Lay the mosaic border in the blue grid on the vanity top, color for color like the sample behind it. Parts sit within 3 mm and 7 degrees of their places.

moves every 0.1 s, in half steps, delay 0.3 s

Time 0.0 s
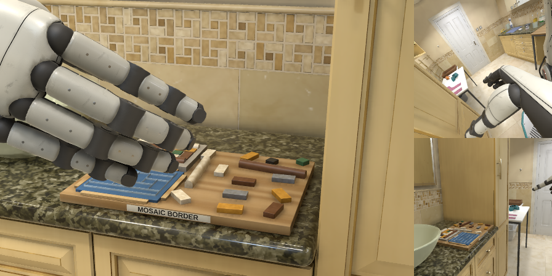C519 R486532379570548552555509417136t521485675i530648677m506649678r482650673l460647646e469477285

hold
Ri499500500m500498500
Ri497500500m500473498r500485502l500497502
Ri494500500m501437479r501441491l502469509
Ri493500499m502424446r502417458l509424494
Rm503447440r503432425l510415454
Rm502479459r502470436l506448436
Rl501487452
R502500500m500498491r501500492l500501482
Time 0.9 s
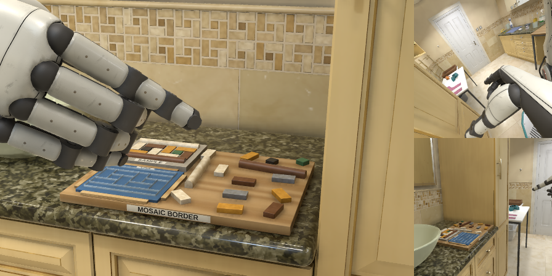C519 R486532379570548552555509417100t521484675i522644678m508566627r484562628l468568636e469477285

Ri500501500m500500493r501500497l501502492
R507498507494498503500t500506501i500496500
R514496517487494507500t500511501i500490500
R527496529473488513500t500514501i500488500
R541496542462482520500t500513500i500489500
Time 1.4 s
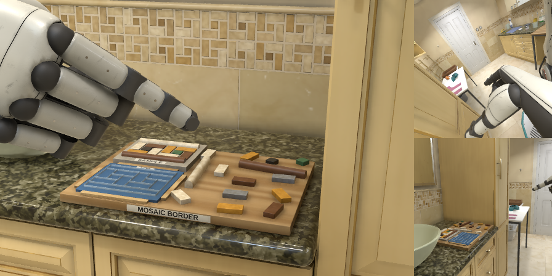C519 R487532380570550552555508417095t521486676i522642678m509562606r486557594l470556586e468477285

R550496551455472529500t500512500i500488500
R556498554451462535500t500512500i500488500
R558500550451454535500t500513500i500489500
R553504549457446535500t500512500i500488494
R543508544465438534500t500509498i500488487
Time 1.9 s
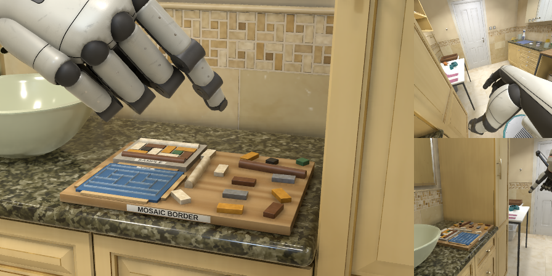C519 R496533391545580540572495430063t522507677i522621678m509562605r486557594l470556585e459476284

R532508541473432531500t500509493i501488480
R520508540483430526500t500510485i501490485
R512508541490428521500t501508485i502490492
R504508540498426516500t500503491i501490498
R496508541505428512500t501506492i501495500
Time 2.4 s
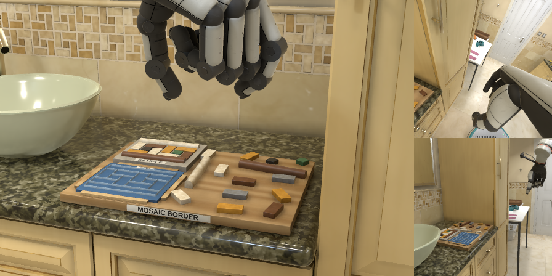C519 R504537402497597522598507482034t522526669i523600658m509562605r486557594l470556585e449474289

R490506541511430507500t502511494i501495500
R486504544516432502500t502510496
R485504546522436498500t501508499i500497500
R485504544527442491500t500503500
R486504542529446487500
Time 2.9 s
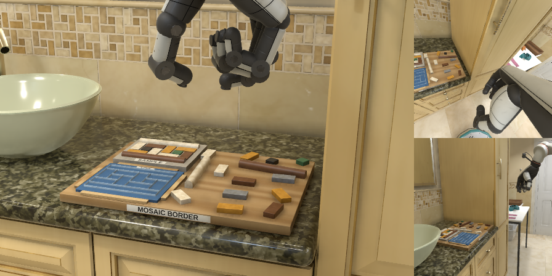C519 R501539414474596513586517548016t524539655i525591657m509562605r486557594l470556585e445474293

R488502541530450481500t500502500
R494502539530456479500t500500499i500498499
R502504534529464473500t501500500i500499500
R507506531529470469500t500501499i500498499
R515506527524474465500t501504499i501495498m500500497r499501497l500500497
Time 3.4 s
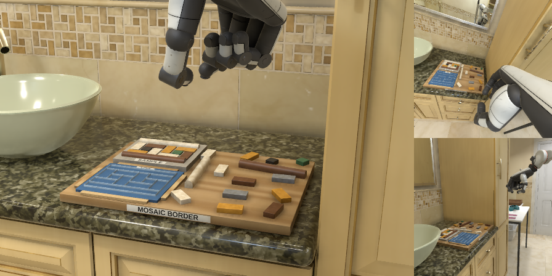C519 R498540426478595522551492586011t524543654i525590657m509562605r486557594l470556585e444474295

R527506523520478462500t500501500i500499500m500500501r500501500l500500499
R532504517516484460500t500500501i500501501m500500501r500500501
R537504510512490461500l500500502
R533502507509494467500
R524502501504496477500
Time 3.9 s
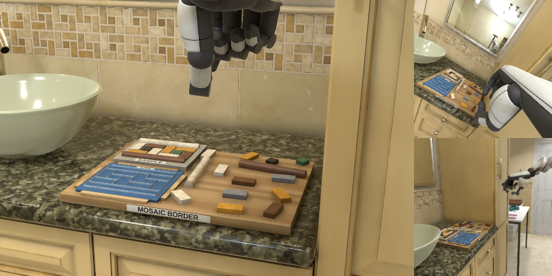C519 R506541434503592538521462590009t525544654i525588656m509561605r486557593l470556584e444473296

R516498500503498486500
R506498499501500494500
R500498500500500498500
hold
hold
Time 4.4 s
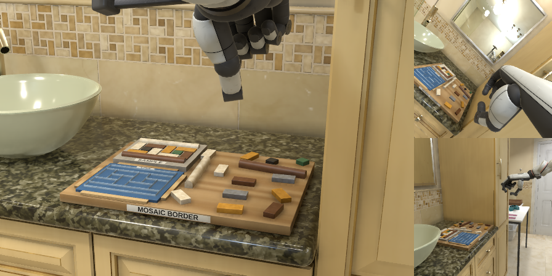C519 R512541435520588543510455589010t525544655i525589657m509562605r486557594l469556585e444473296

B503500500
B512502500
B526504500
B540505500
B550506500
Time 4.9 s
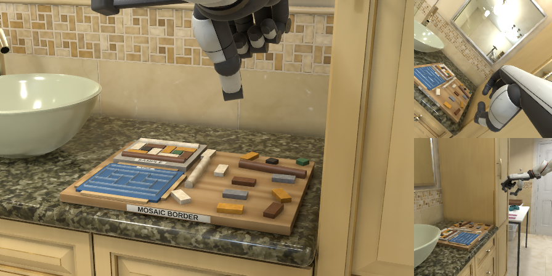C519 R512540437520588543510455589010t525544655i525589657m509562605r486557594l469556585e443473298

R500504504 B556508500
B559508499
B557508499
B552507500
B544506500
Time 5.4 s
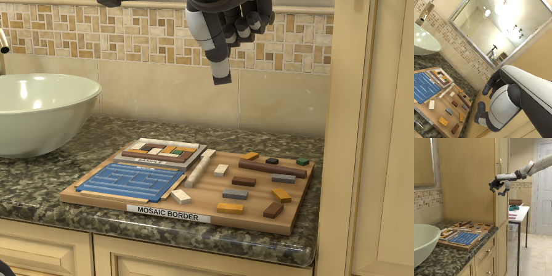C519 R508541464520588542510455589010t525544655i525589657m509562605r486557594l469556585e440473325

B532504500
B517502500
hold
hold
hold
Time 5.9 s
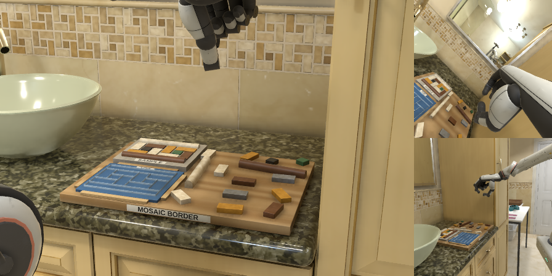C519 R506541486520589542510456589010t525544655i525589657m509562605r486557594l469556585e437473346

hold
hold
hold
hold
R500502500
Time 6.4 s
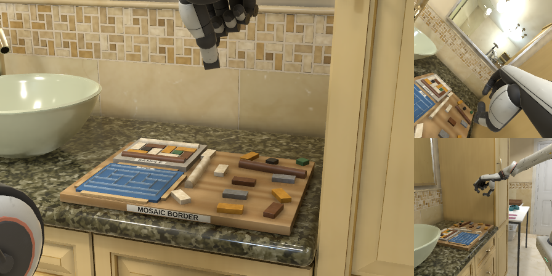C519 R506541485520588542510455589010t525544655i525589657m509562605r486557594l469556585e437473346

R500508500e500510500
R500520498e500522500
R500532498e500534500
R500540500e500540500
R500550500e502542502
R500552500e502542502
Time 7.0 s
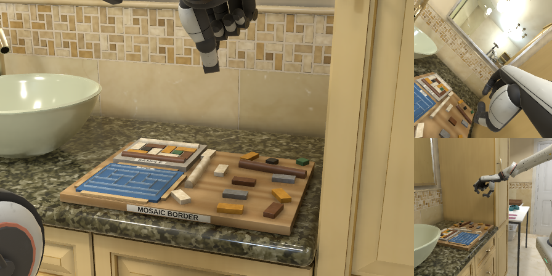C519 R506544485520588542510455589010t525544655i525589657m509562605r486557594l469556585e437477346

R500546500e500542502
R500540498e500542500
R500540498e500540500
R500538500e500540500
R500538500e500540500
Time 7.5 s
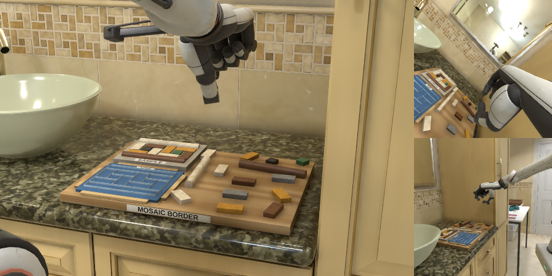C519 R506557485520588542510455589010t525544655i525589657m509562605r486557594l469556585e437489346

R500540500e500542500
R500542498e500542500
R500536500e500540500
R500538500e500540500
R500540500e500540500
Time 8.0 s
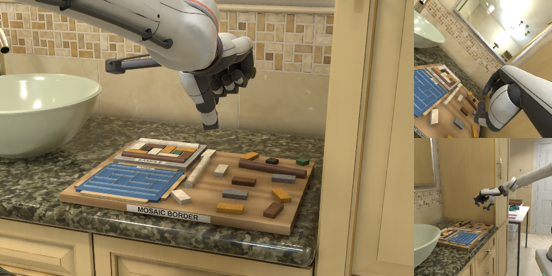C519 R506568485520588542510455589010t525544655i525589657m509562605r486557594l469556585e437500346

R500540498e500540500
R500538498e500540500
R500536500e500540500
R500538500e500542500
R500532500e498542498
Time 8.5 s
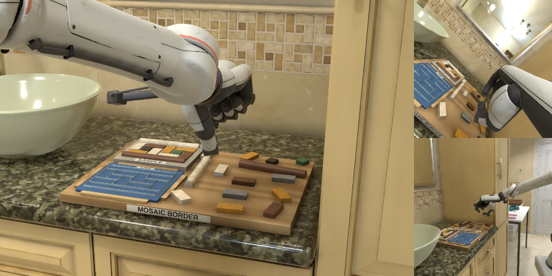C519 R506579485520588542510455589010t525544655i525589657m509562605r486557594l469556585e437511346

R500524498e498536498
Re498518498
hold
hold
hold
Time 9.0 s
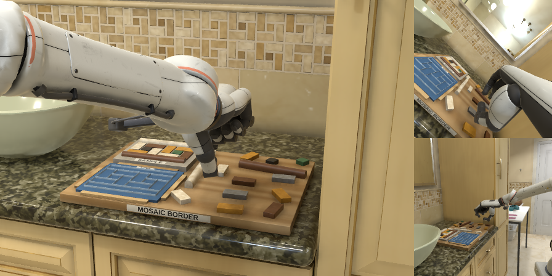C519 R506588485520588542510455589010t525544655i525589657m509562605r486557594l469556585e437520346

R500502500
hold
R502502502498500500500
R507504507496502502500
R514510519492504505500
R524516534487504509500
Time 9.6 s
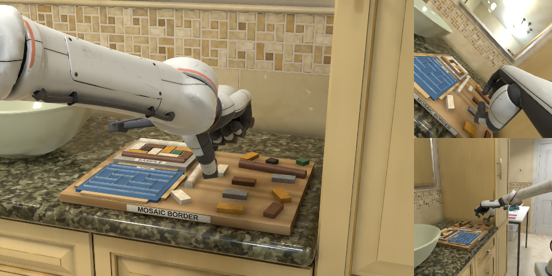C519 R506588485520589542510455589010t525544655i525589657m509562605r486557594l469556585e437520346

R531524547481506512500
R538530554477508514500
R542534560475510515500
R544534560475510515500
R540530552479510512500
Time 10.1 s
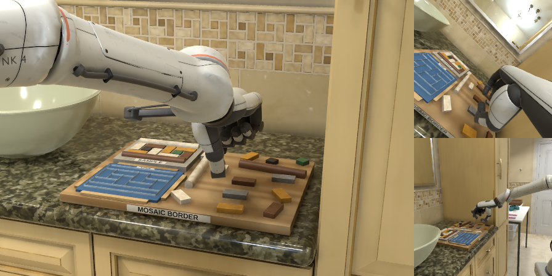C519 R511593492514595530517468593010t525544655i525589657m509562605r486557594l469556585e448518361

R530524541483508510500
R521516530489506507500
R512510519492504503500
R505504508
R502500502500500500500
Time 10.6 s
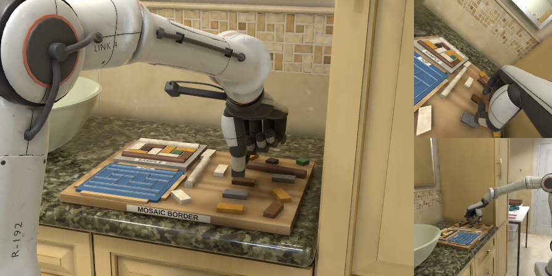C519 R521601505502600507527492596010t525544655i525589657m509562605r486557594l469556585e462522383

hold
R500498500
hold
hold
hold
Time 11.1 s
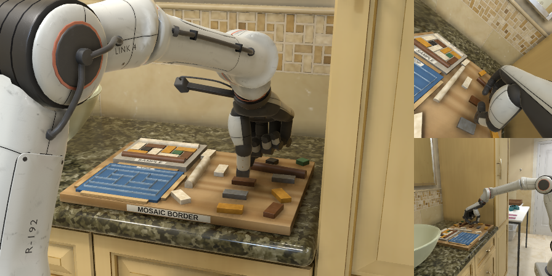C519 R523603507501600505528495596010t525544655i525589657m509562605r486557594l469556585e463523385

hold
hold
R500498496
R500496496
hold
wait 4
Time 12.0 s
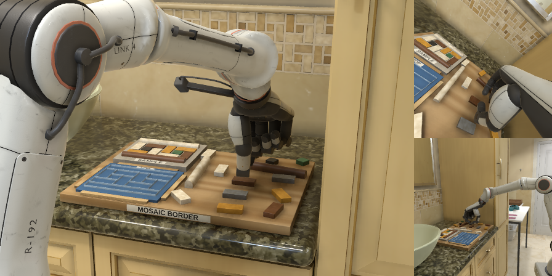C519 R523602507501600505528495596010t525544655i525589657m509562605r486557594l469556585e463523385

hold
R492512497
R488522497
R490524499500500502500
R498518498t500504500i500497500
R500512498t500506500i500495500
R500506498i500495500
Rt500503500i501494500
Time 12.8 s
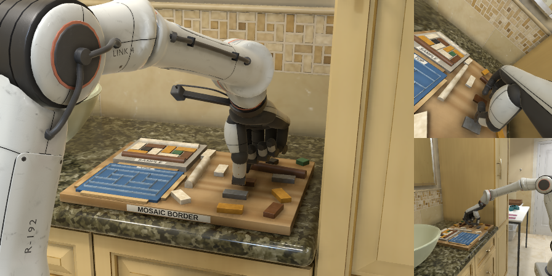C519 R521607507500600505528495596009t525545655i525588657m509562605r486557594l469556585e463523385

R500500498t500498499i500499499
Rt500502498i501496497m500500499r500500498l501500498
Rt500506497i501493496m500500495r500500496l501500496
Rt501509496i502491496r500500496
Ri501491496m500500495r500500496l501501496
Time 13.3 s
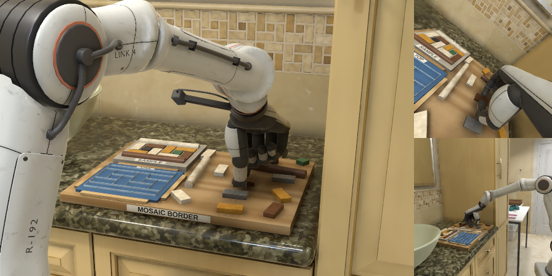C519 R521608507500600505528495596004t525548654i526584657m509562605r486557594l470556585e463523385

R500490498t501510496i501490496m500500496r500500496l501501496
R498482498m500500496r500500496
R492470499m500500496r500501496l500501497
R480462502m500500496r500501496l500501497
R454458505m500500496r499501496l500501497
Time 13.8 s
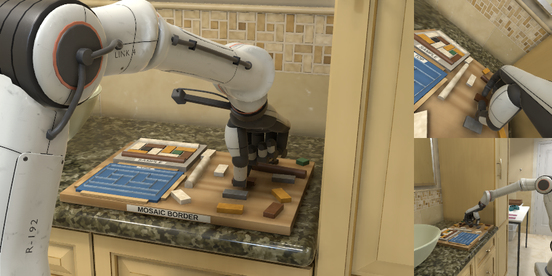C519 R521607507500600505529495596004t525548655i525584657m509562597r486557587l470557578e463523385

R429462510m500501496r499501497l500501497
R405474512500502502500
R391490513500502504500m500502498r500502498l500501498
R385498514
R383498516500500504500
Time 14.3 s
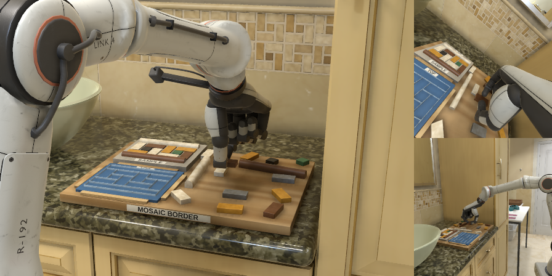C519 R506598509500600505529495595004t525548655i525584657m509563591r486558581l469559574e457521380

R385498514500502504500m500500499r499502499
R389500514500502504500
R403508512
R423518510500500504500
R450520505
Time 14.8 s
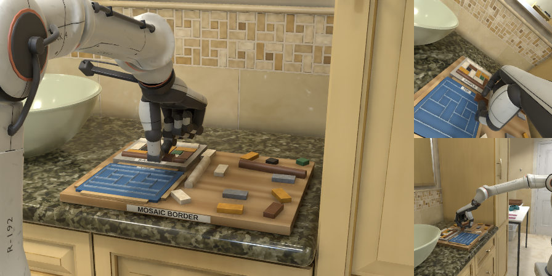C519 R475598513498600505531496595005t525548655i525584657m509564589r486560580l469560572e451519377

R468518501
R484510500
R494504501
R500500500500500502500
hold
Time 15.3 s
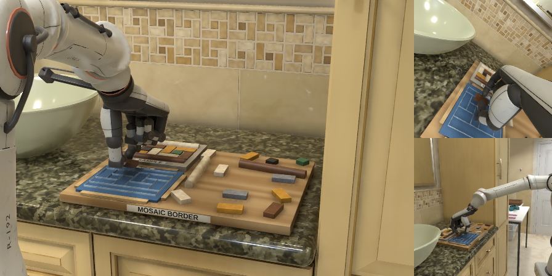C519 R462602515497600505532496595005t525548655i525584657m509564589r485561580l469560572e449520377

hold
hold
R500498498
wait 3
R502506498498498496500
R504514498495498492500
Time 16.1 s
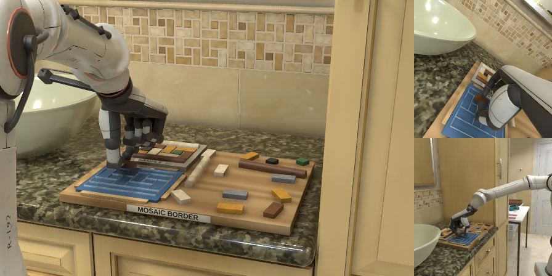C519 R461603515496600505532496595005t525548655i525584657m509564589r485561580l469560572e449520378

R502516498
R502512498t501508497i502493496
R502506498t500503499i500497499
R500502498t500499500i500501500
R500500498t500498500
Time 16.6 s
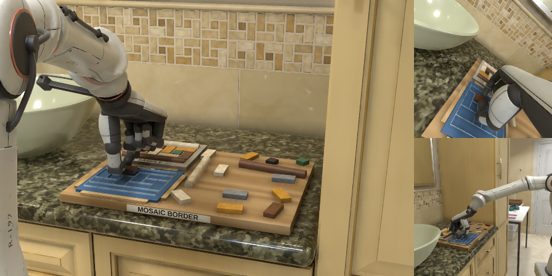C519 R462606515500600503531497595005t525548655i525584657m509564589r485561580l469560572e449520379

Rt500497500i500503500
Rt500496500i499505500m500499505r500499502l501498503
Rt500498500m500499508r500499505l501497504
Rm500499508r501496507l501497508
Rm500500509r500498508l500499505
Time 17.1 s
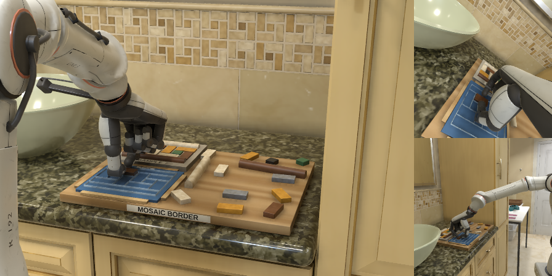C519 R462607515500600503531497595009t525545655i525587657m509563590r485560580l469559573e449520379

R500496498i500500499m500500508r500499506l500499503
R500486498m500500503r500501505l501500502
R502474498t500498500i500502500m500500503r500500503l501500502
R508464501t499493500i499507500r500500503l501500502
R519462506500502500500t499488502i499512500l500500503
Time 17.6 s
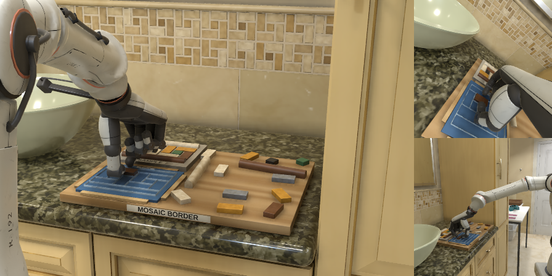C519 R462606515499600503531497595011t524544655i525589657m509562603r486557591l469556581e449520379

R540474514498506500500t499490501
R563490524498510500500i499505500
R584498533500514500500t500499499
R599500538502516498500t500500499m500500501
R605500539502518498500
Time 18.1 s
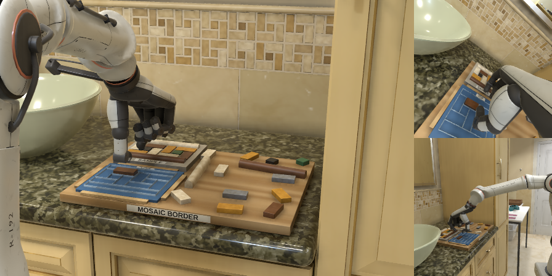C519 R470599518499600502535498594028t523532656i523601657m509562605r486557594l469556584e451521382

R605500539500518498500
R605498541500516498500
R603498539502516498500
R603498539502516498500
R601498540502516498500
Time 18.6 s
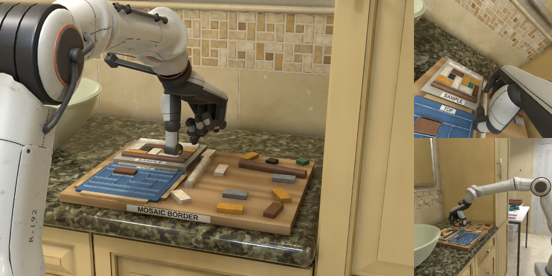C519 R498599530500600501549499587029t523532655i523601657m509562606r486557594l469556584e458527398

R586508533502514498500
R567518525502512498500
R544520517502508498500
R527516511502506496500
R513508505
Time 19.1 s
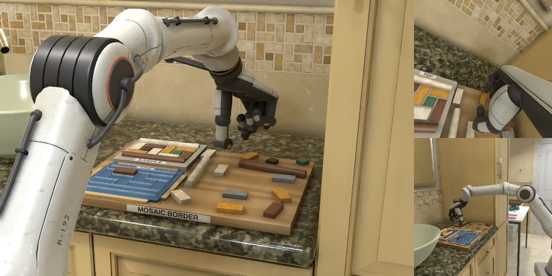C519 R522601539499600501560500580029t523532655i523601657m509562606r486557594l469556584e468538413

R504502502
R502500500
hold
hold
hold
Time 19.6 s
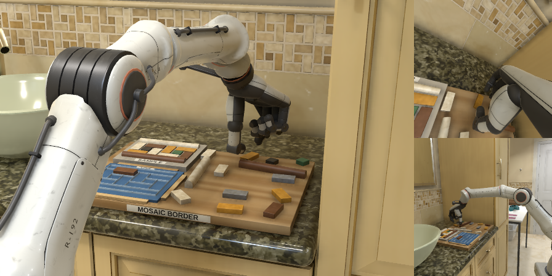C519 R526604541501600501562498579029t523532655i523601657m509562606r486557594l469556584e470540415

hold
R500512498502500502500
R500526500t501506500i501497500
R500524500t501508500i501495500
R498510498
Ri500495500
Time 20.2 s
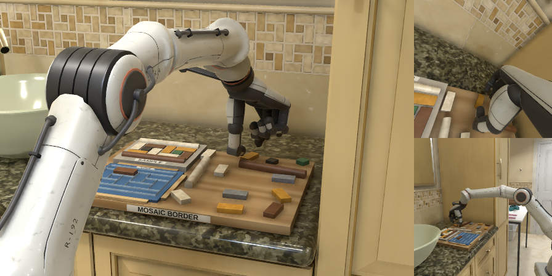C519 R526607541501600502562498579027t523533655i523601657m509562606r486557594l469556584e470540415

Rt499499499i500497499m500500499
Rt500503498i501494497m500500496r500500497l501500498
R500500498t500508497i501491496m500499495r500500496l501501496
Rt500506498i501494498m500500495r500500496
Rt500504499i501496499m500500495r500500496l501501496
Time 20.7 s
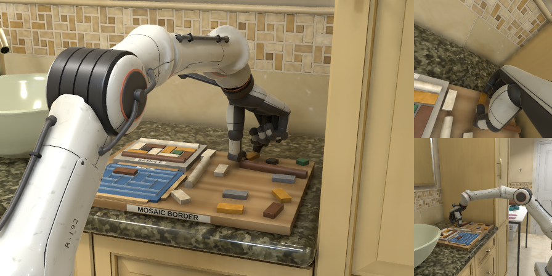C519 R526608541501600502562498578022t524536655i524597656m509562604r486557593l469556584e470540415

R500490498m500500496r500500496l501501497
R498482498m500500496r500501496l501501497
R493470495t500505499i500495499m500500496r500501496l500501497
R485460490502498500500m500500496r500501496l500500497
R465456477502494500500m500500496r499501496l500501497
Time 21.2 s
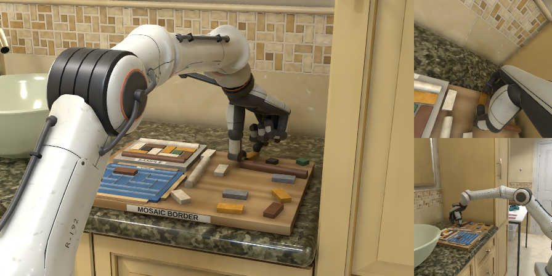C519 R526607541500600502562498578021t524536655i524597657m509562596r486558586l470558578e470540415

R444460466500490502500
R425476458500488502500i501495498m500501497r499501497l500501498
R412490451500486502500t500506498i501494498m500502498r500502498
R408496447498484502500t501505498i501495498
R408496447498482502500t501506498i501494498r500502499
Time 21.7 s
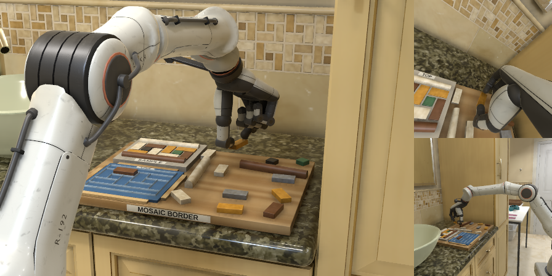C519 R515598535500600504557497582021t524537655i524597657m509562591r486559581l469559574e464532405

R410498447498484504500t500507497i501493497
R410500447498484504500t500508498i501492497
R410498447498484504500t500509497i501491496
R412500449498484504500t501510497i502490496
R425508456498486504500
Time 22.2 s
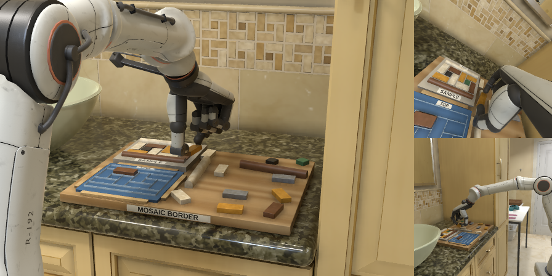C519 R490598521498600504544497590022t524537655i524597657m509564589r486561580l469559573e455522387

R438518464498488504500
R459520476498492504500
R474516485
R489510491498498502500
R496504496t500507497i501493497m500500499l500500499
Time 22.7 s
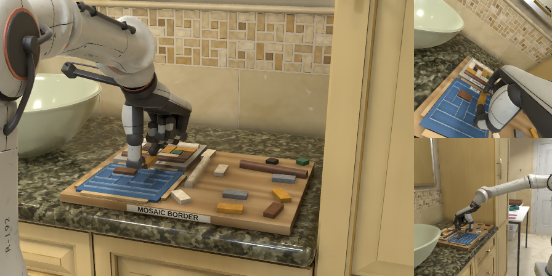C519 R471601510496600504533498594022t525537655i524597657m509564589r486561580l469559573e450519375

Rt500505498i500495498
hold
hold
R500500498m500500501l501500500
hold
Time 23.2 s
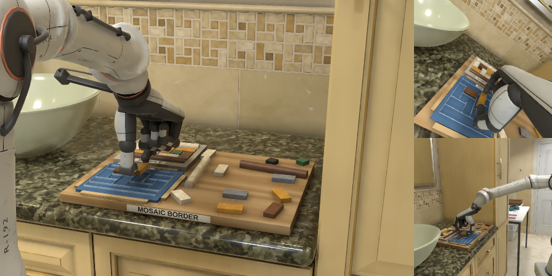C519 R470603509495600503532499595022t524537655i524597657m509564589r486561579l469559572e450519374

hold
hold
R502498498503496508500
R504500498506492515500
R506502497506492517500i501495498
R504504498504494516500t500506498i501494498
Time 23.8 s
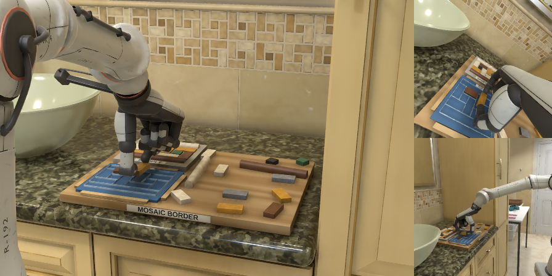C519 R469603509493600503531499595022t524537655i524597657m509564589r486561579l469559572e450519374

R502506498501496510500t500508497i501493497
R502508498i501492497
R500510498t500510497i501491496
R500510498t500506498i501494498
R500508498t500502499i500498499
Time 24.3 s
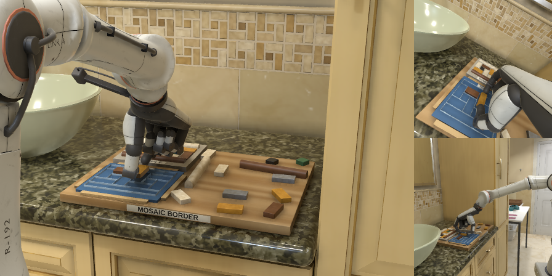C519 R469604509482598505526500596022t524537655i524597657m509564589r486561579l469559572e452519375

Rt500499500i500501500
Rt500498500i500502500
Rt500497500i500503500
Rt499496500i499504500m500499505r500499502l500499502
Rm500498510r500499506l501497508
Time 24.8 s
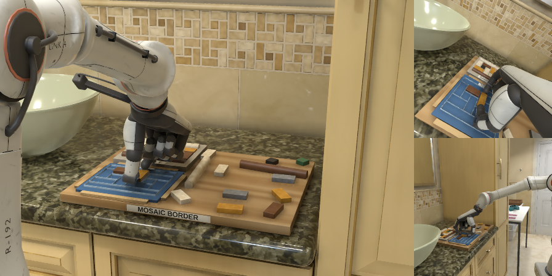C519 R469606509482598505526500596023t524536655i524597657m509564589r486561579l469559572e452519376

Rm500498511r500498505l500498505
Rm500500508r500497509l501497505
Rm500500506r500499505l501498504
R502488500r500501505
R502474498t500506500i500497500m500500503r500499504l501500505
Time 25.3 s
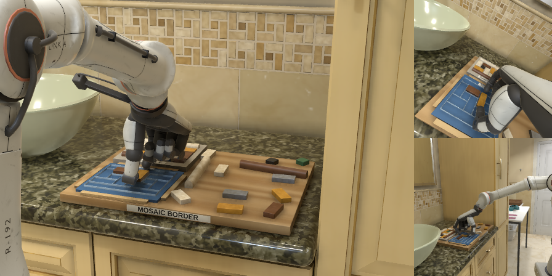C519 R469606509482598505526500596028t523532655i523601657m509562601r486558587l469556578e452519376

R508464495502504500500t501508500i501492500
R517464492500508498500i502489500
R539476488497518494500i501494500l500501500
R564488481497528490500i500495500
R586496475497538486500t500501500
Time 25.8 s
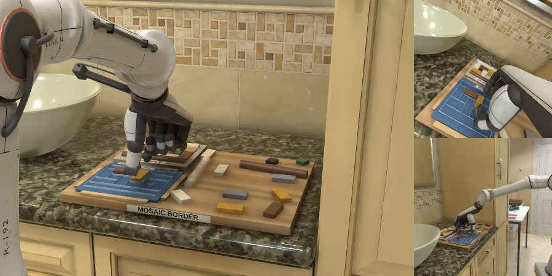C519 R471600509482598506529499596018t524539655i524594657m509562606r486557593l470555585e451519373

R602498471494544485500t500502500
R606500471492546485500t500504500
R608500471490546483500t500501499i500498499m500500499
R608500471488546483500t500503498i501495498m500500497r500501498l501500498
R608500473486548483500t500499500i500499500m499500500r500500501l501500500
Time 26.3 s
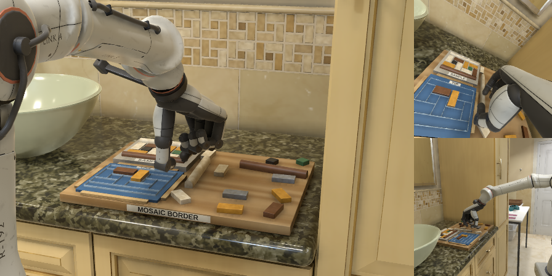C519 R495599502495600506561499580012t524542655i525589657m509562606r486557593l470556584e451519372

R608500473486548485500t500501500i500501500r500500501l500500501
R606502473487546487500t500501501m500500502
R592514476487538489500
R577526482487532491500
R551526489491522493500
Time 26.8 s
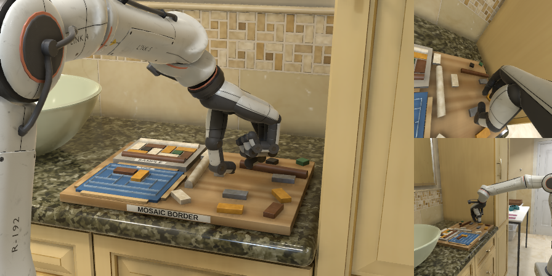C519 R524599494506600494588497547010t524544654i525588656m509562605r486557594l470556585e456521382

R529520491493514495500
R515512492
R508506497498502498500
R502502498
hold
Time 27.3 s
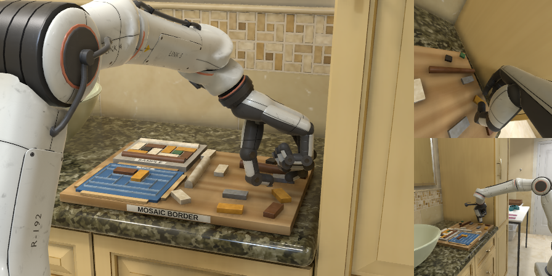C519 R537604491509599486595496530009t524544655i525589656m509562606r486557594l469556585e461525392

hold
hold
hold
R498508498500502498500
R496518498t500503500i500498500
R496518498t500505500i500495500
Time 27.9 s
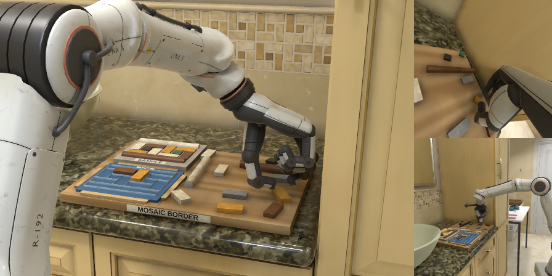C519 R538605491509599485595496529009t524544655i525589656m509562606r486557594l469556585e461525392

R500508498t500505500
R500502498i501495500
Rt500498500i500499500
Rt501502498i501496498m500500498r500500498l501500498
Rt501506496i501493496m500499495r500500496l501500496
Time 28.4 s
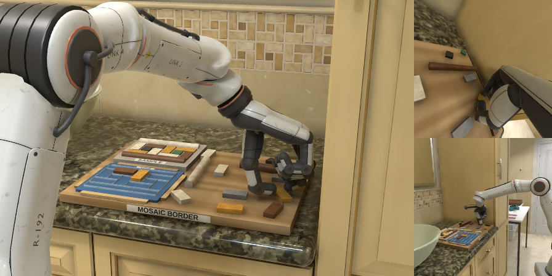C519 R537608491510598485596495529003t524548655i525585657m509562605r486557594l469556585e461525393

Rt501509496i502491496r500500496
Rm500500495r500500496l501501496
R500490498t501510496i502490496m500500495r500500496l501501496
R498482498r500500496
R492470499500498500500m500500496r500501496l500501497
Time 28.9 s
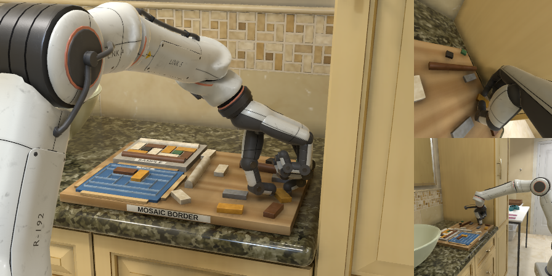C519 R537608491510598485596495529003t525548654i526584656m509561600r486557589l470556581e461525393

R480462500500494500500i501491495m500500496r499501496l500501497
R454460507500486500500
R427464512500476500500m500501496r499501497l500501497
R401476514500468502500
R387490516502464502500
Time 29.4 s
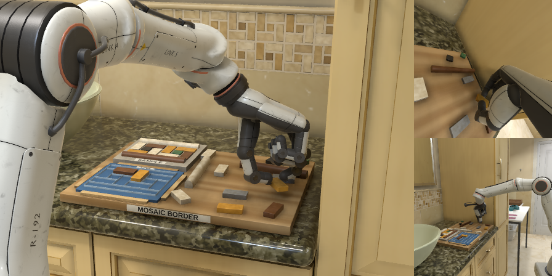C519 R533601492510598486594495534003t525548655i526584657m509561593r486557583l470558575e459524390

R381500519502464502500m500502498r500502498l500501499
R383500516500464504500
R383500516500462504500
R383500518502462504500r500502499
R383500518503462506500
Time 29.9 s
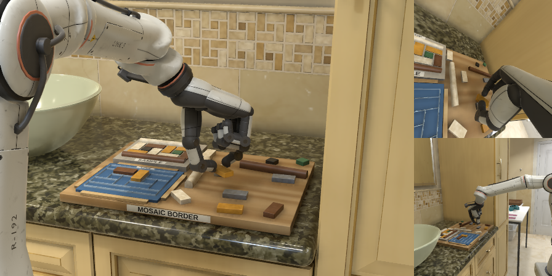C519 R503598497514598490578495562005t525548655i526584657m509564589r486560580l469559573e451520378

R381498519501462506500
R381498517500462504500
R383502518500464504500
R401510516501468506500
R423518512501474506500
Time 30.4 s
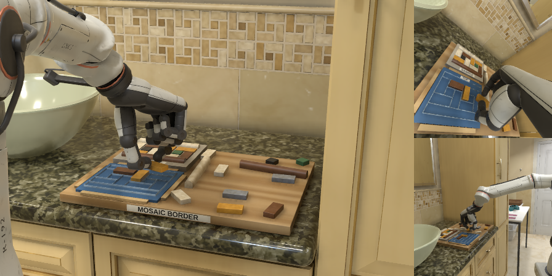C519 R471598502516599496552495586005t525548655i526584657m509564589r486561579l469560573e448519372

R448520507500482504500
R468518503500490504500
R484512502500494504500
R494506501
hold
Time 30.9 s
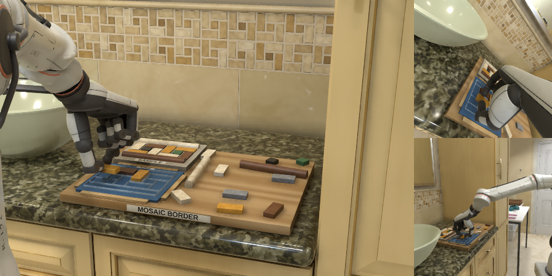C519 R452602505515599499533496594005t525548655i526584657m509564589r486561579l469560573e447519372

hold
hold
R500498498
hold
hold
hold
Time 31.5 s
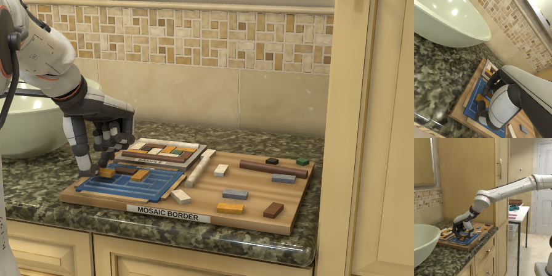C519 R451603506513599499532497595005t525548655i526584657m509564589r486561579l469560573e447519372

hold
hold
R502498500
hold
R502500498
hold
R502498498
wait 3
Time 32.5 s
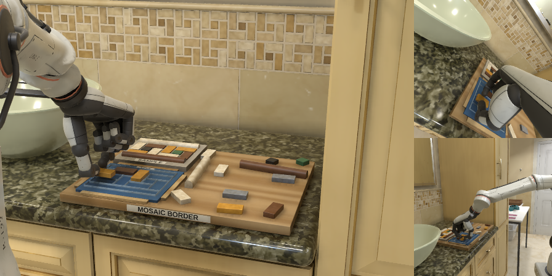C519 R451603506513599499532497595005t525548655i526584657m509564589r486561579l469560573e447519373

hold
R502504498500498498500
R502510496500496496500
R500512496
R500512498t501508497i501493497
Rt500503499i500498499
R502502498t500499500i500501500
Rt500498500i500502500
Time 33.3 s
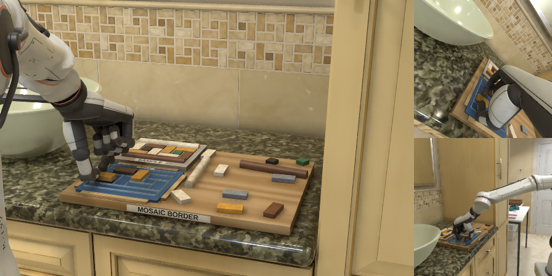C519 R452606505515599499530496595005t525547655i526584657m509564589r486561579l469560573e447519373

Rt500497500i500502500
Rt500497500i499505500m500499505r500499502l500499502
Rm500498510r500497509l501497507
Rm500497511r500498506l500498504
Rm500500509r500496506l501498507
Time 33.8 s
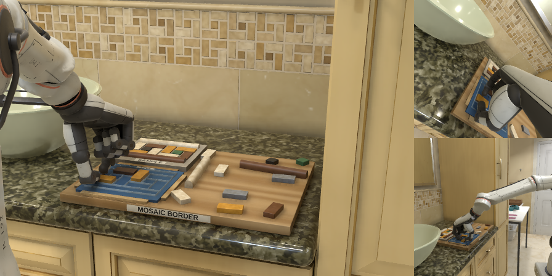C519 R452606505515599499530496595009t525545655i525587657m509564590r486561580l469559573e447519373

Rm500500506r500497505l501499506
R500488500
R502476498t500498500i500502500m500500502r500500503
R508466495t499492500i499507500r500501502l500500501
R519464492500502498500t498488500i498511499
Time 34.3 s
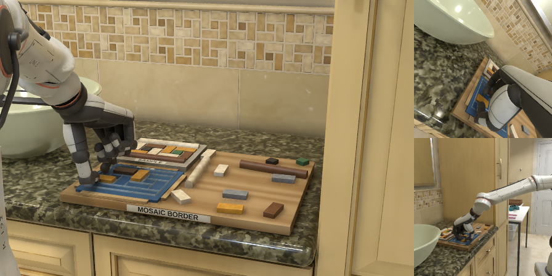C519 R452606505515599499530496595010t525544655i525590657m509561604r486555591l470556583e447519373

R543472483500504496500t499491500m499500501r500501502
R568482473498504496500
R591492464497506494500
R604498459497508492500
R610498456497508492500
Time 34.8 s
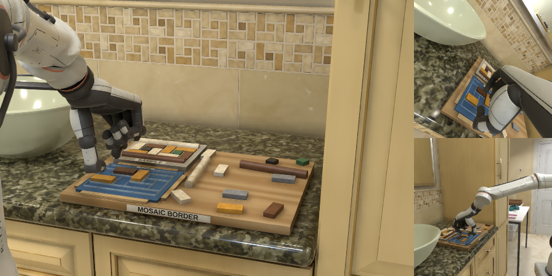C519 R461598502517598498532496595027t523532655i523601656m508562605r486557593l469556584e448518368

R610498456495508492500
R612500456495508492500
R610502458495508492500
R612498456497508490500
R608498456497508490500
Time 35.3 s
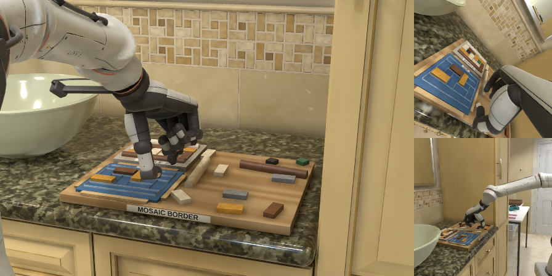C519 R490598491522597494538497592028t523532655i523601656m508562605r486557594l469556584e448518362

R610498456495508490500
R608502458495508490500
R593514466497508492500
R575524472497506492500
R548526481497504494500
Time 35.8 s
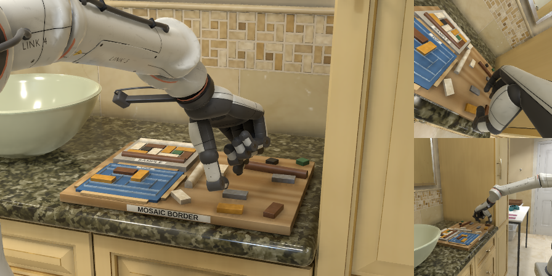C519 R520598479527596489544498590028t523532655i523601656m508562605r486557594l469556584e448518362

R529522489
R514514495
R506508497
R502504498
R500502498500500498500
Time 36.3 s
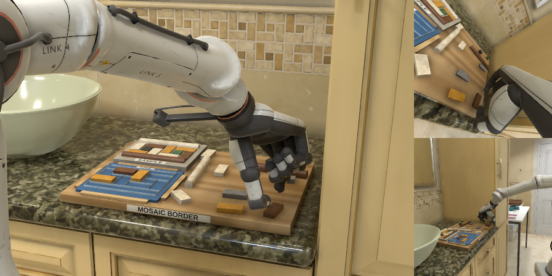C519 R533604474530595487547498588028t523532655i523601656m508562605r486557594l469556584e450518365

hold
hold
R500498500
hold
hold
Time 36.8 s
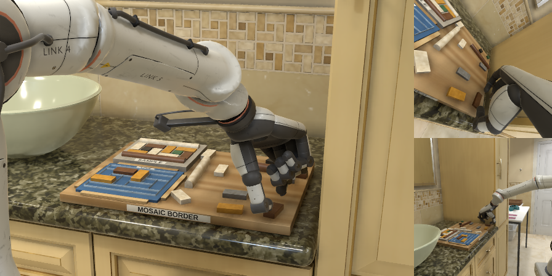C519 R533605474531594486547497588028t523532655i523601656m508562605r486557594l469556584e450518365

hold
hold
hold
hold
R498500498
hold
hold
R500498500
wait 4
R500508500498500500500
R498518500t500504500i500497500
R498518500i500499500
R500508500t501506499i501497499m501500498r500501498l501500499
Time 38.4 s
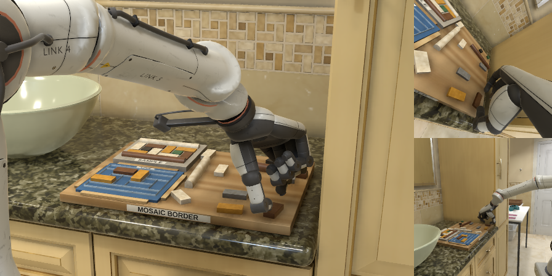C519 R533605474531594486547498588028t523532655i523601656m508562605r486557594l469556584e451518366

Rt501500500i500500501m501500500r499500500l501500500
R498500498t500501500i500498500m500500499r499500500
R492500501t500503499i500496499m500500496r500500497l500500497
R486498503t499500500i500498500m500500501r500500501l500500501
R480498504t500501500i500499500m500500502r500500501l500500501
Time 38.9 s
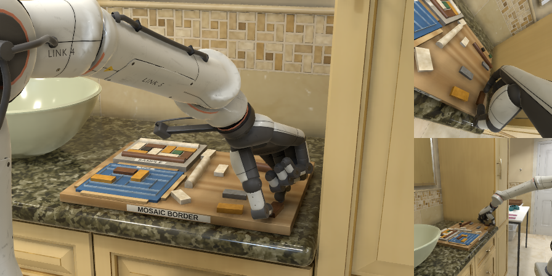C519 R533608474531594486547498588022t524536655i524599656m509562605r486557593l470556584e451518367

R478500504i500498500m500500501r500500501l500500501
R484500504t500501500i500500499m500500498r500500498l500500498
R492498503t500499500i500501500
R498496500i500502500
R500494500t500497500i500503500
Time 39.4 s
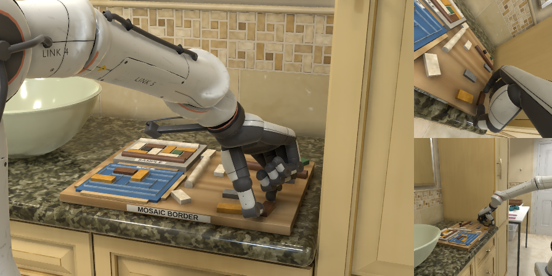C519 R529608476531594486547498588021t524537655i524597656m509562604r486557592l469556583e450518366

R500490498t500496500m500500501r500500501l501500501
R500484498t500503500i500497500m500500503r500500503l501500502
R500474498500504502500t501507500i501491501
R500470500502510502500t501506500i501490501
R500478500504522504500i500495500
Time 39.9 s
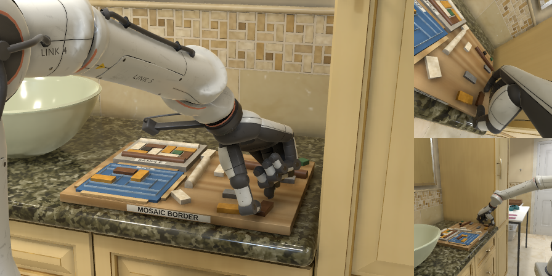C519 R528606476531594486547498588024t524535655i524599656m509561604r486557593l470556583e450518365

R500492500505536506500i500497500
R502498502507550507500t500501500
R502500500509558509500t500502500
R502498500509560507500t500500499i500498499
R500498498511562505500t500502499i501496498m500500498r500501498l500500499
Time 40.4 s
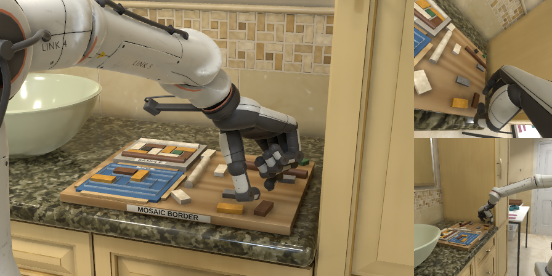C519 R528602476522596483569497572013t524541655i525590657m509561606r486557594l470556584e451518368

R500498498510562503500t499500500i500499500m500501500r500501500l500499500
R500500498510562503500t500502500i500498500m500500499r500500499l500500499
R500502498510560501500i500501501m500500501r500500501l500500501
R500502496512562499500t500502500i500501500
R499506494512562499500
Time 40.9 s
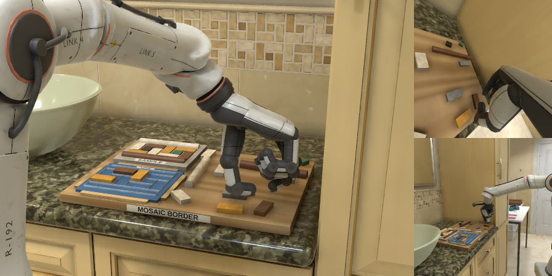C519 R527602475507599486597497522011t524543654i525588656m509562605r486557593l470555584e455520378

R500510496512560499500l501500500
R498510496508550497500
R498508496506540495500
R498508498504528498500
R498506498502518500500
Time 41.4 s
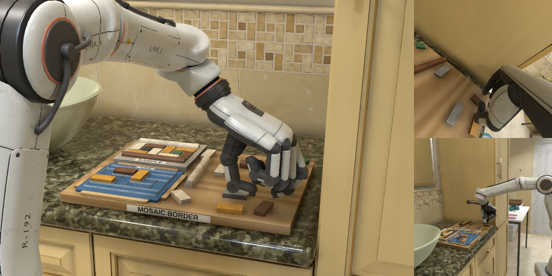C519 R527603475503600495594495467009t524544654i525589657m509561605r486557594l470556585e458523388

R500502498500510500500
hold
hold
hold
hold
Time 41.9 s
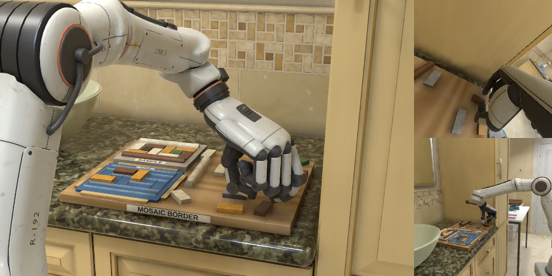C519 R527605475504600497588495452009t524544654i525589657m509561605r486557594l470556585e459525393

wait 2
R502502500502496500500
R504506502502494500500
R504510500502496500500
R502514500t500502500i500497500
R500512498t500505500i500495500
R500508498
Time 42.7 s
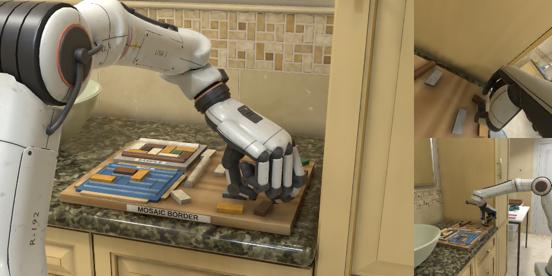C519 R528606476504600497589495455009t524544654i525589657m509561605r486557594l470556585e459524392

Ri501495500
Rt500498500i500499500
Rt501501499i501496498m500500499r500500499l500500499
Rt501506497i501494496m500500496r500500496l500500496
Rt501510496i502490495m500500495l501500496
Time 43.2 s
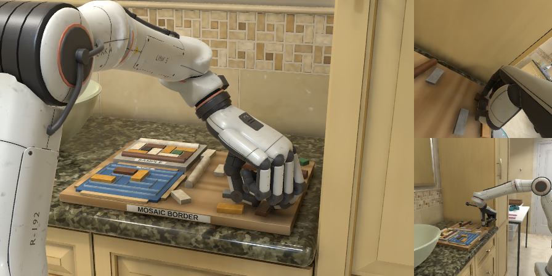C519 R528608476504600498589495455003t524548655i525585657m509561605r486557594l470556585e459524392

Rm500500495r500500496l501501496
R500492498m500500495r500500496l501501496
R498482498m500500496r500500496
R494470501m500500496r500501496l500501497
R485464506500498498500m500500496r500501496l500501497
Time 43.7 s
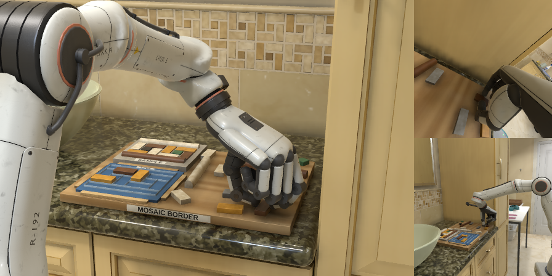C519 R528608476504600498589495455004t525547655i526584656m509561599r486557589l470556580e459524392

R463460516500496498500i501491496m500500496r499501496l500501497
R440464526502494500500m500501496r499501496l500501497
R421478536502494500500
R412492541502494500500m500502498r500502498l500501498
R406500544502492502500
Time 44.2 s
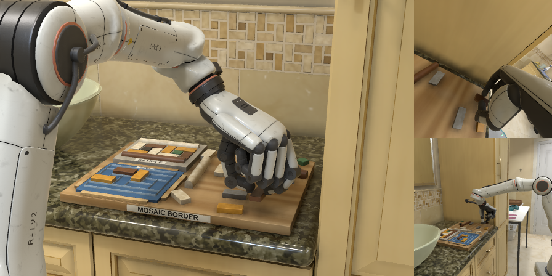C519 R522600478505600498590495457004t524547655i526584657m509562592r486558583l470558575e456524391

R406500542504492502500
R406500542504492502500m500500499r499502499
R410500542502492502500
R421510536502492502500
R441520528502494502500
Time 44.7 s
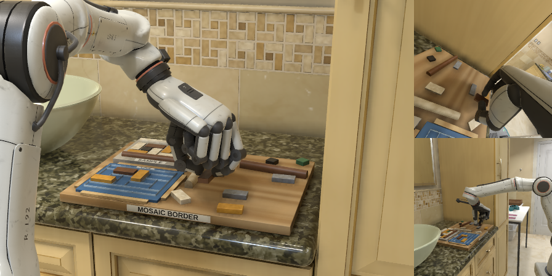C519 R498598490506600501593495463005t524547655i525584657m509564590r486560580l469559572e451525395

R460520518
R475516511502498502500
R488508503
R494502501
hold
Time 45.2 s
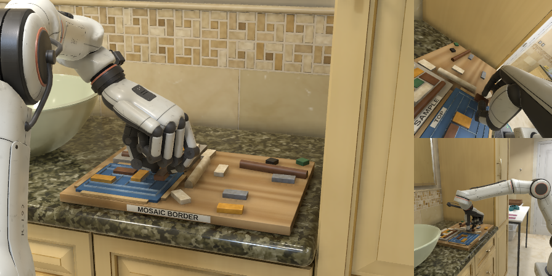C519 R481602498506600502594495467005t524547655i525584657m509564589r485561580l469559572e447527400

hold
hold
hold
hold
hold
hold
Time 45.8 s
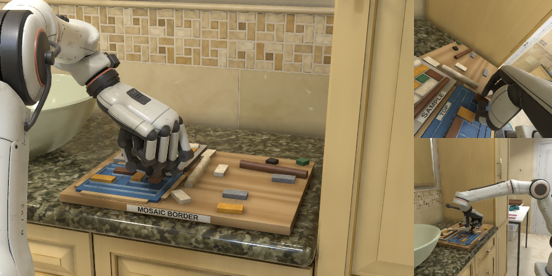C519 R479603499505600503594496468005t524547655i525584657m509564589r485561580l469559572e446527401

R502498496
hold
R502498498
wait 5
R500506498498496502500
R500512498498494502500
R502514498
R502512496t500508496i501493497
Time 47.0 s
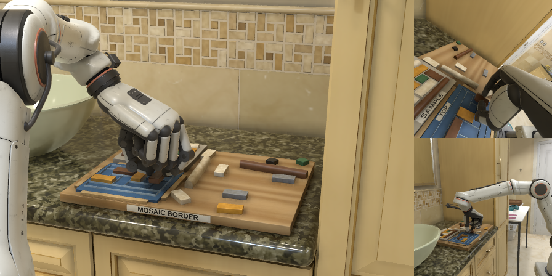C519 R479603499505600502595496469005t524547655i525584657m509564589r485561580l469559572e446527400

R500508498t500503499i500498499
R500502498500500500500t500499500i500501500
Rt500498500
Rt500497500i500502500
Rt500496500i499505500m500499505r500498503l501498503
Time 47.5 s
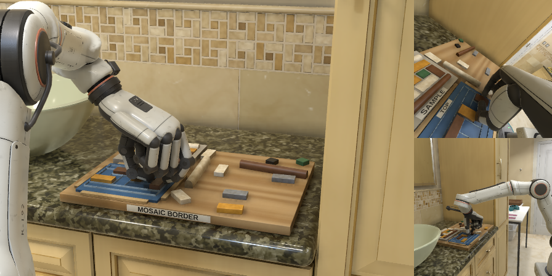C519 R479607499505600502595496470005t524547655i525584657m509564589r485561580l469559572e447527401

Rt500498500m500499508r501496505l500498505
Rm500499508r501496506l501496506
Rm499500509r500499508l501498507
R500496498t500501500m499500508r500500506l501500505
R500486498m500500503r500501505l500501504
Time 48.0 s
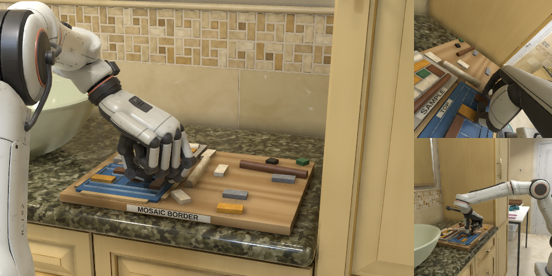C519 R479607499505600502595496470011t524544655i525589657m509562596r486557585l469556577e447527401

R502474498m500500503r500500503l501500503
R508464501498496500500r500500503
R519462506496494500500m500500503
R542472518490486503500
R565484529486476503500
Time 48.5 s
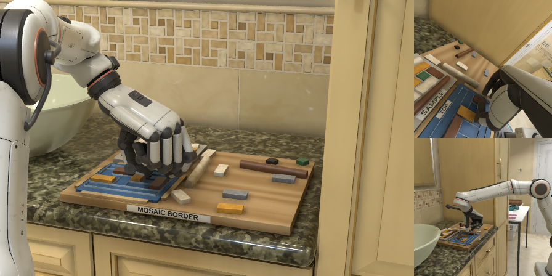C519 R480602499504600501596496471010t524544655i525590657m509562604r486557593l470555584e447527400

R589494539480468502500
R599498546478462502500
R604500549478460500500
R604500549478460498500
R604500549479460494500
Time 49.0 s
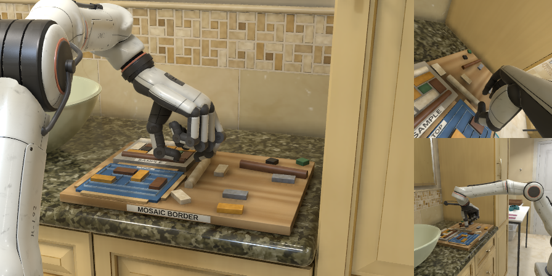C519 R498598507503599486600497496010t524544655i525590657m509562605r486557594l470555584e453533409

R604502549479460492500
R600500548481462492500
R600500550481460490500
R593500546483462488500
R589502545484464486500
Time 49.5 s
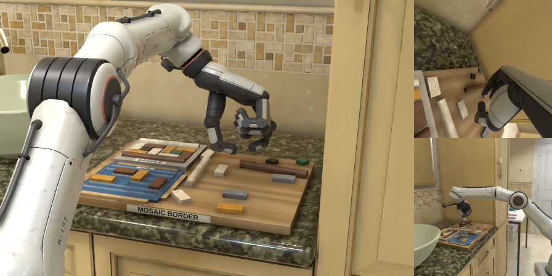C519 R527598520513593467594498533010t524544655i525590657m509562605r486557594l470555584e464548426

R580510538487468487500
R568522533489472489500
R551526527493478491500
R532522519497486492500
R517512512501492494500
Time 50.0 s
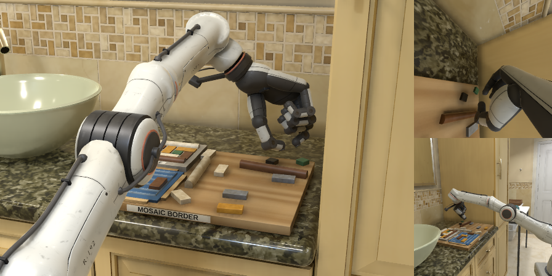C519 R550601530533585459579498561010t524544655i525590657m509562605r486557594l470555584e474569437

R507506507502496498500
R502500502502498498500
hold
hold
R498498500
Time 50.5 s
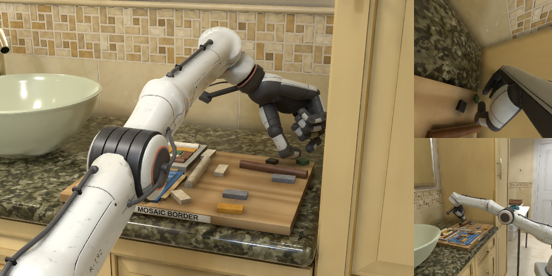C519 R556605533539583460575497566010t524544655i525590657m509562605r486557594l470555584e475571438

hold
hold
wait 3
R498498496
hold
R498496498
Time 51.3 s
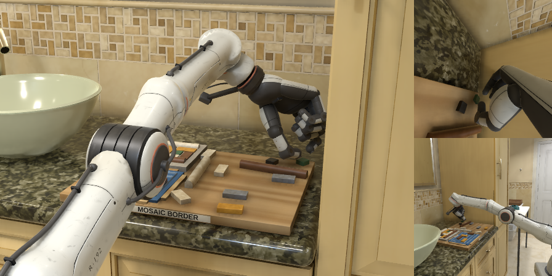C519 R556604533539583461575496567010t524544655i525590657m509562605r486557594l470555584e475571438

hold
R498498498
hold
hold
hold
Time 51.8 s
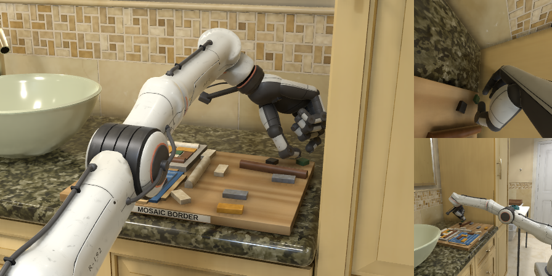C519 R555604534539583461575496567010t524544655i525590657m509562605r486557594l470555584e475571438

hold
R498508496500498500500
R498518496500496500500t500502500i500497500
R498514496t500505500i501495500
R500508496i501495500
Rt500499500i500499499
Rt500501499i500497498m500500498r500500498l500500499
Rt501502498i501496498m500499495r500500496l500500496
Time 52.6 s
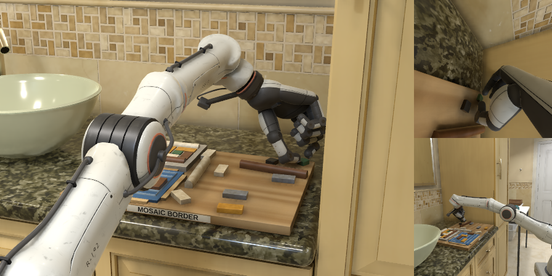C519 R555608533540583461573496568005t524548655i525586657m509562605r486557594l470555584e474566435

R498498498t501504498i501496498r500500496l501500496
R492498501i500497499m500500495r500500496l501501496
R484498504m500500495r500500496l501501496
R478498504t500504499i500496499r500500496
R478498504
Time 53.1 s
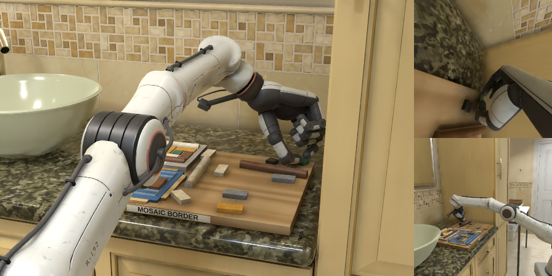C519 R555608533540583461573496568003t524548654i526584656m509561601r486557590l470555581e474566435

R484498502t500501500i500499500m500500501r500500501l500500501
R490498499t500499500i500501500m500500503r500500502l500500502
R494496499500500502500t500498500i500502500m500500502r500500502
R498492498t501497500i500502500
R500488498t500498500i499503500m500501502r500500502l500500502
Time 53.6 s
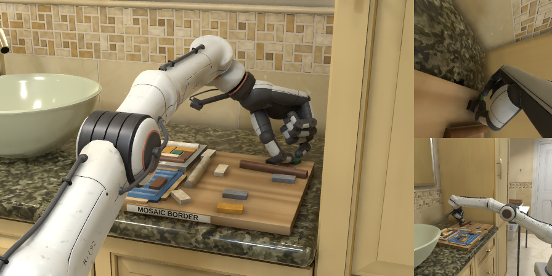C519 R551608535540583461573496568003t524548654i525584656m509561597r487557586l470556578e472565436

R500482496m500500503r500500503
R500478496502500502500t500499500m500500503l500500502
R500476496507500505500m500500503r499500503l500500502
R502484496516500514500m500500503r499500503l500500502
R502496496524500522500m500501503l500500502
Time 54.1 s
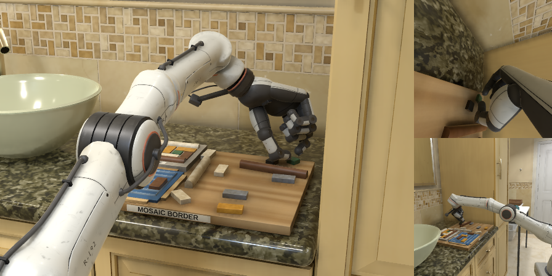C519 R550605535539584462573497568008t524545654i525588657m509561601r487557590l469556581e472566436

R503500494529500523500l501500502
R501502494529500523500r500500501
R502502496522502518500l501499501
R502500496515502512500
R500500498509500507500
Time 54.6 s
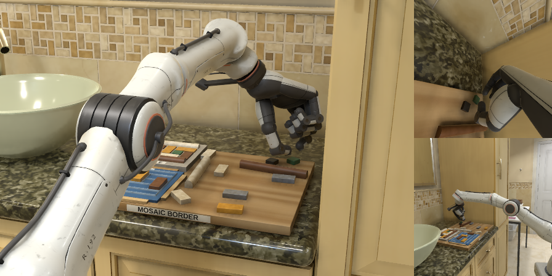C519 R550604535525594477574496567009t524544654i525589657m509562605r486557593l470556584e475553427

hold
hold
hold
hold
hold
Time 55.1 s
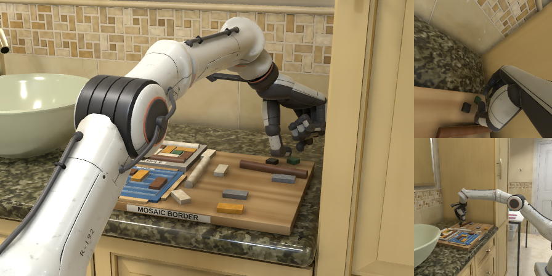C519 R550605535518597486575496566009t524544654i525589657m509562605r486557594l470555584e476550424

hold
R498510498500496500500
R498518498500494500500t500503500i500497500
R500516498t500505500i501495500
R500506498i501495500
Rt500503500i501495500
Rt500498500i500499499
Rt500502498i500496497m500500499r500500498l500500499
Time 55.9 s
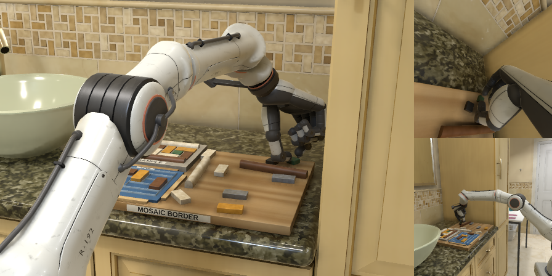C519 R550608535518597487573496568004t524548654i525585657m509562605r486557594l470555584e476550423

Rt501506497i501493496m500500495r500500496l501500496
Rt501509496i501492496r500500496
Rm500500495r500500496l501501496
R500490498t501510496i501491496m500500496r500500496l501501496
R498482496m500500496r500501496
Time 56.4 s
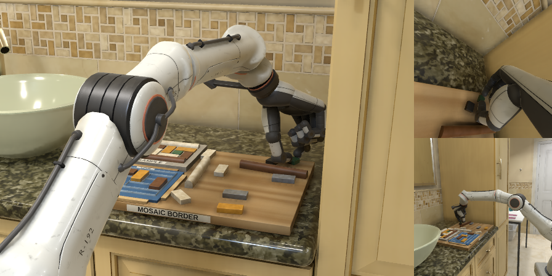C519 R550608535518597487573496568004t524547654i525584656m509562601r486557591l470555582e476549423

R491470495502498500500m500500496r500501496l500501497
R483462492502496500500i502491496m500500496r500501496l500501497
R460460482500492500500m500500496r500501496l500501497
R435466471500488500500m500501496r500501496l500501497
R414476463500484500500
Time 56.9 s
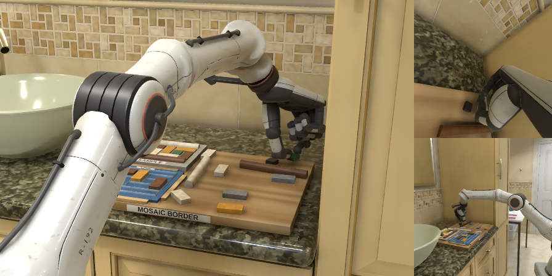C519 R549604535518598488572495569004t524547655i525584656m509562595r486557585l470557576e475547421

R403488456500482502500m500502498r499502498l500501498
R397498457500482504500
R397498455500480504500
R397498457500480504500r500502499
R399498456498480504500
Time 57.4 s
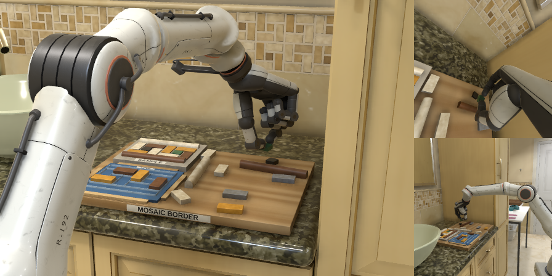C519 R529598526520598491562495578005t524547655i526584656m509564590r486559580l469559572e463530404

R399500456498482504500
R397500457498482504500
R399498456498480504500
R401500456498480504500
R416508463498484504500
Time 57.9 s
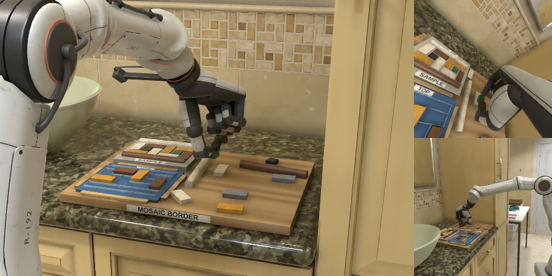C519 R501598515520598495547495588005t524547655i526584656m509564589r486561579l469559572e453521385

R433518471498488504500
R454520481498490504500
R473514489
R487508493
R494504497500498502500
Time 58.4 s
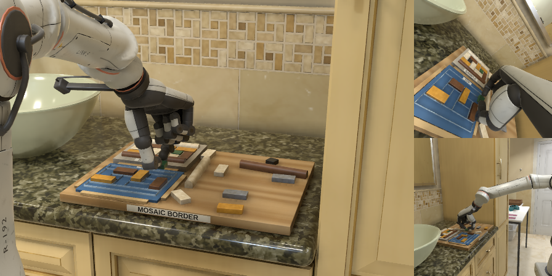C519 R478601505519598498533495594005t524547655i526584656m509564589r486561579l469559572e449519372

hold
hold
hold
R500500498
hold
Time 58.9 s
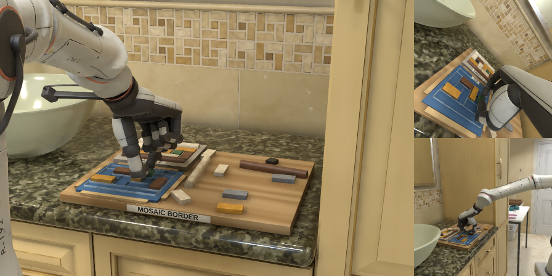C519 R475603504518598499531496595005t524547655i526584656m509564589r486561579l469559572e449519371

hold
hold
hold
hold
R502498500t502511495
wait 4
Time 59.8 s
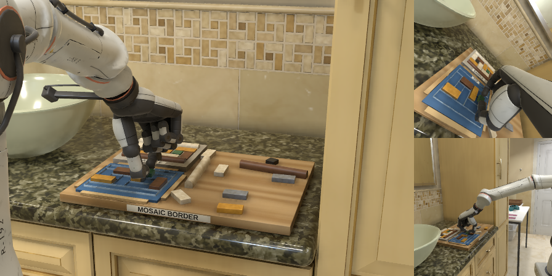C519 R475603504518598499531496595005t525548654i526584657m509564589r486561579l469559572e449519371

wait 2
R502506498500500502500
R502514498
R502516498498498502500
R502512500t501508496i501493497
R502506500t500503499i500498499
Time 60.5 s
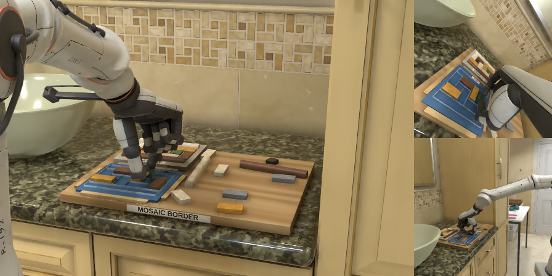C519 R476605504517599499531496595005t525548654i526584657m509564589r486561579l469559572e449519372

R500502498t500499500i500501500
R500500498t500498500
Rt500497500i500502500
Rt500497500i499505500m500499505r500498503l501498503
Ri499504500m500499508r500499505l500498504
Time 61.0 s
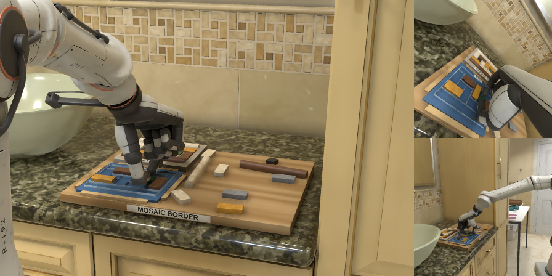C519 R476607504516599498530497595006t525547654i526584657m509564589r486561579l469559572e449519373

Rm499500508r500496507l501498508
Rm499500508r500498508l501499507
R502496498m500499507r500500505l501499503
R502486498m500498506r500501505l500500502
R502474498m500500503r500500503l500500503
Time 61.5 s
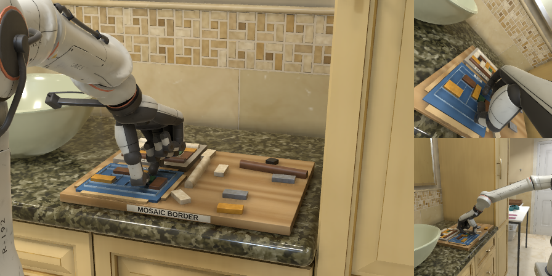C519 R476607504516599498530497595011t525544654i525589657m509563599r486557587l470556580e449519373

R505468493502500502500m500500502r499500503
R515466486r500499502
R537478472502498504500l501500501
R560490456503494506500
R580500439503492510500
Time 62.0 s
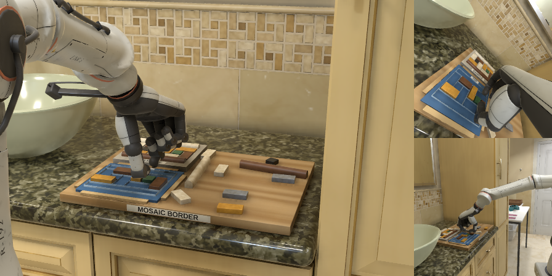C519 R477601503516599499530496595010t525544654i525589657m509562605r486558593l469556584e449518370

R593498430503492512500
R597498427503492512500
R593500430503492510500
R578512441503494508500
R561520453501494508500
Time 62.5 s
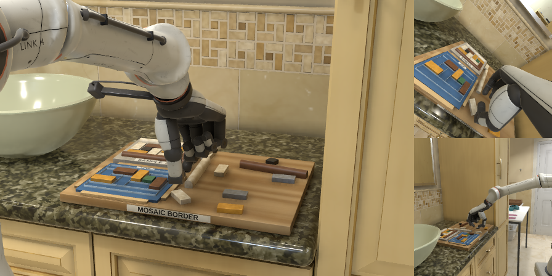C519 R498599488506600503524495597010t525544654i525589657m509562605r486557594l470556584e447518360

R543524467
R526518481500498502500
R511512491
R505506493
R502502498
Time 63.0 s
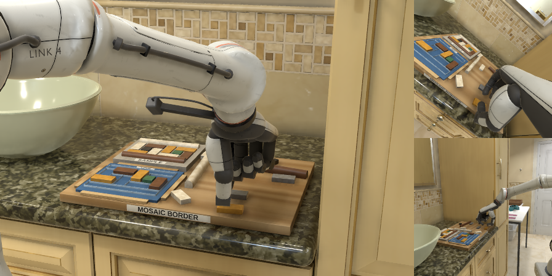C519 R512604477500600506519494598010t525544654i525589657m509562605r486557594l470556584e448518361

hold
hold
hold
hold
R498510500498498500500
R498518500t499503500i500497500
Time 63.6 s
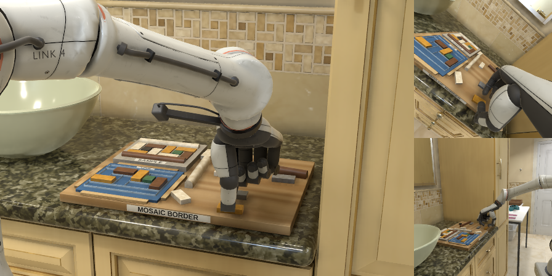C519 R513605476500600506519494598010t525544654i525589657m509562605r486557594l470556584e448518362

R498518500t499505500i500495500
R498508500i501495500
Rt500503500i501494499
R500500498t500502500i500494499
Rt501500499i500498498
Rt501504498i501495497m500500496r500501497l500500498
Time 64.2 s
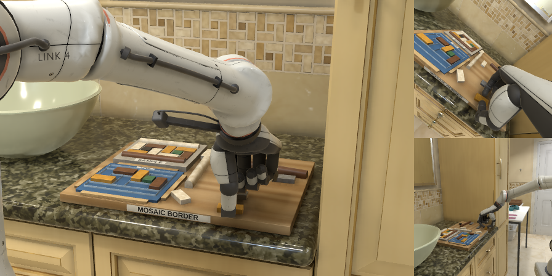C519 R513608476500600505518495598004t524548654i526585657m509562605r486557594l470556584e449518363

Rt501508496i501492495m500499495r500500496l500500496
Rt501509496i502491496r500500496l501500496
R500492500t501510496i502490496m500500495r499500496l501501496
R498484500m500500495r499500496l501501497
R494470505500502500500m500500496r500501496l500501497
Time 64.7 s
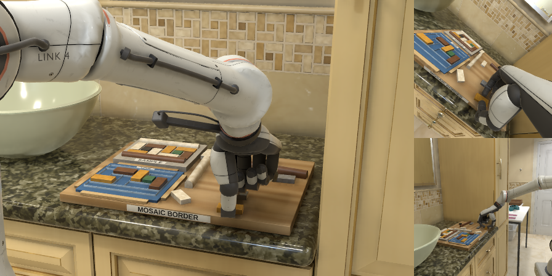C519 R513608476500600505518495598004t524547654i525584656m509561601r486557591l470556581e449518363

R487462513m500500496r500501496l500501497
R469462531500504500500m500500496r500501496l500501497
R449470550500506502500m500500496r500501496l500501497
R431480568500506502500m500501497r500501497l500501497
R420492577500508502500
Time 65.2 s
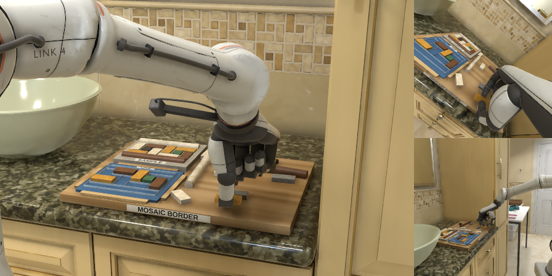C519 R511602478499600505520495598004t524547655i526583657m509561594r486558584l470558576e448518362

R416500579500508504500m500502498r499502498l500501499
R420500577502508504500
R431508568502508504500
R443516554502506504500
R462518536
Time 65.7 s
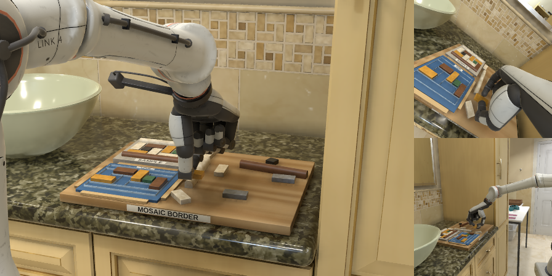C519 R491599497498600503527497596004t524547655i526583657m509563590r486560580l469559572e451518369

R478514520502502502500
R489508509
R494504503
hold
R500500498
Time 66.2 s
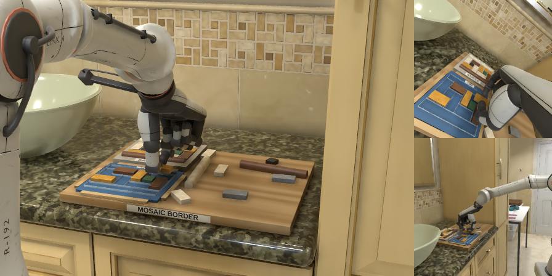C519 R480603509496600504531498595005t524547655i526583657m509563589r486560580l469560572e452519375

hold
hold
hold
R502504500500498496500
R502508500497496492500
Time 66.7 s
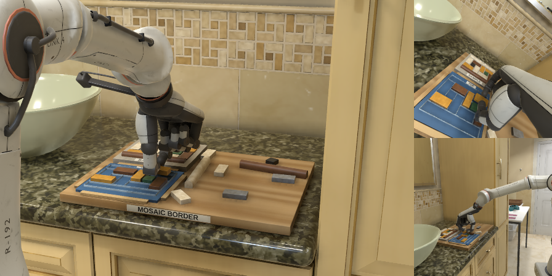C519 R479603509496600504531497595005t524547655i526583657m509563589r486560580l469560572e451519375

R500510500497498494500
R500506500t501508497i501493497r500501499
R500504498t500503499i500498499
Rt500499500i500501500r500499500
R502500498t500498500r500499500
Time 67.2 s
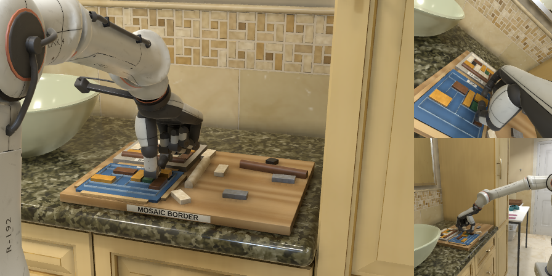C519 R480605509500600503530497595005t524547655i526583657m509563589r486560580l469560572e452519376

Rt500497500i500502500
Rt500496500i499505500m500499505r500499502l500499502
Rt500498500m500499508r500498509l501497507
Rm500500508l501498505
Rm500500509r500499505l501498507
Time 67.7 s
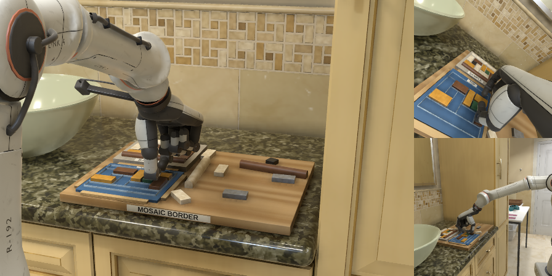C519 R480606509500600503530497595009t524545655i525586657m509563591r486559580l469559573e452519376

R500496498m500499508r500500503l501499506
R500490498r500500503l501498504
R500480500t500503500i500497500m499500503r500500505l501499503
R506470501t500503499i500497499m499500500r500500503l500500501
R518464502t500502500m500500501r500500502
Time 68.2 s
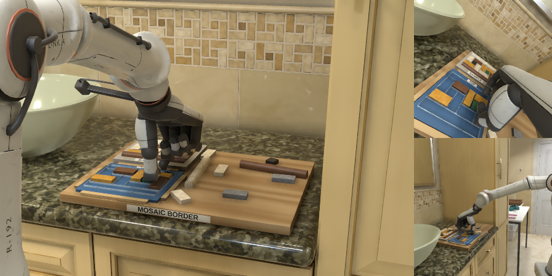C519 R480605509499600503530497595010t524544655i525589657m509561604r486557590l470556583e451519376

R543476508500504498500t500502499i500497498m500501500
R568490513500506500500t501504498i501494498m500500497r500500496l501501497
R590500519500506500500t500499500i500499500m500501501r500500501l501500500
R607498523502508500500t500499501i500502501m500500502
R611498525502508498500
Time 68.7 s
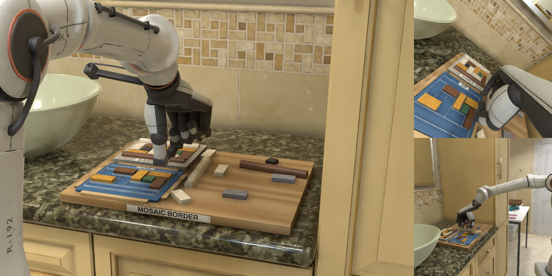C519 R488599511500600503532497595004t525548654i525585656m509562604r486557592l470556583e453520379

R611498525502508498500l500500501
R609500523502510498500
R607500523504510498500
R592508518504508498500
R572516515502506498500
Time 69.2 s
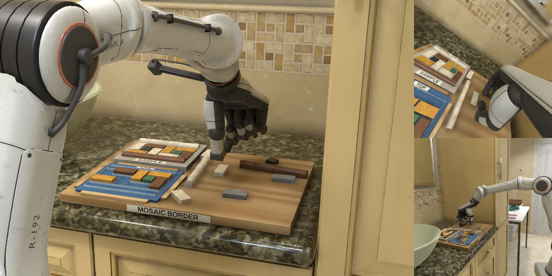C519 R518599518500600503539497592006t524547655i525587657m509562605r486557594l470555585e464525392

R549518511
R531514507
R514506501502502498500
R504502500
hold
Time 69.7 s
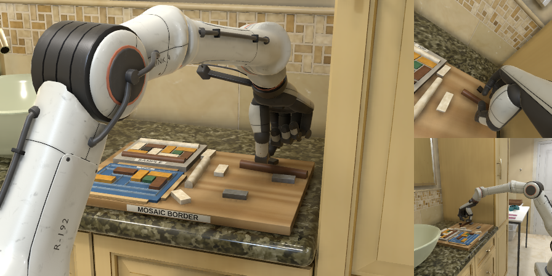C519 R536603523500600504542497590006t524547655i525587657m509562606r486557594l470555585e472531400

hold
hold
hold
R500498498
hold
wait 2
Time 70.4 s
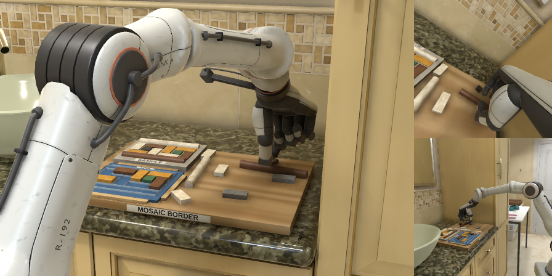C519 R537604523501600504543496590006t524547655i525587657m509562606r486557594l470555585e472531400

hold
hold
R498496496
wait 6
R500514498502500500500
R500528498t500503500i500497500
R500524498t500505500i500495500
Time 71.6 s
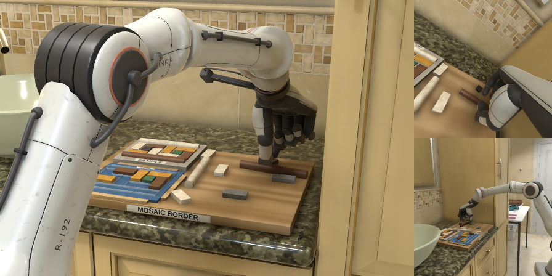C519 R536603523501600504543496590006t524547655i525587657m509562606r486557594l470555585e472531400

R500506498t500505500i500495500
R498500496t500499500i501495500
Ri501495500
Rt500501499i500497499m500500499r500500499l500500499
Rt500506498i500496497m500500496r500500496l500500496
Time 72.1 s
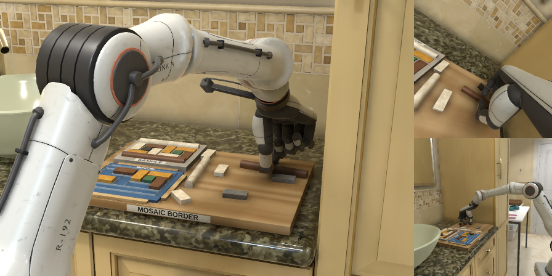C519 R537608523501600505543495590000t525551655i525583657m509561605r486557594l470555585e472531400

Rt501509496i501494496m500499495l501501496
R500496498m500500495r500500496l501501496
R500490498t501509496i501492496m500500495r500500496l501501496
R498480498m500500496r500500496
R493468495502498498500m500500496r500501496l501501497
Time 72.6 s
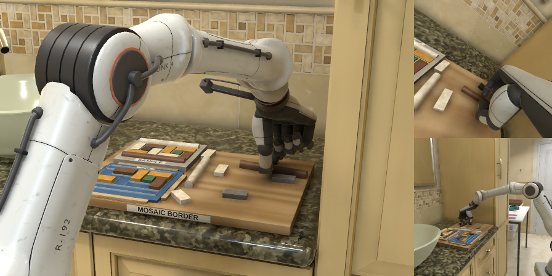C519 R536608523501600505543495590000t524549655i526581657m509561601r486557590l470556581e472531400

R483462492m500500496r500501496l500501497
R460458484502498500500m500500496r499501496l500501497
R435460475502498500500m500500496r499501496l500501497
R414470467504496500500
R404486464506494499500m500502498r500502498l500501498
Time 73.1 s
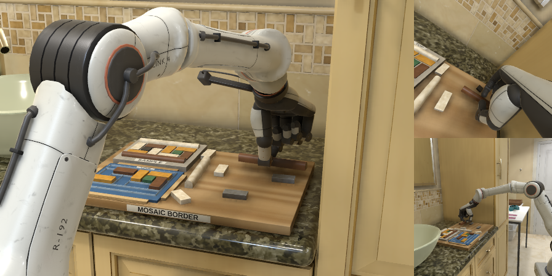C519 R534602522502600506542494590000t524550655i526581657m509561594r486558584l470558576e469528397

R398496463506494499500
R397498461504494500500i502492496m500502498r500502498
R397498461504494500500
R397500461504496502500
R400500462504496502500
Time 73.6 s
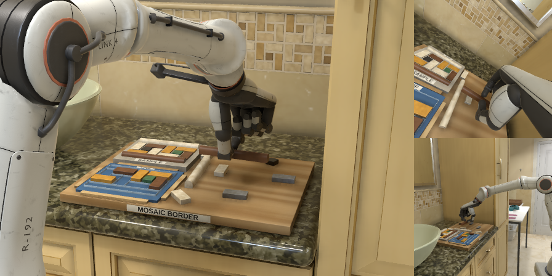C519 R510597513503599511539488592001t524550655i526581657m509563590r486560580l469559572e456520379

R400500462504494502500
R400498462504494502500
R400500462502494502500
R414510469502494502500
R431522475502496502500
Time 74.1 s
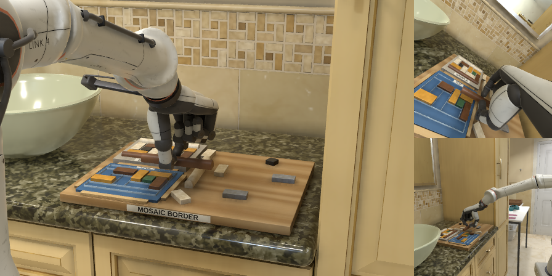C519 R482597503503599517534483592001t524550655i526581657m509564589r486560579l469559572e448518360

R454524483
R471518489500498502500
R485510495
R494506499
hold
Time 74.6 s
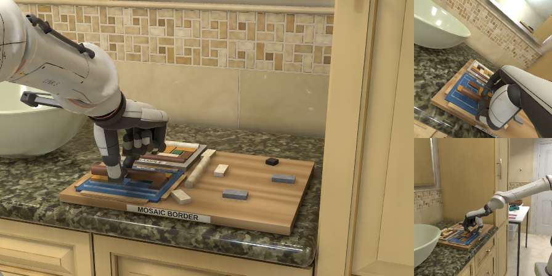C519 R464601496503598520532480593001t524550655i526581657m509564589r486560579l469559572e447519352

R500500498
hold
hold
hold
hold
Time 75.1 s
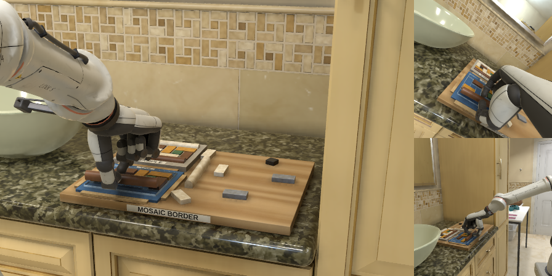C519 R462603496503598520531481593001t524550655i526581657m509564589r486560579l469559572e447519352

hold
R502498500
hold
hold
R500500500
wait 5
R502498498502506498500
R502500498504510498500
R500506500
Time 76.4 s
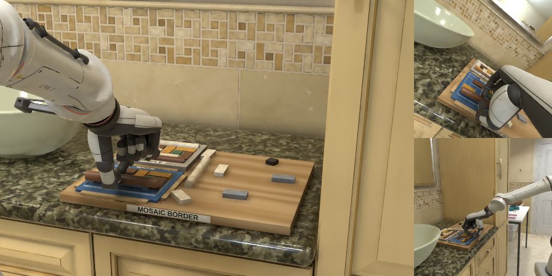C519 R463603496503598520531481593001t524550655i526581657m509564589r486560579l469559572e447518352

R500512500502502500500t503510496r499501500
R500514498
R500510498
R500508496
Rt501507497i501494497
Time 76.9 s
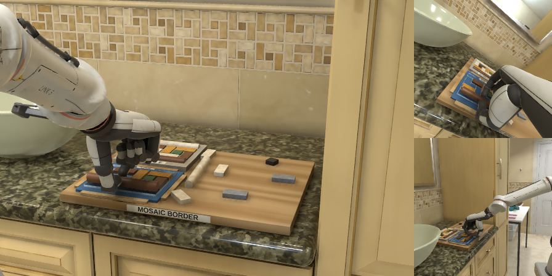C519 R463605496505598522536478591001t525550655i526581657m509564589r485561580l469559572e447518352

R500510496t500502499i500498499
R502512498t500499500i500501500
Rt500499500
Rt500498500i500502500
R500500500t500497500i500502500
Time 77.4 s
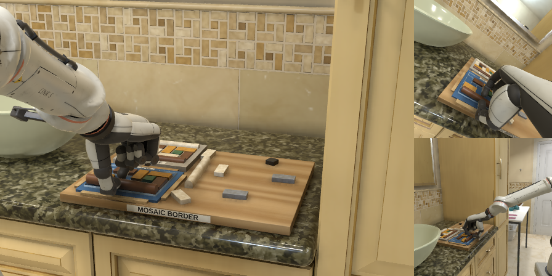C519 R463606496505597522536478591002t525549655i526581657m509564589r485561580l469559572e447519352

Rt500498500
Rt501500500
Rt500501500i499501500m500499505r500498503l501498503
Rm500498510r501496505l500498505
Rm500497511r501497509l501496506
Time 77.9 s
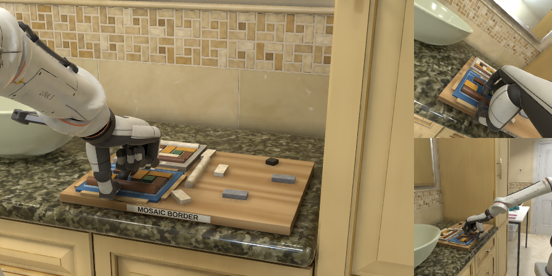C519 R463607496505598521536478591006t525547655i526584657m509564589r485561580l469559572e447518352

R502498500498500500500m500500509l500498507
R506496501488498501500m500500506l500500505
R506496503480494502500t500503500i500497500m499501505r499500505l501500505
R504496504478494504500t499505500i500495500
R504496502480494504500t499500500i501494500
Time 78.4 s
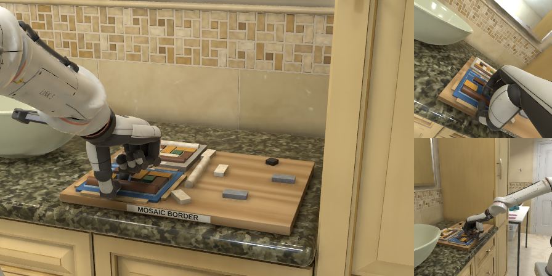C519 R463607496504598518535482592004t525548655i525585657m509562603r486557589l469555581e447518354

Rt500498500i501494500
R502498500t500501499i500498499
R500498498500500500500t501505498i500497497m500500498r500500498l500501498
Rt501508497i501495496m501500495r500500496l501500496
R498498500i501494496r500500496l501501496
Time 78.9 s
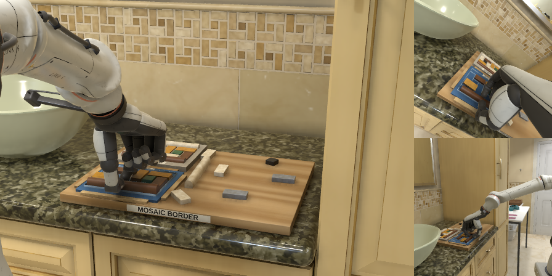C519 R464606496501600505531495595001t524548655i526580658m508562605r486557593l470555584e448518360

R494498503500498500500t501508497i501493497m500500495r500500496l501501496
R496500502m500500496r500501496l501501496
R500502500t501506497i501495497l501500498
Rt500502499i500498499m500500501r500500501l500500501
Rt500499500i500501500m500500503r500500503l500499502
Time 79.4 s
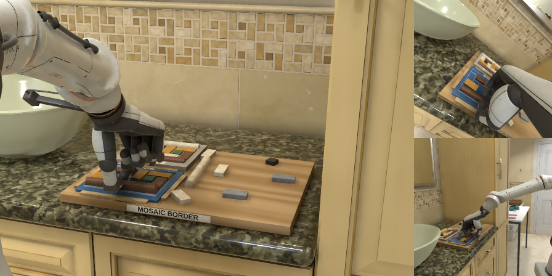C519 R463606496501600505531495595001t524549655i526581657m509562598r486557587l470557579e448518360

Rt500498500
Rt500497500i500502500r500500501l500500501
R500500498t500497500i499505500m500500503r500500502l500500502
Rt500499499r500500503l500500502
Rm500500503r500500503l501500502
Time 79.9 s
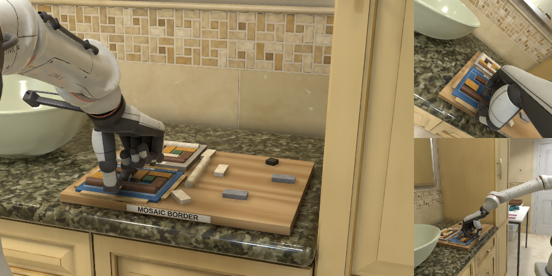C519 R463607496501600505531495595003t524548655i526582657m509562600r486557589l470556580e448518360

Rm499500503r500500503l501500502
Ri500500499l501500502
Rl500500502
hold
R500498500
R500496500
hold
R502496498
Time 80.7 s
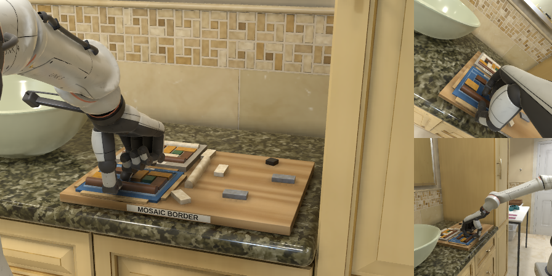C519 R463607496501600505531495595006t524546654i525586656m509562605r486557593l470556584e448518360

hold
hold
hold
R500486500
R502472500t500498500i499502500
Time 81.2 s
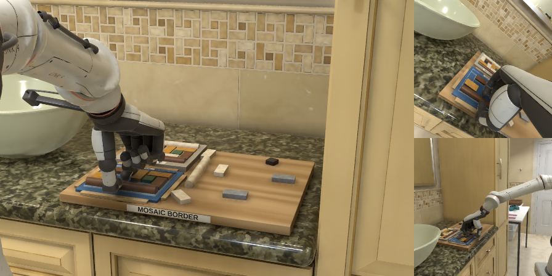C519 R463606496501600505531495595006t524546654i525586656m509562605r486557593l469556584e448518360

R506462501
R517464506500502500500i500502500
R540472518500506500500
R564484532500510500500
R585494543500512500500
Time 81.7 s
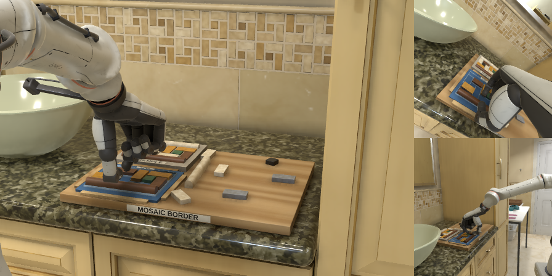C519 R464599497501600505531495595009t524545654i525588656m509562605r486557593l470556584e448518360

R600498548500514500500
R604500549500514500500
R604500551502514500500
R604500551502514498500
R602498550502516498500
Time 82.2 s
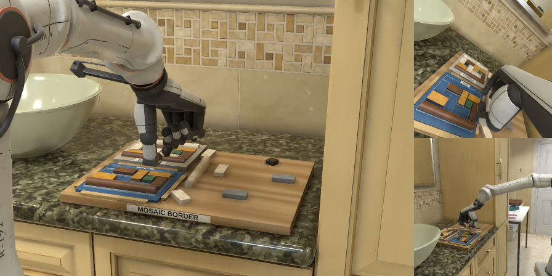C519 R487597508501600504541496591009t524545654i525589656m509562605r486557593l470556584e452519375

R604498549504516498500
R604498549504516498500
R604498549502514498500
R602502552502514496500
R587516543502512496500
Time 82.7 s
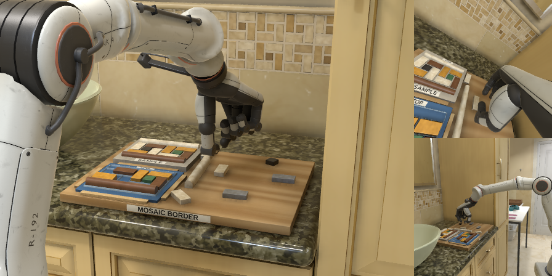C519 R515597523501600504553497585009t524545654i525589656m508562605r486557593l470556584e462526394

R568526533504510498500
R546528521504508498500
R528522513
R513514507502502498500
R504506504502502498500
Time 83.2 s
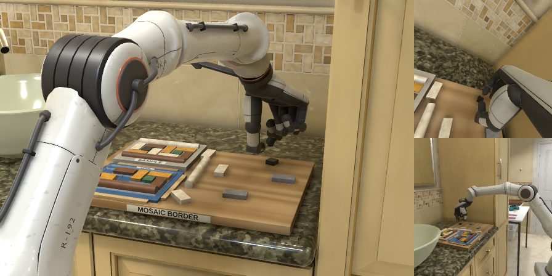C519 R536602533501600503561497579009t524545654i525589656m509562605r486557593l470556584e472536409

R500500500
hold
hold
hold
hold
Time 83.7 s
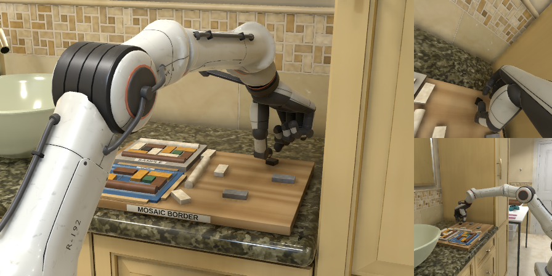C519 R538605535502600504562495578009t524545654i525589656m508562605r486557593l470556584e473538410

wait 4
R498498498
hold
hold
hold
R498508496
R498516496498500500500t500504500i500497500
R498516498t500506500i500495500
R500508498i500495500
R500502498i500495500
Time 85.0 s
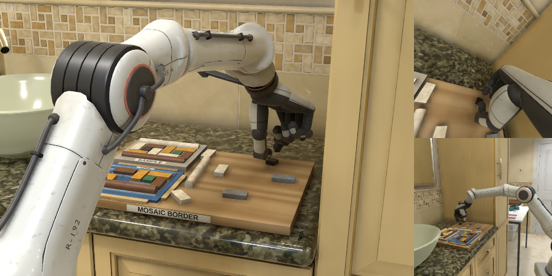C519 R538606534502600504562495578009t524545654i525589656m508562605r486557593l470556584e473538411

Rt500501501i500495500
Rt500502501i500499500
Rt500502500
Rt500503500
Rt500503500
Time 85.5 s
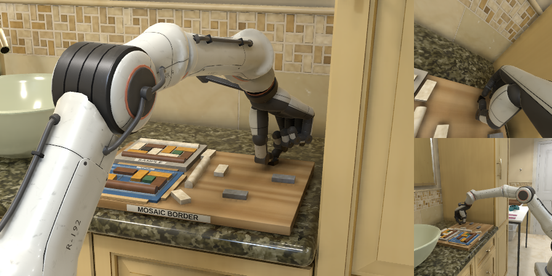C519 R538608534502600504562496578000t524551654i525583657m509561605r486557593l470556584e473538411

R500492498
R498484496t500503500
R493470495500496500500t500503500
R483460494500490500500t500503500
R463456488502476500500t500503500
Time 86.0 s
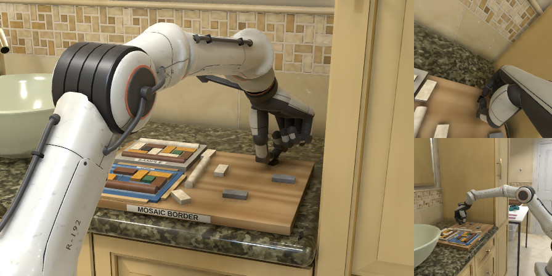C519 R538607534502600503562496578000t524555654i525584657m509562605r486557593l470556584e473538411

R440460482502460502500t500499500i500497499
R423470474500446502500t501503498i501493497m500500497r500500497l501500498
R408484469498438502500t500501501i500495500m500500501r500500501l501500500
R402494470498434504500t500502501i500496501
R402498470501434506500t500500501i501496501
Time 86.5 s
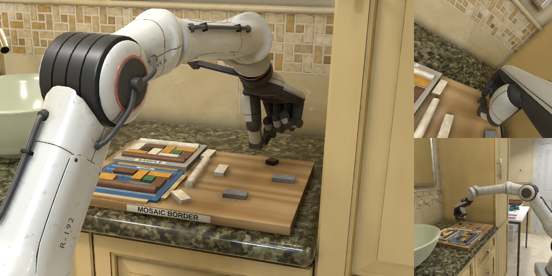C519 R528598532501600505543495590000t524558654i525583657m509562605r486557593l470556584e470532403

R404500470499434506500i501494500m500501501
R402498470499434506500t500504498i501496497m500501499r500500499l500500499
R403498472499434506500i501496497m500499495r500500496l500500496
R403498472497434506500t500503498i500498498m500499495
R403500472497434506500i500498499m500500495r500500496l501500496
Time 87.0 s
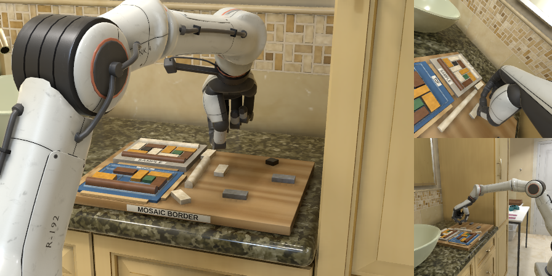C519 R502597524498600504483496598000t524559655i527577658m509562606r486557594l470556584e467528398

R403500472496434504500m500500496r500500496l500501497
R400500470496434504500i501498499m500501497r499501497
R405500472494436505500m500501498r499501498
R417510475494444505500r499501499
R434520481496454504500t500502499r500501499
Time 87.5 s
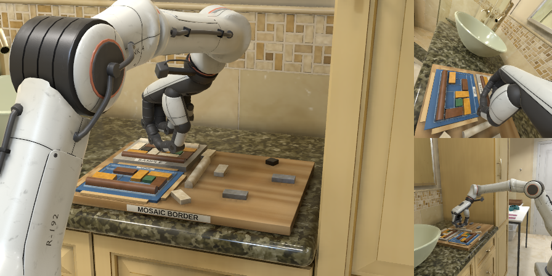C519 R475596516495600501429496570000t524560654i527577657m509561598r486557588l470557579e465530402

R454522485496468504500i500499499
R471518489496480502500t500501499
R485510494
R494504497498496502500
hold
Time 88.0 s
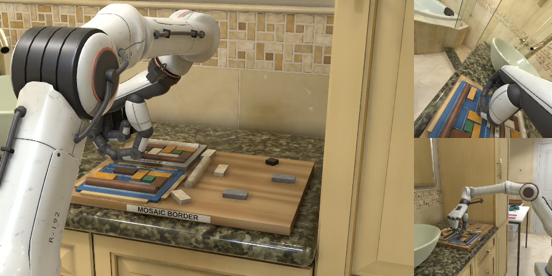C519 R457600511494600497406495535000t524560654i527577657m509562597r486558586l469557578e463533408

R500500498
hold
hold
hold
hold
Ri500498499
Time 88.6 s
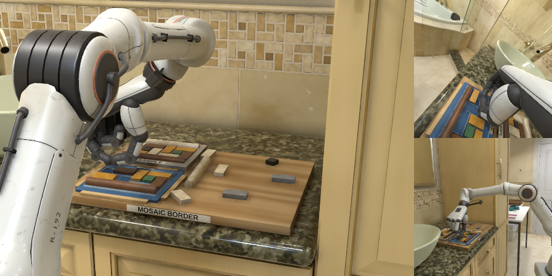C519 R456601511493600496405495532000t524559654i527577657m509562597r486558586l469557578e463534409

R502500498
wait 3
R506482499500504498500t501500500i500500499m500500501
R514468503500510498500t500494501i499505500m500500503r500500503l501500502
R533472507502522500500t500487501i499510500r500499506l501499505
R552492513502536500500t500486500i499511500m500500503r500499507l501499506
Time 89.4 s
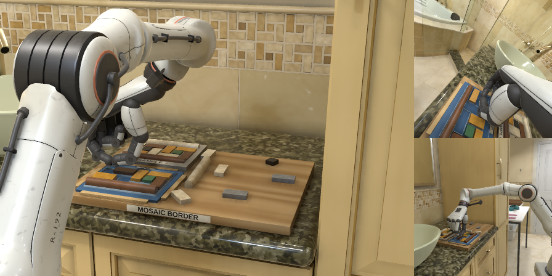C519 R457600511493600496406495533000t524559654i527577656m509562597r486558586l469557578e463534409

R570500517502548500500m500500503r500499504l500499504
R582498519502556500500t500496500i499503500m500500503r500500502
R587498521504560498500m500500504
R587498521504560498500
R587498521504560498500
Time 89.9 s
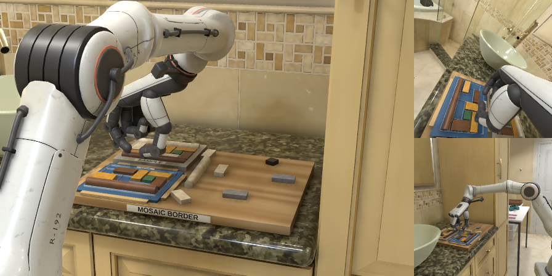C519 R472597515493600498423496564010t524544654i525589656m509562602r486557594l470555584e466531404

R587498521504560496500m500500501
R585496521504558496500
R585496521504558496500
R587500523503560494500
R585498523503560494500
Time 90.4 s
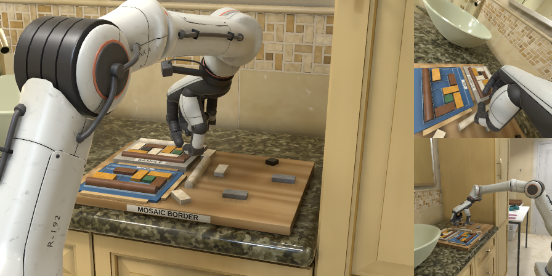C519 R495597522494600502469496595011t524544655i525590656m509562605r486557594l470555585e467529399

R583498523503560494500
R585498523501560494500
R585498523501558494500
R581500524501558494500
R571516521502550496500
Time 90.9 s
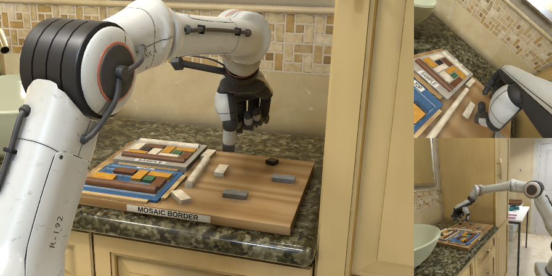C519 R519597529498600504524497597011t524544655i525590656m509562605r486557594l470555585e469531401

R554530516502540496500
R537532510499528494500
R523522508499516494500
R510512503500508496500
R504506500
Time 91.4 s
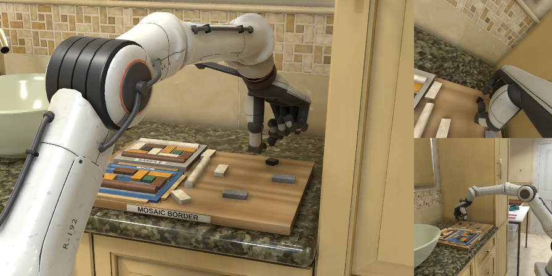C519 R537603534501600504562496579011t524544655i525590656m509562605r486557594l470555585e473537410

R500500498502502498500
hold
hold
hold
hold
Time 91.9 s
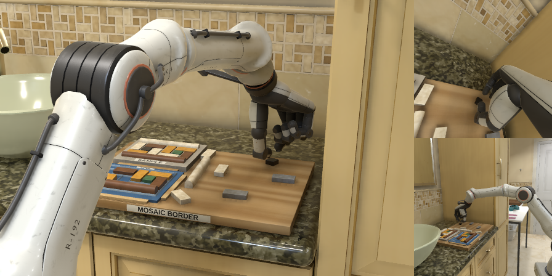C519 R538605534503600504565495576011t524544655i525590656m509562605r486557594l470555585e473537411

hold
hold
hold
R498498498
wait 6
R500510498
R498520498500500502500t500503500i500498500
R498518498t500505500i500496500
R500508498
Rt500503500i500496500
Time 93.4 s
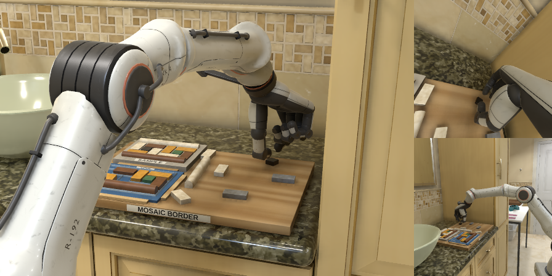C519 R538606534503600504565495576010t524544655i525590656m509562605r486557594l470555585e473538411

Rt500502500i500496500
Rt500502500i500496500
Rt500500499i500499499
Rt501503497i501495497m500500497r500500497l501500497
Rt501507496i502492495m500499495r500500496l501501496
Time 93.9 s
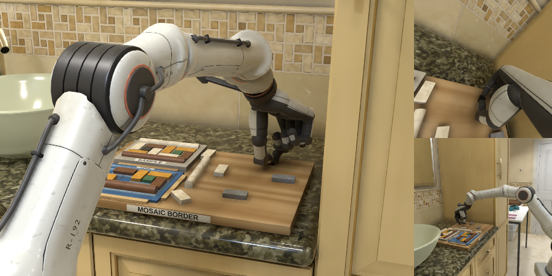C519 R538608534502600504565496576003t524549655i525585657m509562605r486557594l470555585e473538411

R498490498t501509496i502491496r500500496
R498480498t501510496m500500495r500500496l501501496
R494468497500498500500i501491496m500500495r500500496
R487462493500492500500m500500496r500501496l501501497
R467458489500478500500m500500496r500501496l500501497
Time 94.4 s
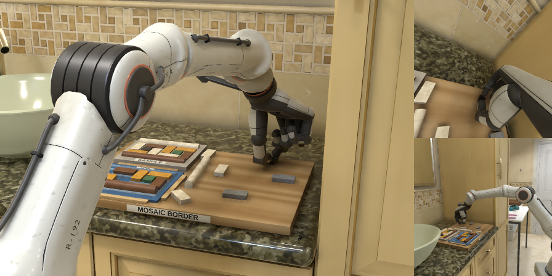C519 R538607534502600504565496576003t525548654i526584656m509561600r486557589l470557580e473538411

R448460483500464500500m500500496r500501496l500501497
R431470477500452502500m500500496r499501496l500501497
R421482472500444504500m500501497r499501497l500501497
R415492473500440504500
R413498473500440504500m500502498r500502498l500501498
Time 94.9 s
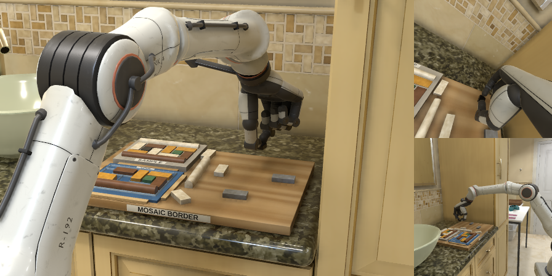C519 R527597531502600504544496590003t525548655i525585656m509561592r486558583l470558575e470532404

R415500475498442504500
R415498473499440506500
R415498473499440506500
R413498473499440506500
R411500475496440504500
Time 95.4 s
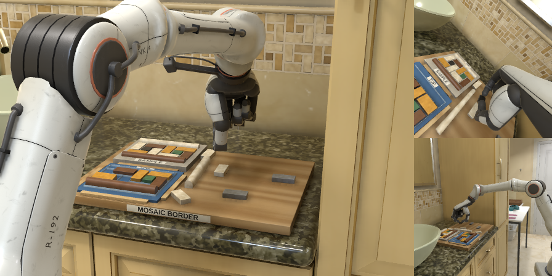C519 R504596524498600504489496599004t525548655i525585656m509564589r486560580l469560572e467528398

R413500475496440504500
R413500473496440504500
R413500473496440504500
R413500475496440504500
R413502475494442505500
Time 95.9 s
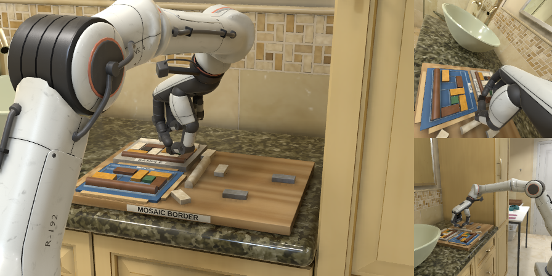C519 R481596518495600502438496578004t525548655i525585656m509564589r486560580l469560572e466529400

R425512478494450505500
R440522482496458502500
R460522486496472502500
R475516491496484502500
R487510493498492502500
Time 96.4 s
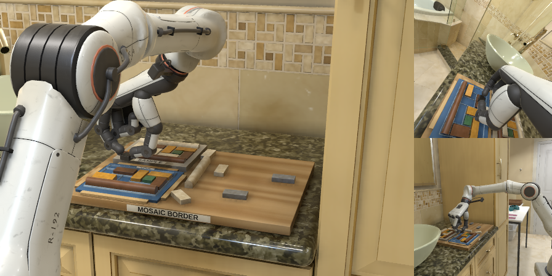C519 R460598512495600498408496540004t525548655i525585656m509564589r486560580l469560572e463532407

R494506497498496502500
hold
hold
hold
hold
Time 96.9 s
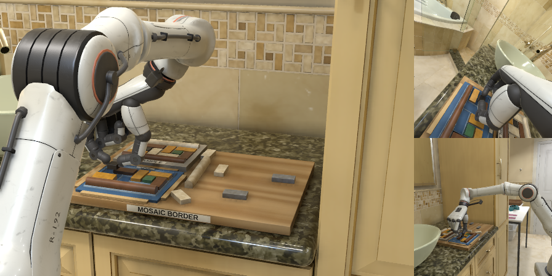C519 R456601511494600496405495532004t525548655i525585656m509564589r486560580l469560572e463534409

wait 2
R500510498504498498500
R500522498506496497500
R500522498506496497500
R502514498t500507497i501493497
R500506498t500502499i500497499
R500502498t500499500i500501500
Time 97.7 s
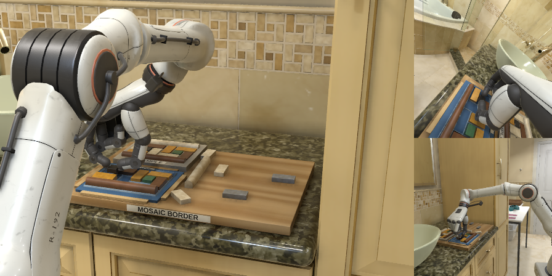C519 R456604511495600498405496530004t525548655i525585656m509564589r486560580l469560572e463533408

Rt500498500i500502500
Rt500497500i500503500
Rt500497500i500504500m500499505r500498503l500499502
Rm500499508r500497509l501497507
Rm500500508r500498508l500498505
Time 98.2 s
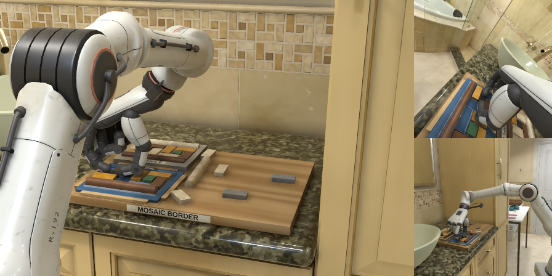C519 R456606511495600499405496530006t525547655i525586657m509564589r486560580l469560572e463533408

Rm500500509l501496505
R500496498m500499507r500500503l501498504
R500484498m500499506r500500503l501498504
R502472498t500502500i500497500r500500505l500501505
R506462499t500503499i500498499r500500503l500501503
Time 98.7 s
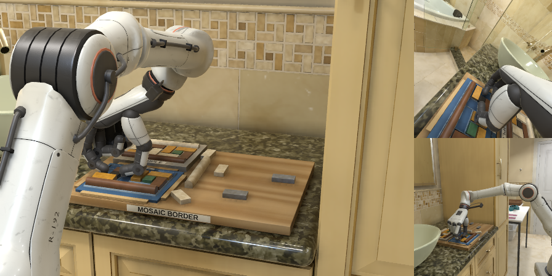C519 R456606511495600499405496530010t525544655i525589657m509562601r486557588l469555579e463533408

R516464502t500502500i500498500r500500502
R539474506t500502499i500498499
R563488509500498502500t500504498i500495498m500500496r500500496l501501497
R584496515500496502500t500499500i500499500m499500500r499500500l501500500
R596500518500496502500t500499501i500501501r500500501
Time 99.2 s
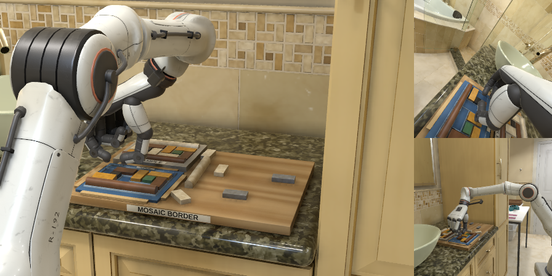C519 R459598511495600499405496530006t525547654i525587656m509562605r486557593l469555584e464534409

R601502520500496500500
R598504518500496500500r500500501l500500501
R586512515500496500500
R568522511
R545524507500498500500
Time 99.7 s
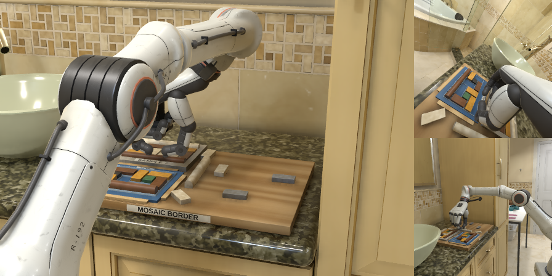C519 R483597516494600500404494526005t525547654i525586656m508562605r486557593l470555584e478549421

R528518503
R512510501
R504504500
hold
hold
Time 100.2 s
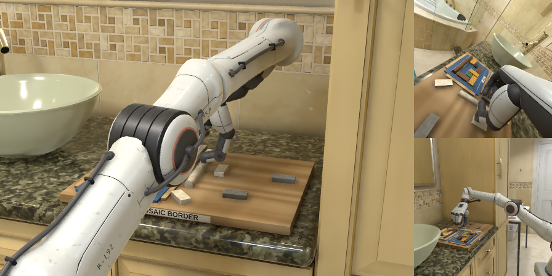C519 R497602519492600500403493525005t525547654i525586656m508562605r486557594l470556585e486562428

hold
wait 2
R498512498502498498500
R498524498t500503500i500498500
R498520498t500505500i500495500
R500508498
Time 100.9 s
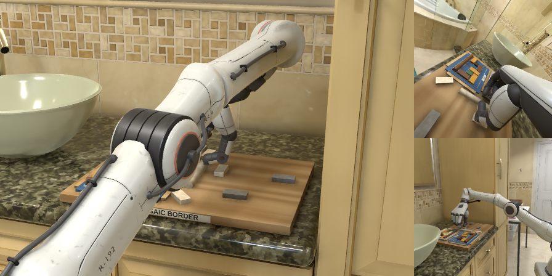C519 R498603519493600500403493524005t525547654i525586656m508562605r486557594l470556585e486562428

R500500498t499503500i500495500
Rt500497500i501495500
Rt500500499i500498498
Rt501504498i501496497m500501497r500500497l500500497
Rt501508497i501494496m501500495r500500496l501500496
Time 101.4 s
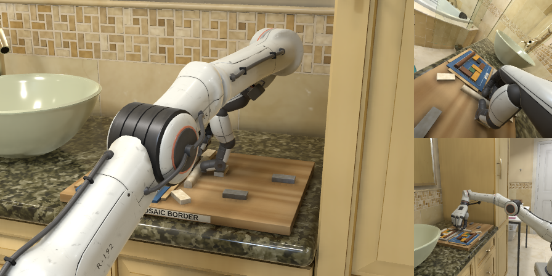C519 R498607519494600501403494524000t524551655i525583657m508561605r486557594l470556585e485561427

Rr500500496l501501496
R498490498t501508497i501492497m500500495r500500496l501501496
R498482498m500500496r500500496l501501496
R496470498502504498500t501509496m500500496r500501496
R494462497500510498500m500500496r500501496l500501497
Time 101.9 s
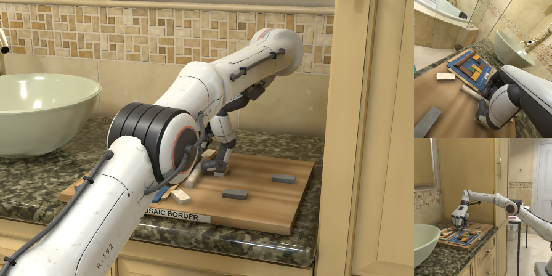C519 R498607519494600501403494524000t525550654i526582656m509561600r486557589l470556581e485561427

R484456498500524498500
R474462499500538496500m500500496r500501496l500501497
R466472498497548494500
R466488498497554494500m500501497r499501497l500501497
R466496498497558494500
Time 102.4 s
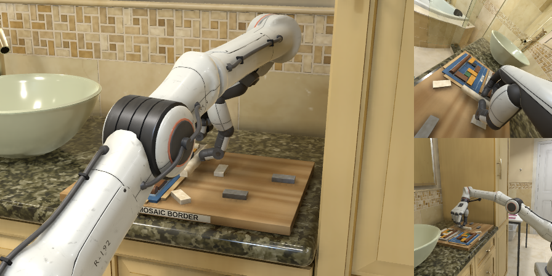C519 R496599519495600500407496536000t525551655i526582657m509562593r486558584l470558576e481550421

R462496498497562494500i502492495m500502498r499502498l500501499
R460496498497564494500
R460496498497564494500
R462496498495564494500
R462498498496562496500
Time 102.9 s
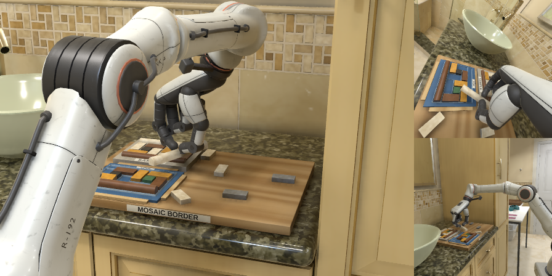C519 R486597519499600495438504578001t525551655i526581657m509564589r486560580l469559572e467531404

R464502500496560498500
R466506500496560498500
R468510499496556498500
R472510499496548500500
R478508498496536500500
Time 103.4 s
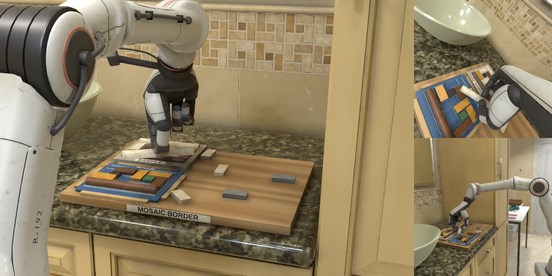C519 R476598519497599489493511599001t525551655i526581657m509564589r485560579l469559572e457525394

R484506498496526498500
R490504497498514498500
R496502498500506500500
R500498498500502500500
hold
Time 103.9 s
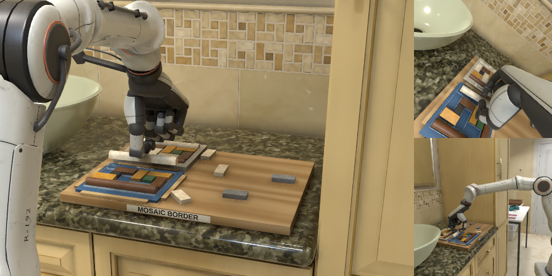C519 R470601519492599487529515595001t525551655i526581657m509564589r485560579l469559572e453524393

hold
hold
hold
hold
R500512496502500502500
R499524494504500502500
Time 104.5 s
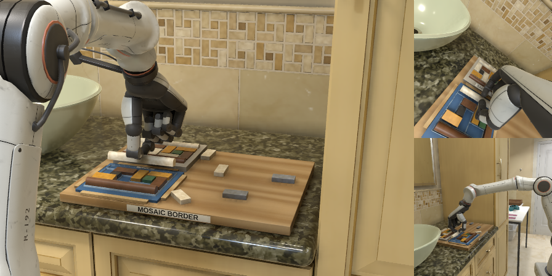C519 R469601519492599486530515594001t525551655i526581657m509564589r485560579l469559572e453524393

R502522496
R500510498
R500504498
R500502500t501507497i501494497r500501500
R502502500t500502499i500498499
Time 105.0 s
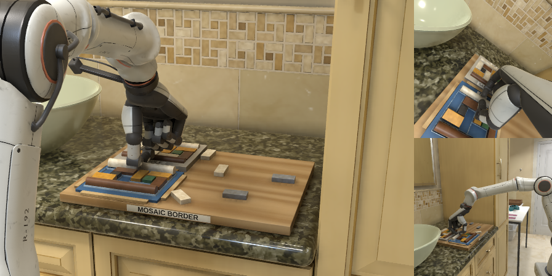C519 R469606518492599488530514594001t525551655i526581657m509564589r485560579l469559572e453524392

Rt500499500i500501500r500500499
R500504498t500499500i500502500r500499500
R500502498t500498500i500503501
Rt500498500
hold
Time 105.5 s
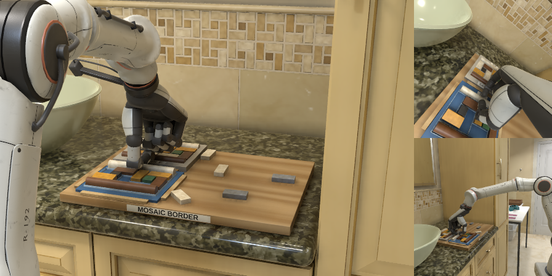C519 R469607519492599488530514594002t525549655i526582657m509564589r486560579l469559572e453524392

Rt500498500i500501500
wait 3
R502480498t500501500
R500466496500496500500
R493472493502478500500i499501500m500498507r501498503l500499502
R489490489504458498500m500499508r501498509l500497507
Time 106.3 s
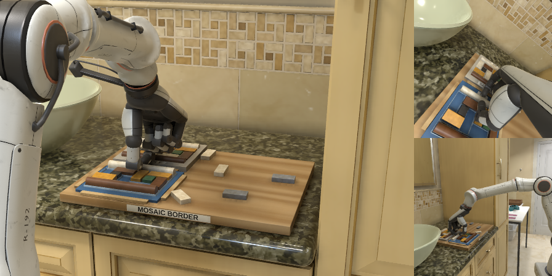C519 R469606519492599488530514594006t525547655i526585657m509564589r486560580l469559572e453524392

R489500487506450497500m500500508r500499507l500498505
R487500487506448499500i500500499m500500508r499499504l501498508
R487500487504448502500m500499507r499500503
R489500487504450502500l502498504
R488500485504450502500m499500503r500500503l501500502
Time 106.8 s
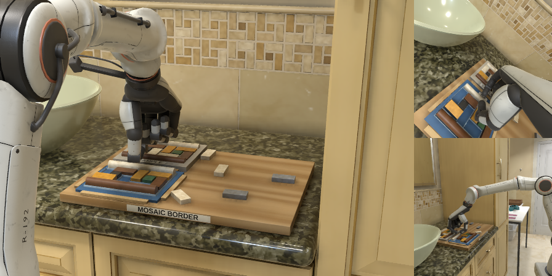C519 R467602517497599490500510599005t525548655i525586657m509563598r486558587l469557578e454523390

R486500485504448502500r500500503
R487500487504448504500r500500503l500500501
R487500487504450504500m500500501
R488500485504450504500
R488500485502448504500r500500501
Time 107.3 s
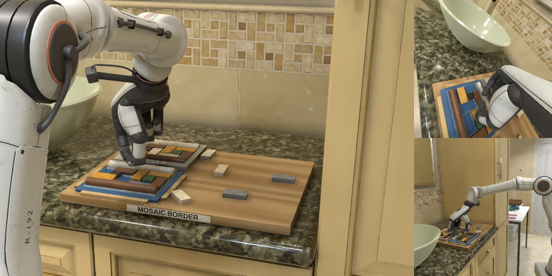C519 R463602514501600494453506588004t525548655i525586656m509562605r486557592l470556584e457524393

R489500487503448506500
R489500487503448506500
R489500487500448504500
R489502489500452504500
R493512493498470504500
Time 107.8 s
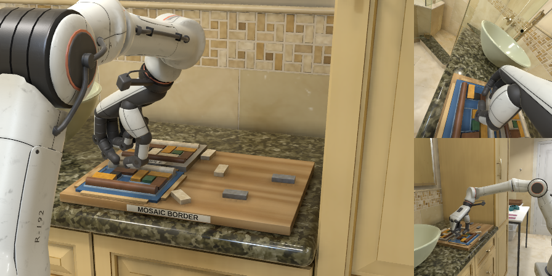C519 R460602511500600500417500556004t525548655i525586656m509562605r486557594l470555584e460528400

R499520494
R500516496
R500508498
R499502494
R499500490
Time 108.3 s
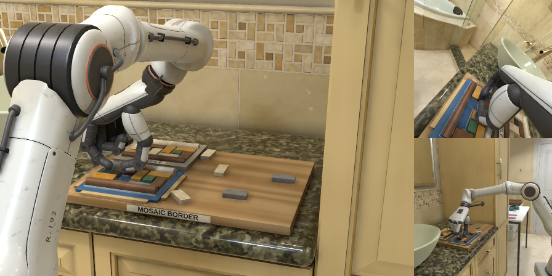C519 R458605509498600500405498530004t525548655i525586656m509562605r486557594l470555584e462532406

R497498490
R497496492
R500492496
R502488500
R502488500
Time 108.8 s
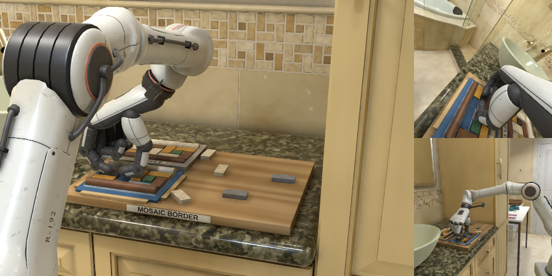C519 R457606508497600500405498531004t525548655i525586656m509562605r486557594l470555584e462531405

hold
R500496498
hold
hold
hold
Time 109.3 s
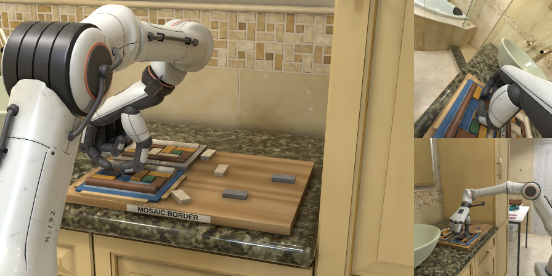C519 R458604508497600500405498531004t525548655i525586656m509562605r486557594l470555584e462531405

R500490498
R500480498t499497500i499503500
R504468502500504500500t499491500i498508500
R511466507500510500500t499486500i498513500
R524476518500524500500t499487501i498512500
R537490528500538500500t499492500i499507500
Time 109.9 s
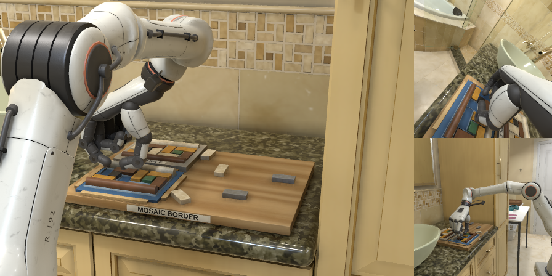C519 R458600508497600500405498532010t524544655i525589656m509562605r486557594l470555584e462531405

R552498539502550500500t500497500
R559500546502558500500
R561498546502562500500
R561498548504564500500
R563498548504564498500
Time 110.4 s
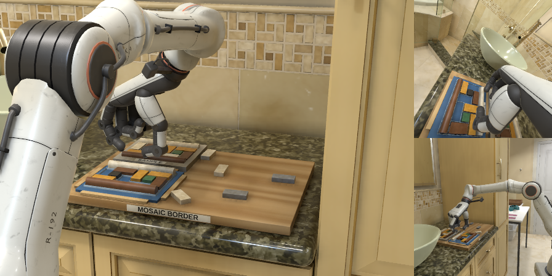C519 R469597517497600499424498565028t523532655i523601657m509562605r486557594l470555584e464531404

R564498550504564498500
R562498550506562497500
R561500548506562497500
R559500548504562498500
R559504548504560496500
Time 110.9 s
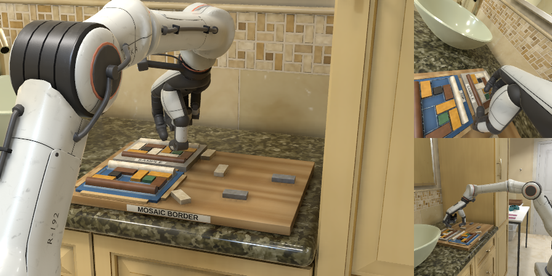C519 R486597531497600500473499596028t523532655i523601657m509562605r486557594l470555584e465531404

R551518543504552496500
R540528534504542496500
R527528523502530496500
R515520512502518498500
R507510505502508498500
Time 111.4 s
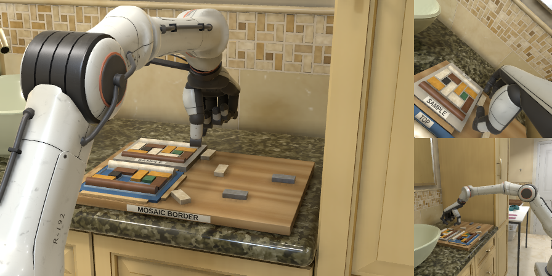C519 R501601543499600502524499597028t523532655i523601657m509562605r486557594l470555584e465535411

R502506502502504498500
R500502500
hold
hold
hold
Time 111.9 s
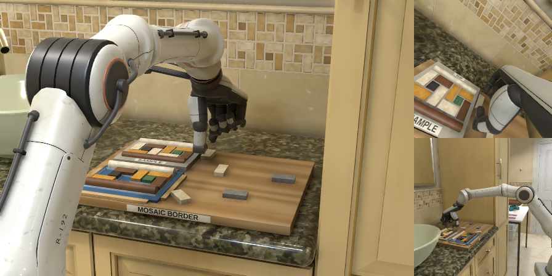C519 R503605545500600503533498594028t523532655i523601657m509562605r486557594l470555584e465537412

hold
R502510498500500498500
R502522496t500506500i500498500
R500520496t501508500i501495500
R500508498i501495500
Ri501495500
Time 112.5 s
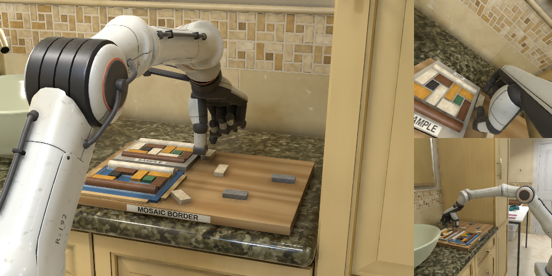C519 R504607545501600502533498594027t523533655i523601657m509562605r486557594l470555584e465537412

R500500498t500500499i500498499
Rt500504498i501494497m500500496r500501497l501501497
Rt500508497i501491496r500500496l501501496
Rt500509497m500500495r500500496
Rt501510497i502490497m500500495r500500496l501501496
R500490498i502490497r500500496
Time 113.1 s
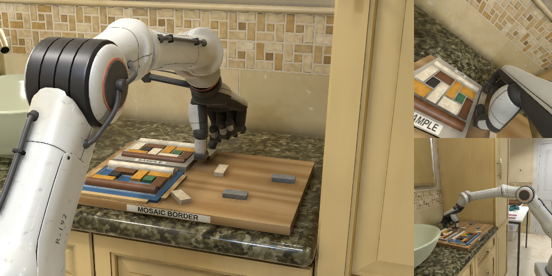C519 R504608545501600503533497594021t524537655i524597656m509562603r486558592l470556583e465537412

R500482498500502500500m500500496r500501496l501501497
R497470494500504500500m500500496r500501496l500501497
R491462489500510500500
R481456474500524500500m500500496r499501496l500501497
R470458459500536500500m501501496r499501496l500501497
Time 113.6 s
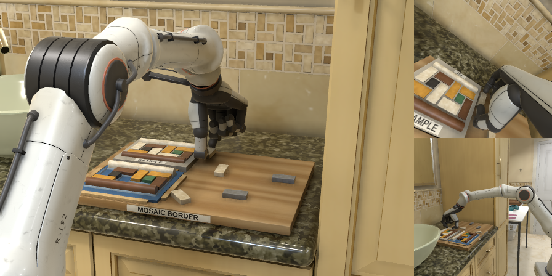C519 R504606545501600502534498594021t524537655i524597657m509562596r486558586l470557577e465536412

R460472448500548500500
R456486442500554502500m500502498r500502498l500501498
R453494439498558502500
R453496437498560500500
R451500437498560500500
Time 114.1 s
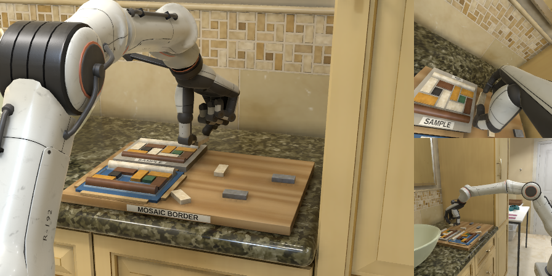C519 R496597535500600503561497579022t524537655i524597657m510563590r486559580l469559573e456529402

R451500437498562500500
R453500435498562500500
R453500435496562500500
R453502435496560500500
R453506439498560502500
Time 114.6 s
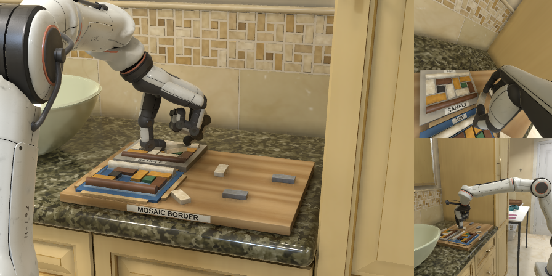C519 R484597519501600505594497533022t524537655i524597657m509564589r486560580l469560572e449525397

R460512444498552502500
R467520455496542500500
R476522466496530500500
R486516479496518502500
R495510486496510502500
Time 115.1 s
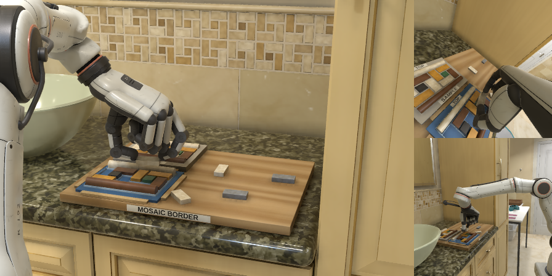C519 R472598503504600506598498481022t524537655i524597657m509564589r486560580l469560572e444527399

hold
R500500496498502500500
hold
hold
hold
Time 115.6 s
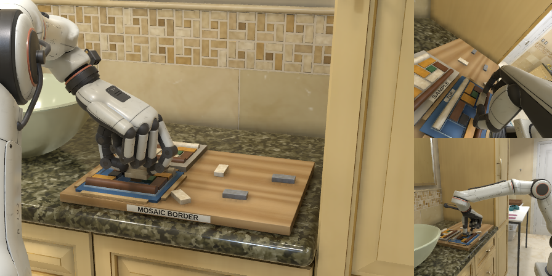C519 R469602499504600504595497468022t524537655i524597657m509564589r486560580l469560572e444527400

hold
hold
hold
R502500498
hold
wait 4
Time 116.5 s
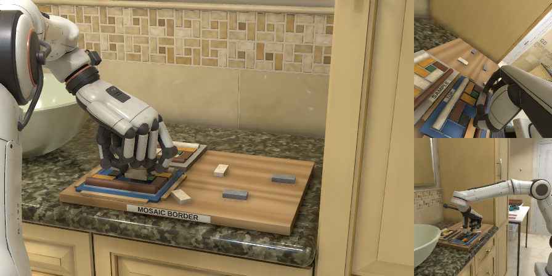C519 R469602499504600503595497468022t524537655i524597657m509564589r486560580l469560572e444528401

hold
R502506498500498502500
R502516498498494502500
R502514498
R500506498t501508497i501493497
R500502498t500503499i500498499
Rt500499500i500501500
Rt500498500
Rt500497500i500502500
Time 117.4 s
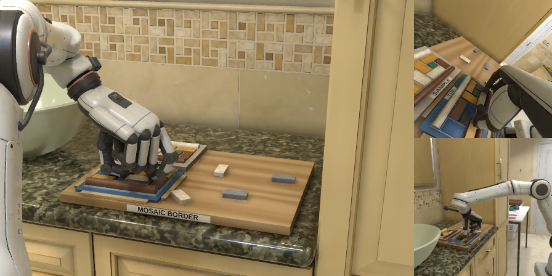C519 R469605499503600502595498470022t524537655i524597657m509564589r486560580l469560572e444528401

Rt499496500i499504500m500499505r500498503l500499502
Rm500498510r500497509l501497508
Rm500497511r500498508l500498505
Rm500500508l501497505
Rm500500506r500500503l501498504
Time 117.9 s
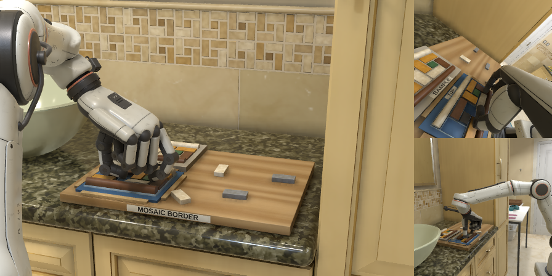C519 R469605499503600502595498470027t524533655i524600657m509563593r486559582l469559573e444528401

R500488496r500500503l501498504
R498478496r500500503
R484482500m500500501r500500503l500500502
R470492501496500502500r500500503
R462500502l500501502
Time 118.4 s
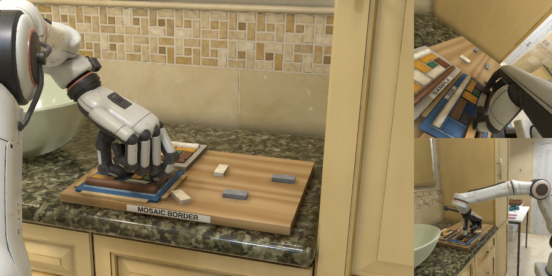C519 R469604499503600502595498470028t523532655i523601657m509562605r486557591l470555582e444527400

R464502502496500502500
R478510498
R494516499l501500500
R502514498
hold
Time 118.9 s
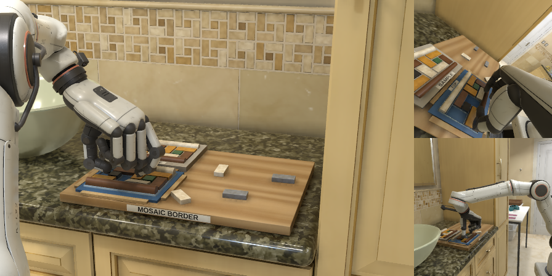C519 R461603500502600500595498470028t523532655i523601657m509562605r486557594l469555585e442529403

R502500500
R503500506
R503500506
R502500504
R502494500
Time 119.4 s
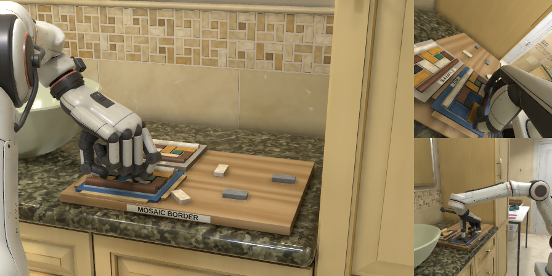C519 R461605500501600500595499470028t523532655i523601656m509562605r486557594l470555584e442529404

R508488495
R533488486
R556492482
R545498487
R516498496
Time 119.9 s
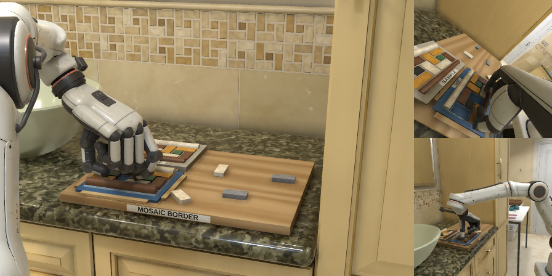C519 R462604500501600499595499470028t523532655i523601657m509562605r486557594l470555584e442529403

hold
hold
hold
R500492498
R498486498
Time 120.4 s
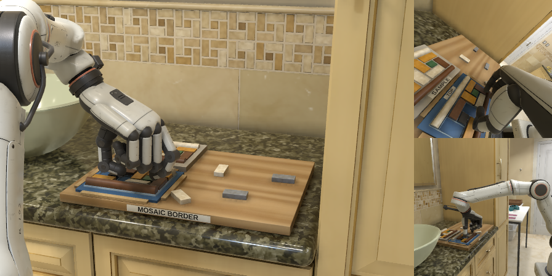C519 R469604499501600500595499470028t523532655i523601657m509562605r486557594l470555584e444528402

R484488500
R468496501
R462500504
R464500504498500500500
R478508500
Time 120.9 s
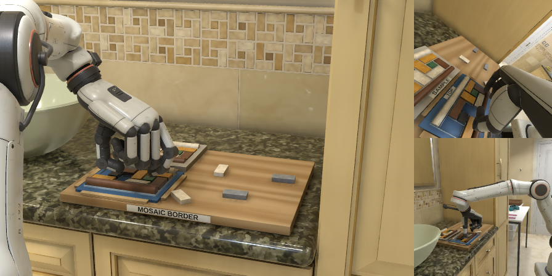C519 R467602499501600500595499470028t523532655i523601657m509562605r486557594l470555584e443528402

R494518499
R502516498
hold
R502498500
R502500504
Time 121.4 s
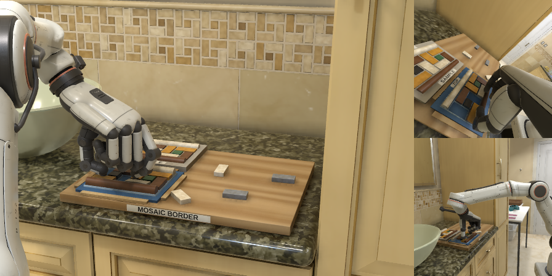C519 R460605500502600498595498470028t523532655i523601657m509562605r486557594l470555584e441529404

R503500506
R502498504
R502494500
R507488493
R533488488
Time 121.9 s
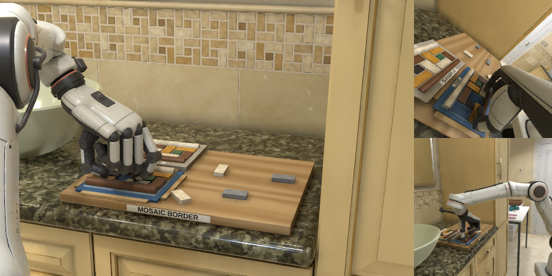C519 R461605501501600499595498470028t523532655i523601657m509562605r486557594l470555584e441530405

R557494484
R545498487
hold
hold
hold
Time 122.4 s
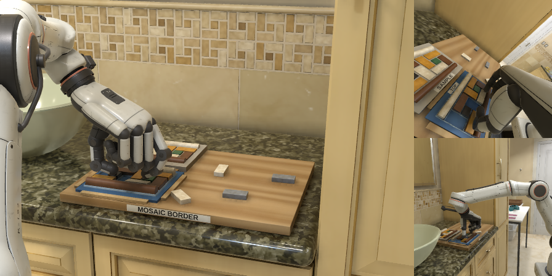C519 R469604499501600499595499470028t523532655i523601657m509562605r486557594l470555584e444528402

hold
R499502494500502498500
R497506492502502496500t500505500i500498500
R497506494t501508500i501495500
R500504496
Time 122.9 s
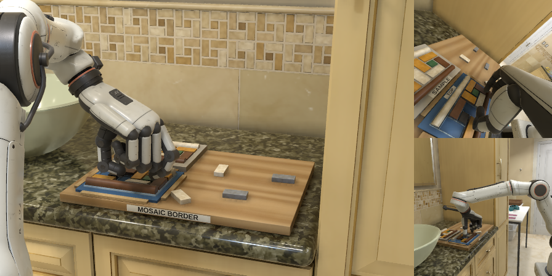C519 R469604499501600499595498470028t523532655i523601657m509562605r486557594l470555584e444528402

Ri501495500
Rt499497500i500495500
Ri500495500
Ri500495500
Ri500495500
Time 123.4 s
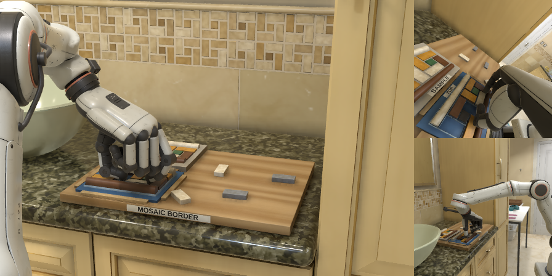C519 R469605498503600499595497470018t524539655i524595657m509562605r486557594l470555584e444528402

Ri501495500
Rt501500500i501495500
R502498500i501495500
R502498502i500495500
Rt501505500i499508500
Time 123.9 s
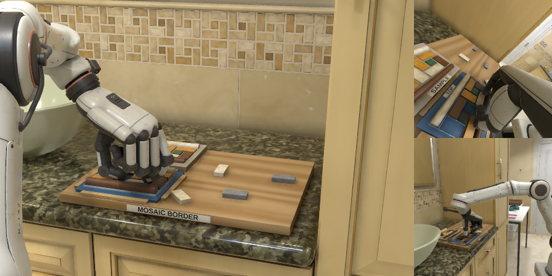C519 R469605498503600499595497469018t523536655i525588657m509562605r486557594l470555584e444528402

Rt500499499i498515499
Rt499495500i498516500
Ri499509500
hold
Rt500499500
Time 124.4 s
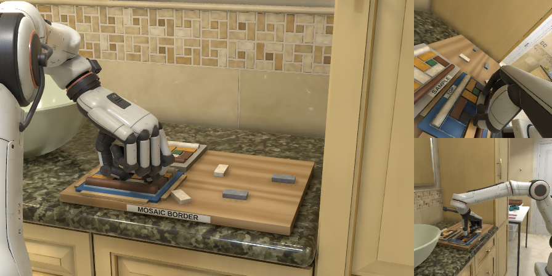C519 R469605498503600499595497469020t524537655i524595656m509562605r486557594l470555584e444528402

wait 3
R502494498
R502492498
R500492498
R500494498
hold
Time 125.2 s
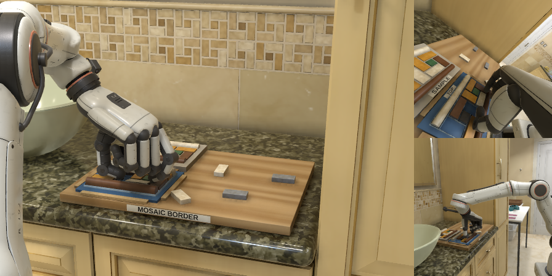C519 R469605498503600499595497470028t523532655i524601657m509562605r486557594l470555584e444528402

hold
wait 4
R501504494498500500500
R501506492
R501506494
R502502496
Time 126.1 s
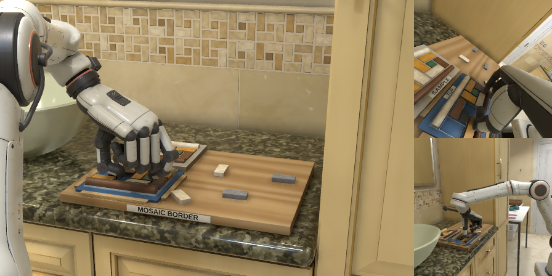C519 R469604498503600499595497470028t523532655i524601657m509562605r486557594l470555584e444528402

hold
R500500498
Rt501506500i500498500
Rt501508500i500495500
R502498498
Ri501495500
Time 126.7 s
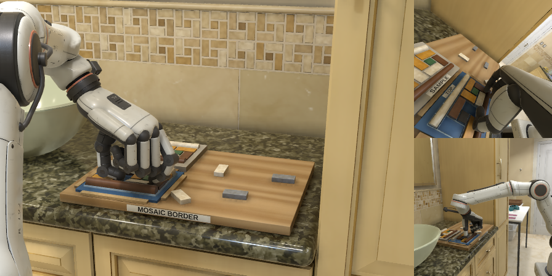C519 R469606498503600498595497470028t523532655i524601657m509562605r486557594l470555584e444528402

Rt499499499i500498499
Rt500501498i501496498m500500498r500500498l500500499
Rt500504498i501495498m500499495r500500496l501500496
Rt501506498i501495498r500500496
Rt501507498i501494498m500500495r500500496l501501496
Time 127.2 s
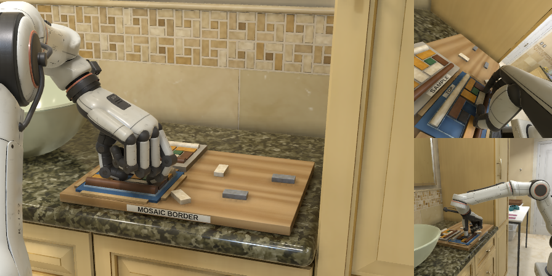C519 R469606498503600498595497470021t524536655i524597657m509562605r486557594l470555584e444528402

Rm500500495r500500496l501501496
Rr500500496
Rm500500496r500501496l500501497
Rm500500496r499501496l500501497
hold
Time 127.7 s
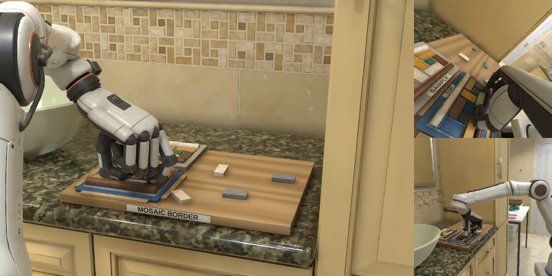C519 R469606498503600498595497470021t524536655i524596656m509561597r486557587l471556578e444528402

Rm500501496r499501496l500501497
hold
hold
Rm500502498r500502499l500501499
hold
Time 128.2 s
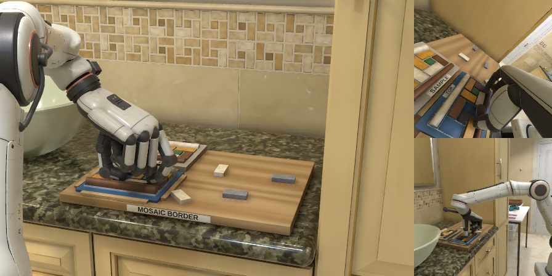C519 R469606498503600498595497470021t524536655i524596656m509562591r486558582l470558574e444528402

hold
R502496500r500502499
R502496502
hold
hold
hold
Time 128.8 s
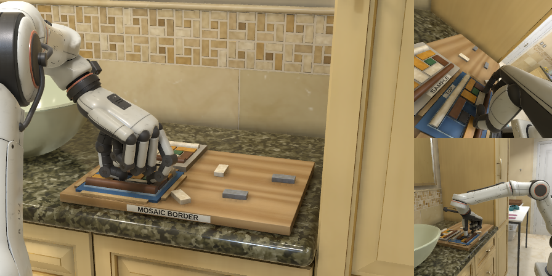C519 R469606498503600498595497470023t524536655i524596656m509564589r486561580l469559572e444528402

Rt500503499i500497499
Rt500499500i500499500
R502500498i500501500
Rt500498500i500502500
R502496498t500497500i500504500m500500501r500500501l500500501
R500492498t499496500i499504500m500498507r500500504l500499502
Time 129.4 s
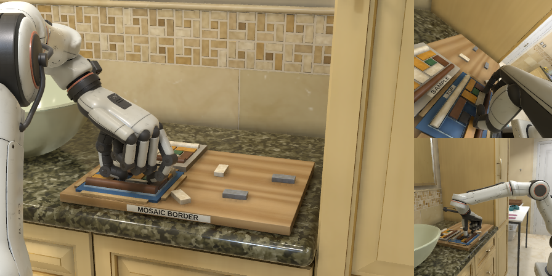C519 R469606498503600498595497470023t524536655i524596656m509564589r486561579l469559572e444528403

Rm500499508r500500506l501497507
Rm500500508r500498505l501498504
Rm500500508r500495506l501498507
Rm500499507r500496506l501499506
Rm500499506r500499506l501499506
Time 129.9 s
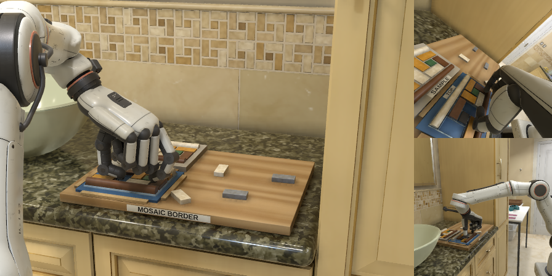C519 R469605498503600498595497470029t523532655i523601656m509563597r486561585l469557578e444528402

Rr500500503
Rr500500502
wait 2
R502484498
R502472498t501506500i501497500
R508464501t501508500i501492500
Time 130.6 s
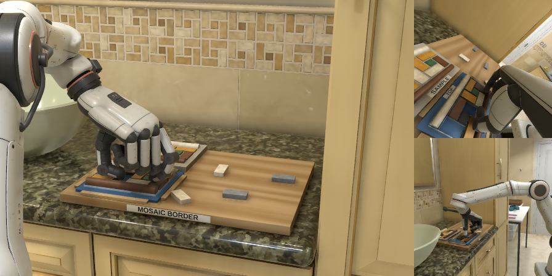C519 R469605498503600498595497470029t523531655i523601656m509562605r486557593l470555585e444528402

R519466506i502488500
R540478518t500504500i500495500
R562492532i500496500
R585500543500498498500i500498500
R598500550500496498500t500502500
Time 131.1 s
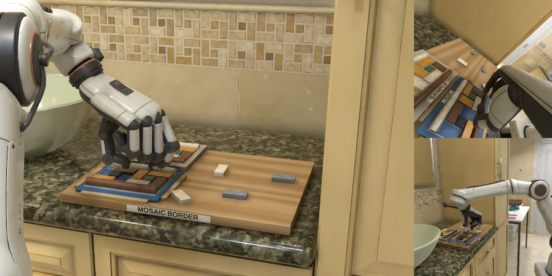C519 R472598499503600498595497470017t524539655i525592657m509562605r486557593l470555585e445529404

R600498552502496498500t500504500
R598502550t500501499i500498499
R585512543502498498500t501503499i501496499m500500497r500501498l500501498
R568524533502496498500t500499500i500499500m499500500r500500501l500501500
R547526523t500502500i500498500m499500500r499500500l500500499
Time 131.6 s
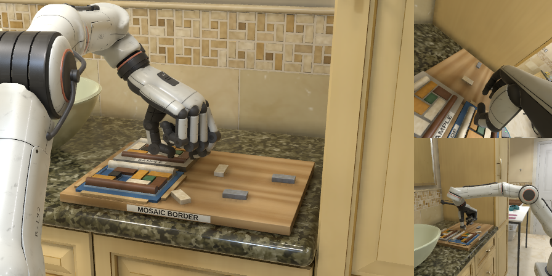C519 R496598512503600497596496472012t524543655i525589657m509562605r486557593l470555585e453538417

R528522513t500501501i499502501m500500502r500500502l500499501
R513512507t500501500r500500501
R504506504
hold
hold
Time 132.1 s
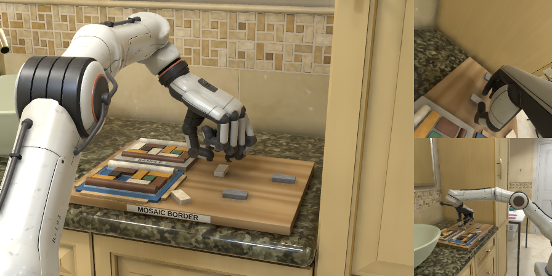C519 R510604520504600497596496473009t524544655i525588657m509561605r486557594l469555584e458544423

hold
hold
hold
R500510500502500498500
R498520500502498498500t500503500i500497499
R498518500t500505500i501494499
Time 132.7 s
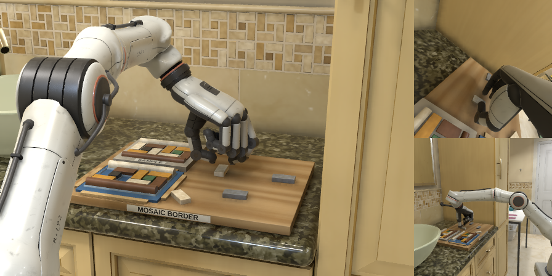C519 R510605520504600498596495473010t524544654i525589657m509562605r486557594l469555585e458544423

R500506498i501495500
Rt500503500i501495500
R500500498t500498500i500499500
Rt500502498i500496497m500500498r500501498l501501499
Rt501506497i501493496m500499495r500500496l501501496
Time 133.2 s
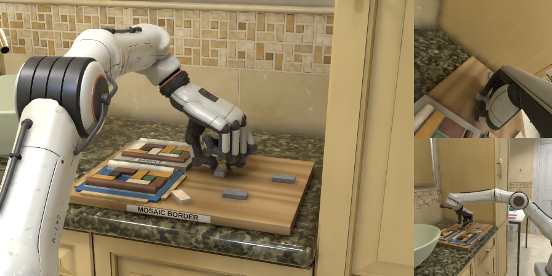C519 R510608521505600499596495474004t524548655i526585657m509562605r486557594l469555585e457544423

Rt501510496i502490495r500500496
R500496498i502491496m500500495r500500496l501501496
R500490498m500500495r500500496l501501496
R500482498i501491496r500500496
R495470494m500500496r500501496l500501497
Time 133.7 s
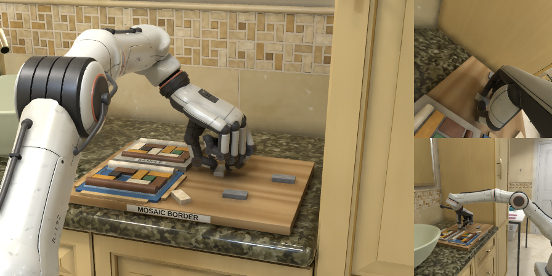C519 R510608521505600499596495474003t525547654i526584656m509561601r486557590l470556581e457544423

R485462492m500500496r499501496l500501497
R464458486502502500500
R442462480m500501496r499501496l500501497
R421474472502504500500
R410488469
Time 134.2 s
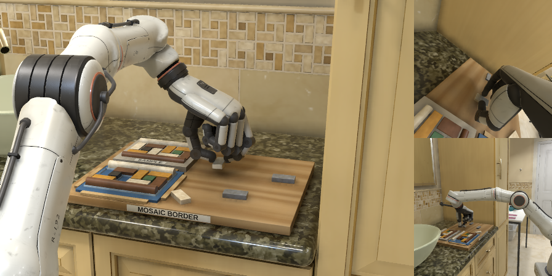C519 R508602520505600499596495474004t524547655i525584656m509561593r486558584l470558575e456542421

R406496468500502500500m500502498r500502499l500501499
R404500466500504500500
R406500466502504502500
R410502467502504502500r500502499
R423510472
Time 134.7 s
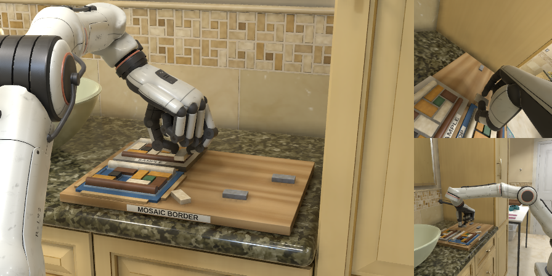C519 R485597512506600501596495471005t524547655i525584656m509563589r486559580l469560573e447534412

R437520478500502502500
R458520484
R473514489
R487508493
R496504496
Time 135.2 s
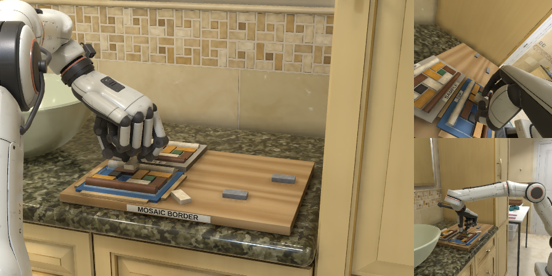C519 R464600506506600504595495468005t524547655i525584656m509564589r486561579l469560572e441531407

hold
hold
hold
hold
hold
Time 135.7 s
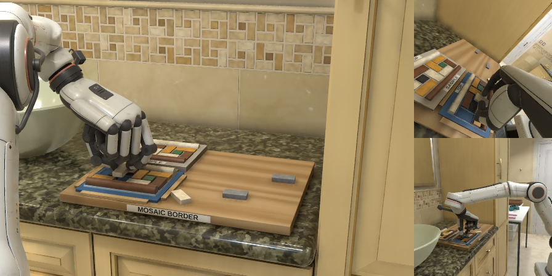C519 R462602504506600503595496468005t524547655i525584656m509564589r486561579l469560572e441531406

R502508500498498502500
R502516500496496504500
R502516500496496504500
R502506498
hold
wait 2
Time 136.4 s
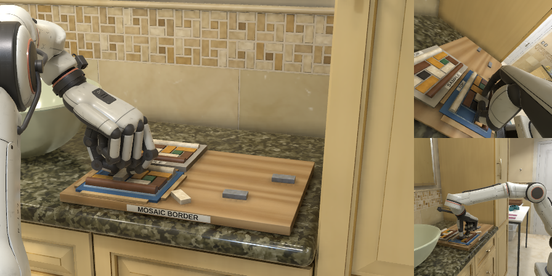C519 R462605505503600501596497471005t524547655i525584656m509564589r486561579l469560572e441531407

R502500498t500508496i501493497
R502502498t500503499i500498499
R502502498500498502500t500499500i500501500
Rt500498500
R502496498500500500500t501497500i500502500
Rt500497500i499505500m500499505r500498503l501498503
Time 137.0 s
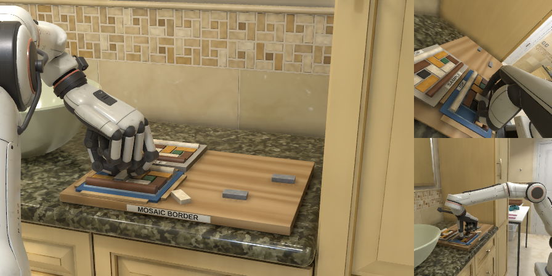C519 R462606505503600501596497471005t524547655i525584657m509564589r486561579l469560572e441531407

R500498498m500499508r500496505l500498504
R500500498m500499508r500497509l501497508
Rm500500509r500499506l500499505
Rm500500508r500500504l500500504
R502490498m500500503r500500503l500500502
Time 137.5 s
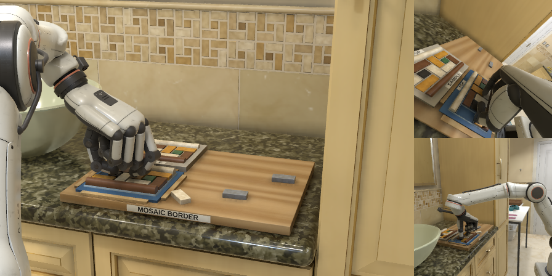C519 R462605505503600501596498471010t524544655i525589657m509563595r486558584l469558576e441531407

R502478498m500500503r500500503l501500502
R504468496500498500500t500501500r500500503l501500502
R507468493500496500500r500500503l501500502
R519476488500486500500l500499502
R536488478500474500500m500500501l500499501
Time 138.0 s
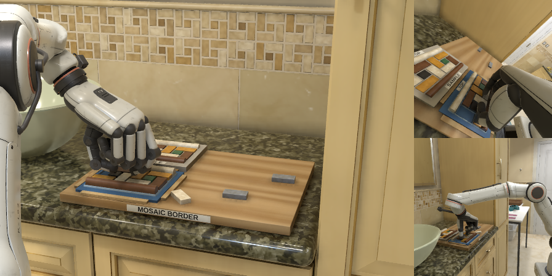C519 R462603504503600501596498471011t524544655i525590657m509562604r486558591l469557582e441531406

R555494466500462500500l501499501
R566496461500452498500
R572498456500446498500
R572502454500446498500
R566508457500450496500
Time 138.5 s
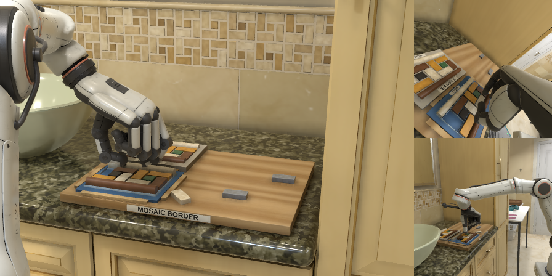C519 R471599499502600501600498494010t524544655i525590657m509562605r486557594l470556584e446523391

R555520464502460496500
R539524474502470498500
R524520483502480498500
R515512490502490498500
R507508493
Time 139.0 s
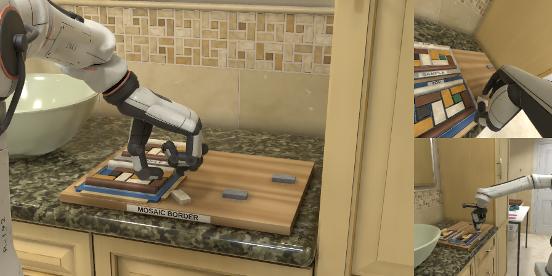C519 R488602489503600501592496538010t524544655i525590657m509562605r486558594l470556585e449518369

R504502496500498500500
hold
hold
R500500500
hold
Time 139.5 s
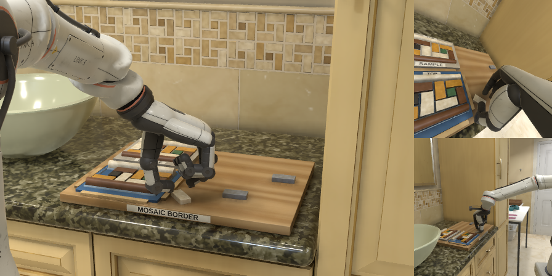C519 R491605487504600502589496546010t524544655i525590657m509562605r486557594l470555585e449518367

hold
hold
R500510500502500500500
R500520500t500502500i500497500
R500518500t500505500i501495500
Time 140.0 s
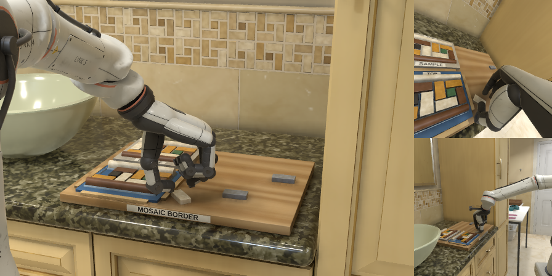C519 R491605487504600502589496545010t524544655i525590657m509562605r486557594l470555585e449518367

R502508498i501495500
R502502498i501495500
Rt500502500i500495500
Rt500501498i500497498m499500499r500500499l500500499
Rt501505497i501494496m500500496r500500496l500500496
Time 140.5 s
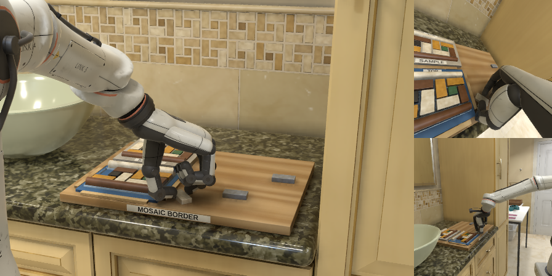C519 R491608488504600502589495545004t524548655i526585657m509562605r486557594l470555585e449518368

Rt501508496i502491495m500499495l501500496
R500498500m500500495r500500496l501501496
R500492500t501510496i502490496m500500495r500500496l501501496
R498482500m500500496r500500496
R494470503500504498500m500500496r499501496l500501497
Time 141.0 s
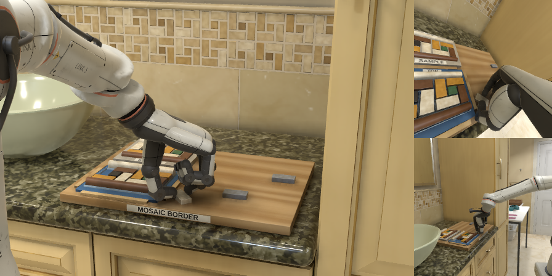C519 R491608488504600502589495545004t524548655i526584657m509562600r486557589l470556580e449518368

R485464508500510500500m500500496r499501496l500501497
R464460524502522500500m500500496r500501496l500501497
R442462538502534502500m500500496r500501496l500501497
R421478553500544502500
R408492562500552502500m500501497r499502498l500501498
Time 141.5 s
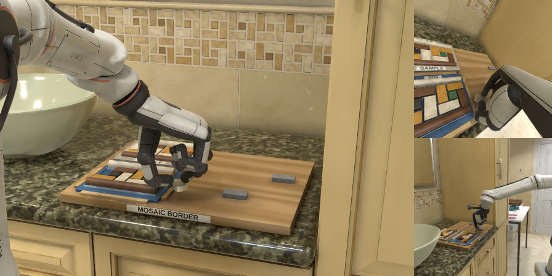C519 R487601490505600503593495537004t524548655i526584657m509562593r486558583l470558575e448519370

R404500564502554502500
R408502562502552502500
R421510553500546502500m500501500r500502499
R434518543500540502500
R453520531502528502500
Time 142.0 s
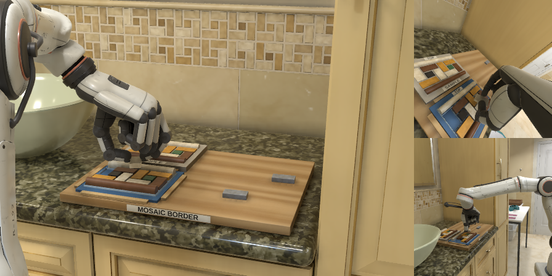C519 R464597506506600504600495492004t524548655i526584657m509563589r486560580l469559572e442527399

R470518519502516502500
R485512510500510502500
R494506503
R500502500
hold
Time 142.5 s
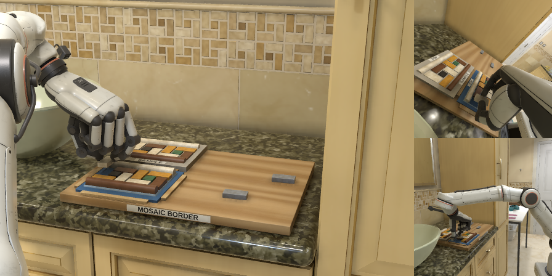C519 R452602514506600503595495468005t524548655i526584657m509564589r486561579l469559572e436539417

hold
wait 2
R502508498504502502500
R502518500508502501500
R502516500
R500506498
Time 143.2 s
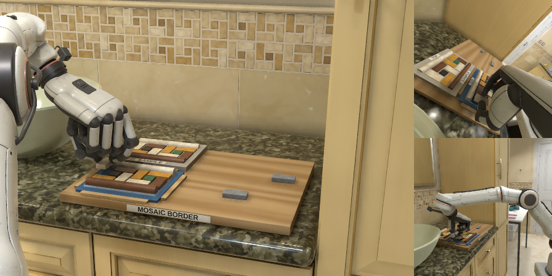C519 R452602514506600503595496468005t524548655i526584657m509564589r486561579l469559572e436539417

R502500498502500500500
hold
hold
hold
hold
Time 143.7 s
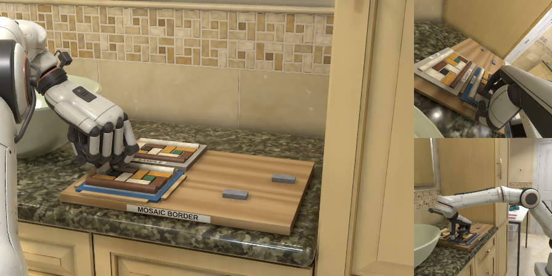C519 R452605515506600507594497467005t524548655i526584657m509564589r486561579l469559572e436537415

R502496496502502500500t502508497i501493496
R502498496t500503499i500498499
R500500496t500499500i500501500
Rt500498500
Rt500497500i500502500
Rt500496500i499505500m500499505r500498503l501498503
Rt500498500m500499508r500496505l500498505
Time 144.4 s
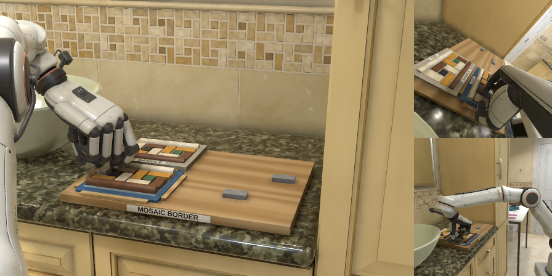C519 R452605514506600508594497466005t525547655i526584657m509564589r486561579l469559572e436537415

Rm500500508r500497509l501496506
Rm500500509r500500506l501498507
Rm500499507r500500504
R502490498m500499506r500500503l500501504
R502482498t500498500i499502499r500500503l501500503
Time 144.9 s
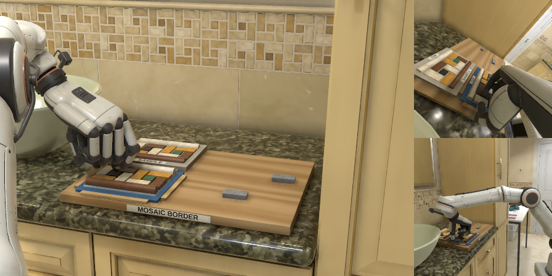C519 R452605514506600507594497466011t524544655i525589657m509563598r486557587l469555578e436537415

R501474494502498500500t499493500i498507499r500500503
R499468490506496499500t499490501i499509500r500500503l501500502
R496456478514492499500t499493500i499507500r500499502l500500501
R492446467520488498500
R489444455526484497500
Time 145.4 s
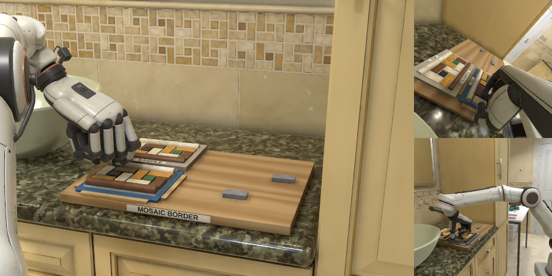C519 R452602514506599509594497467017t524540655i524594656m509562605r486558592l470555584e437535412

R489446449530482497500
R488450443534480494500
R488452441536478494500
R488458441536478496500
R488462443534480496500
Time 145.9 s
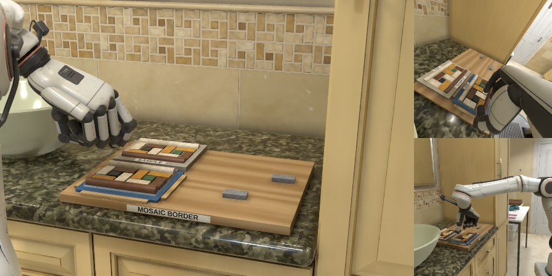C519 R449588505506595532598501480024t523535655i524599656m509562605r486557594l470555585e441521383

R488468445530482497500
R492478461522486498500
R495486474514490499500
hold
hold
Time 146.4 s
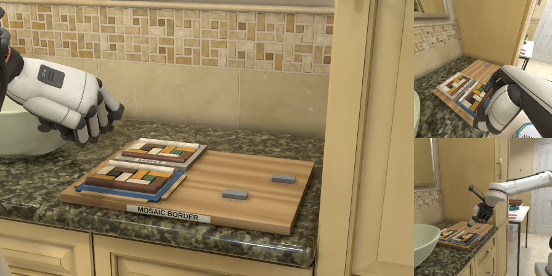C519 R445577491500579561600500500024t523535655i523599656m509562605r486557594l470555585e452519352

hold
R502500500500500500500
hold
hold
hold
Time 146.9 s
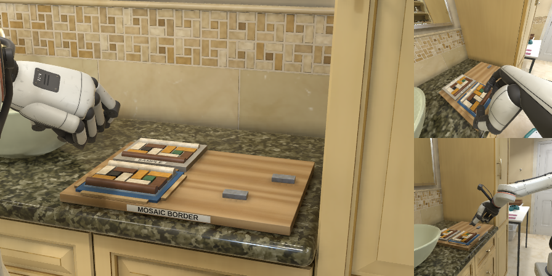C519 R445576490499577564600499503024t523535655i523599656m509562605r486557594l470555585e453519349

hold
hold
hold
hold
hold
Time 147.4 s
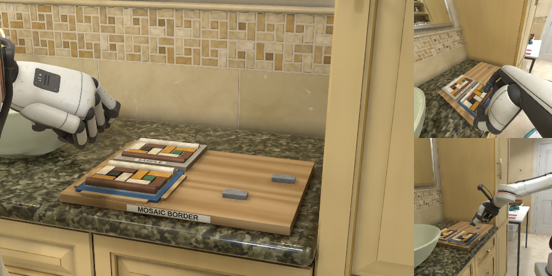C519 R445576490499577564600499503024t523535655i523599656m509562605r486557594l470555585e453519349

hold
hold
hold
hold
hold
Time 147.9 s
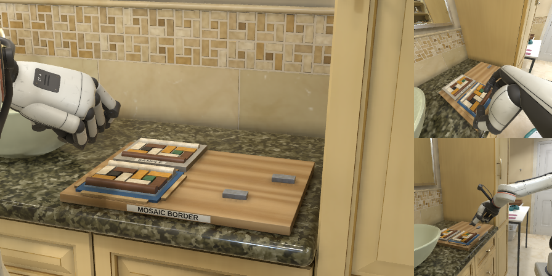C519 R445576490499577564600499503024t523535655i523599656m509562605r486557594l470555585e453519349

done
